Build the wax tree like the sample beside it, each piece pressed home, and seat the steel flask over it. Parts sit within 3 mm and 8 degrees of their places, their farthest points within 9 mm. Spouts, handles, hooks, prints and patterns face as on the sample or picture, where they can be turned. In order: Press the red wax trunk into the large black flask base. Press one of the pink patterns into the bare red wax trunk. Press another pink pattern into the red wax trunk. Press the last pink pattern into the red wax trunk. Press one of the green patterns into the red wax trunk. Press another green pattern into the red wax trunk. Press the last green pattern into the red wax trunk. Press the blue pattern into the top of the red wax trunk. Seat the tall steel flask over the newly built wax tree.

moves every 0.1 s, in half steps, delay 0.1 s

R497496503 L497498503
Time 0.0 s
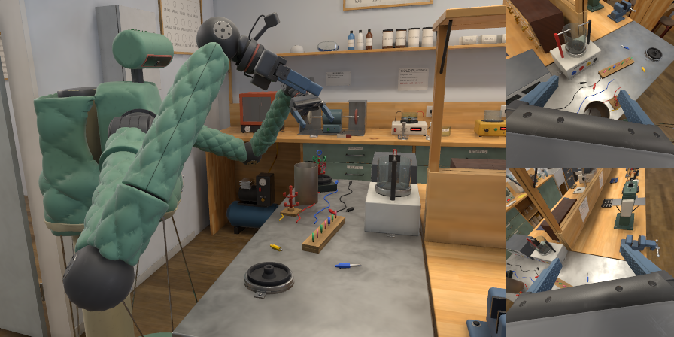C513 R528511470587549507509498400110e424585416 L557550631536562430408510461110e490600750

R497498503
hold
Re497500503 Le497498497
Re497498505 L498498501e493496498
Re495500507 Le489494499
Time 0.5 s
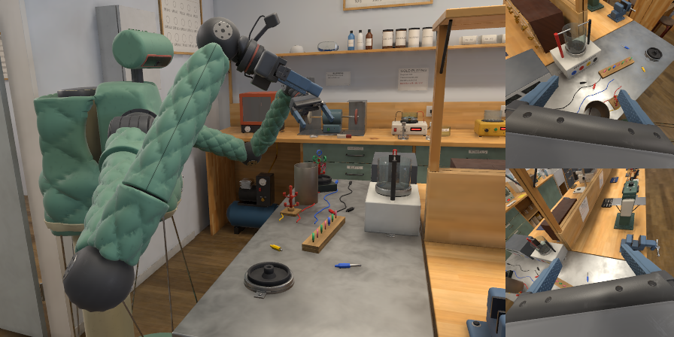C513 R528512470587549507509499400110e424585417 L557550631536562430408510461110e489600750

Re494502508 Le489494499
Re494500511 L497498503e487490500
R497498503e492500512 Le484488500
Re489500515 Le482486500
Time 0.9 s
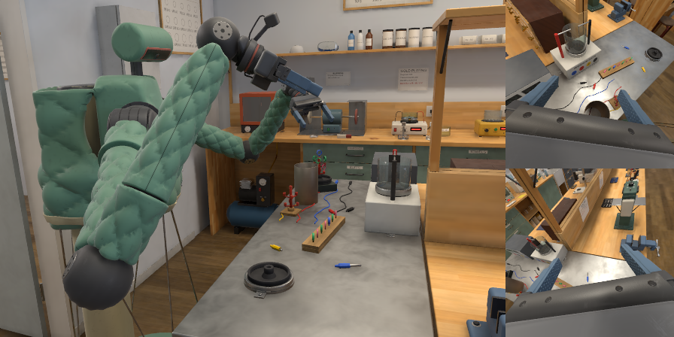C513 R528511470587549507509498400110e423586418 L557550631536562430408510461110e486597750

Re487500516 Le482484500
Re487500516 Le480484501
Re487498516 Le482484500
Re486496517 Le482482500
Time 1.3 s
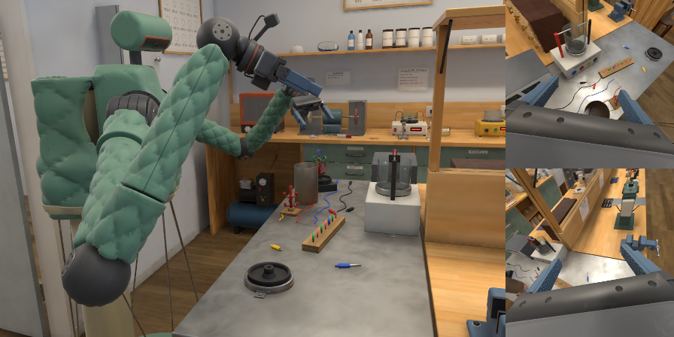C513 R528512470587549507509499400110e421586422 L557550631536562430408510461110e482594751

Re484496519 Le480482499
Re483496520 Le480480499
Re483494520 Le480480499
Re483494520 Le482480500
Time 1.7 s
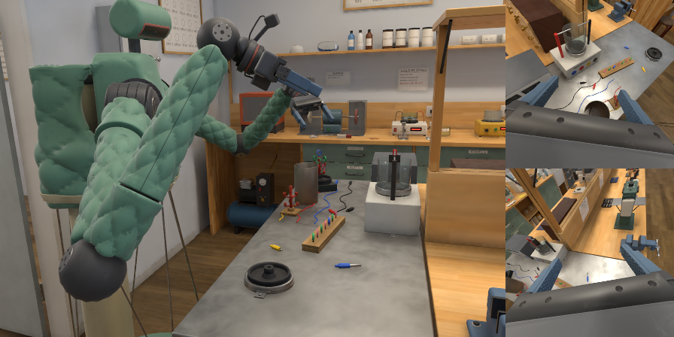C513 R528512470587549507509499400110e418586426 L557550630536562430408510461110e477589752

Re483492520 Le482478500
Re484492519 Le483480499
R497496503e487492516 Le486484496
Re489492512 Le489486496
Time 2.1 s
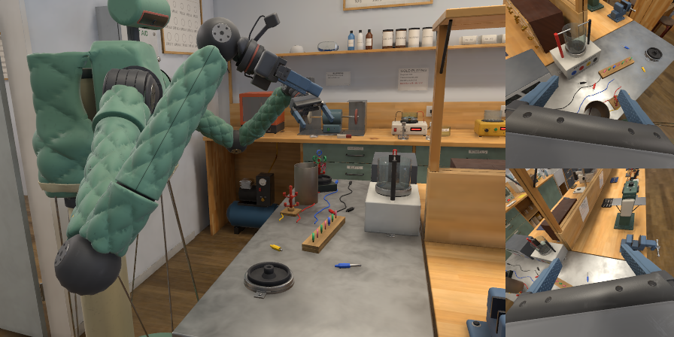C513 R528512470587549507509499400110e414585431 L557550631536562430408510461110e472584753

Re491492508 L498496501e493488498
R497494503e492492507 Le496490495
Re495492504
L497496503
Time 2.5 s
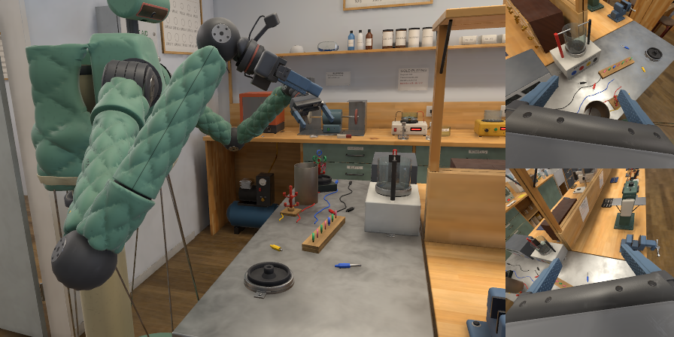C513 R528512470587549507509499400110e411584434 L557550630536562430408510461110e470582753

hold
hold
hold
L493502498500498500460
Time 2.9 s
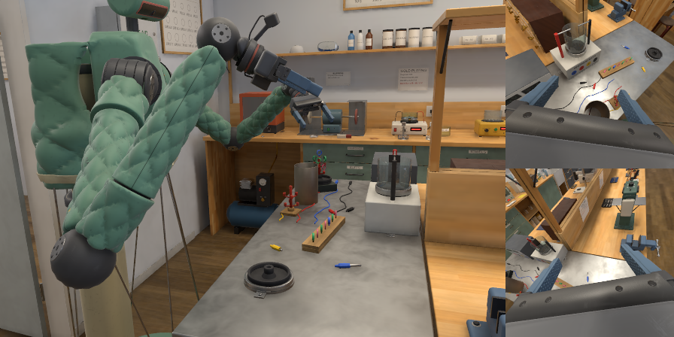C513 R528511470587549507509499400110e411584434 L557550631536562430408510461110e469581753

L487512490497496500460
L476526481497494500460
L468540472498490501460
L457556463497488503474
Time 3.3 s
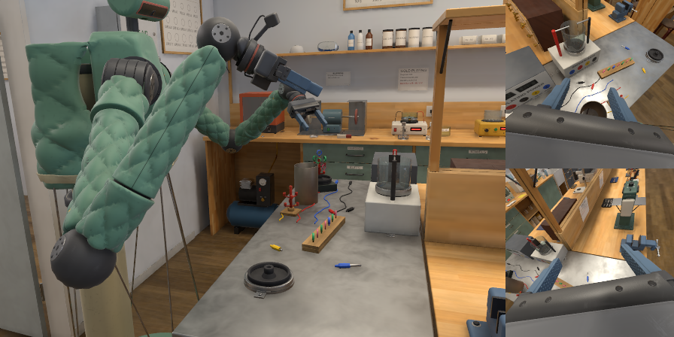C513 R528511470587549507509499400110e411584434 L554554628539561431410510458064e468584753

L452566457494484502500
L450570454494484502500
L448572452494484502500
L448574452494484502500
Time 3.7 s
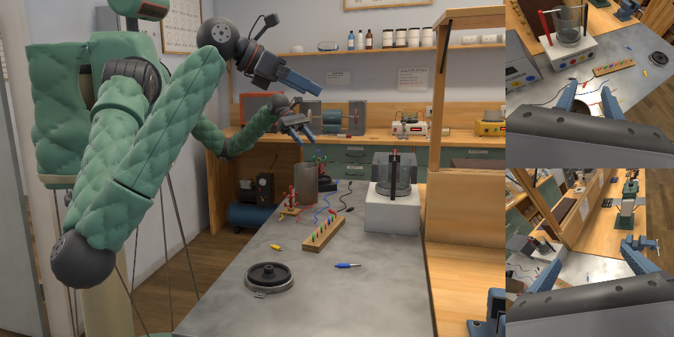C513 R528511470587549507509499400110e411584434 L544569618545560433415506448044e460594748

L448572452494484502500
L448572452494482502500
L451570455496484501500
L456562461497486503500
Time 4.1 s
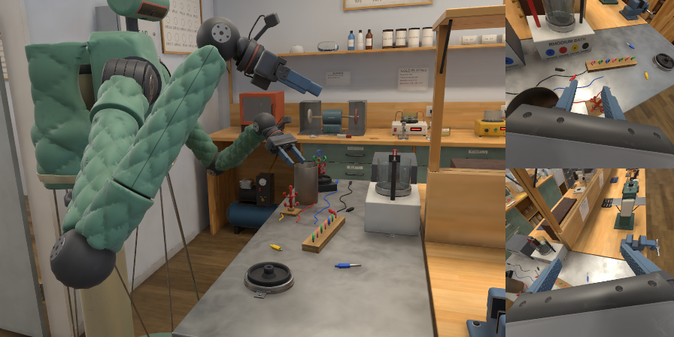C513 R528511470587549507509499400110e411584434 L534585607552558437422502438044e448609739

L463550469497488503500
L475536480
L484522487497496500500
hold
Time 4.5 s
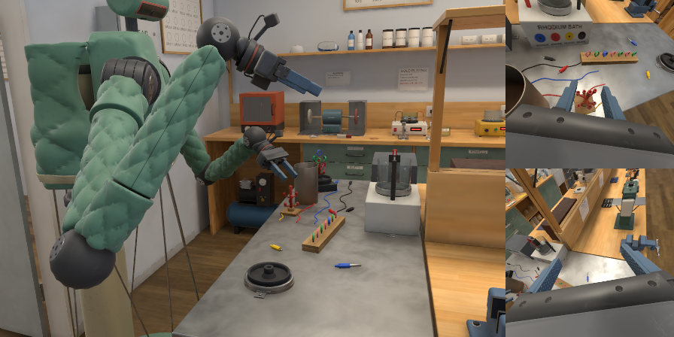C513 R528511469587549507509499400110e411584434 L527594601555557440426500433044e437619730

L496500501500498500500
hold
hold
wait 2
L497496503
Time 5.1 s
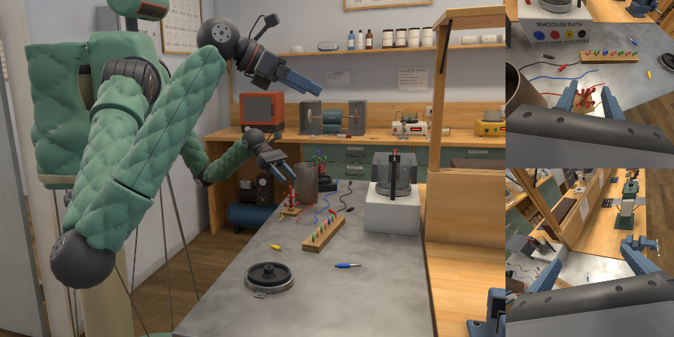C513 R528511470587549507509499400110e411584434 L527595601556557440427500432044e436620729

L497494503
hold
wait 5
L500506500500500500480
L503516495
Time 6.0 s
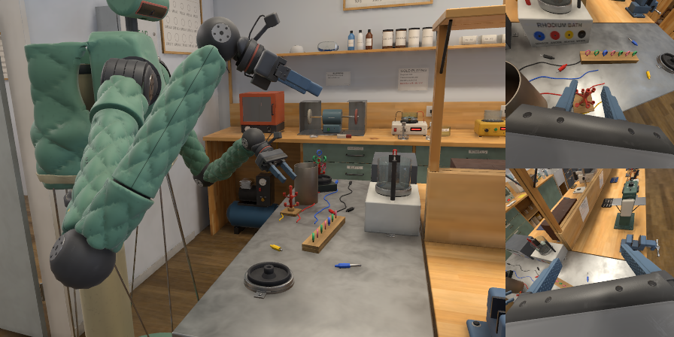C513 R528511470587549507509499400110e411584434 L527595601556557440427500432044e436620729

L508528491
L508534491
L506532495
L502524499
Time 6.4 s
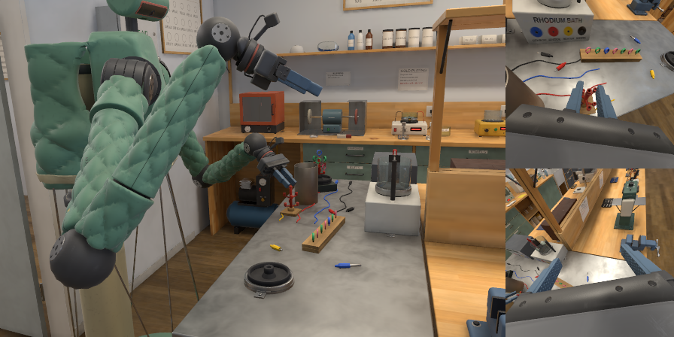C513 R528511470587549507509499400110e411584434 L528601599556557440427500432024e434621728

L498512501
hold
hold
L498496501502500499476
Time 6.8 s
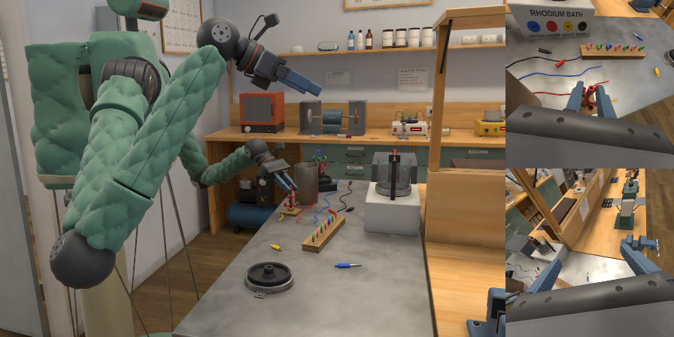C513 R528511470587549507509499400110e411584434 L529604599556557440427500432024e432622728

hold
hold
hold
L497498503
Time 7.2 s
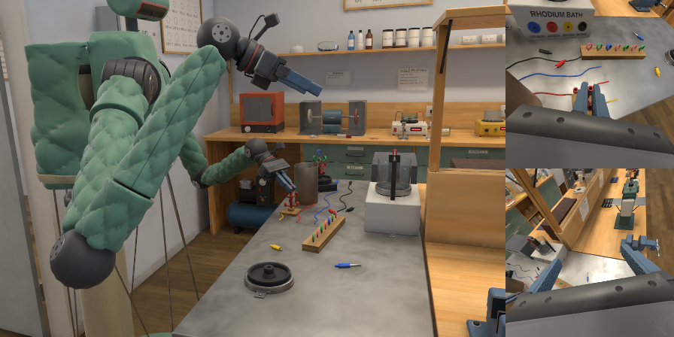C513 R528511470587549507509499400110e411584434 L529604599556558441427501432009e433622727

hold
L497496503
L498486501
L497474500
L497458497
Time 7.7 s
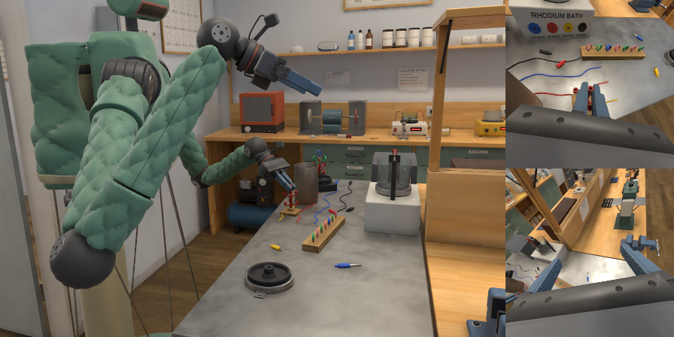C513 R528511470587549507509499400110e411584434 L529603599556558441427501432009e433622727

L496448493499502498500
L492452478499506498500
L489464459500510500500
L485474436500514500500
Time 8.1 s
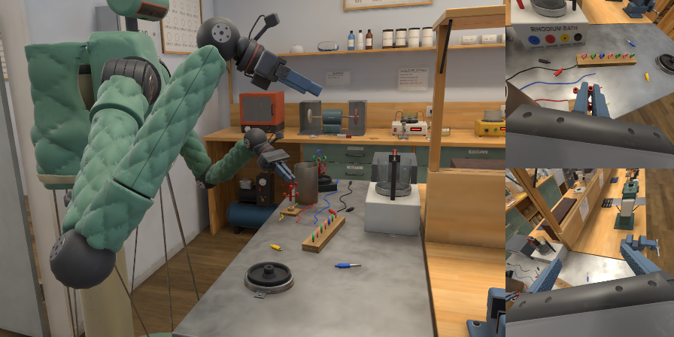C513 R528511470587549507509499400110e411584434 L528594595555557439425501434009e439621725

L482480418500518500500
L476480402498520501500e562502431
L474480393498522501500
L473484392500524500500
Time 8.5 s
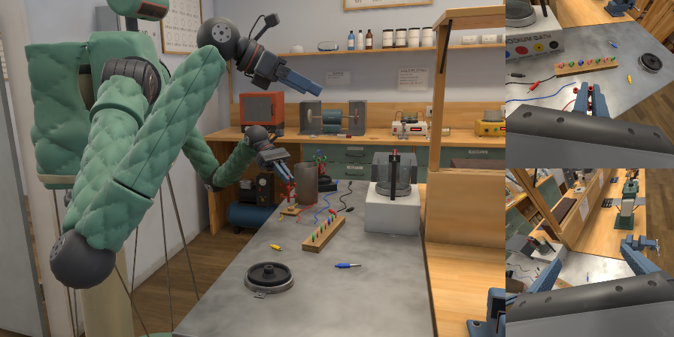C513 R528511469587549507509499400110e411584434 L524590577546557432417500444009e450622713

L473484389500524500500
L474486390500524500500
L474488390500524500500
L473492392499524498500
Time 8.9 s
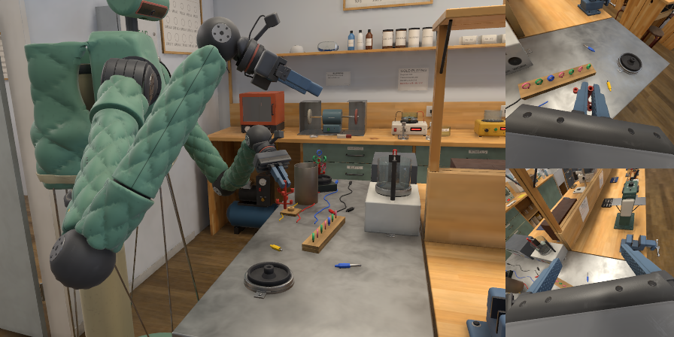C513 R528511469587549507509499400110e411584434 L519588553534558426409501459009e461622697

L473494392499524498500
L474496393500524500500
L474496390500524500500
L474498393498524501500
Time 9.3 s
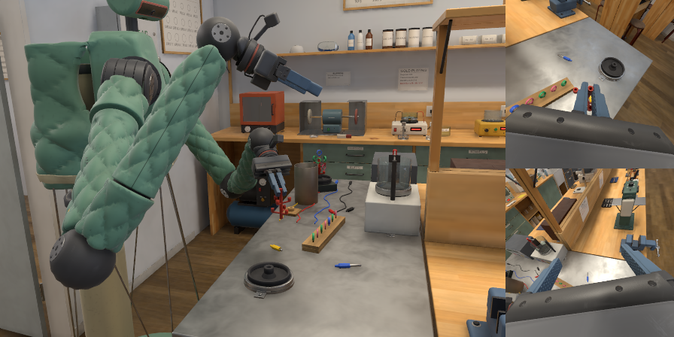C513 R528511470587549507509499400110e411583434 L514587529521558421403501475009e471620680

L472498394498524501500
L473498392500524500500
L472500394500522500500
L474502396500522500500e523474407
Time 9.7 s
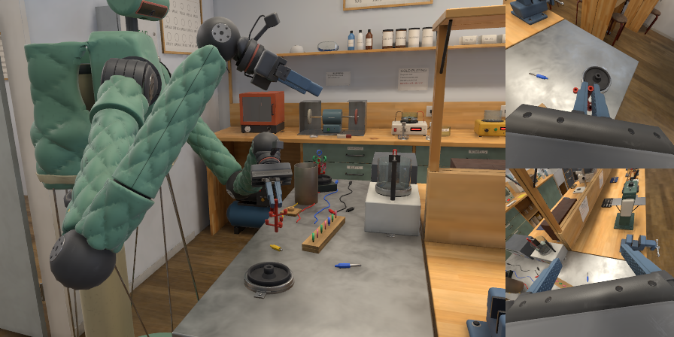C513 R528511469587549507509499400110e411583434 L509588506506558419400501492009e479615662

L473502399500522500500e518474408
L476500407499520498500
L482502423499518498500
L486510446500512500500
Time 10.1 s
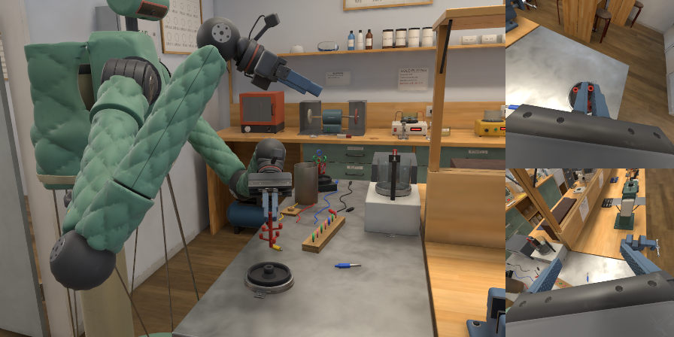C513 R528511469587549507509499400110e411583433 L504589485494558419400501508009e483610644

L488518465500508500500
L493524482
L496522493
L497512500
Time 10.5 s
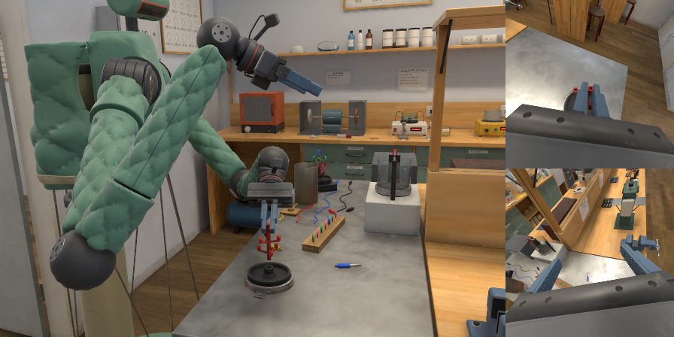C513 R528511470587549507509499400110e411583433 L502593478490558419401501513009e484607638

L498502501500502500500
hold
hold
hold
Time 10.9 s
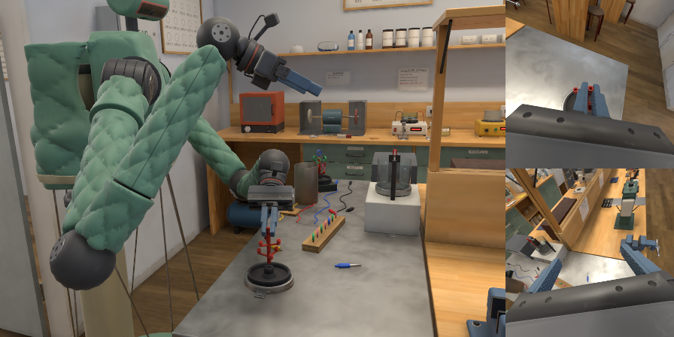C513 R528511470587549507509499400110e411583433 L502595478489558419401500514009e484608638

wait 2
L497502503
L495508504
L495512504
L496514501
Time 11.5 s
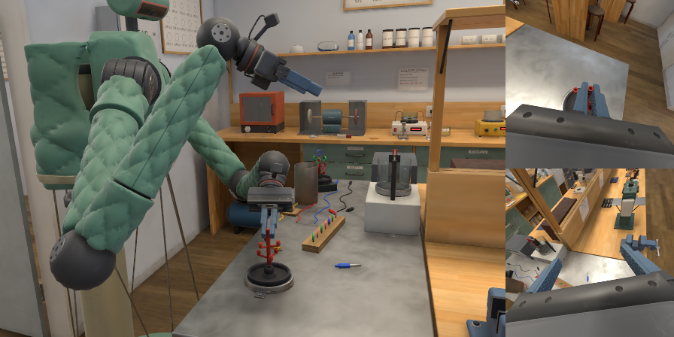C513 R528511470587549507509499400110e411583433 L502596478489558419401501514009e483608638

L497514500
L498516501
L497516503
L497516503
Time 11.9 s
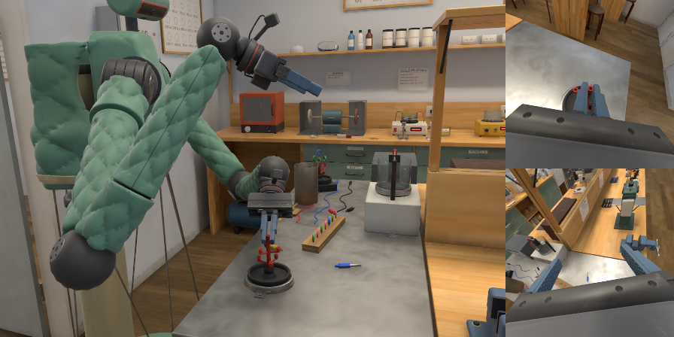C513 R528511470587549507509499400110e411583433 L502600478489558419401501514009e482609639

L497516503e489508494
L498522501e488508492
L498522501e493504492
Le496502495
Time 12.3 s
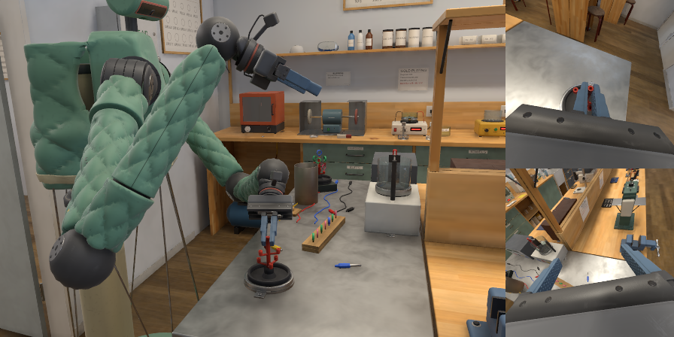C513 R527511470587549507509498400110e411583433 L502601478489557418401501514009e481610639

hold
hold
L498510501
L498500501503498500527
L498498501
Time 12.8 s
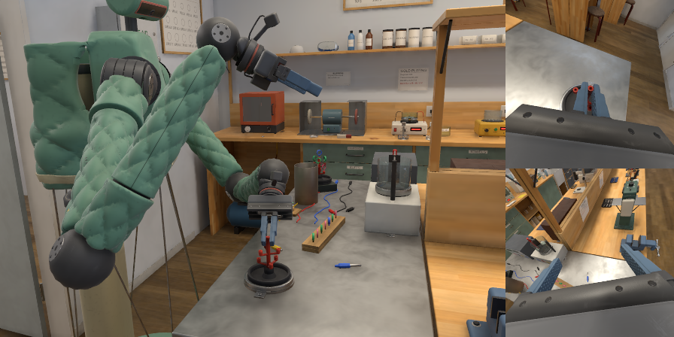C513 R528511470587549507509499400110e411583434 L502601478489557418401501514009e480611639

hold
hold
L494494502
hold
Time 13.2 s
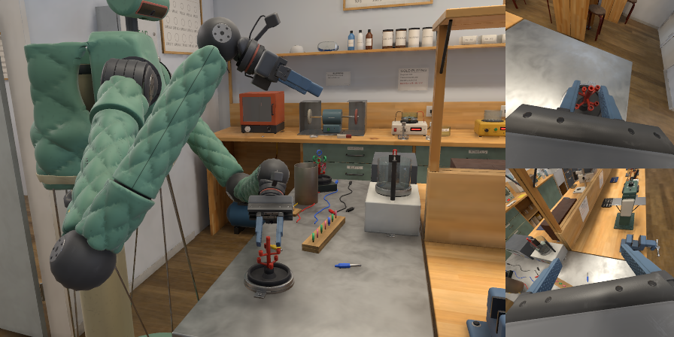C513 R528512469587549507509499400110e411583433 L502601478489557419401500513036e481611639

R497498503500500500460 L497494503
R498504507498498501460 L500486506
R500514513495494504460 L499474511
R502530524492488507460 L500456524
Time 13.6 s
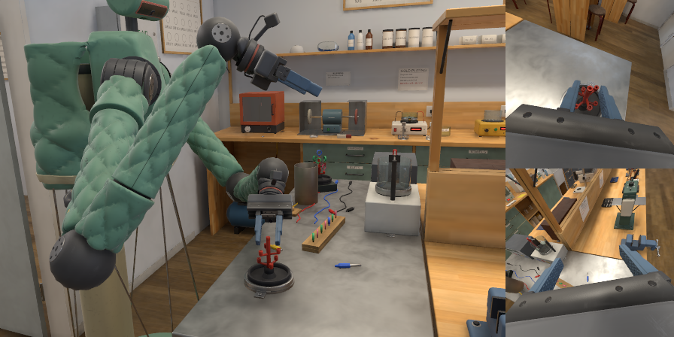C513 R528512470587549508510498400093e411583433 L502600478490558419401501513036e481610639

R504544536489484512460 L500440537500498500500
R505560546486478515471 L498430552500494500500
R508570552483474517500 L494430566499490498500
R507578554482472518500 L490432580497486500500
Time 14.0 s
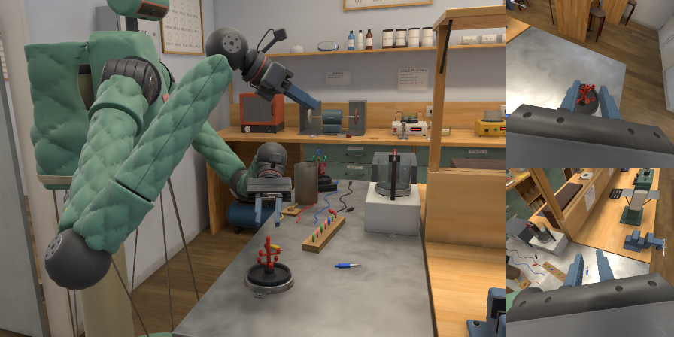C513 R529521476581557513521492403024e409582433 L502589485491558419401501511036e484608643

R507578554483472520500 L490436590497484500500e495512549
R507582554483472520500 L490442596497484500500e490514553
R506578553482474518500 L490448596497484500500e490514553
R508578552482472518500 L491454600498484501500e489514557
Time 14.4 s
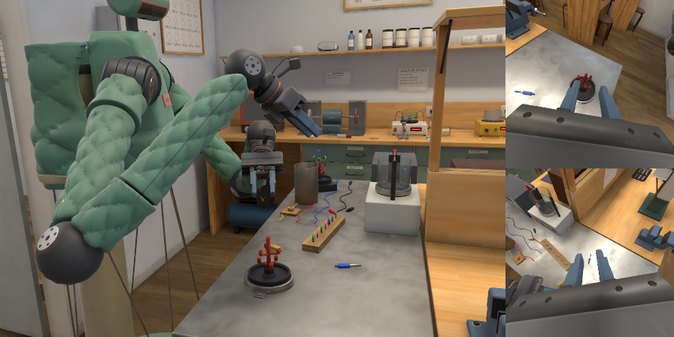C513 R532539487569569520542484411024e407578430 L501576503500556417400501500036e483611655

R508578552483472520500 L491458600498484501500
R506578553483472520500 L492462604497482500500
R506578553483472520500 L491466606497482500500
R506578553483472520500 L491470608499482498500
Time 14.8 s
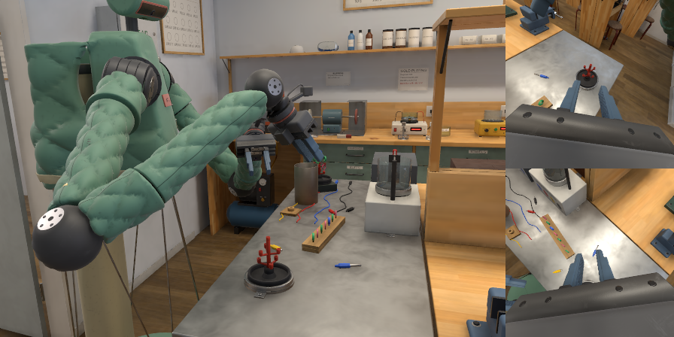C513 R534556498554581523561481423024e410568424 L499567524511555417401501488036e480614668

R506576550482472518500 L492474604499484498500
R505568546483476517500 L492480586497488500500
R504560539486478515500e561464495 L494484566498490501500
R504560536486478515500e561542524 L495488549500492500500
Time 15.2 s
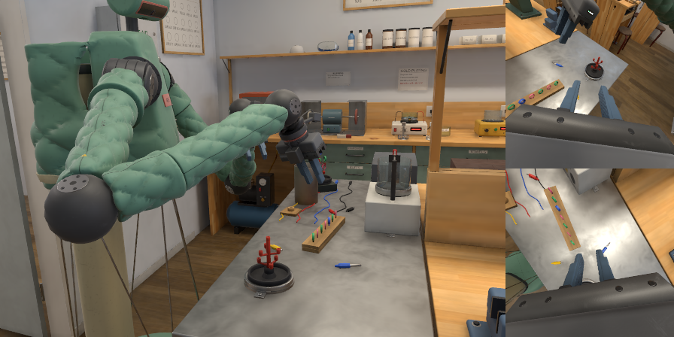C513 R536573509538590520577481439024e422552418 L498562545521553418403501476036e475616683

R504568541486476517500e568584545 L496490538500494500500
R506574550483472520500e577588553 L495492525500496500500
R509570550482472518500 L498494513
R508574552482472518500
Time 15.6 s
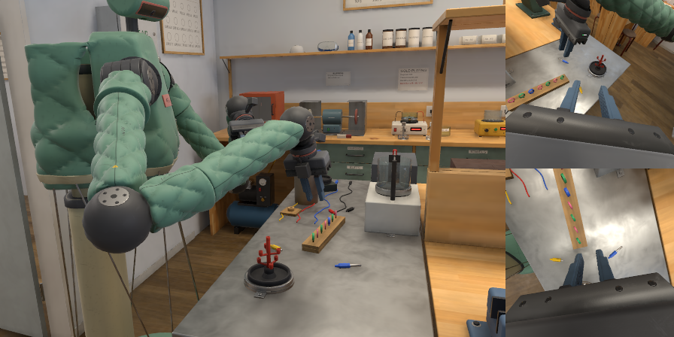C513 R537588517523596516589486456024e435562424 L498560553524553419404501472036e474617689

R506572550482472518500e573546548
R507564544483474517500
R506552537485478516500
R503542531489484512500
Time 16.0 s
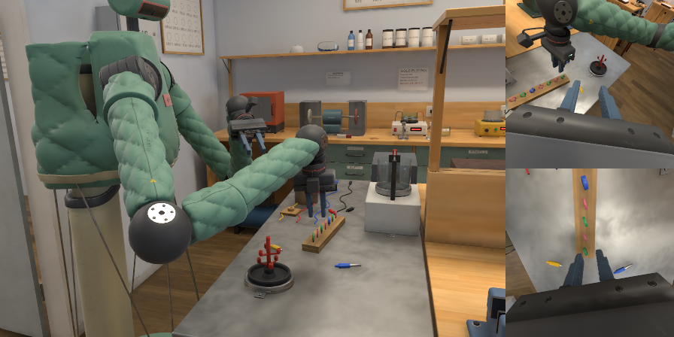C513 R539603527507600506597494476024e450572434 L498560554524553419404500471036e473616689

R501524520494490508500
R499512511495494504500
hold
hold
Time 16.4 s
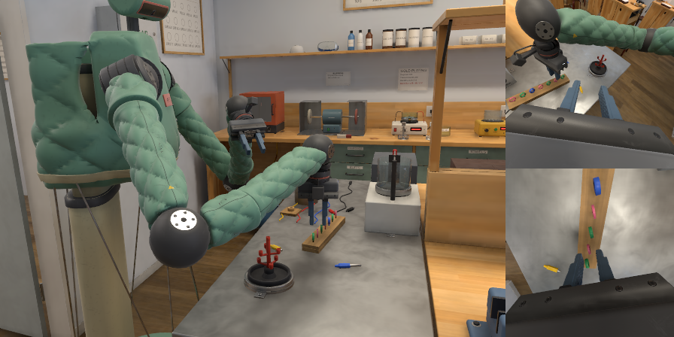C513 R540610531500600500599500485024e456578440 L498560554524553419404500471036e473616689

R498498501500500500500
hold
hold
hold
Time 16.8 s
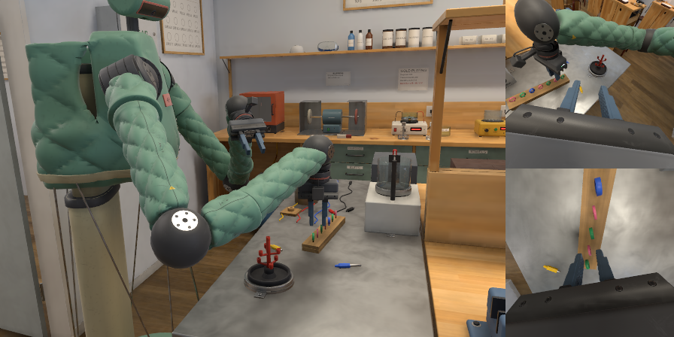C513 R540611531500600500599500486024e457578441 L498560554524553419404500471036e473616689

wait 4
R497494503
hold
R497494503
hold
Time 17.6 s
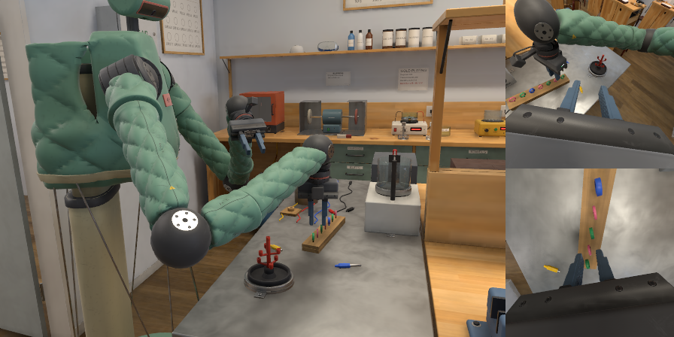C513 R540610531500600500599500485024e457578441 L498560554524553419404500472036e473616689

hold
R496504501500500500489
R496512501
R497524500
R497532500
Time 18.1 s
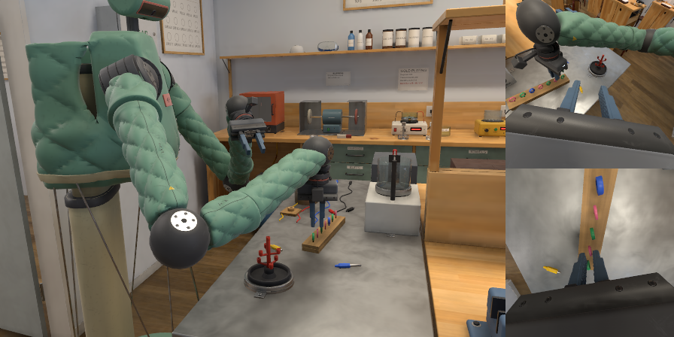C513 R540612531500600500599500485013e456578440 L498560554524553419404500472036e473616689

R497528500
R498516501
R497506503
R497500503
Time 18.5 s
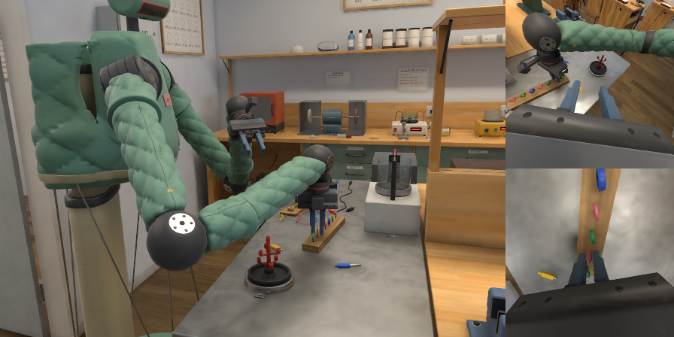C513 R540618531500600500599500485013e455579441 L498560554524553419404500471036e473616689

hold
R498496501500500500487
hold
hold
hold
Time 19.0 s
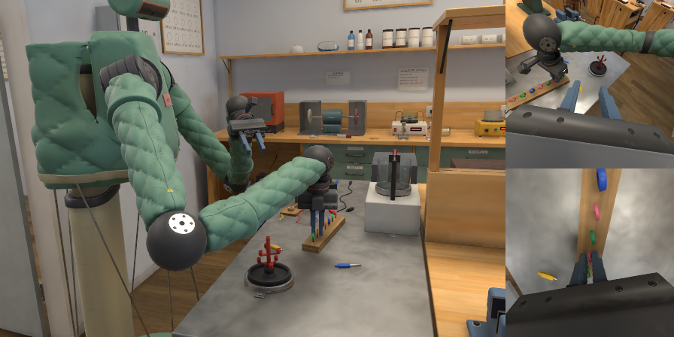C513 R540618531500600500599500485003e455579441 L498560554524553419404500471036e473616689

hold
R497484503
R497470500
R495450494499504498500
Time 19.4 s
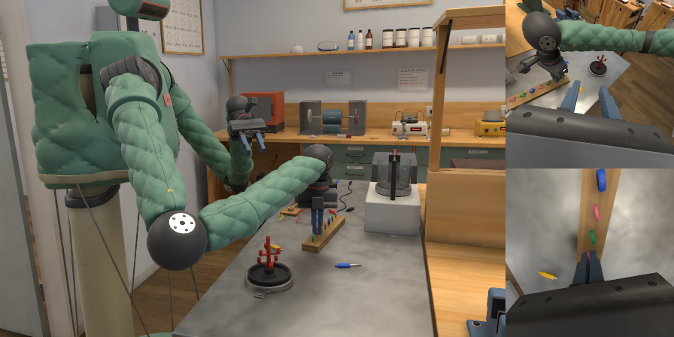C513 R540616531500600500599500485003e455579441 L498560554524553419404500471036e473616689

R488438486499510498500e512452474
R478436471500520500500e497438460
R468444454500528500500
R460456445501534502500
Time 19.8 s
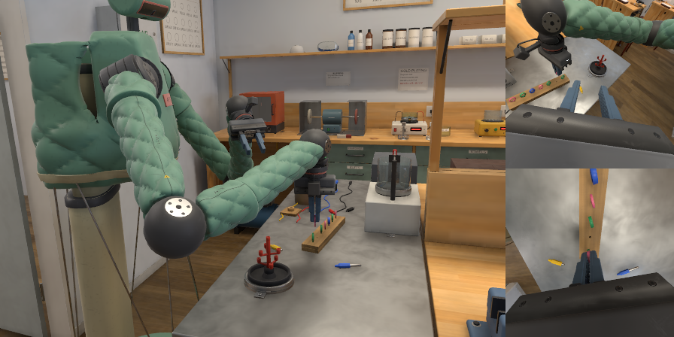C513 R537605526500600499597499475003e455570435 L498560554524553419404500472036e473616689

R459460440500538500500
R458462436500540500500
R458464439500540500500
R456466437500540500500
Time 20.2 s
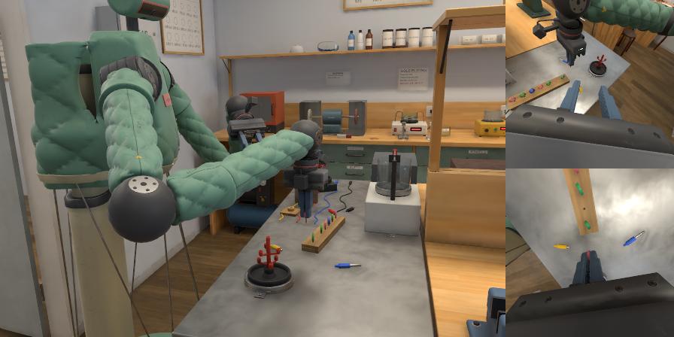C513 R529597513500600500587500450003e444556424 L498560554524553419404500472036e473616689

R458470439500540500500
R462474443500536500500
R464476446498532501500
R467480452498528501500
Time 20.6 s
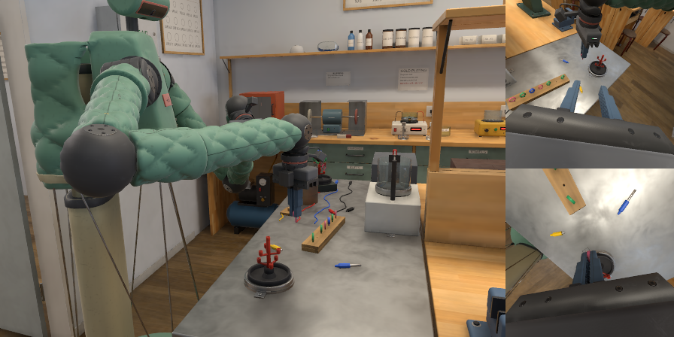C513 R520592501500600500570500428003e432532414 L498560554524553419404500472036e473616689

R471482457500528500500
R472484461502526499500e486344499
R469486458500528500500
R463486448500534500500
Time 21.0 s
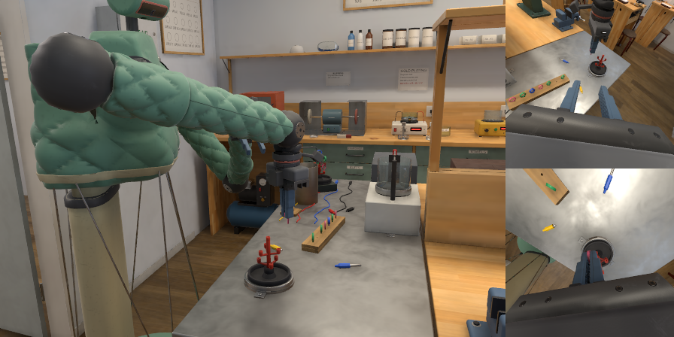C513 R515589491500600500554500416003e427497411 L498560554524553419404500472036e473616690

R459488440500536500500
R459492437500538500500
R463504448500534500500
R470520460500524500500
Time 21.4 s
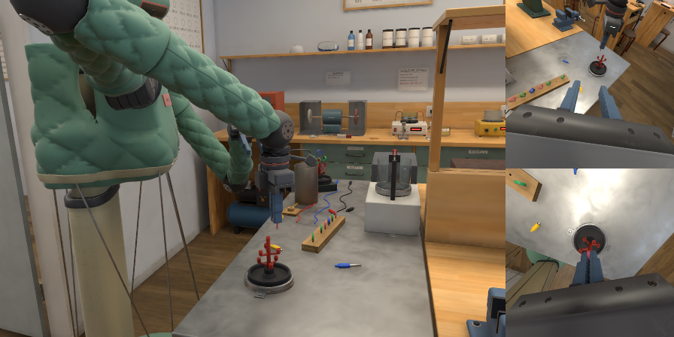C513 R507588479500600500530500405003e421468415 L497560554524553419404500472036e473616690

R481538474500516500500
R490560485500510500500
R495566494
R497550500
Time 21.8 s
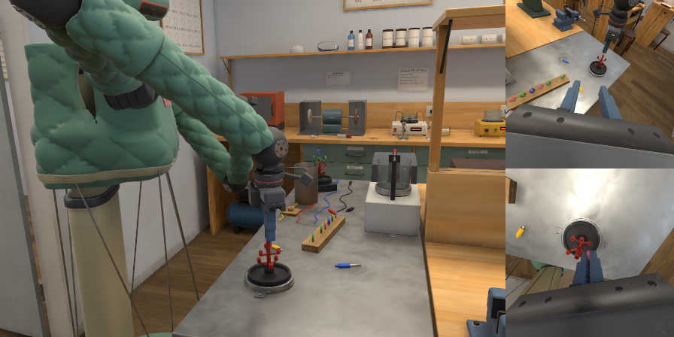C513 R504598474500600500519500402003e420466416 L498560554524553419404500471036e473616690

R497528503
R495510504
hold
L497498503
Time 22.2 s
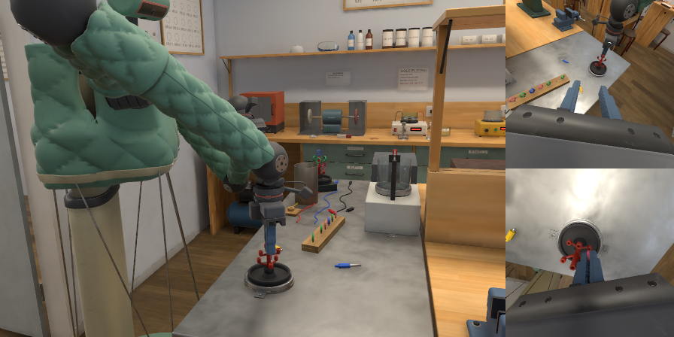C513 R503604473500600500519500402003e422472414 L498560554524553419404500472036e473616690

hold
hold
hold
hold
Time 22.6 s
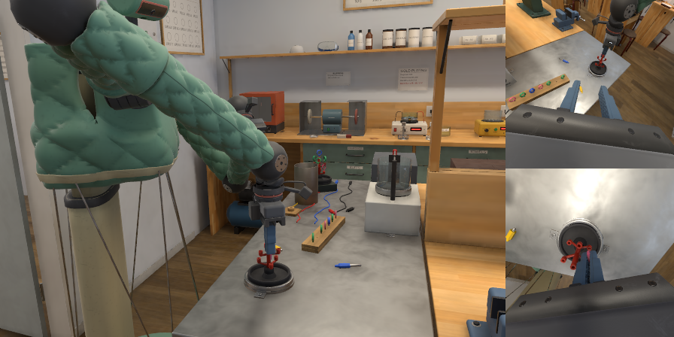C513 R503604473500600500519500402003e422472414 L498560554524553419404500472036e473616690

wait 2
R497502503
R497510503
R498514501
R498516501
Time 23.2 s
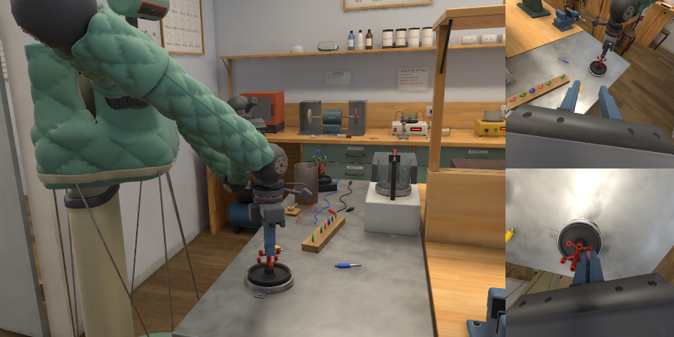C513 R503605474500600500519500402003e422473414 L498560554524553419404500471036e473616690

R498516501
R497516503
R497514503
R497516503
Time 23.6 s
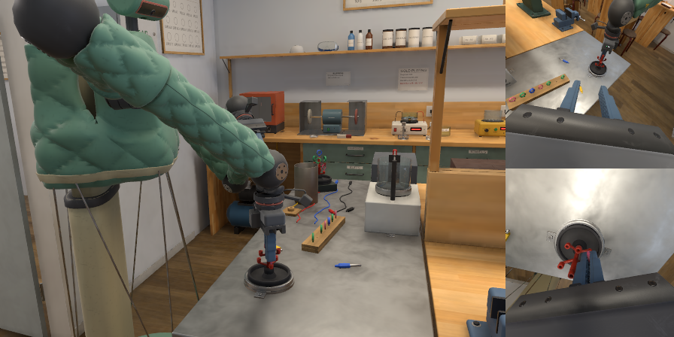C513 R503608474500600500519500402003e423477413 L498560554524553419404500472036e473616690

R498518501500500500500
hold
hold
hold
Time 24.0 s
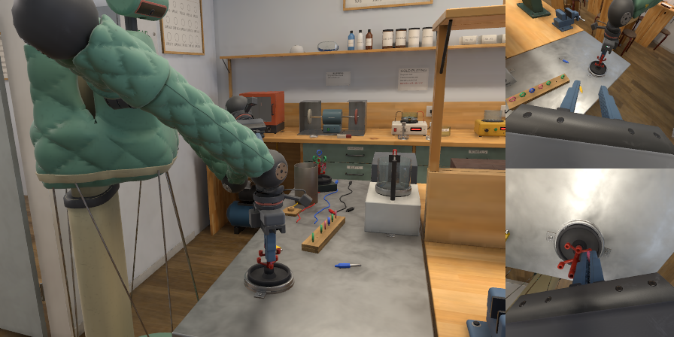C513 R503608474500600499519499402003e423478413 L497560554524553419404500472036e473616690

R497508503
R497498503500500500510
R497496503500500500505
R497494503
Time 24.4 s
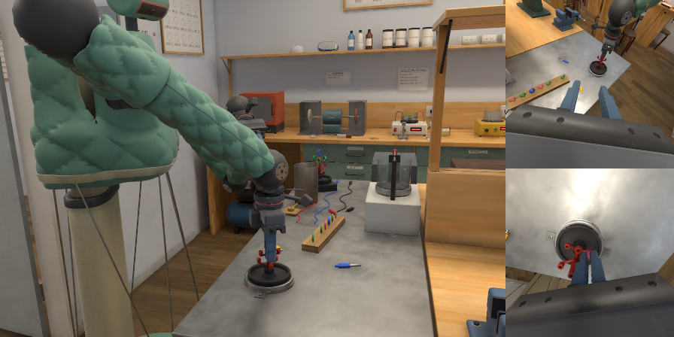C513 R504608473500600500519500402013e423477413 L498560553524553419404500471036e473616689

R495482504
R495466504
R497444503
R500428503
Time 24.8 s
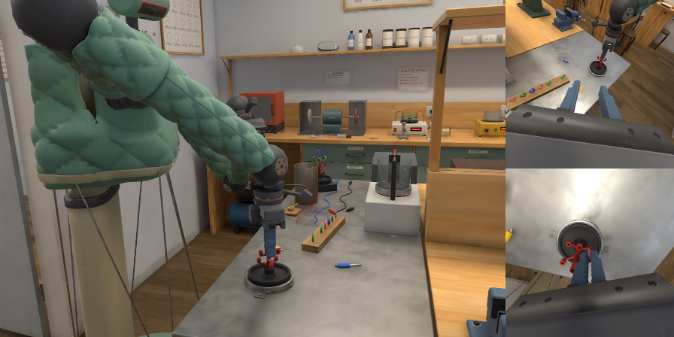C513 R503604474500600500519500402007e422474414 L498560554524553419404500471036e473616690

R502430509500498500500
R506444516500492500500
R515464529500486500500
R525482544500480500500
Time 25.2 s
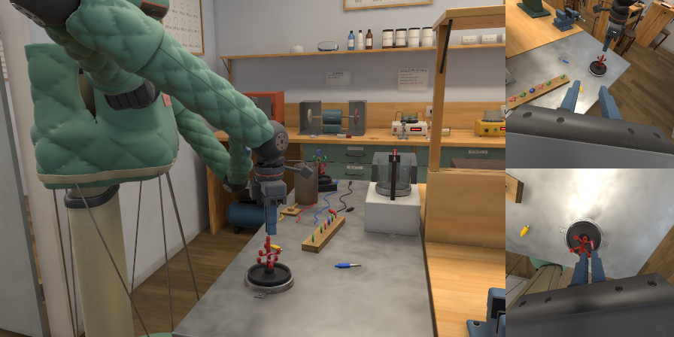C513 R505591476500600499523499403007e419465416 L498560554524553419404500471036e473616690

R534496561500472500500
R542502570500466500500
R536504567500468500500e537656481
R531504558500474500500e526666488
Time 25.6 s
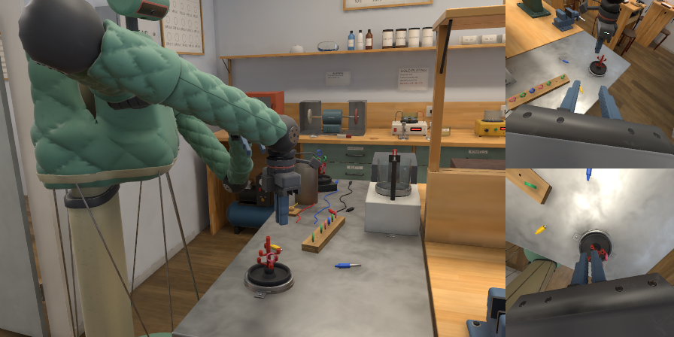C513 R513591488500600500543500409007e424483412 L498560554524553419404500471036e473616690

R525504550500478500500e516680497 Le499504493
R527506550500476500517
R531506558500472497500
R534508561500472500500
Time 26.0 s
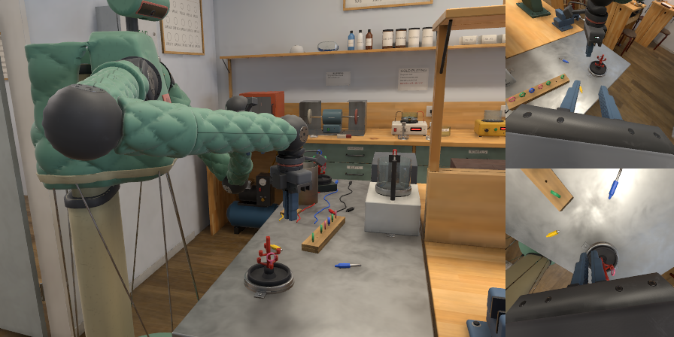C513 R519593499500600500558500418008e428516411 L497560554524553419404500472036e473617689

R538510565500470500500
R545512577500464500500
R548514583499462498500
R546514581499462498500
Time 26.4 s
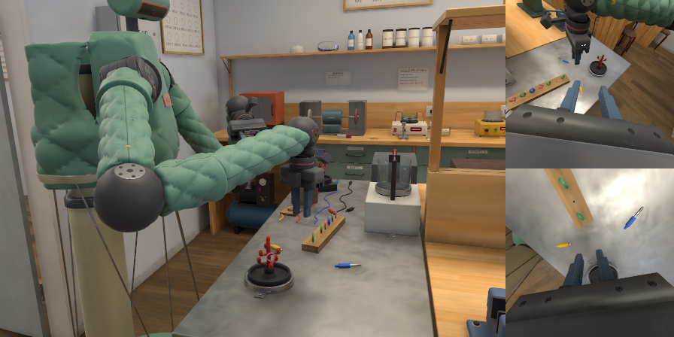C513 R528595513500600500576500435024e440550420 L498560554524553419404500471036e473617689

R545516583500460500500
R546518581500460500500
R548526583500460500500e583542560
R546532581499462498500e580522553
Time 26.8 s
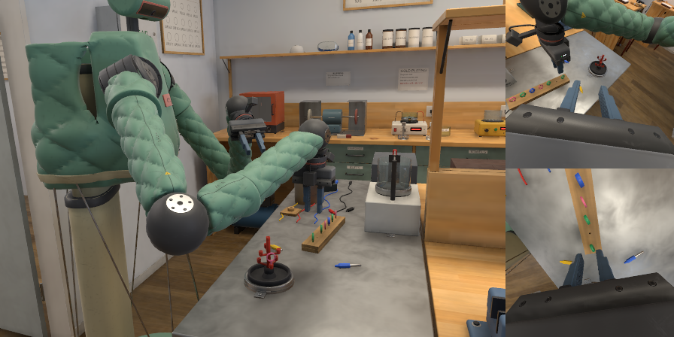C513 R538600530500600500591500459024e457568434 L498560554524553419404500471036e473617689

R540534571500466497500e564522550
R535538562502470499500
R525532544502480499500
R514522528500488500500
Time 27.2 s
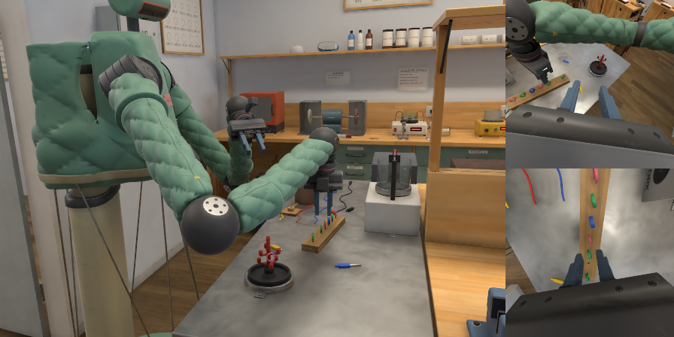C513 R547608544500600500598500482024e471573445 L498560554524553419404500471036e473617688

R505510515500494500500
hold
hold
R498496501
hold
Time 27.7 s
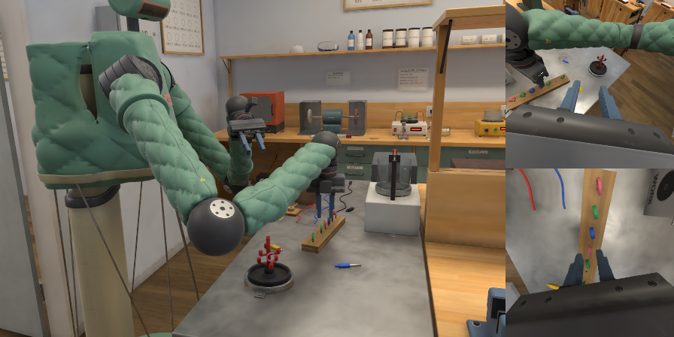C513 R548611547500600500599500485024e473575448 L498560554524553419404500471036e473617688

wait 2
R498504501500500500489
R498512501
R498522501
R498528501
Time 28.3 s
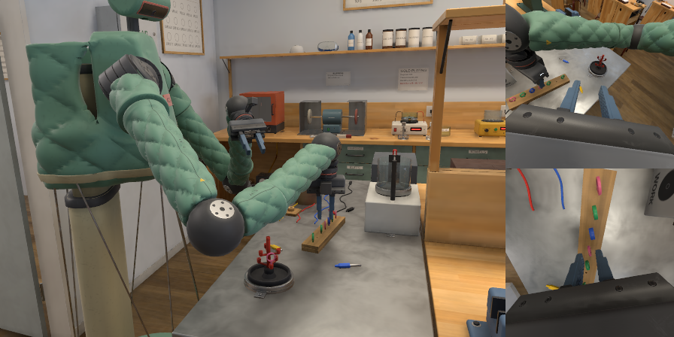C513 R548612547500600500599500485013e473576448 L498560554524553419404500471036e473617688

R497526503
R497518503
R497508503
hold
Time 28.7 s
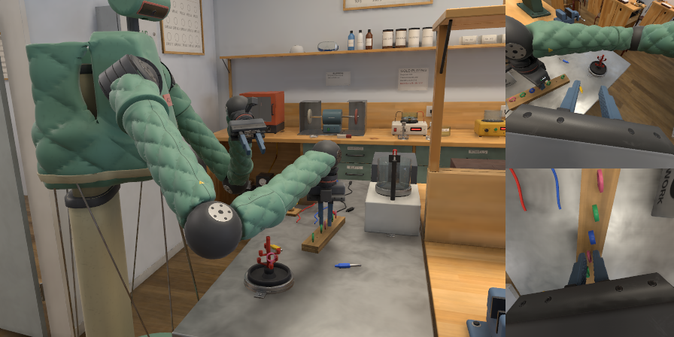C513 R548618547500600500599500485013e472577449 L498560554524553419404500472036e473617688

hold
R498496501499500498487
hold
hold
hold
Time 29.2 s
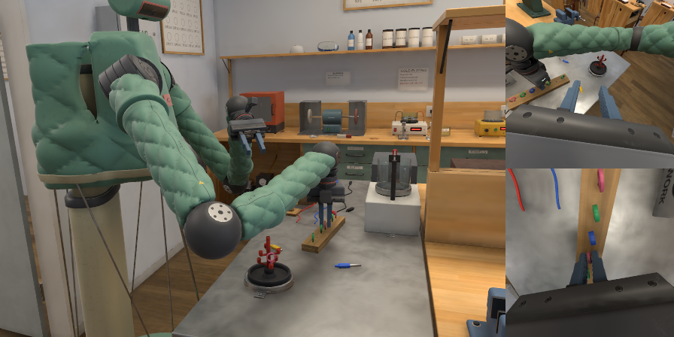C513 R548618547500600499599500485003e472577449 L498560554524553419404500472036e473617688

R498492501
R498480501
R496462498500498500500
R491444492500496500500
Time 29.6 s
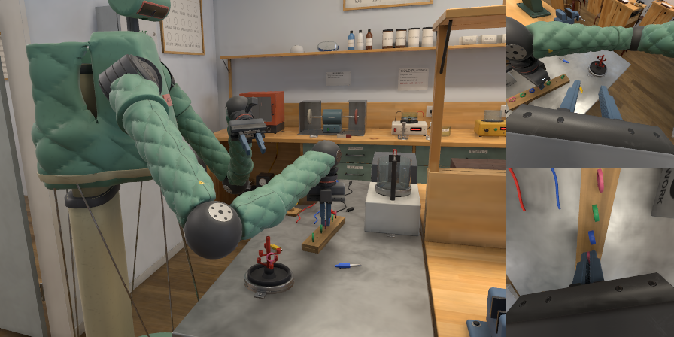C513 R549617547500600499599500485003e472577448 L498560554524553419404500471036e473617688

R483438480500492500500
R473442465500486500500
R461448446500478500500
R450452430501472502500
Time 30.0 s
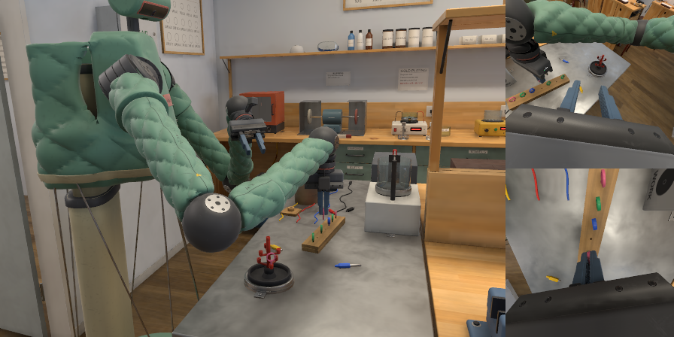C513 R546605542501600499600499491003e471571443 L498560554524553419404500472036e473617688

R444454419501468502500
R440454415498466501500
R440458415498466501500
R440460412498464501500
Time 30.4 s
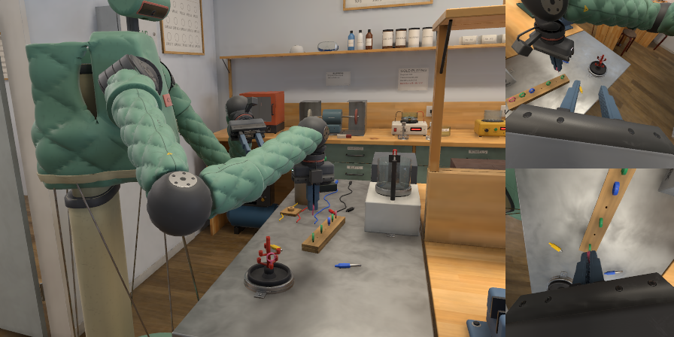C513 R535596526500600500599500514003e457554428 L497560553524553419404500472036e473617688

R441468413501464502500
R441472413501466502500
R440476415500466500500
R441480416498466501500
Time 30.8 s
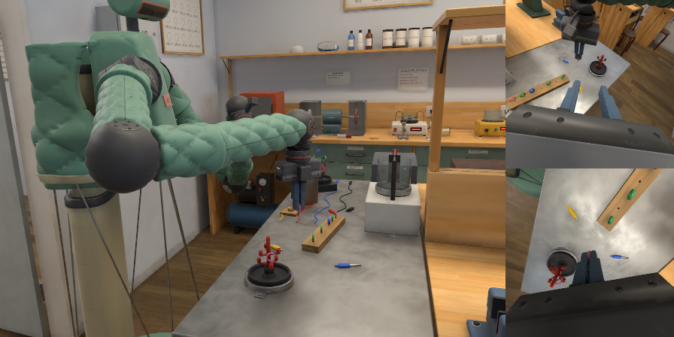C513 R522590507500600500592500539003e438527414 L498560554524553419404500472036e473617689

R445486421498468501500
R454494431500474500500
R463506445500478500500
R473522463500484500500
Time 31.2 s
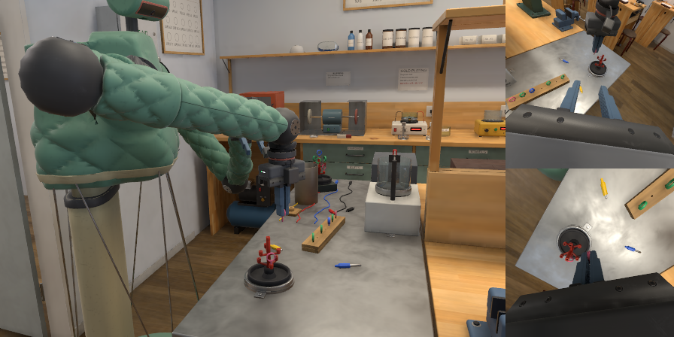C513 R511587490500600499581500559003e422495410 L497560554524553419404500472036e473617689

R481542474500490500500
R490560488
R495562497500498500500
R496550501
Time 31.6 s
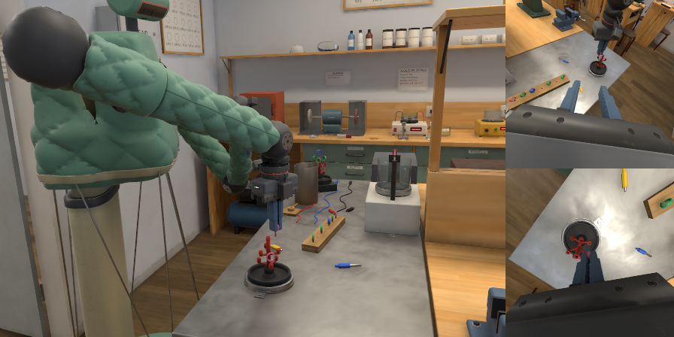C513 R508596484500600500576500565003e419489411 L498560554524553419404500471036e473617689

R497528503
R497508503
hold
hold
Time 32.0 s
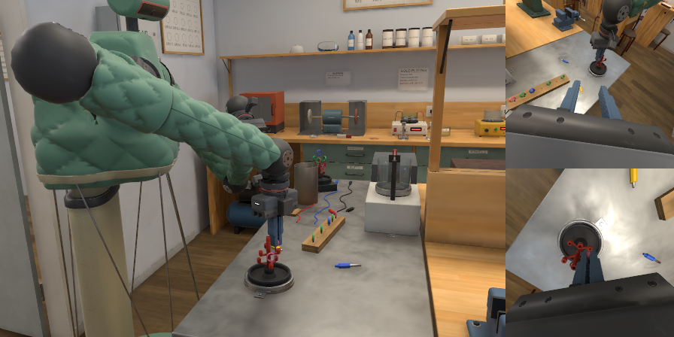C513 R507604484500600500575500566003e421494410 L498560554524553419404500472036e473617689

hold
hold
hold
hold
R498504501
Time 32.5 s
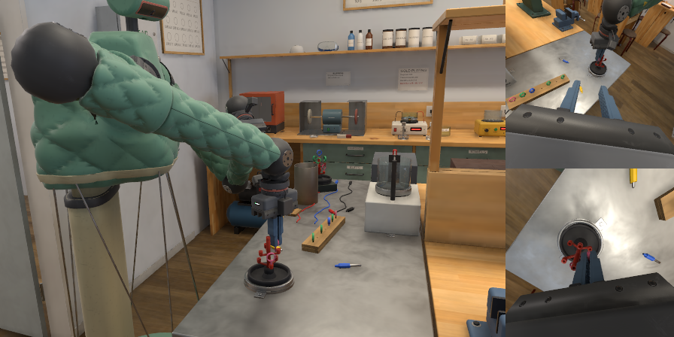C513 R507604484500600500575500566003e421494410 L498560554524553419404500472036e473617689

R500510500
R500514500
R498514501
R497516503
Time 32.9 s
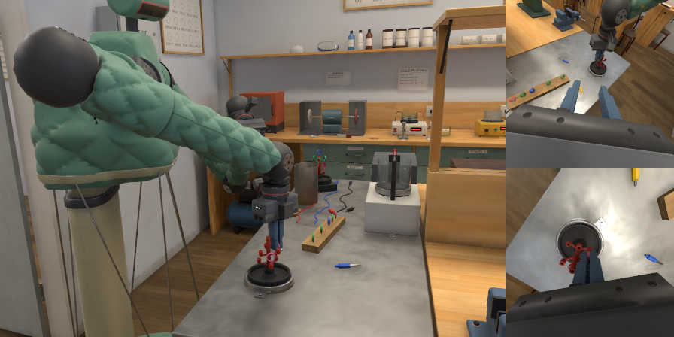C513 R508606484500600500575500566003e422495410 L498560554524553419404500471036e473617689

R498516501
R498514501
R498518501
hold
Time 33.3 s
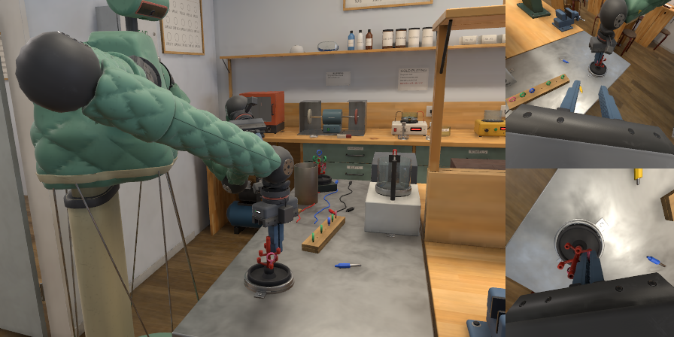C513 R507608484500600500575500566003e422497410 L497560554524553419404501472036e473617689

hold
hold
hold
R498508501
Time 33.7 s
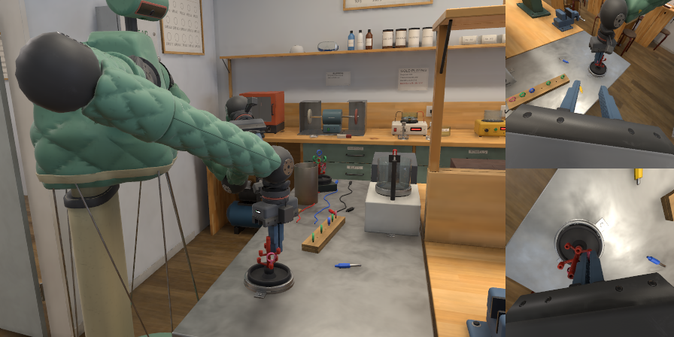C513 R507608484500600500575501566003e422497410 L497560554524553419404500472036e473617689

R498500501500500500510
R498498501500500500505
R498496501499500498500
R495482504
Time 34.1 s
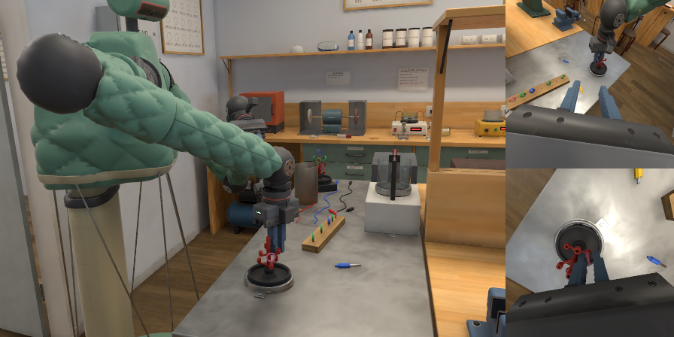C513 R508609484499600500575501566007e423498410 L498560553524553419404500471036e473617689

R495466504
R497444503
R498428504
R502428509500502500500
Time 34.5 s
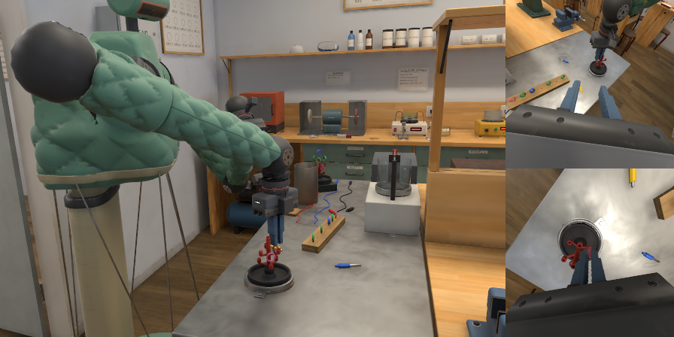C513 R508601484500600499575500566007e421493410 L498560554524553419404500472036e473617689

R507442518500506500500
R517466532500510500500
R528482547500514500500
R540494568500518500500
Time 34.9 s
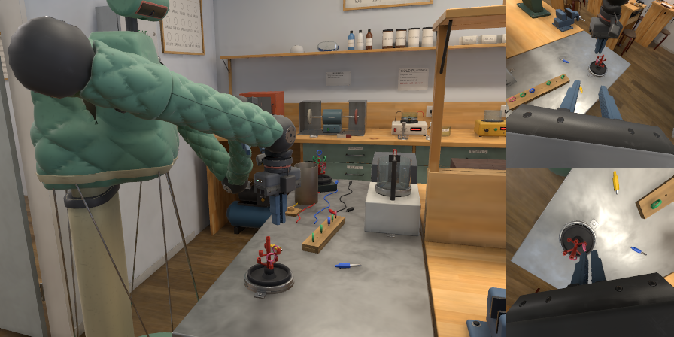C513 R510591489500600499579500562007e420492411 L498560554524553419404500471036e473617689

R549500582500522500500
R551504590500524500500
R551508590500526500517
R554510596499526498500
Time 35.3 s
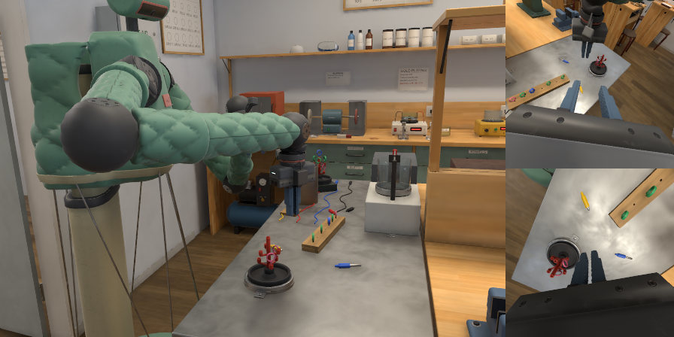C513 R521592505499600500588501548007e434521412 L498560553524553419404500471036e473617689

R556512599499528498500e601642566
R558514601499528498500
R559514599500528500500
R558514598502526499500
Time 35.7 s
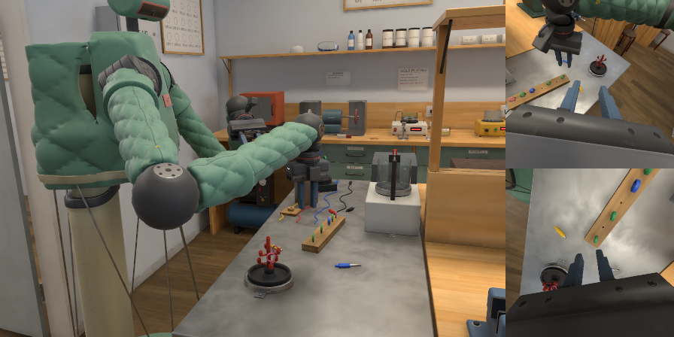C513 R533595525499600499596501529024e454551426 L498560554524553419404500471036e473617689

R558514598500528497500e590576586
R556516599499528498500e593546581
R556518599499528498500e597514572
R555524595500526497500e585512572
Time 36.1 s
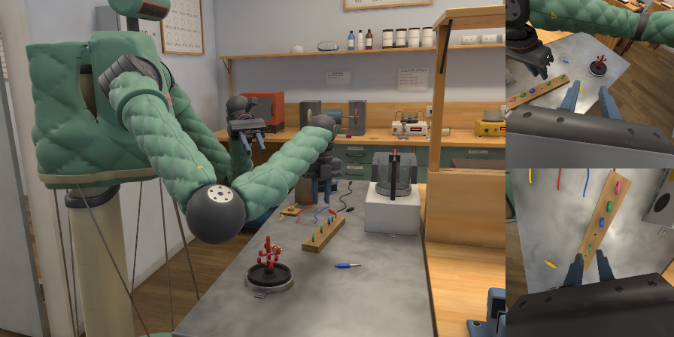C513 R546599546499600499600501510024e474567443 L498560554524553419404500471036e473617689

R556532592502526499500e572532581
R546536581502522499500
R539538570502520499500
R526532549500514497500
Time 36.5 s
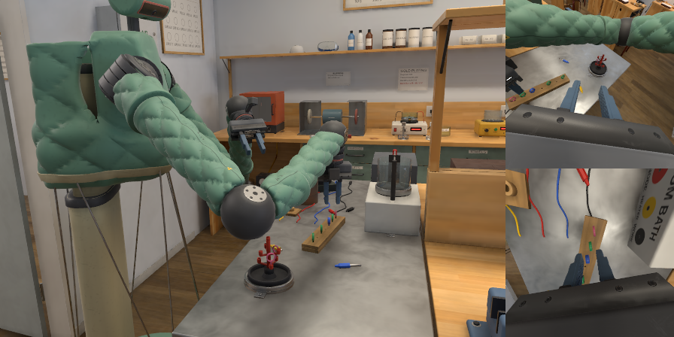C513 R558606564500600500600500492024e489572459 L498560554524553419404500471036e473617688

R516522531499508498500
R506508516500504500500
hold
R498498501
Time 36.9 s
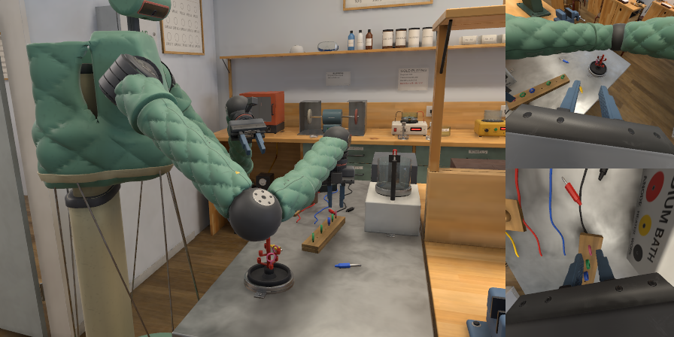C513 R561611570500600500599500486024e493576466 L498560554524553419404500472036e473617688

hold
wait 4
R498504501499500498489
R498512501
R498522501500500500500
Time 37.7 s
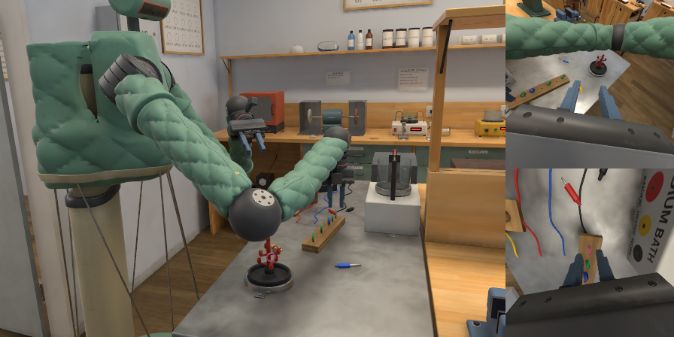C513 R561611570500600500599500486024e493576466 L498560554524553419404500471036e473617688

R497530500
R497526500
R498516501
R498506501
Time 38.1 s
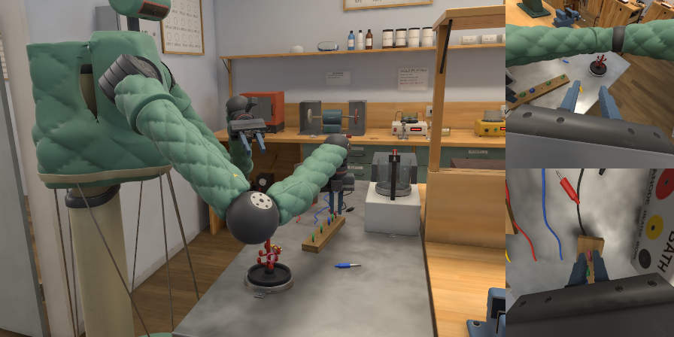C513 R561617569500600500599500486013e492578466 L498560554524553419404500472036e473617688

hold
hold
R498496501500500500487
hold
hold
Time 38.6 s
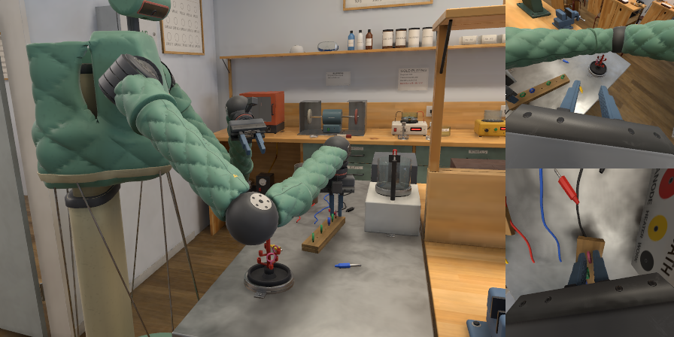C513 R561618569500600500599500486013e491578466 L498560554524553419404500472036e473617688

hold
R497492503
R497480503
R496464498
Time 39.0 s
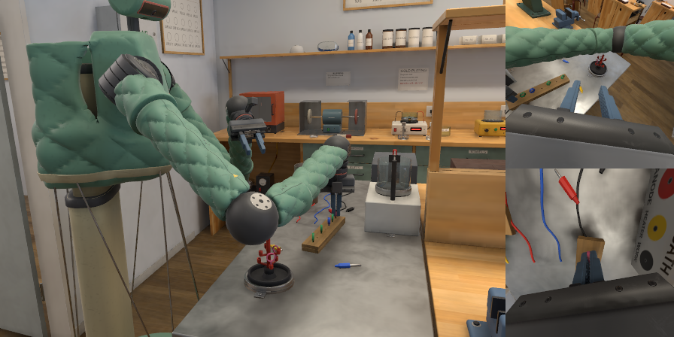C513 R561617570500600500599500486003e492578466 L498560554524553419404500471036e473617688

R492448494
R483442483500502500500
R474448470e496464464
R461458452500502500500e483448443
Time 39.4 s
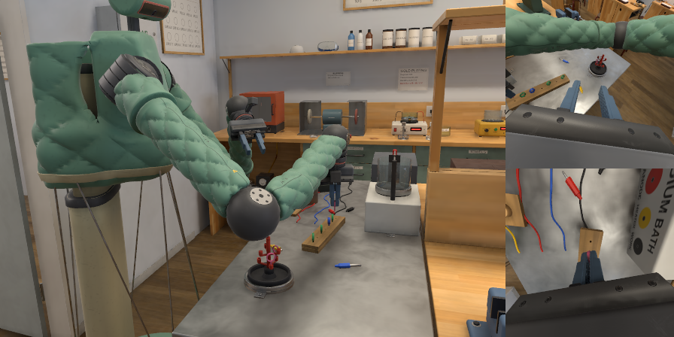C513 R559607567500600500599500485003e492575464 L498560554524553419404500472036e473617688

R450464432500504500500e463448429
R439466423500506500500
R436468420500506500500
R438466419
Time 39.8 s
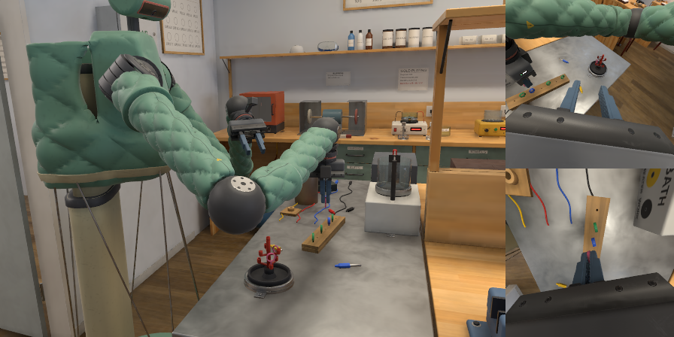C513 R548600552501600500598499482003e484564449 L498560553524553419404500472036e473617688

R435466419498504501500
R438466419498506501500
R435468416498506501500
R434472414500504500500
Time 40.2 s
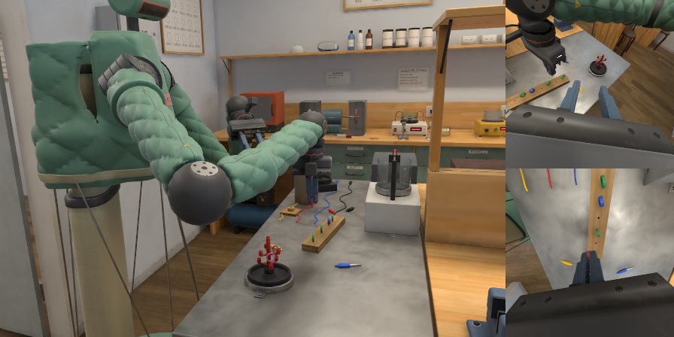C513 R535594534501600499598499478003e468553433 L498560554524553419404500472036e473617689

R434474414500504500500
R435478416500506500500
R433480413500506500500
R433484413500506500500
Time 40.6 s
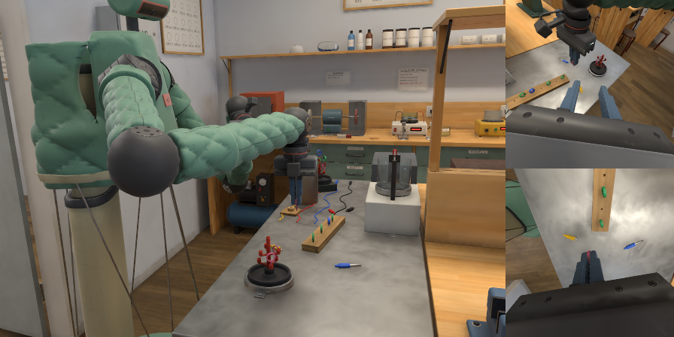C513 R522589516501600499597499475003e448534418 L498560553524553419404500472036e473617689

R434486414500506500500
R435490416
R434492414498504501500
R439496420498506501500
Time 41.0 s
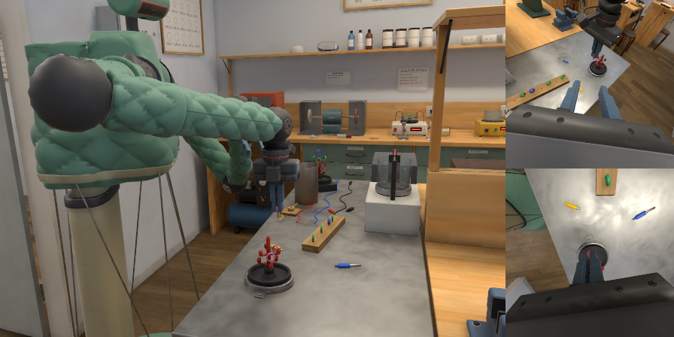C513 R508587497501600499596498472003e426505410 L498560554524553419404500472036e472617689

R447502432
R458514449500504500500
R471530464
R483546477
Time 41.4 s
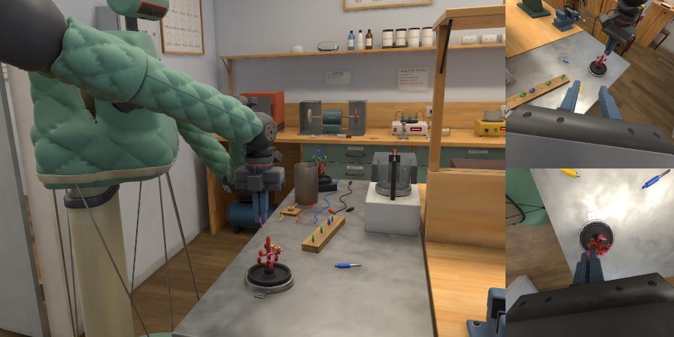C513 R498590484501600499595499468003e411482411 L497560554524553419404500471036e472617689

R491560489
R496558498
R496544501
R497522503
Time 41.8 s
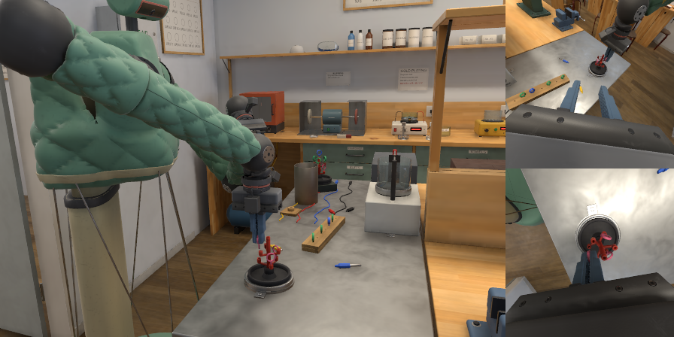C513 R497602482501600499595499468003e413483411 L498560553524553419404500472036e473617689

hold
hold
hold
hold
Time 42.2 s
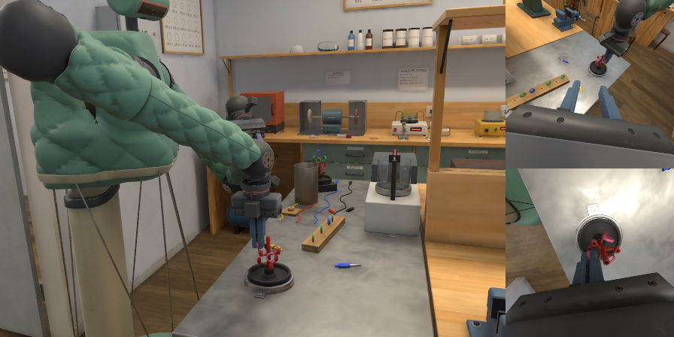C513 R497604482501600499595499468003e414485411 L497560554524553419404500472036e472617689

hold
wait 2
R497504500
R496510498
R496514498
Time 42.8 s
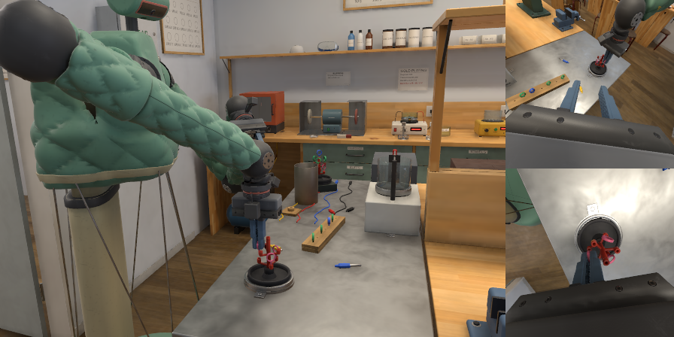C513 R497605481501600499595499468003e414485411 L498560554524553419404500472036e473617689

R497514500
R498516501
R498516501
R498516501
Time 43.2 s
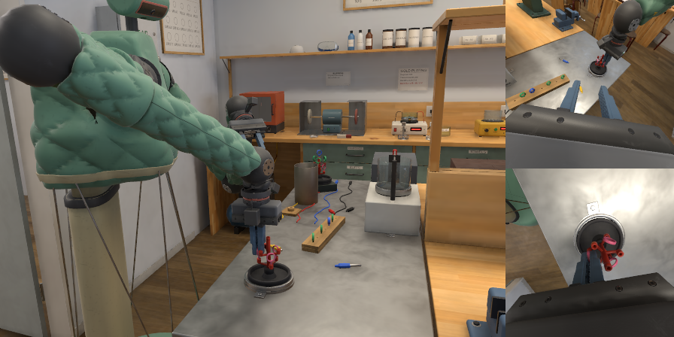C513 R497608481501600499595499468003e415487411 L498560554524553419404500471036e473617689

R498518501
R498520501
hold
hold
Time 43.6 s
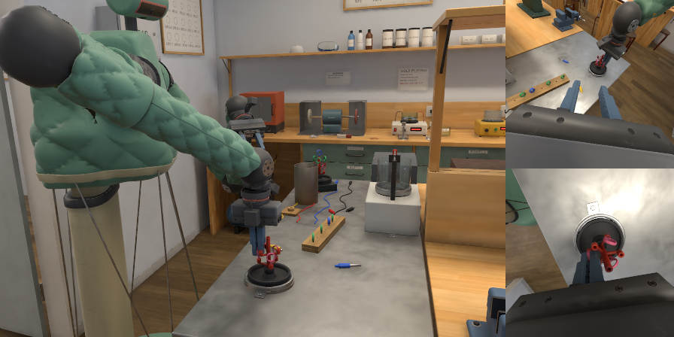C513 R497608481501600499595499468003e416488411 L497560554524553419404501472036e472617689

hold
R498508501
R498498501500500500510
R498496501500500500505
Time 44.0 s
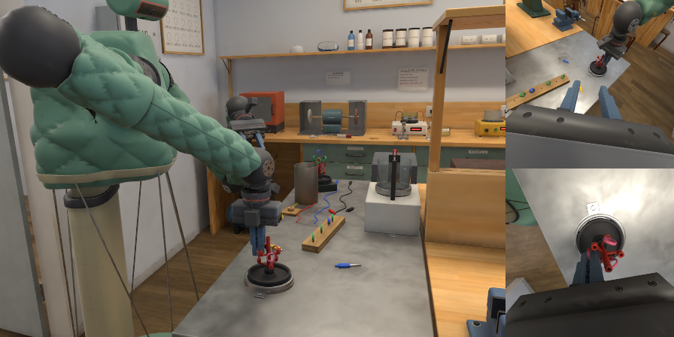C513 R497608481500600499595499468003e416488411 L498560554524553419404500472036e473617689

hold
R497486503
R495470504
R497446503
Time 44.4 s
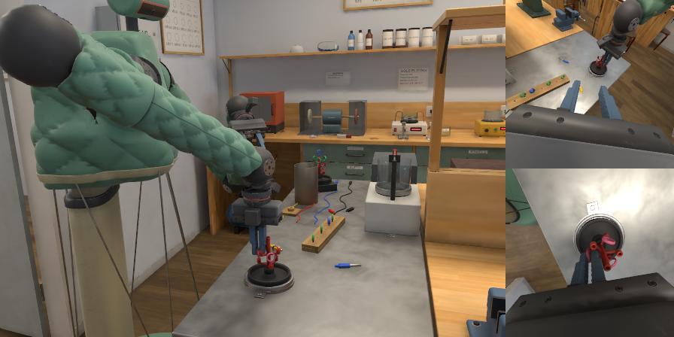C513 R497607481500600499595499468007e415487411 L498560553524553419404500471036e473617689

R498430504
R501430507
R508440512
R517462520500498500500
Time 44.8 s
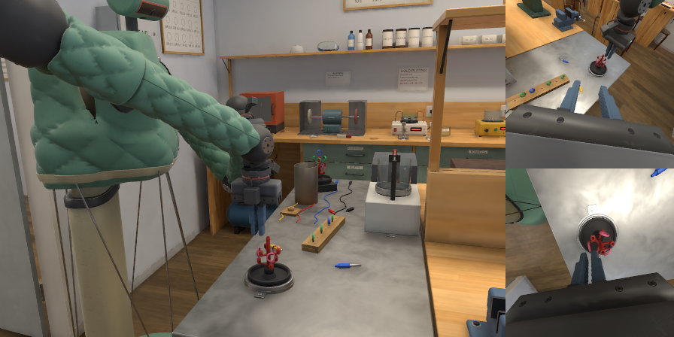C513 R497594482501600499595499468007e411480412 L497560554524553419404500471036e472617689

R527482532500496500500
R542500548500494500500
R555508564500492500517
R564514574500490500500
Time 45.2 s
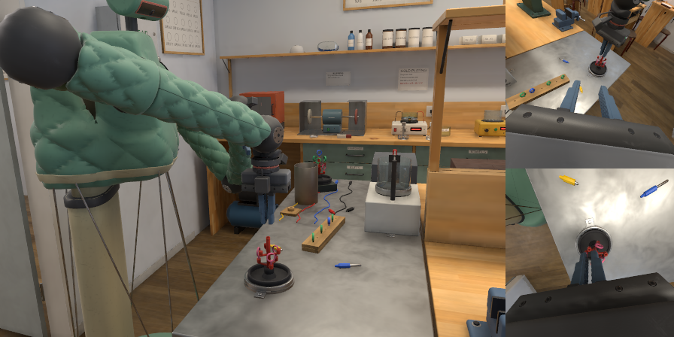C513 R504591489501600499596499471007e416488411 L498560554524553419404500471036e473617689

R570520582500490500500
R569524580500492500500
R568528579500492500500
R568534579499490498500
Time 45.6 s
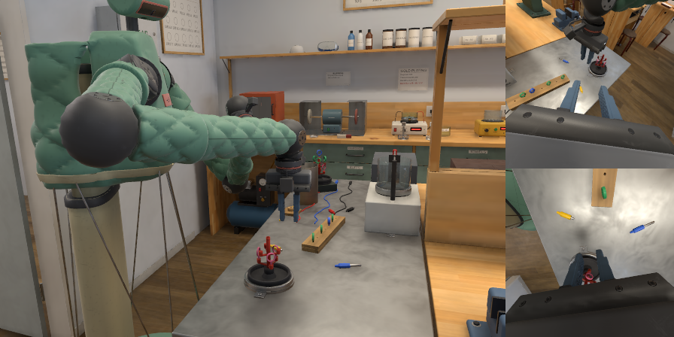C513 R519596506500600500597500478024e434519412 L498560554524553419404500471036e473617689

R564540574499490498500e587614549
R556546565502492499500e574594549
R546546553502494499500
R527538535500496500500
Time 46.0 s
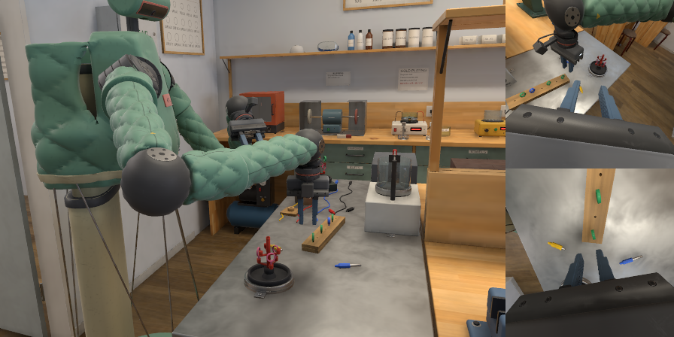C513 R533606520500600500599500484024e451544422 L498560554524553419404500472036e473617689

R514522519
R503508510
hold
R498498501
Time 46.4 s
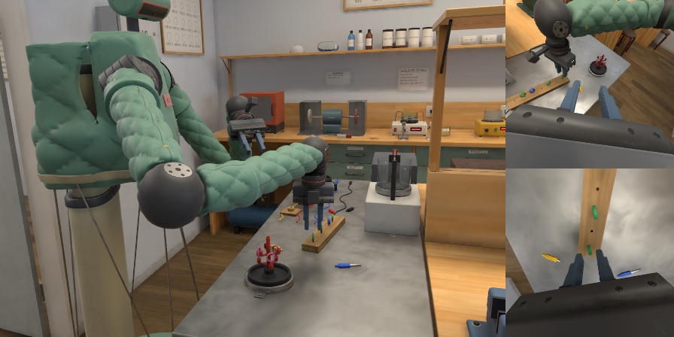C513 R536610524500600500599500485024e456551426 L498560554524553419404500472036e473617689

hold
hold
hold
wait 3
R497502503499500498491
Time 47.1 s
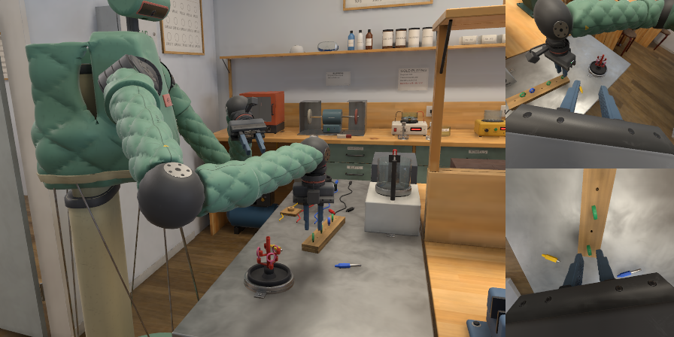C513 R536611524500600500599500485024e456551426 L498560554524553419404500471036e473617689

R497512503
R497524503
R497530500
R497526500
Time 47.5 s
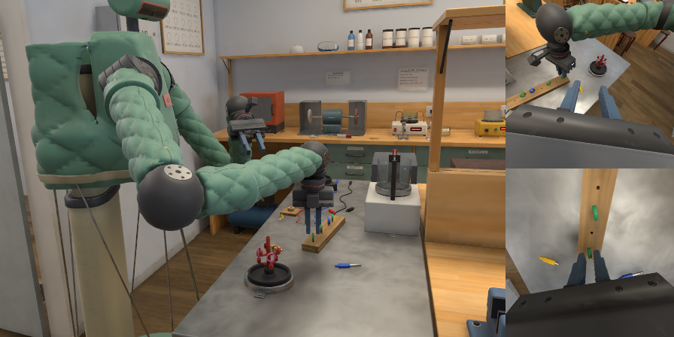C513 R536615524500600499599500485015e456552427 L498560554524553419404500472036e473617689

R498514501
R498506504
hold
hold
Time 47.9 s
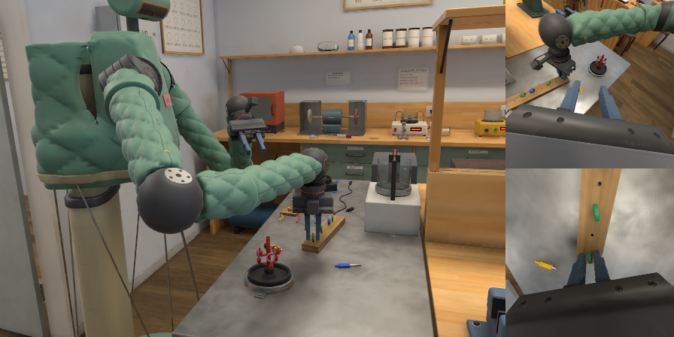C513 R536618524500600499599500485015e456554427 L498560554524553419404500472036e473617689

R498496501500500500485
hold
hold
hold
hold
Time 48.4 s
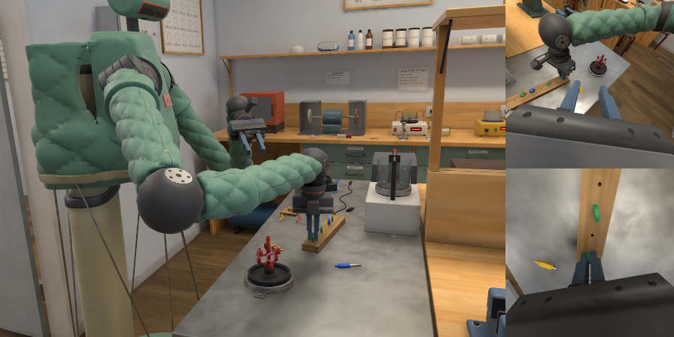C513 R536618524500600500599500485005e456554427 L498560554524553419404500472036e473617689

hold
R498494501
R498486501
R497474500
R495456497
R491440492
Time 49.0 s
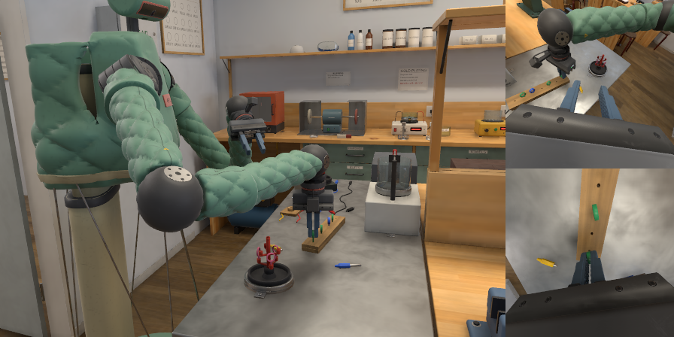C513 R536615523500600499599500485005e456553427 L498560554524553419404500472036e473617689

R483436477500502500500
R475438461500506500500
R463444445500508500500
R456446430500508500500
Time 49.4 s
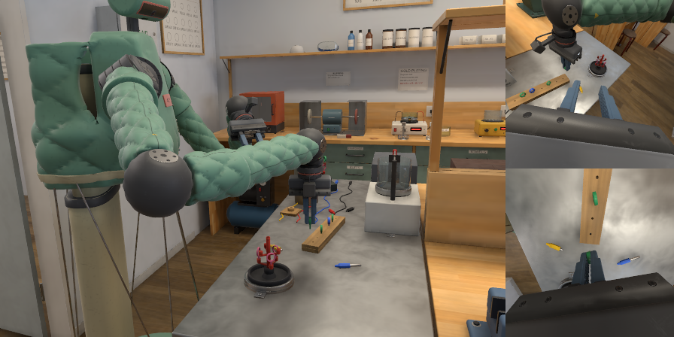C513 R532602517501600500598499483005e452544422 L498560554524553419404500472036e473617689

R450448424500508500500
R449450420500510500500
R449456420500512500500
R449462420500510503500
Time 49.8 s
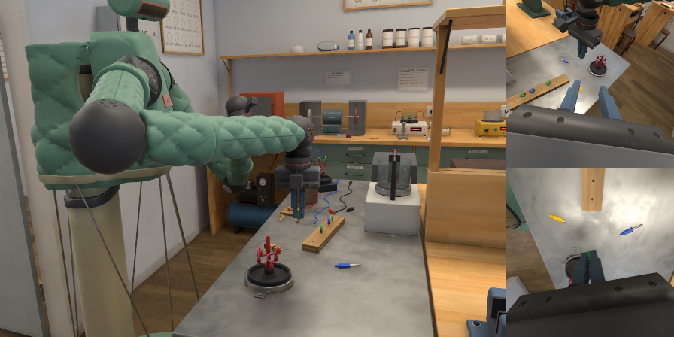C513 R522592500501600500597499476005e436522413 L497560553524553419404500472036e473617689

R451470421500510503500
R453480424500510500500
R462492438500508500500
R470504452500506500500
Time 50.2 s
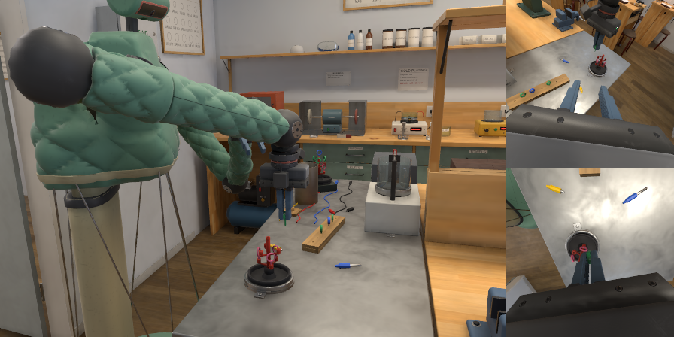C513 R512588484500600500595499469005e420495410 L498560554524553419404500472036e473617689

R478524469
R486536481500502500500
R492536491
R497526497
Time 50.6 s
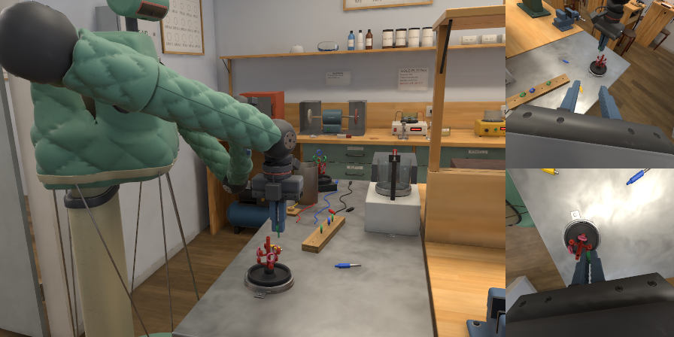C513 R509593478500600500594500467005e415486411 L498560554524553419404500471036e473617689

R496512501
hold
R497496503499500498500
hold
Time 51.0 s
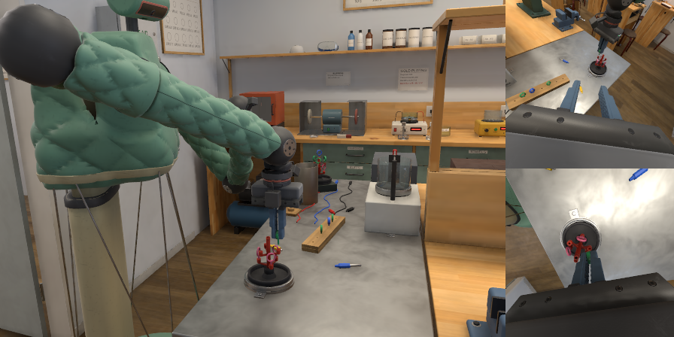C513 R508596477500600500594500467005e416487411 L498560554524553419404500472036e473617689

hold
hold
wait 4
R497500503504500499500
R497506503507500499500
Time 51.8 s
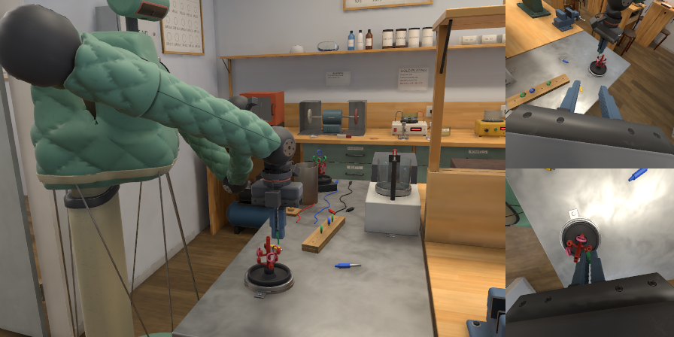C513 R509596477501600500594499467005e416487411 L498560554524553419404500472036e473617689

R498512501507500499500
R498516501
R497518503
R497518503
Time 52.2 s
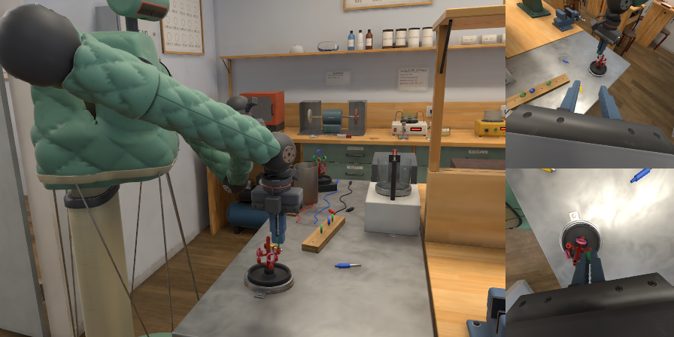C513 R509600477501600504594500467005e416487411 L498560554524553419404500471036e473617689

R498518501
R498518501
R498518501
hold
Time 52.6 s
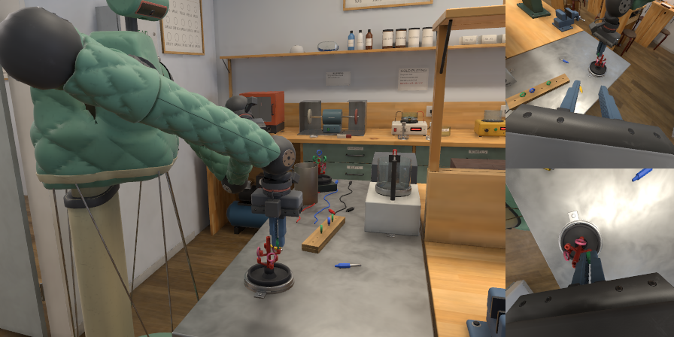C513 R508601477501600503594500467005e416488411 L497560554524553419404501472036e473617689

hold
hold
R497508503
R497498503500500500510
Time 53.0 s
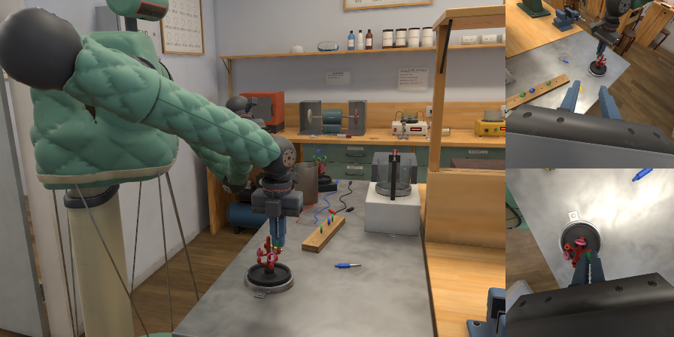C513 R509601477501600504594501467005e417489411 L497560554524553419404500472036e473617689

R497496503500500500506
hold
hold
R497492503
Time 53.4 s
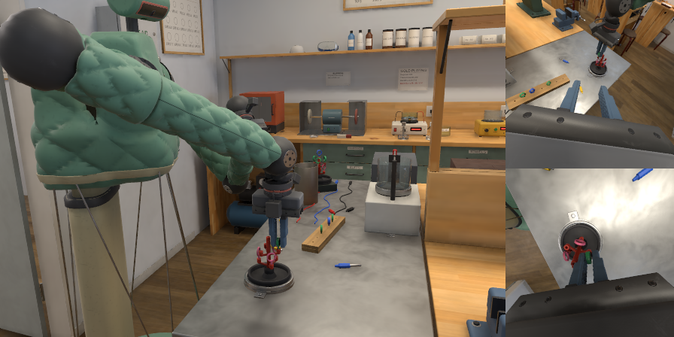C513 R509601477501600504594501467011e416489411 L498560553524553419404500471036e473617689

R497482503
R498472501
R501458504
R503450510
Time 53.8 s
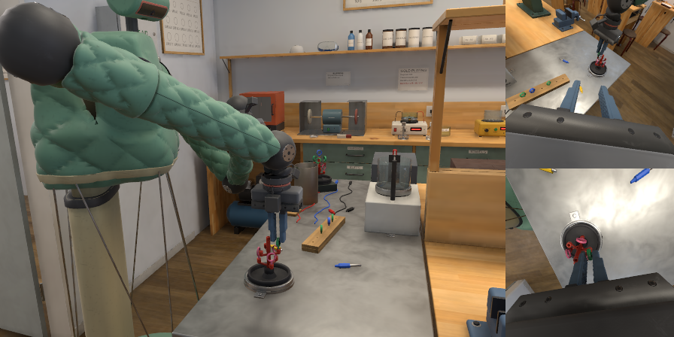C513 R509597478501600504594501467011e415487411 L498560554524553419404500471036e473617689

R510458523499498498500
R516476537499496498500
R530492556500494500500
R541502573498494501512
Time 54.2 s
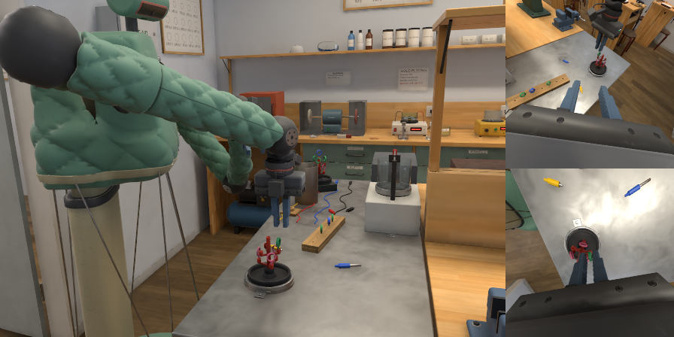C513 R512591483501600503595500469011e416488411 L497560554524553419404500471036e473617689

R549510587498492501500
R552514597497492500500
R552516600497492500500e601652532
R553520602497492500500e602646542
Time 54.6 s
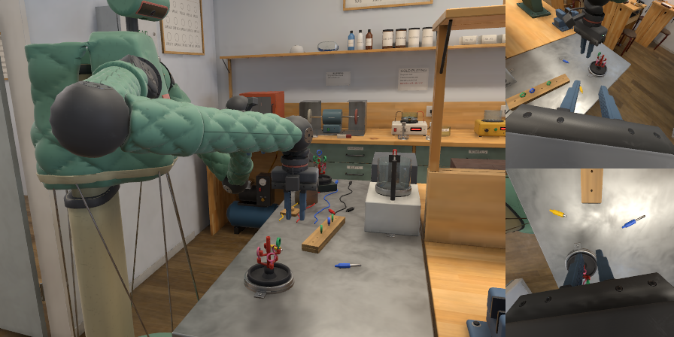C513 R522593501500600502597500474023e431515411 L498560553524553419404500471036e473617689

R552520597499490498500e597628551
R551526596499490498500e595620561
R551530596497492500500e596610568
R550538592497492500500
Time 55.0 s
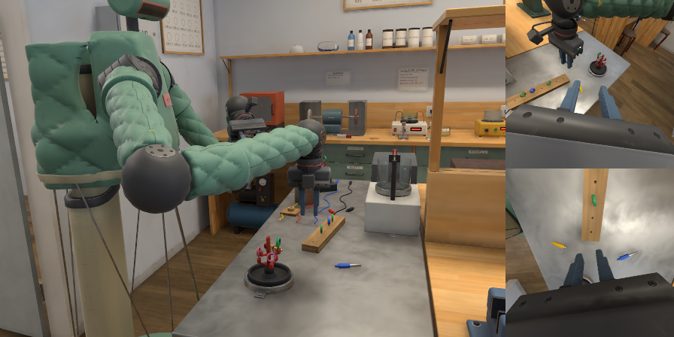C513 R534599522500600501598500480023e452542422 L498560554524553419404500471036e473617689

R544542578499494498500
R535544568499494498500
R521534543
R511522525
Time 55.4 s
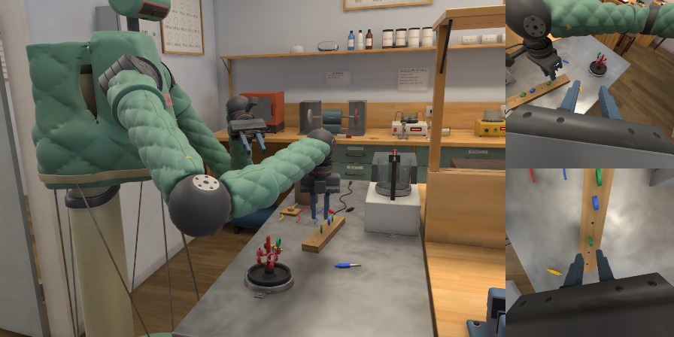C513 R543608537500600500599500485023e467559435 L498560554524553419404500471036e473617689

R503508510
R500502506
hold
R498496501500498500500
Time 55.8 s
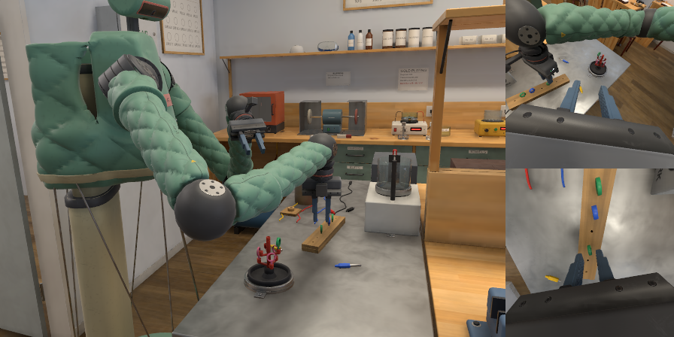C513 R544611539500600500599500485023e470563438 L497560554524553419404501471036e473617688

R498496501
hold
hold
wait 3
R497504503500500500491
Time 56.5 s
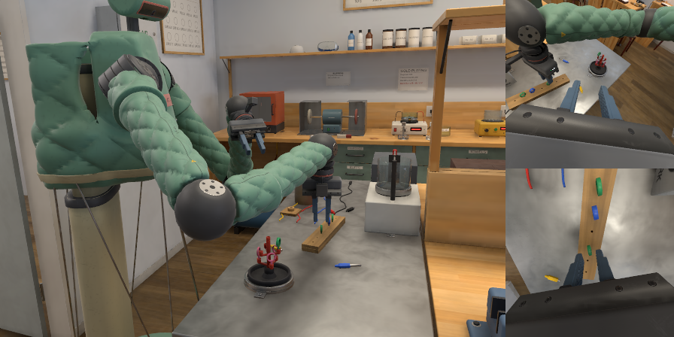C513 R544611539500600500599500486023e470562438 L498560554524553419404500471036e473617689

R498512501
R498522501
R497530500
R496526501
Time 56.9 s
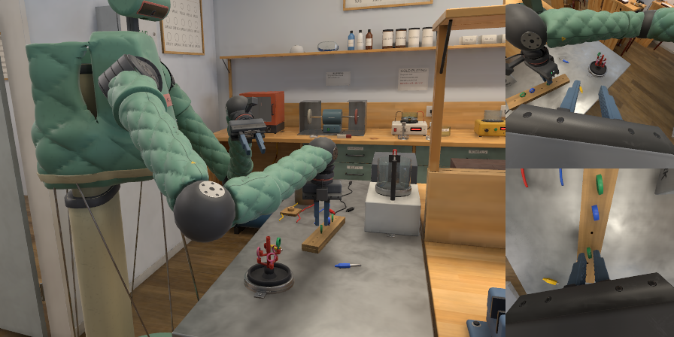C513 R544614539500600500599500486014e469563438 L498560554524553419404500472036e473617689

R497516503
R498506501
R498500501
hold
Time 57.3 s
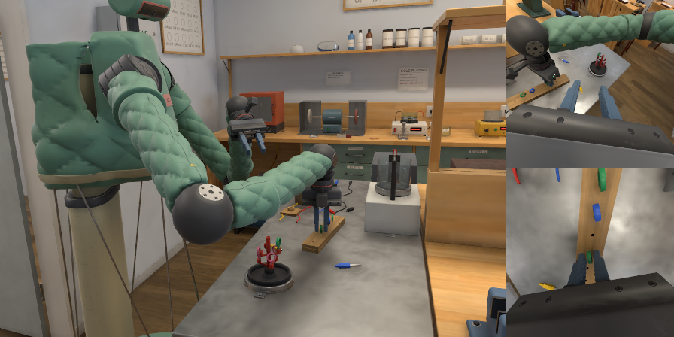C513 R544618539500600500599500486014e468565438 L498560554524553419404500472036e473617689

R497496503499500498485
hold
R498496501
hold
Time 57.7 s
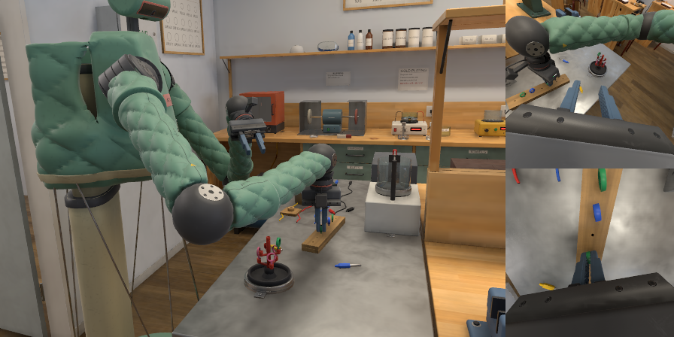C513 R544618539501600500599499486005e468565438 L498560554524553419404500472036e473617689

R498494501
R498486501
R497472503500502500500
R493454498500504500500
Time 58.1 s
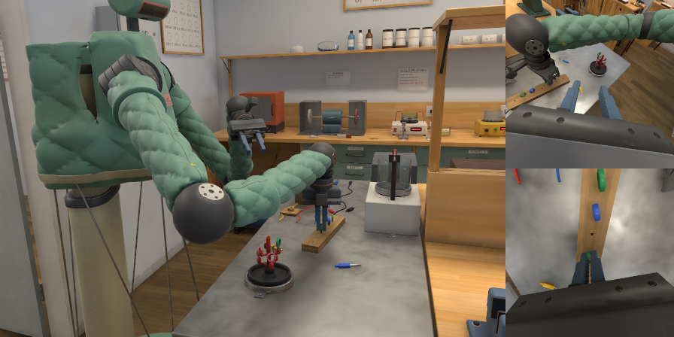C513 R544617539501600500599499486005e469564438 L498560554524553419404500471036e473617689

R489440491500508500500
R478440477500516500500
R467446465500524500500
R461456455500530500500
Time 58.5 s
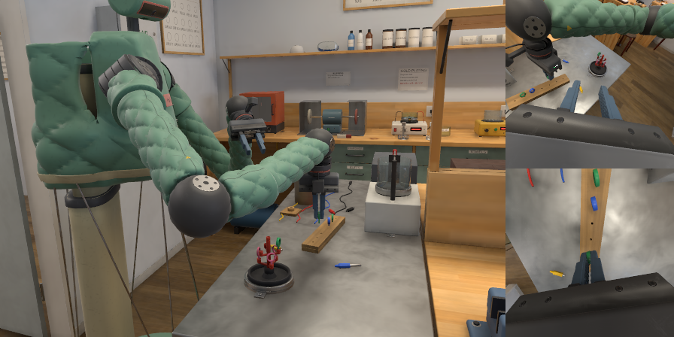C513 R541606535501600500597499477005e467560435 L498560554524553419404500472036e473617688

R456460448501534502500
R454464447501536502500
R453464445498538501500
R451468447498538501500
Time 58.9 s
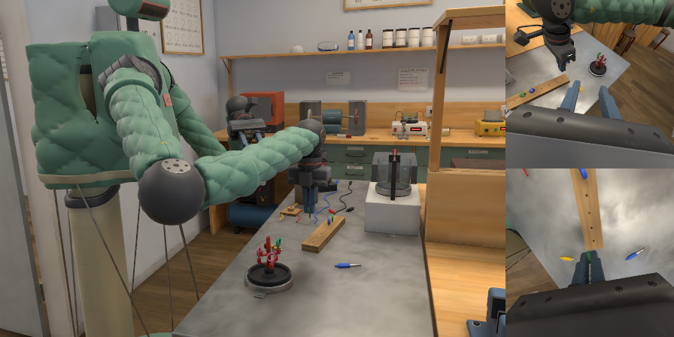C513 R532598524500600500589500454005e457550426 L498560554524553419404500472036e473617689

R453468445500538500500
R453472445500538500500
R453472445500538500500
R453476445500538500500
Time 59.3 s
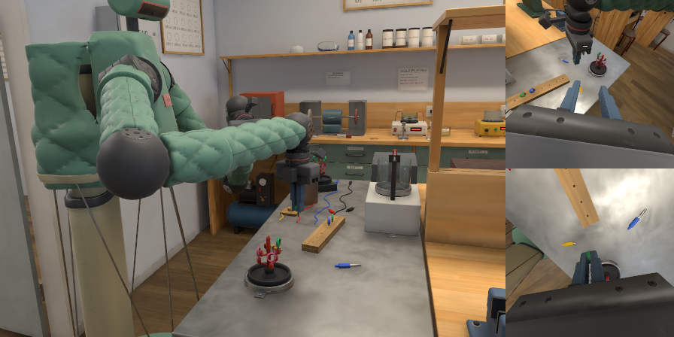C513 R523592512500600500572500431005e444534417 L498560554524553419404500472036e473617689

R453478445500536500500
R453482445500536500500
R453484445500536500500
R454488447500538500500
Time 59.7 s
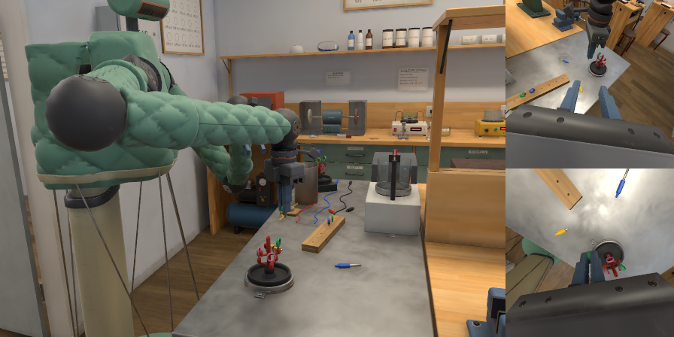C513 R513589501501600500552500414005e430512411 L498560554524553419404500472036e473617689

R454490447500538500500
R457498453500532500500
R463506460500526500500
R473522468500522500500
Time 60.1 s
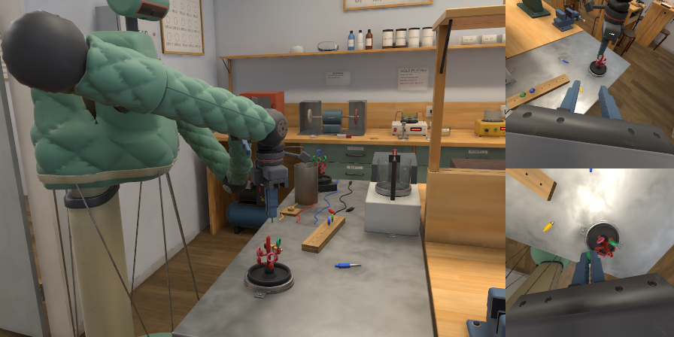C513 R504588490501600500528500404005e418490411 L498560554524553419404500472036e473617689

R483536480500514500500
R489538491500508500500
R495526497
R496512501
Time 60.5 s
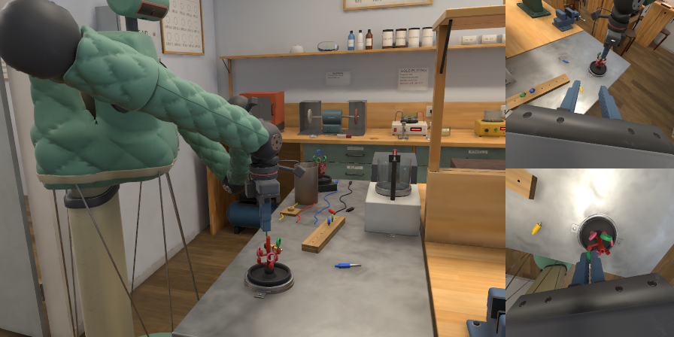C513 R501595486500600500519500402005e416484411 L498560554524553419404500471036e473617689

hold
hold
hold
hold
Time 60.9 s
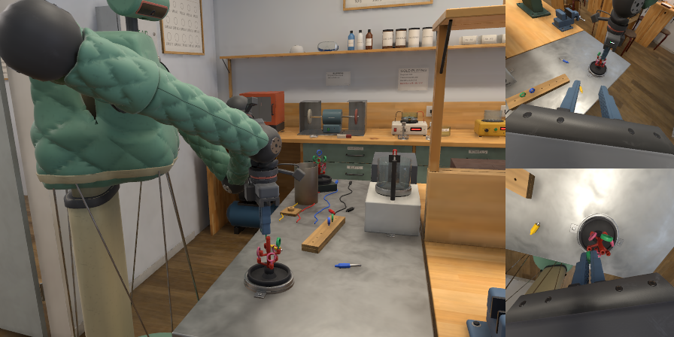C513 R501596486500600500519500402005e416485411 L498560554524553419404500472036e473617689

hold
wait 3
R497502503499498498500
R497508503500496497500
R497512503500496497500
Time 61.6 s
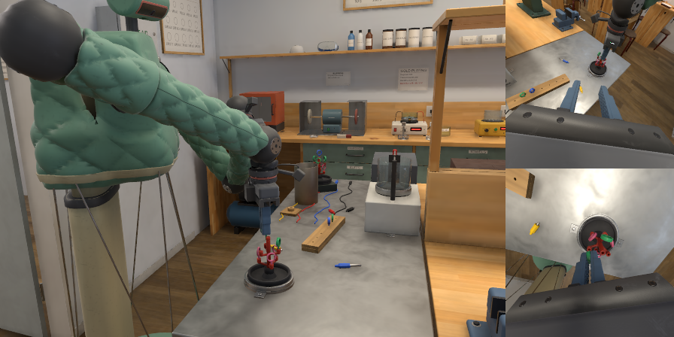C513 R501597486501600500520500402005e416485411 L498560554524553419404500472036e473617689

R498514501
R497518503
R497518503
R498520501
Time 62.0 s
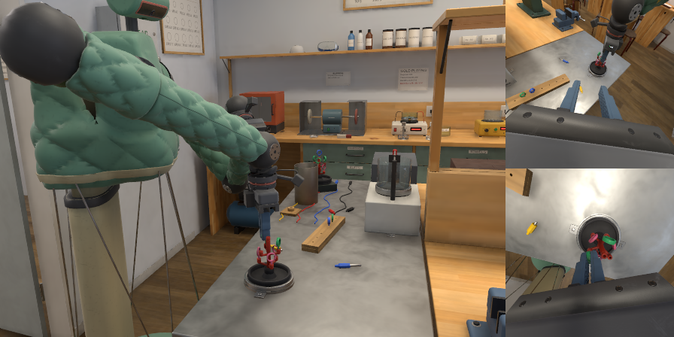C513 R501601486502600500521500402005e417487411 L498560554524553419404500472036e473617689

R498518501
R498520501
hold
hold
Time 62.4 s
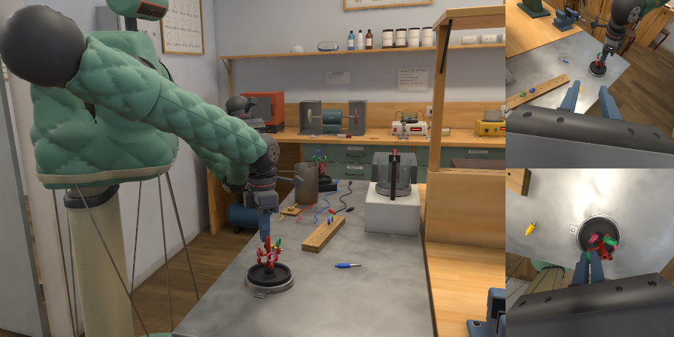C513 R501601486502600499521499402005e418488411 L497560554524553419404501472036e473617689

hold
R498508501
R498498501502500499510
R498496501500500500506
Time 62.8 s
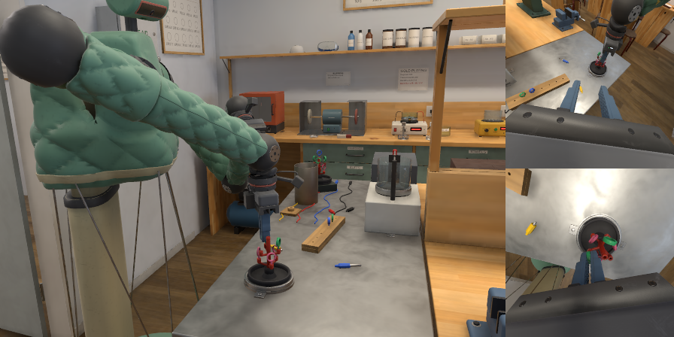C513 R501601486502600500521500402005e418488411 L498560554524553419404500472036e473617689

R498496501499500498500
R497496503
hold
R497484503
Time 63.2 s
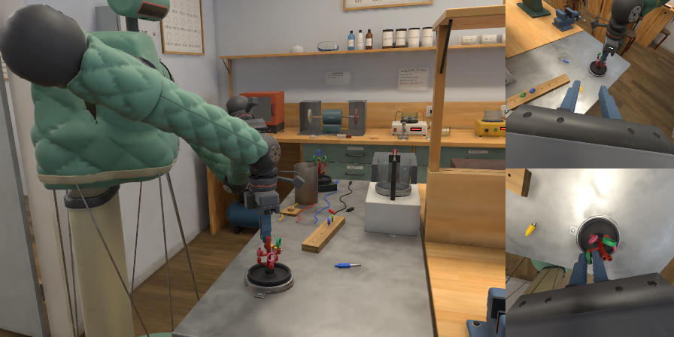C513 R501601486502600500521500402011e417487411 L498560554524553419404500471036e473617689

R497472503
R501460504500498500500
R503452510500496500500
R511458519500492500500
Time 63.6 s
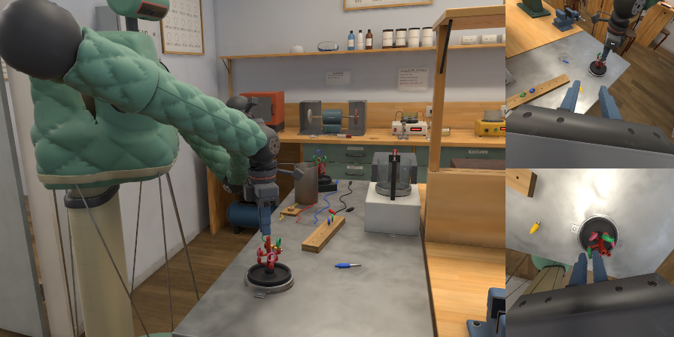C513 R501595486502600500522500403011e416485411 L498560554524553419404500472036e473617689

R519472531500486500500
R532486546500480500500
R542496561500474500500
R550502573500468500500
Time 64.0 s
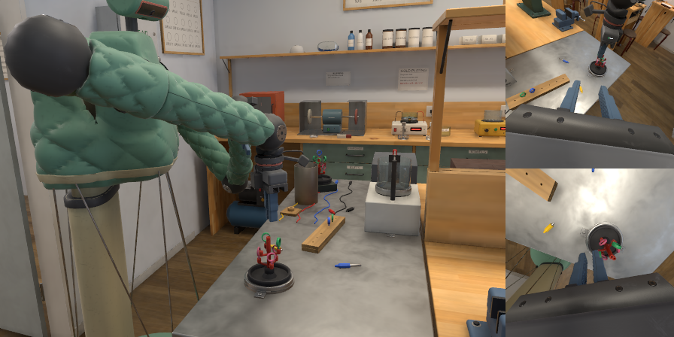C513 R507590494502600500534500406011e419491410 L498560554524553419404500471036e473617689

R555506579500464500512
R556508584498464501500
R556510584497464500500e595648540
R556510586499462498500e594636551
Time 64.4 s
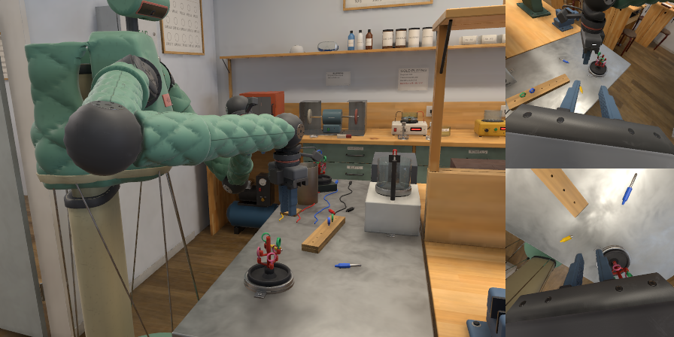C513 R519592510501600500556500417023e435523413 L498560553524553419404500471036e473617689

R557512585500462500500e594616557
R555514582500464500500e590602562
R556512581499464498500
R556514584499464498500
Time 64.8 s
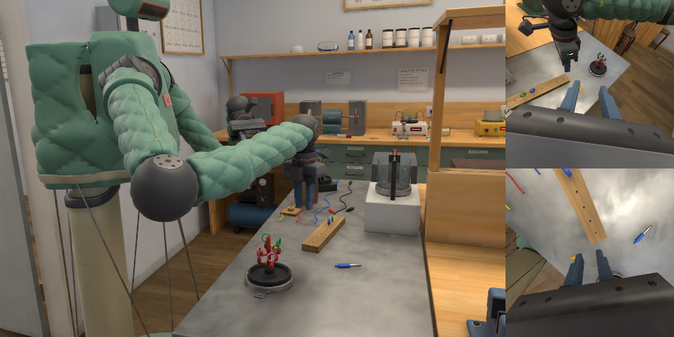C513 R531596527501600500576500435023e454547424 L498560554524553419404500471036e473617689

R556514584500462500500
R556518581500464500500
R558522582500464500500
R554530578500466500500
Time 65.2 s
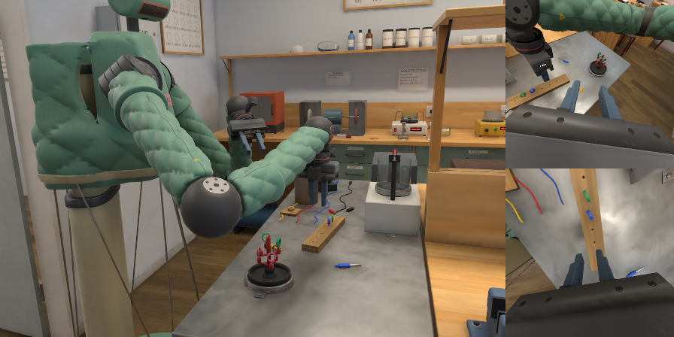C513 R544600544500600500591500458023e472562439 L498560554524553419404500471036e473617688

R550534573500466500500
R544534563499472498500
R532530549499478498500
R522524534499486498500
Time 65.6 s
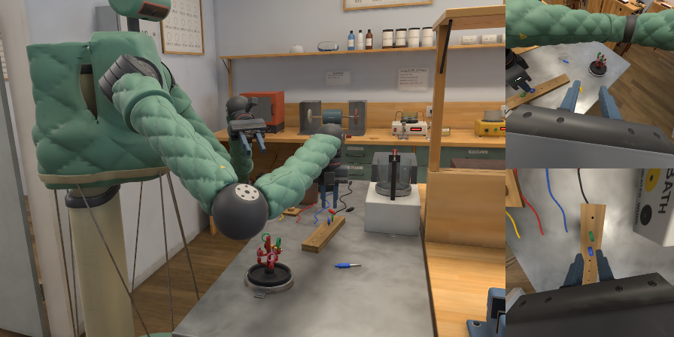C513 R554607558500600499598500480023e485569453 L498560554524553419404500471036e473617688

R511514522502492499500
R502506509502496499500
R498500504
hold
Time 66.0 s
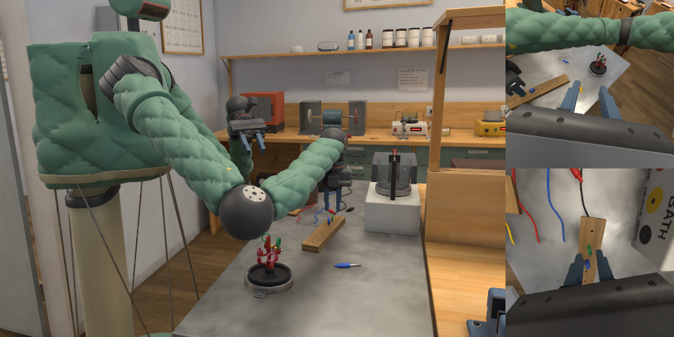C513 R557611562500600500599500486023e489572457 L498560554524553419404500472036e473617688

hold
hold
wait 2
R498504501500500500491
R498512501
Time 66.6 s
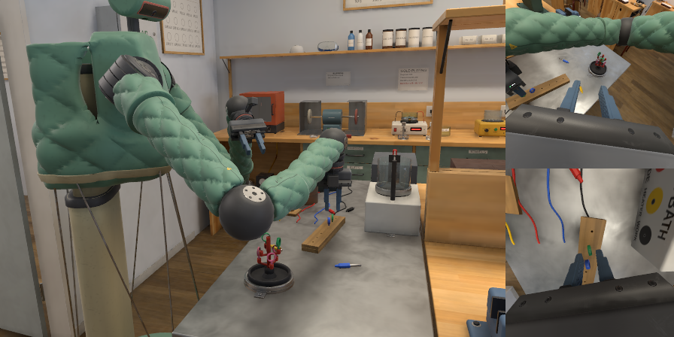C513 R557611562500600500599500486023e489572458 L498560554524553419404500471036e473617688

R498524501
R498530501
R498524501
R498516501
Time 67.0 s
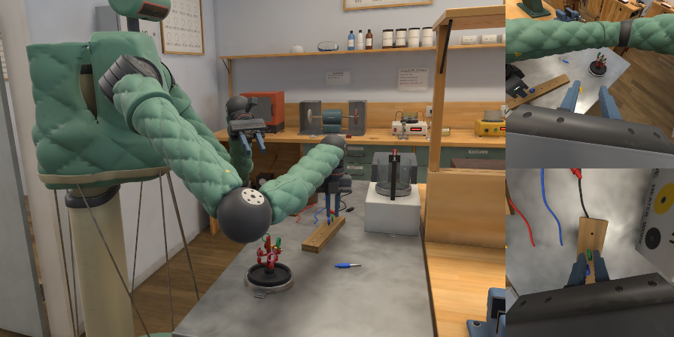C513 R557616562500600500599500486014e488573458 L498560554524553419404500472036e473617688

hold
R497500503
hold
R497498503500500500485
hold
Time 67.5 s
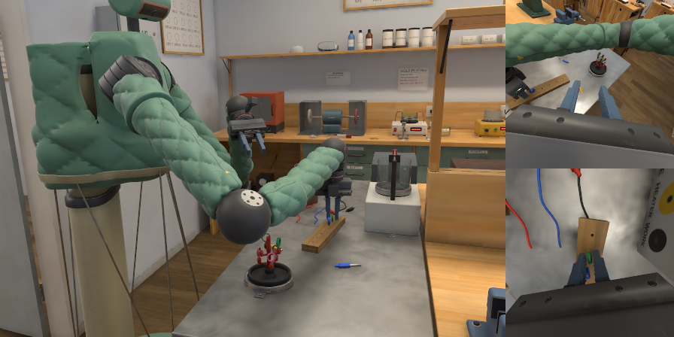C513 R557618562500600500599500486014e487574458 L498560554524553419404500472036e473617688

hold
R498496501
R498490501
R498478501
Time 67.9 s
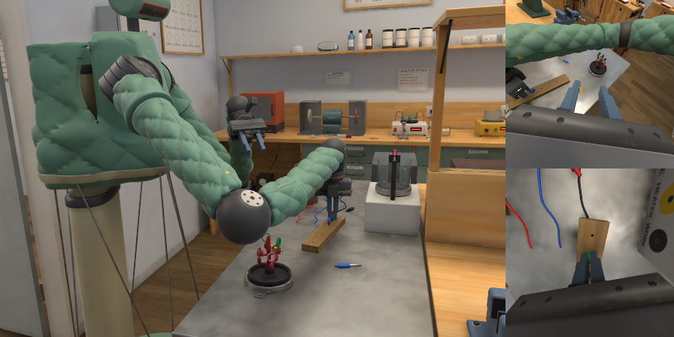C513 R557618562500600500599500485005e487574458 L498560554524553419404500472036e473617688

R496460498
R491444492500498500500
R482440479500492500500
R470446460500488500500
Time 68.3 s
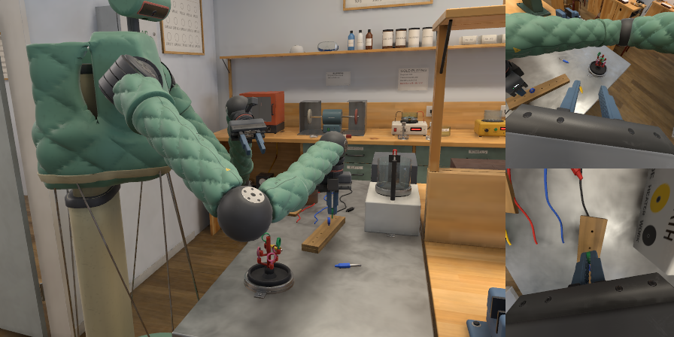C513 R556611561500600500599500486005e488571457 L498560554524553419404500472036e473617688

R456458440498482501500
R445462424498478501500
R438462413500474500500
R437464412500474500500
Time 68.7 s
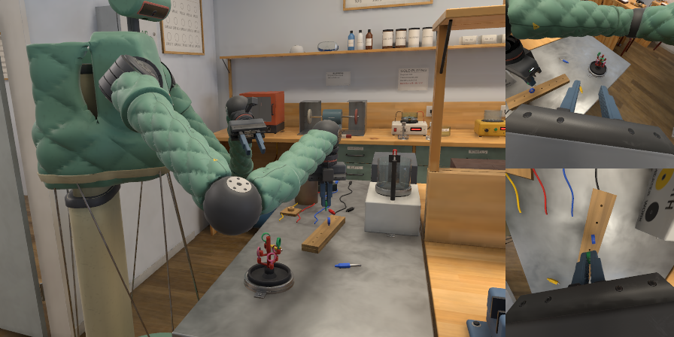C513 R548602549500600500600500498005e480562445 L498560554524553419404500472036e473617688

R434464409498472501500
R434464411498472501500
R436466410500472500500
R434470409500474500500
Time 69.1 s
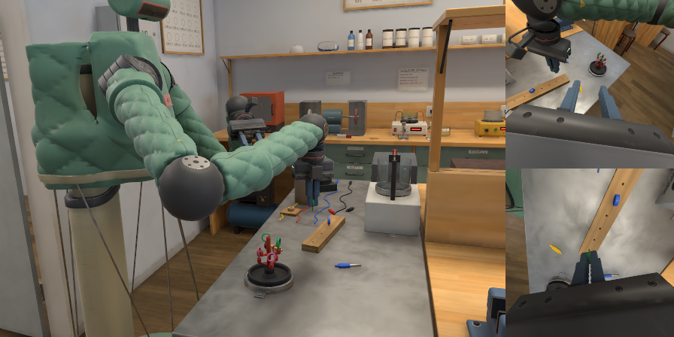C513 R535595530501600500598499519005e463547428 L498560554524553419404500472036e473617689

R433472407500474500500
R434476409498472501500
R436480407498472501500
R434484409501472502500
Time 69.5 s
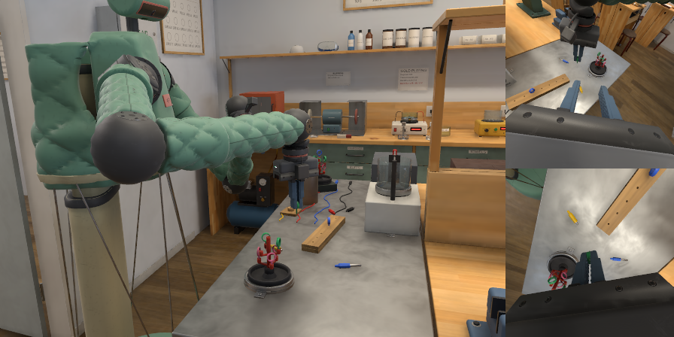C513 R521590510501600500593499538005e441524414 L497560554524553419404500472036e473617689

R432486406501472502500
R433490407500472500500
R438494413498474501500
R446500425498478501500
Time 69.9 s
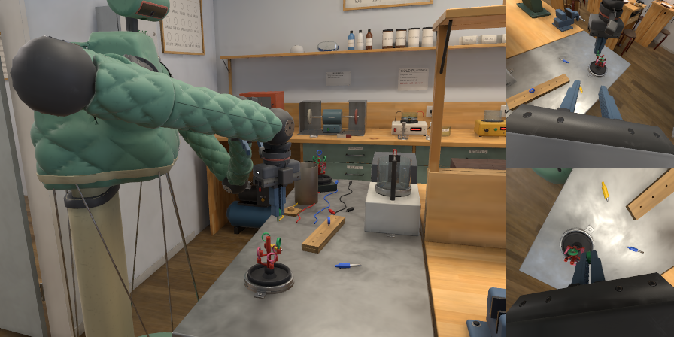C513 R508588490501600500583499556005e418495410 L498560554524553419404500472036e473617689

R459514443500484500500
R472530461500488500500
R482536476500492500500
R491534489
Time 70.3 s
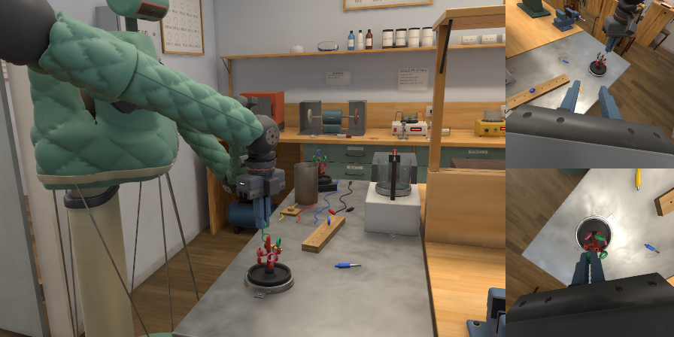C513 R499591477500600500575500567005e407479412 L498560554524553419404500471036e473617689

R496522498
hold
R497498503
hold
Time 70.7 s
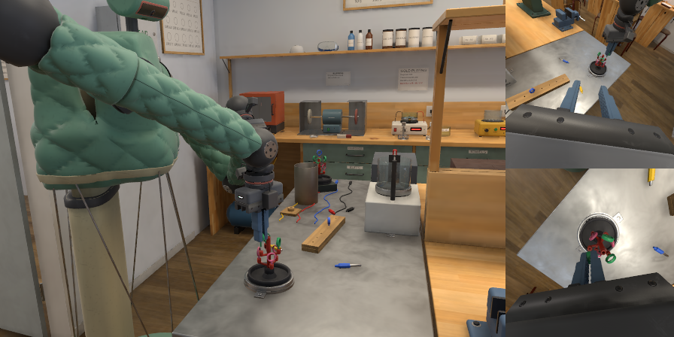C513 R498596475500600500574500568005e408479412 L498560553524553419404500472036e473617689

hold
hold
hold
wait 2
R498502501
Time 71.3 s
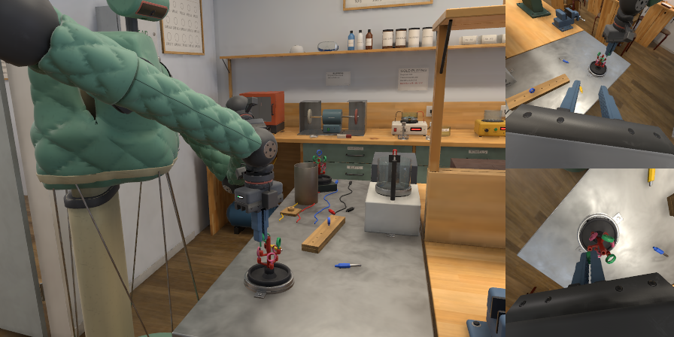C513 R498596475500600500574500568005e408479412 L498560554524553419404500472036e473617689

R500510503
R500514503
R498516501
R496516501
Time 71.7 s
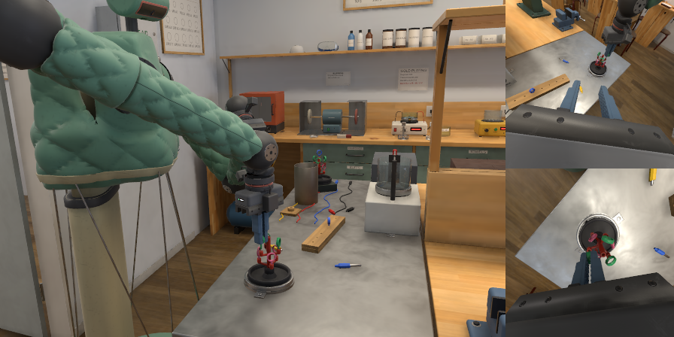C513 R498599476500600500574500568005e409481412 L498560554524553419404500471036e473617689

R497516503
R498516501
R498518501
hold
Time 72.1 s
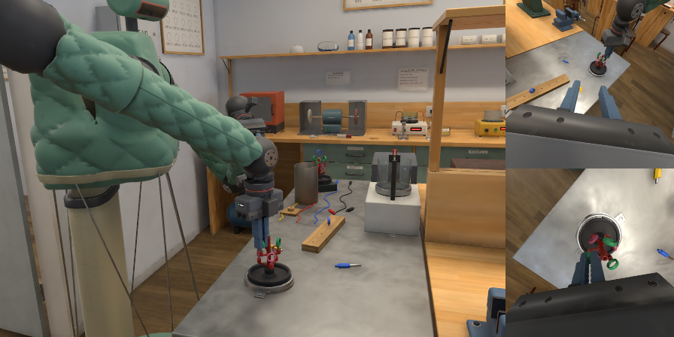C513 R498601475500600500574500568005e410482411 L497560554524553419404501472036e473617689

R498518501500500500500
hold
hold
R498508501
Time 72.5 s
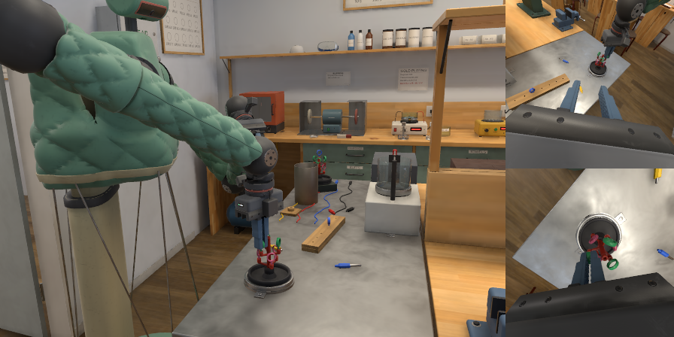C513 R498601475500600500573500568005e410482411 L497560554524553419404500472036e473617689

R497498503500500500510
R497496503500500500506
hold
R497494503499500498500
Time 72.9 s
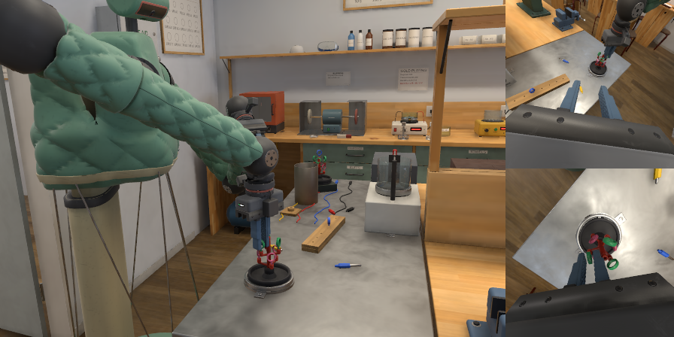C513 R498601475500600500573500568015e410482411 L498560553524553419404500471036e473617689

R497492503
R498484504
R498472504
R500458506500502500500
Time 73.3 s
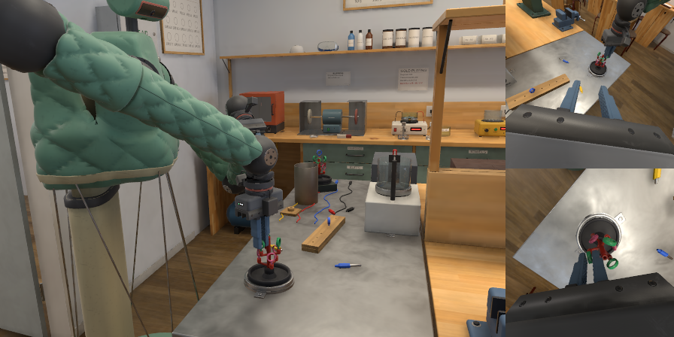C513 R498600476500600500573500568011e410482411 L498560554524553419404500471036e473617689

R505450512500504500500e492500499
R514458525500508500500
R524474537500512500500
R537490555500516500500
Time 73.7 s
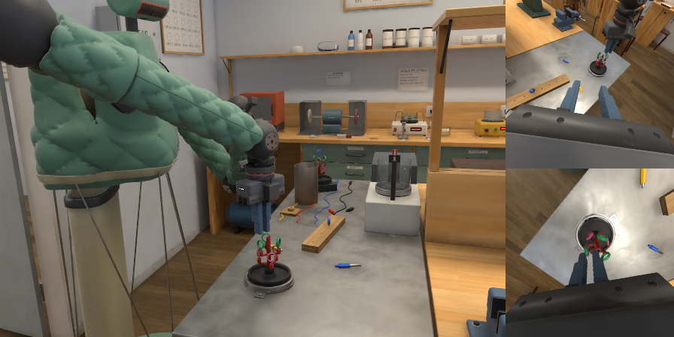C513 R500592478501600500576500566011e408481412 L497560554524553419404500471036e473617689

R550498573500522500500
R556504586500528500500
R560508594500530500512
R561510595500530500500
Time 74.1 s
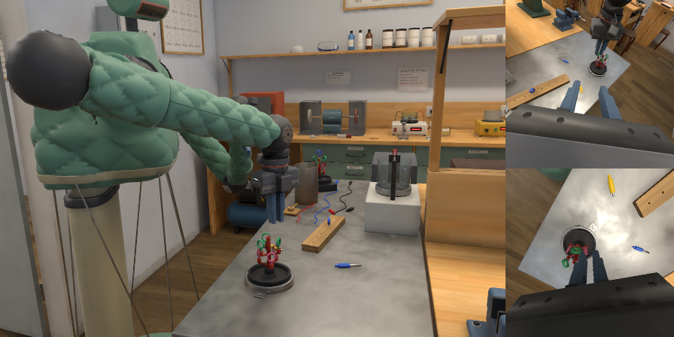C513 R510591492500600500585500553011e421500410 L498560554524553419404500471036e473617689

R561512595499530498500
R561514595499530498500e607630542
R561514595499530498500
R561514595502530499500
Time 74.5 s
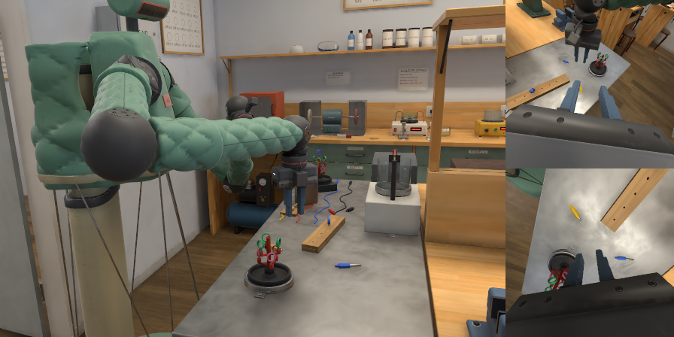C513 R523594511500600500594500533023e443529416 L498560554524553419404500471036e473617689

R559516597502530499500
R561518592499528498500
R561522592499528498500
R559528589500528500500
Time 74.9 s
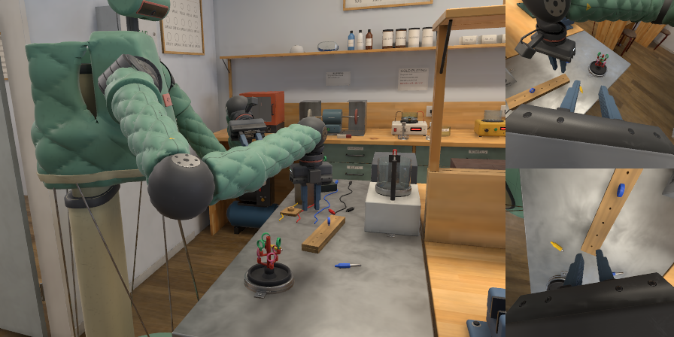C513 R537598531500600500599500512023e464550429 L498560554524553419404500471036e473617689

R555534585500528500500
R547538576500524497500
R537536558500518497500
R524528540500512497500
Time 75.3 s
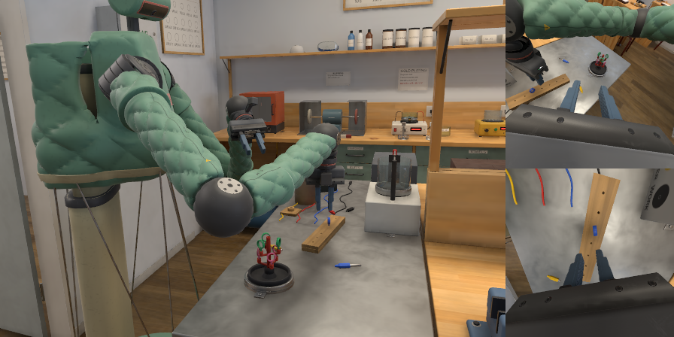C513 R549606548500600500600500492023e479565445 L498560554524553419404500471036e473617689

R514518525500508500500
R505506512
hold
hold
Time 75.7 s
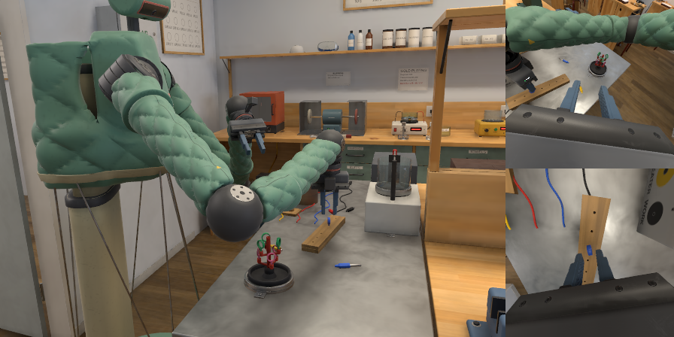C513 R553611554500600500599500485023e483569451 L498560554524553419404500472036e473617688

hold
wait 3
R498504501499500498493
R498512501
R497524503500500500500
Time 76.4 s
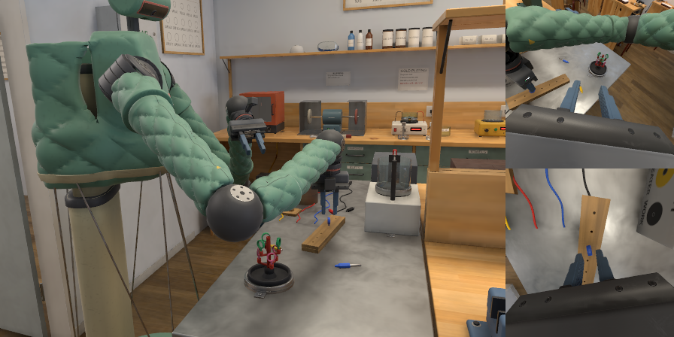C513 R553611554500600500599500485023e483569451 L498560554524553419404500471036e473617688

R496530501
R497526500
R498516501
R497506503
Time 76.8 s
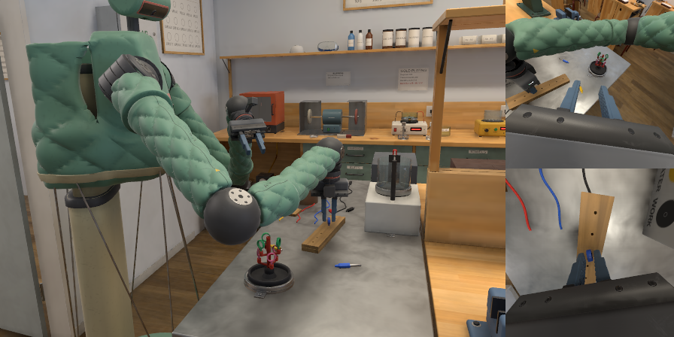C513 R553617554500600500599500485016e481571451 L498560554524553419404500472036e473617688

hold
R498498501
R498498501500500500483
hold
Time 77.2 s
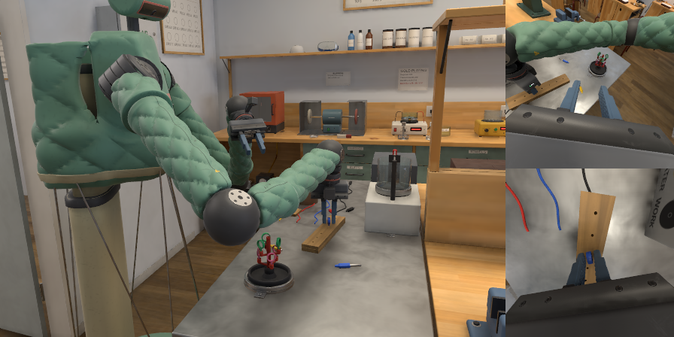C513 R553618554500600500599500485016e481572451 L498560554524553419404500472036e473617688

hold
R498496501
R498494501
R498484501
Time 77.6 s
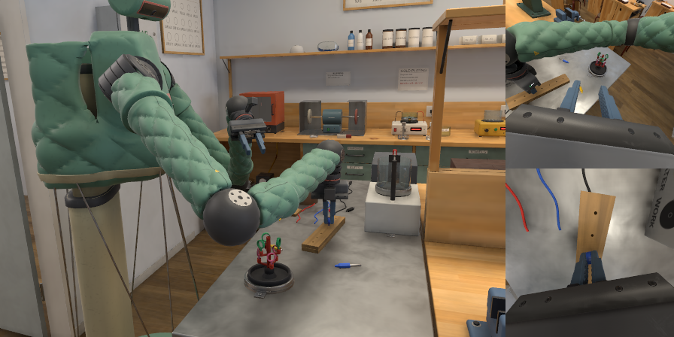C513 R553618554500600500599500485007e481572451 L498560554524553419404500472036e473617688

R496472501
R493454495500504500500
R490440488500510500500
R482438476500518500500
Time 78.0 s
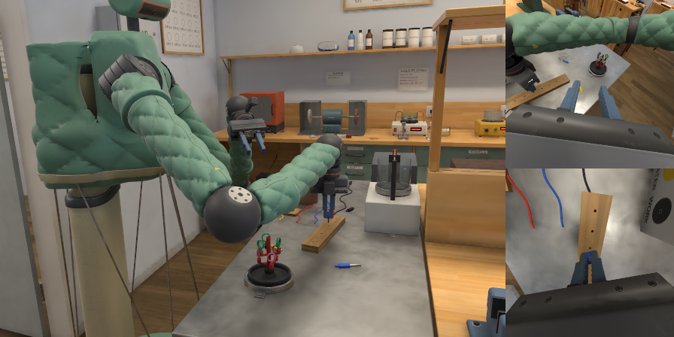C513 R552612553500600500599500483007e482570451 L498560554524553419404500472036e473617688

R471448464500526500500
R464456452500532500500
R460462445500536500500
R460466445500538500500
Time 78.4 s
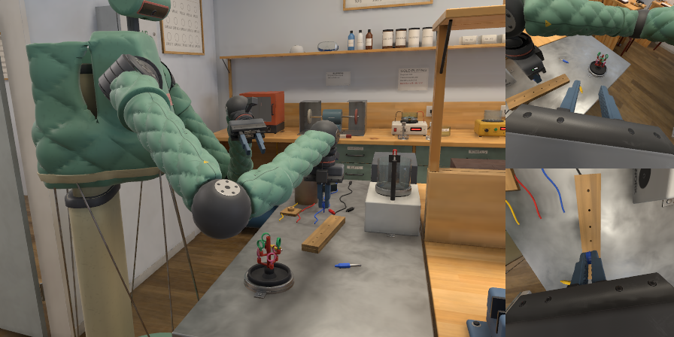C513 R546601545500600500593500464007e477564444 L498560554524553419404500472036e473617688

R460468447500538500500
R461466446500538500500
R460468445498538501500
R460468445498538501500
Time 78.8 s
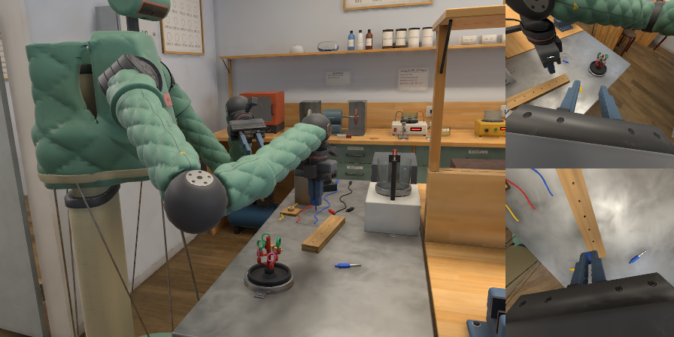C513 R538595533501600500580500440007e466557433 L498560554524553419404500472036e473617689

R460470447500538500500
R460470445500538500500
R460472445500538500500
R460476445500538500500
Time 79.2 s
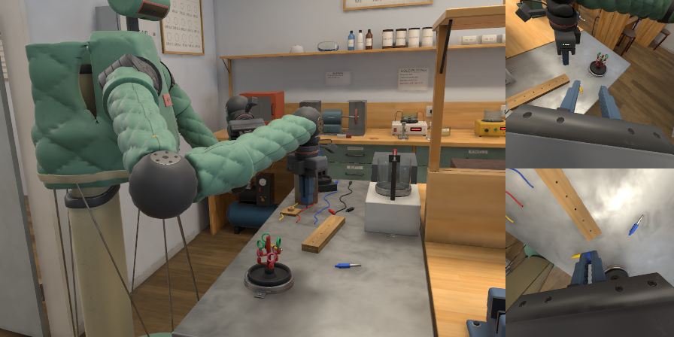C513 R530589521500600500560500420007e454546424 L498560554524553419404500472036e473617689

R459478446500538500500
R460478445500538500500
R460482445500538500500
R460484445500538500500
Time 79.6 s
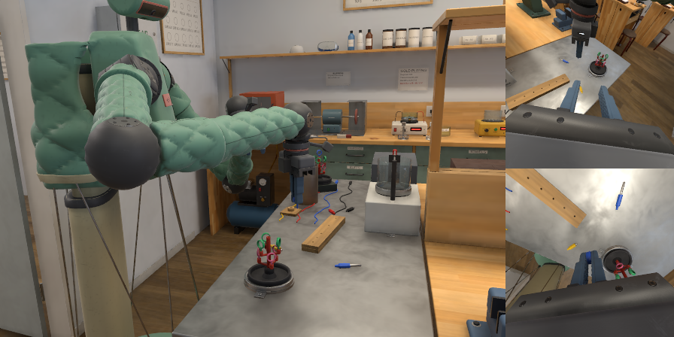C513 R522585509501600500536500407007e441529415 L498560554524553419404500472036e473617689

R461484446500536500500
R460486445500538500500
R460488445500538500500
R459492446500538500500
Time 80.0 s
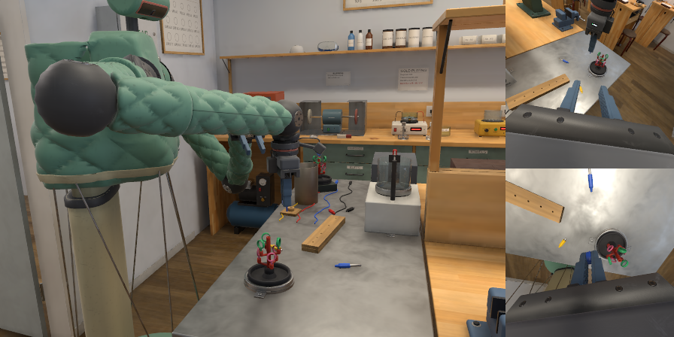C513 R514583497501600500509500400007e427507411 L498560554524553419404500472036e473617689

R460492445500538500500
R461496446500536500500
R464500449500534500500
R470514460500528500500
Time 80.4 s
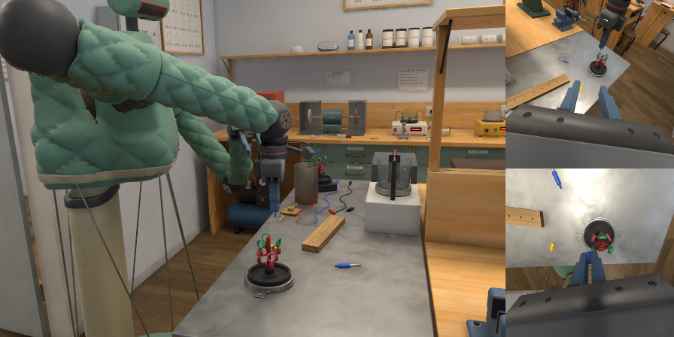C513 R506583485501600500482500402007e416484411 L498560554524553419404500472036e473617689

R479524473500520500500
R488528486
R493524495500504500500
R496514501
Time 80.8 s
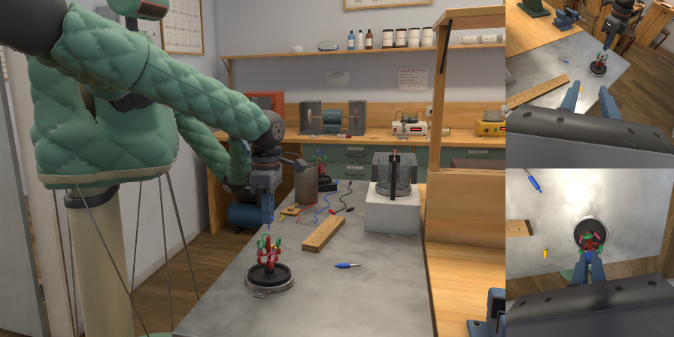C513 R503588480500600500470500405007e412476413 L498560554524553419404500471036e473617689

R497502503
hold
hold
hold
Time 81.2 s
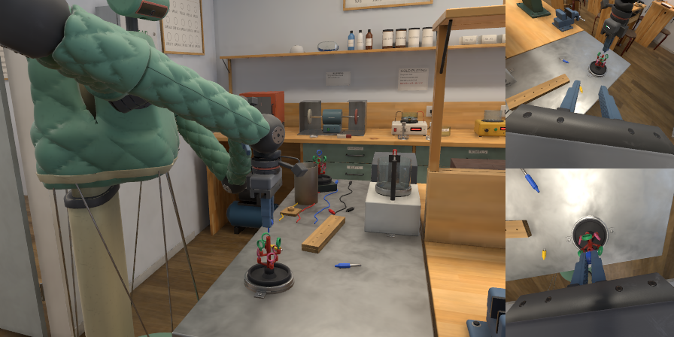C513 R503589480501600500469501405007e412477412 L498560554524553419404500472036e473617689

hold
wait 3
R497504503
R495510504
R497514503
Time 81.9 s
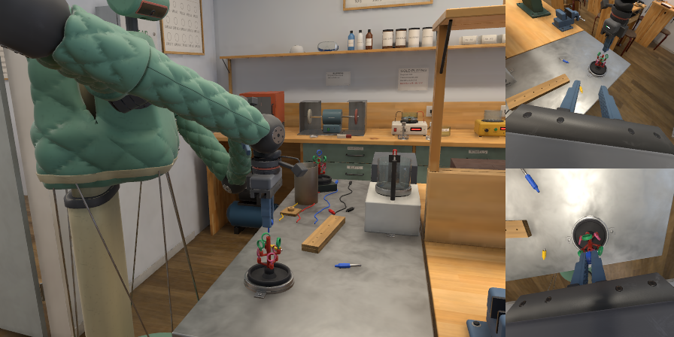C513 R503590480501600500469501405007e413477412 L498560554524553419404500472036e473617689

R497516503
R498518501
R497516503
R497516503
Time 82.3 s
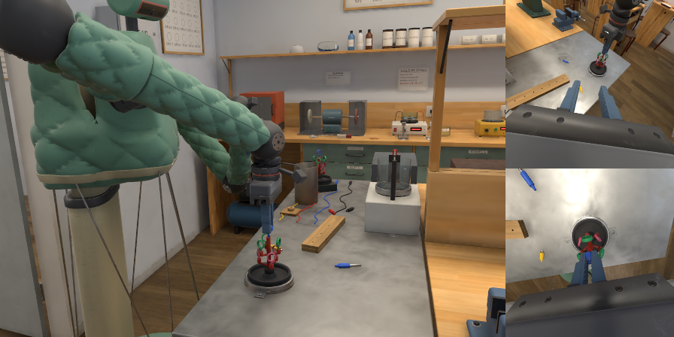C513 R503594480500600500469500405007e414479412 L498560554524553419404500471036e473617689

R498518501
R498520501
hold
hold
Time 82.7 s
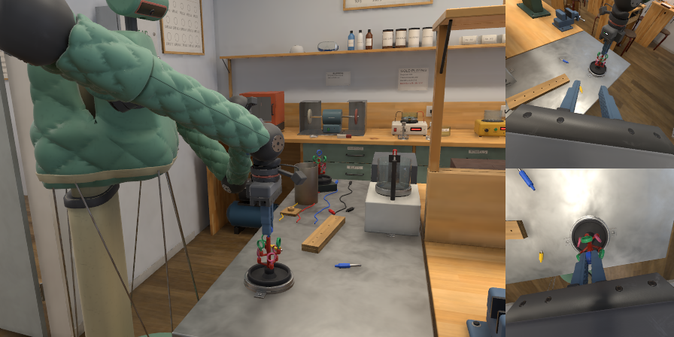C513 R502594480501600500469500405007e414480412 L497560554524553419404501472036e472617689

hold
R498508501500500500500
R498498501500500500510
R498496501500500500506
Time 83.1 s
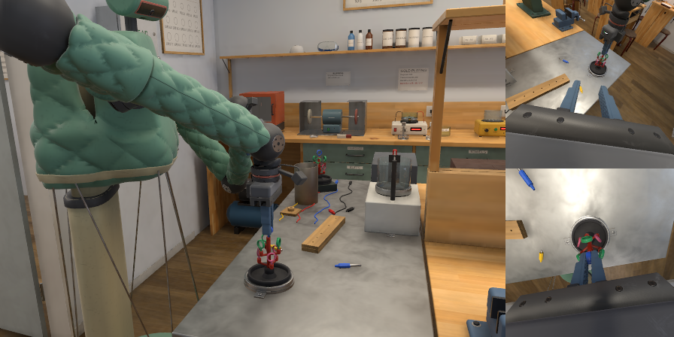C513 R503594480500600500469500405007e414480412 L498560554524553419404500472036e473617689

hold
hold
R495494504 L497496505499500498540
R495484504 L502498511500498500540
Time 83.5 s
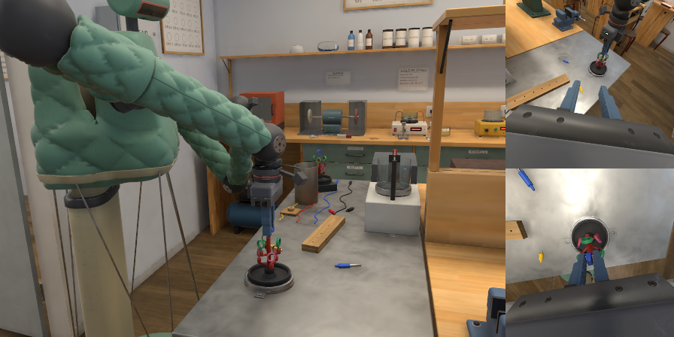C513 R503594480500600500469500405013e414480412 L498560553524553419404500471036e473617689

R497472503 L510502521500496500540
R499456498500498497500 L524508540500492500540
R498446494500496497500 L535514559500488500540
R496448483502490493500e465460509 L547518579501484502534
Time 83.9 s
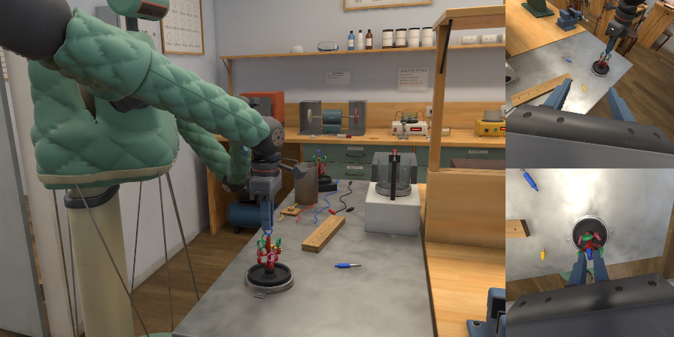C513 R503589480501600500470501405013e412476413 L501561558527553420405500469076e471617693

R496460471505484488500 L556522589501482502500
R496470459510478484500 L557522591501482502500
R494476450510472481500 L558522592503482500500
R494480444510470478500 L558522592502482499500
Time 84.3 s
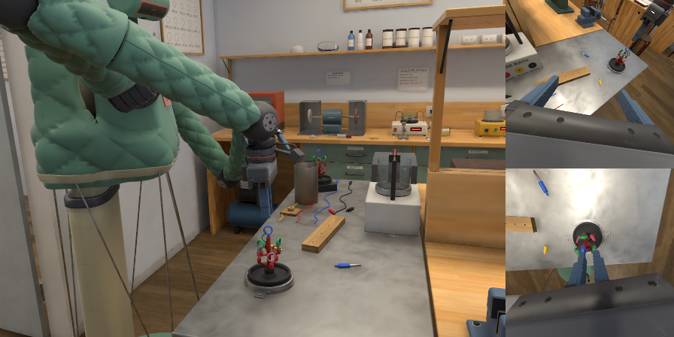C513 R502581474508600505481506402013e402464416 L512565575536554424409500457110e464616710

R494480444510470478500 L560524594502480499500
R494480447510472478500 L560524594501480502500
R494478447510470478500 L561524595501480502500
R492480448510470478500 L560524594503480500500
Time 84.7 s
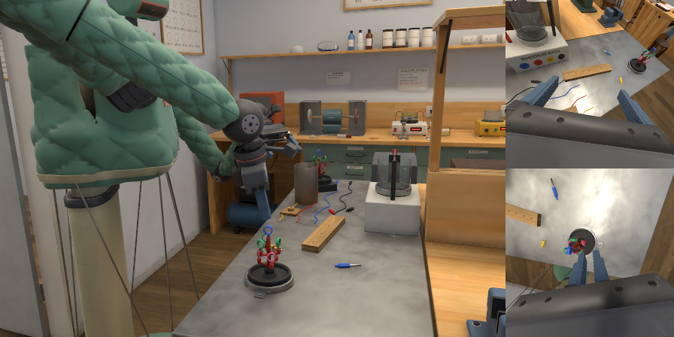C513 R501577462522596515504515401013e389454421 L525571595545555430416500446110e455613726

R492480448509470479500 L560526594503480500500
R492480448509470479500 L558528592501482502500
R491480447510470478500e439562494 L557532591501482502500
R491480450510470478500e441570493 L548530580502484499500
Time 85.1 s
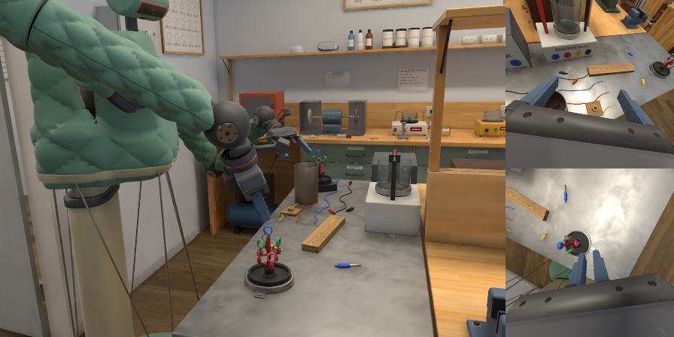C513 R500573451531591528527519406013e375458422 L538577614554556437424500435110e447610738

R491480450510470478500 L539528567502486499500
R491480450510470478500 L526522546502490499500
R491480450510470478500 L516514528500494500500
R491480450509470479500 L506506513500496500500
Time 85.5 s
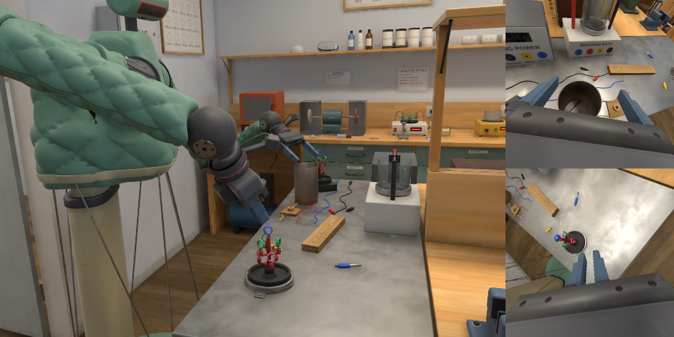C513 R499570439538583542549520415013e363472422 L546583628560557443431500428110e440608744

R491480450509470479500
R491480450509470479500
R490480448510470478500
R488480449510470478500
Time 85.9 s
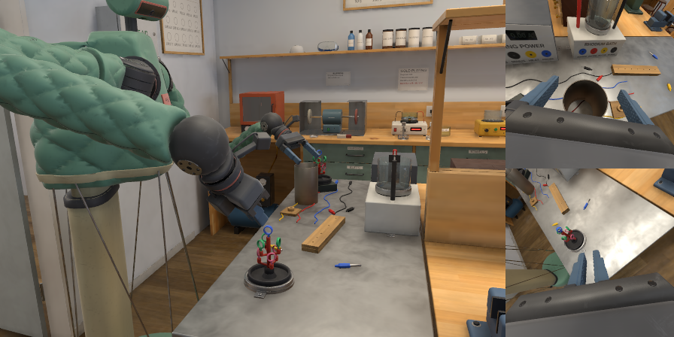C513 R497566428539573556570516430013e359484421 L548584629560557444432500427110e439608745

R487480448510470478500
R487480448509472479500e522548486
R487480448509472479500
R488482455510474481500
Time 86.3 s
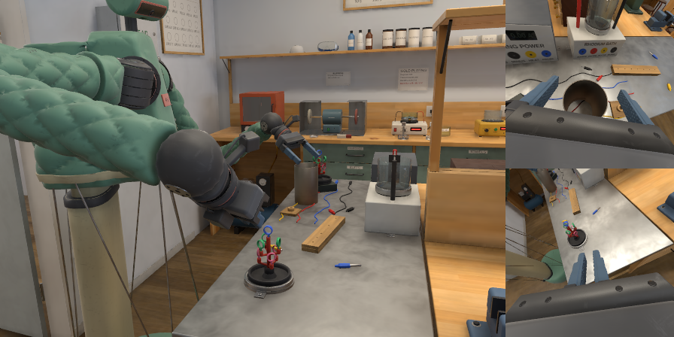C513 R495563417536562569585509448013e360494419 L547584629560557444432500427110e439608745

R489484459508476482500
R492488472505482488500
R493490482502488493500
R495492494
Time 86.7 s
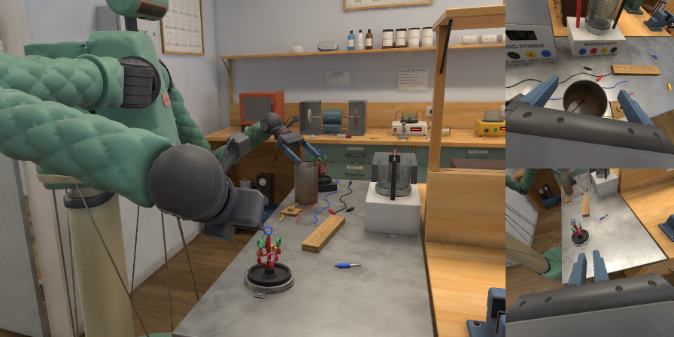C513 R493560408531554578593501463013e365499417 L548584629560557444432500427110e439608745

R497494500502498499500
hold
hold
hold
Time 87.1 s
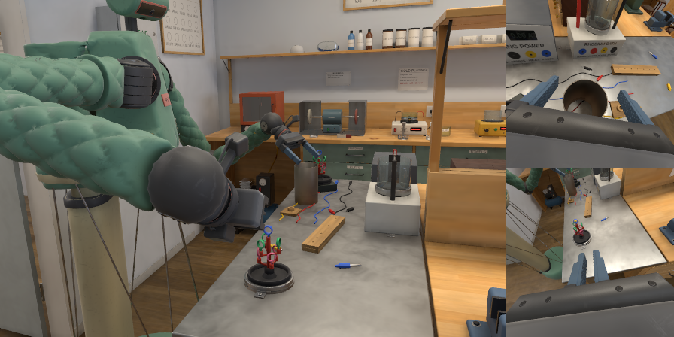C513 R493560407530553580594500465013e366500416 L547584629560557444432500427110e439608745

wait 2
L500504503
L500514503
L498530501
L498542501
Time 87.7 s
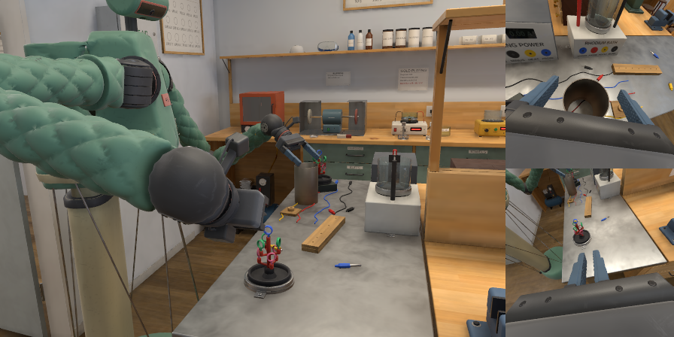C513 R493560407530553580594500465013e366500416 L548586629560557444432500427110e439608745

L497550503
L498546501
L498536501
L498522501
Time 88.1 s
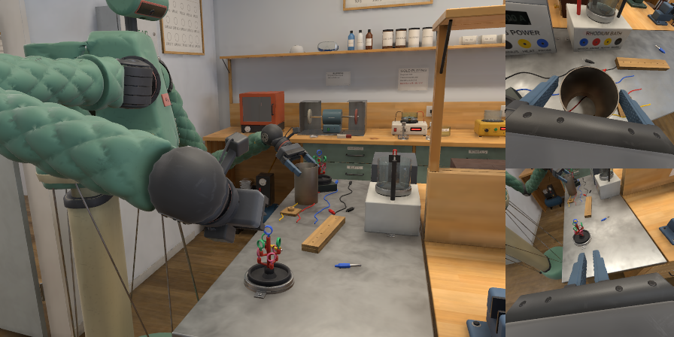C513 R493560407530553580594500465013e366500416 L548596629560557444432500427110e433610744

hold
hold
L497496503500500500460
L497498503500500500460
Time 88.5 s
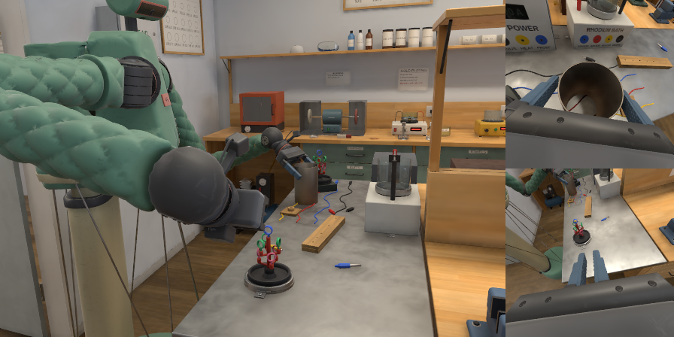C513 R493560407530553580594500465013e366500416 L548598629560557444432500427110e432611744

L500498503500500500460
L498498501500500500460
L498496501500500500490
L498486501500500500490
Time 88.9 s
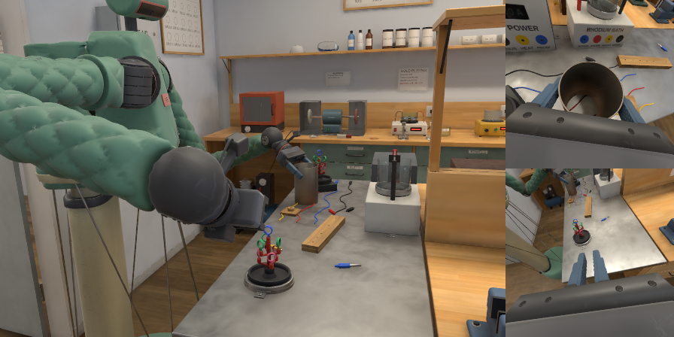C513 R493560407530553580594500465013e366500416 L548598629560557444432500427090e432611744

L497474500500500500490
L494462490
L490456477499502498500
L483450456
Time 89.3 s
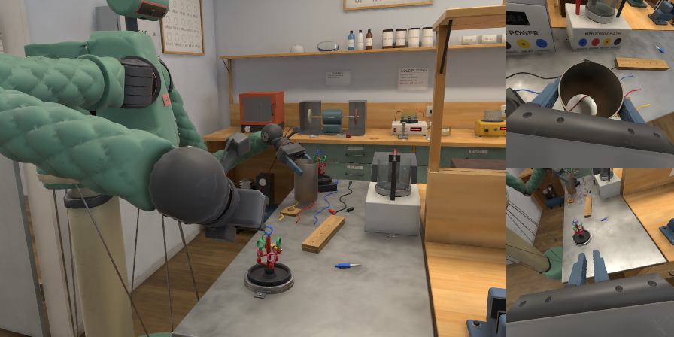C513 R493560407530553580594500465013e366500416 L547594627560557444432500427090e434611743

L476448436
L474448417499502498500
L473446410
L469442405
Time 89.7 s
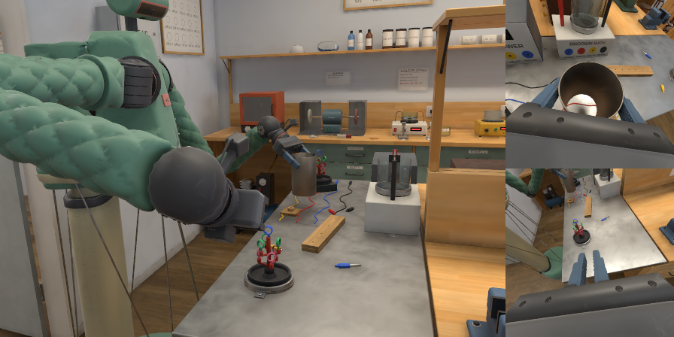C513 R493560407530553580594500465013e366500416 L543584613560557443431501428090e443614733

L470444407500504500500
L470444407
L470444410497504500500
L470444410
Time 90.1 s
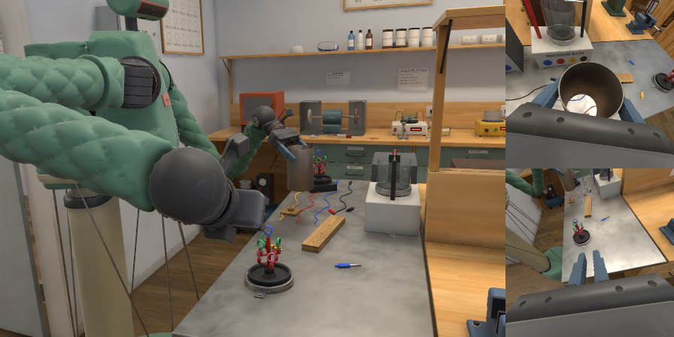C513 R493560407530553580594500465013e365499416 L537573592559557443430501429090e456618715

L470442407499502498500
L470446407500504500500
L469450403
L469458403
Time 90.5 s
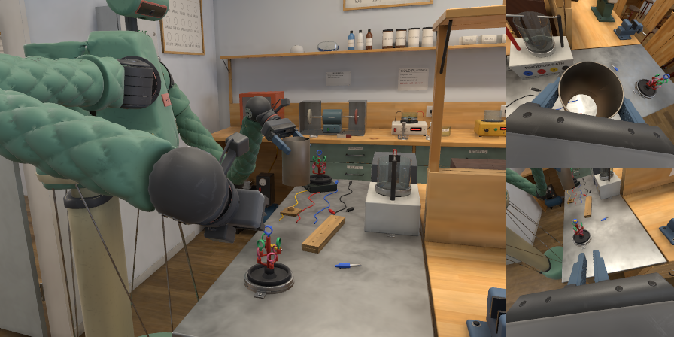C513 R493560407530553580594500465013e365499416 L532563572557557441428500430090e469618694

L466464400499504498500
L466472400
L467478397e548472411
L465484395500504500500e574444442
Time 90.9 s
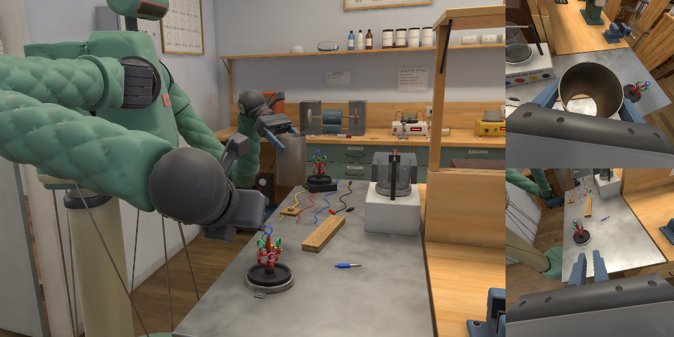C513 R493560407530553580594500465013e365499416 L525557550557557440427501432090e477616673

R497496503 L467488397e592424460
L468492398500504500500e591416459
L467494397e581418446
L467494397498504501500e566424435
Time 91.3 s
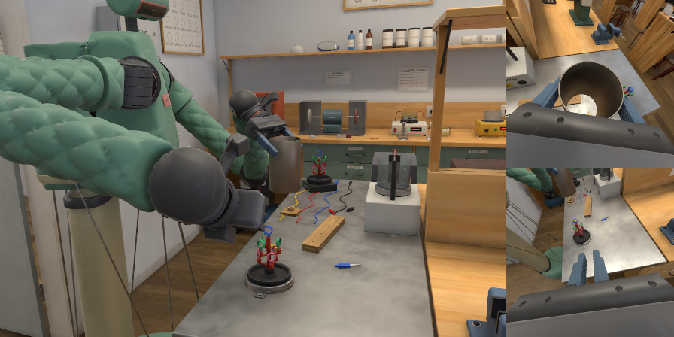C513 R493560407530553580594500465013e365499416 L519556527555557439426501433090e494602662

L465494395e554428425
L467494397499504498500e543434418
L467494397e532438412
L467494397500504500500e535424412
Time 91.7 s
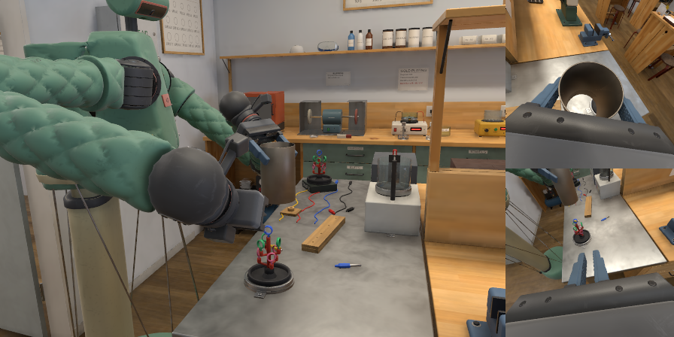C513 R493560407530553580594500465013e365499416 L513556505554556438424500435090e505588649

L466492400e547398420
L470492410e549384429
L476494423500502500500e539392435
L483494446e525418449
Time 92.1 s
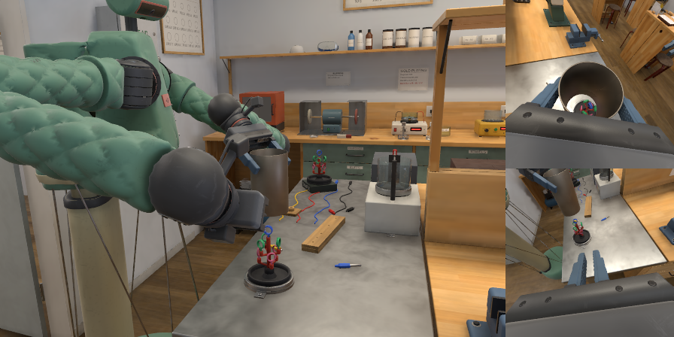C513 R493560407530553580594500465013e365499417 L506556483553557437424500436090e514569633

L488494468500502500500e514448464
L492492488e506474479
Le500490487
L498494504
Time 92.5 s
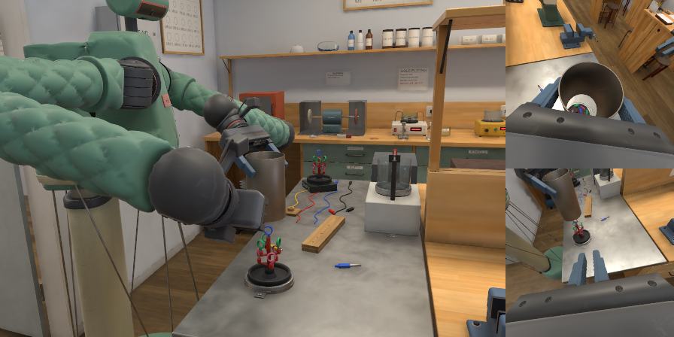C513 R493560407530553580594500465013e364499417 L505556477552557437423501436090e518557626

hold
hold
L498504501e502490493
L498516501e509478498
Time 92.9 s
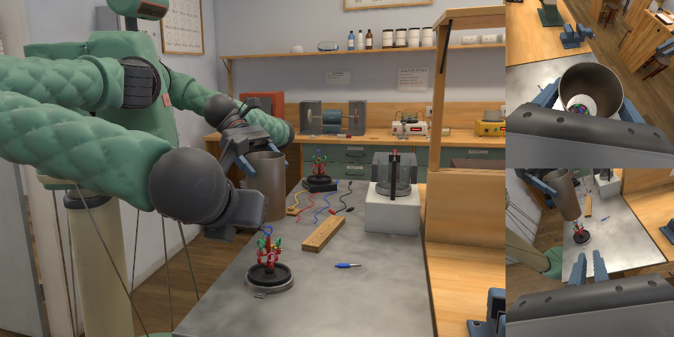C513 R493560407530553580594500465013e364499417 L505556477552557437423500436090e518557626

L500532503e510478502
L500548506e503496503
L500562506e494518502
L497566503e487532500
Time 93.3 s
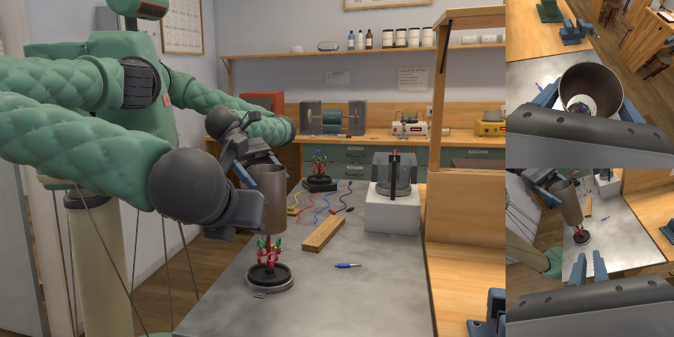C513 R493560407530553580594500465013e364499417 L505565477553557437423500436090e520554629

L496570501e483536499
L497568503e486530499
L498566504e496508498
L498560504e508478493
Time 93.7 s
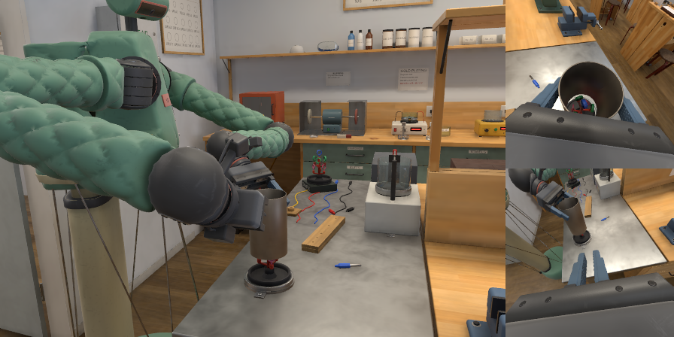C513 R493560407530553580594500465013e364499417 L505581477552557437423500436090e517561631

L498540504e512464487
L497526503e508470485
L497508503e502486487
Le498494489
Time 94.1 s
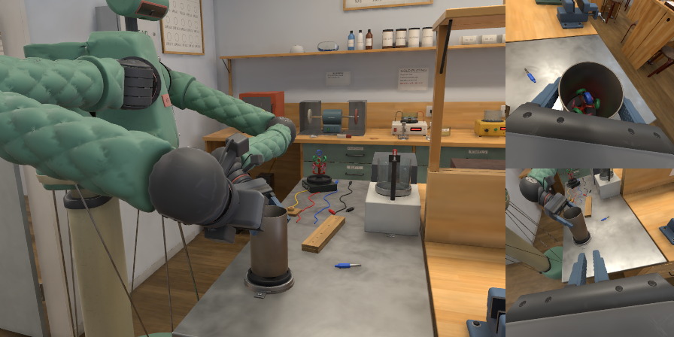C513 R493560407530553580594500465013e364499417 L505590477552557437423500436090e519556631

hold
hold
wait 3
L497498503e500494487
L495504504e501490486
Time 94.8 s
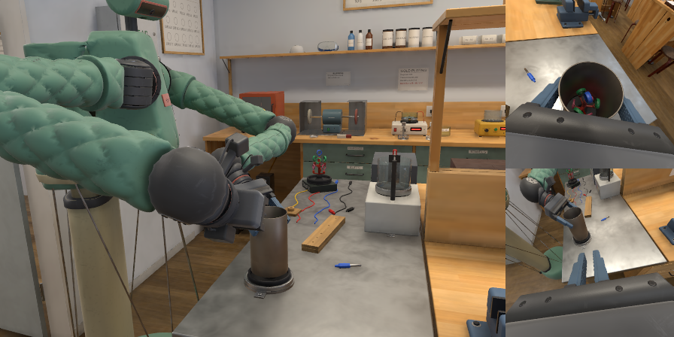C513 R493560407530553580594500465013e364499417 L505590477552557437423500436090e520556631

L495506504e501488486
L497508503e501486486
L497510503e501484486
L497510503e501484486
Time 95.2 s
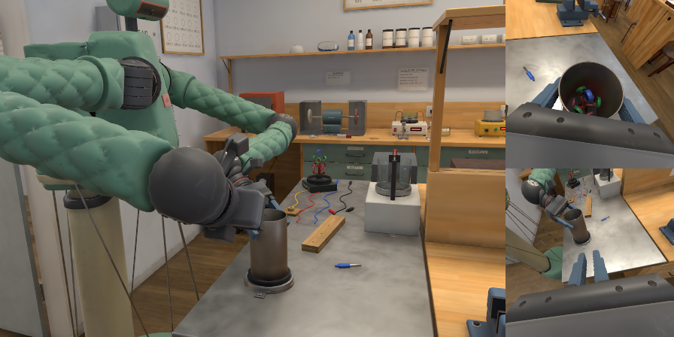C513 R493560407530553580594500465013e364499417 L505592477552557437423500436090e521553630

L497514503e501486486
L498520501e501486483
L498522501e500488484
L497522503e498492486
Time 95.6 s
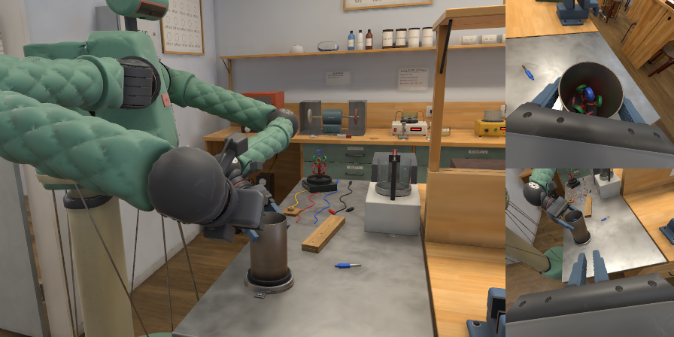C513 R493560407530553580594500465013e365499417 L505594477553556436423500436090e522549629

Le497498487
hold
hold
hold
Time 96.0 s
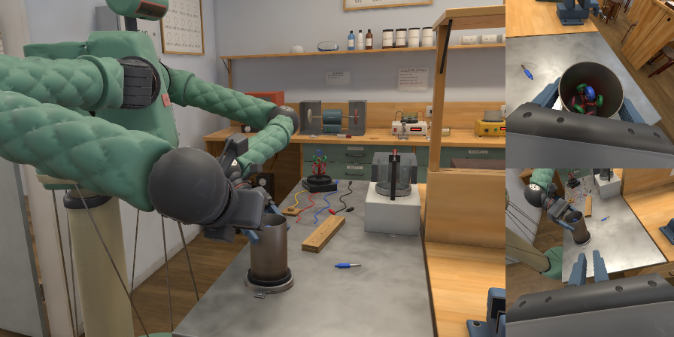C513 R493560407530553580594500465013e365499416 L505595477553556436423500436090e522547628

L497504503
L497498503503500500520
L497496503
hold
hold
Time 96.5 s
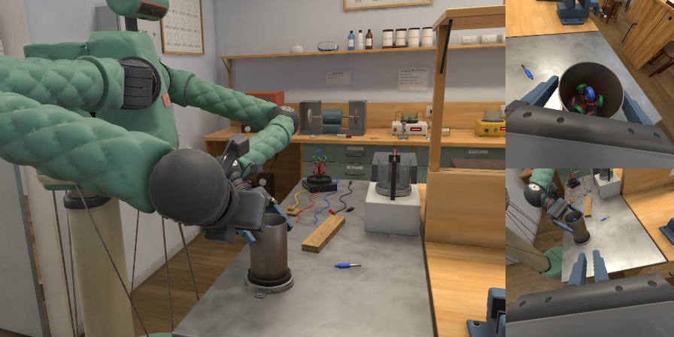C513 R493560406530553580594500465013e365500416 L505595477553556437423501436110e522546628

L495494504
L495488507
L494476508
L486458515e506478498
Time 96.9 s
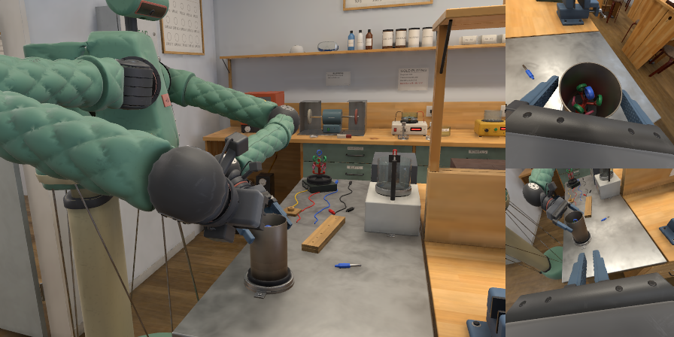C513 R493560407530553580594500465013e364499417 L505593477553557437423501436110e523546628

L480438523e510470502
L469422535e513464510
L463416543e515464514
L464426544e512466511
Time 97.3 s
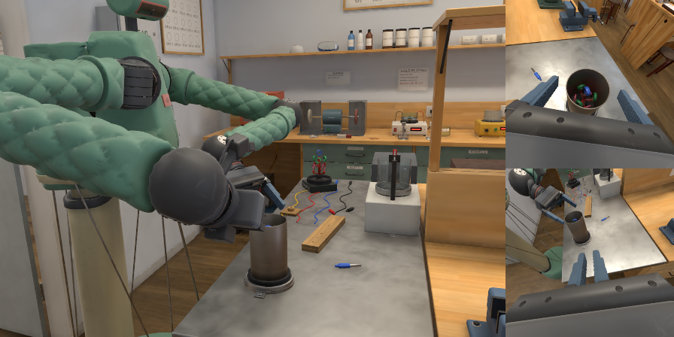C513 R493560407530553580594500465013e365499417 L500581483553557437423501436110e525540631

L467438542e509474511
L475458529500500500500e504482502
L482472518
L489488509
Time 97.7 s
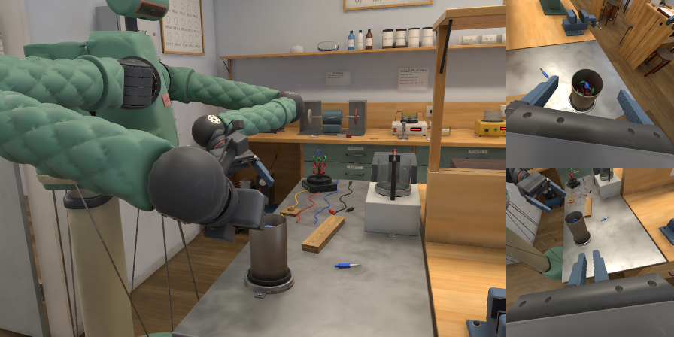C513 R493560407530553580594500465013e365499417 L494569490553557437423501436110e527534634

hold
hold
hold
hold
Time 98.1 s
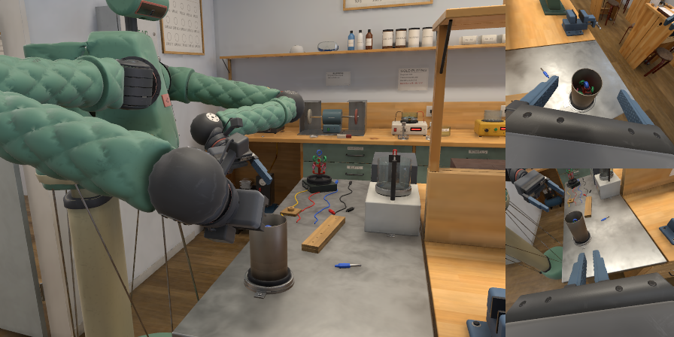C513 R493560407530553580594500465013e365499417 L494569490553557437423501436110e528533635

hold
hold
hold
hold
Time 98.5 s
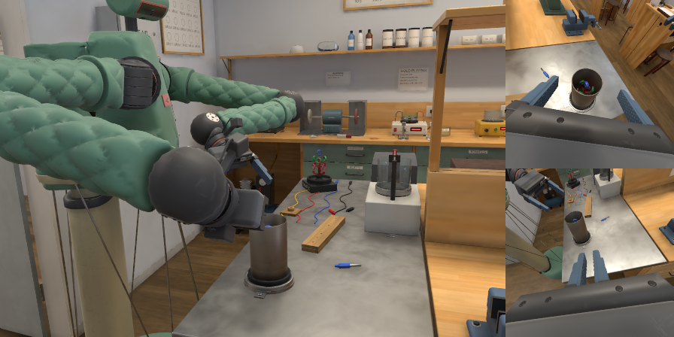C513 R493560407530553580594500465013e365499417 L494569490553557437423501436110e528533635

done
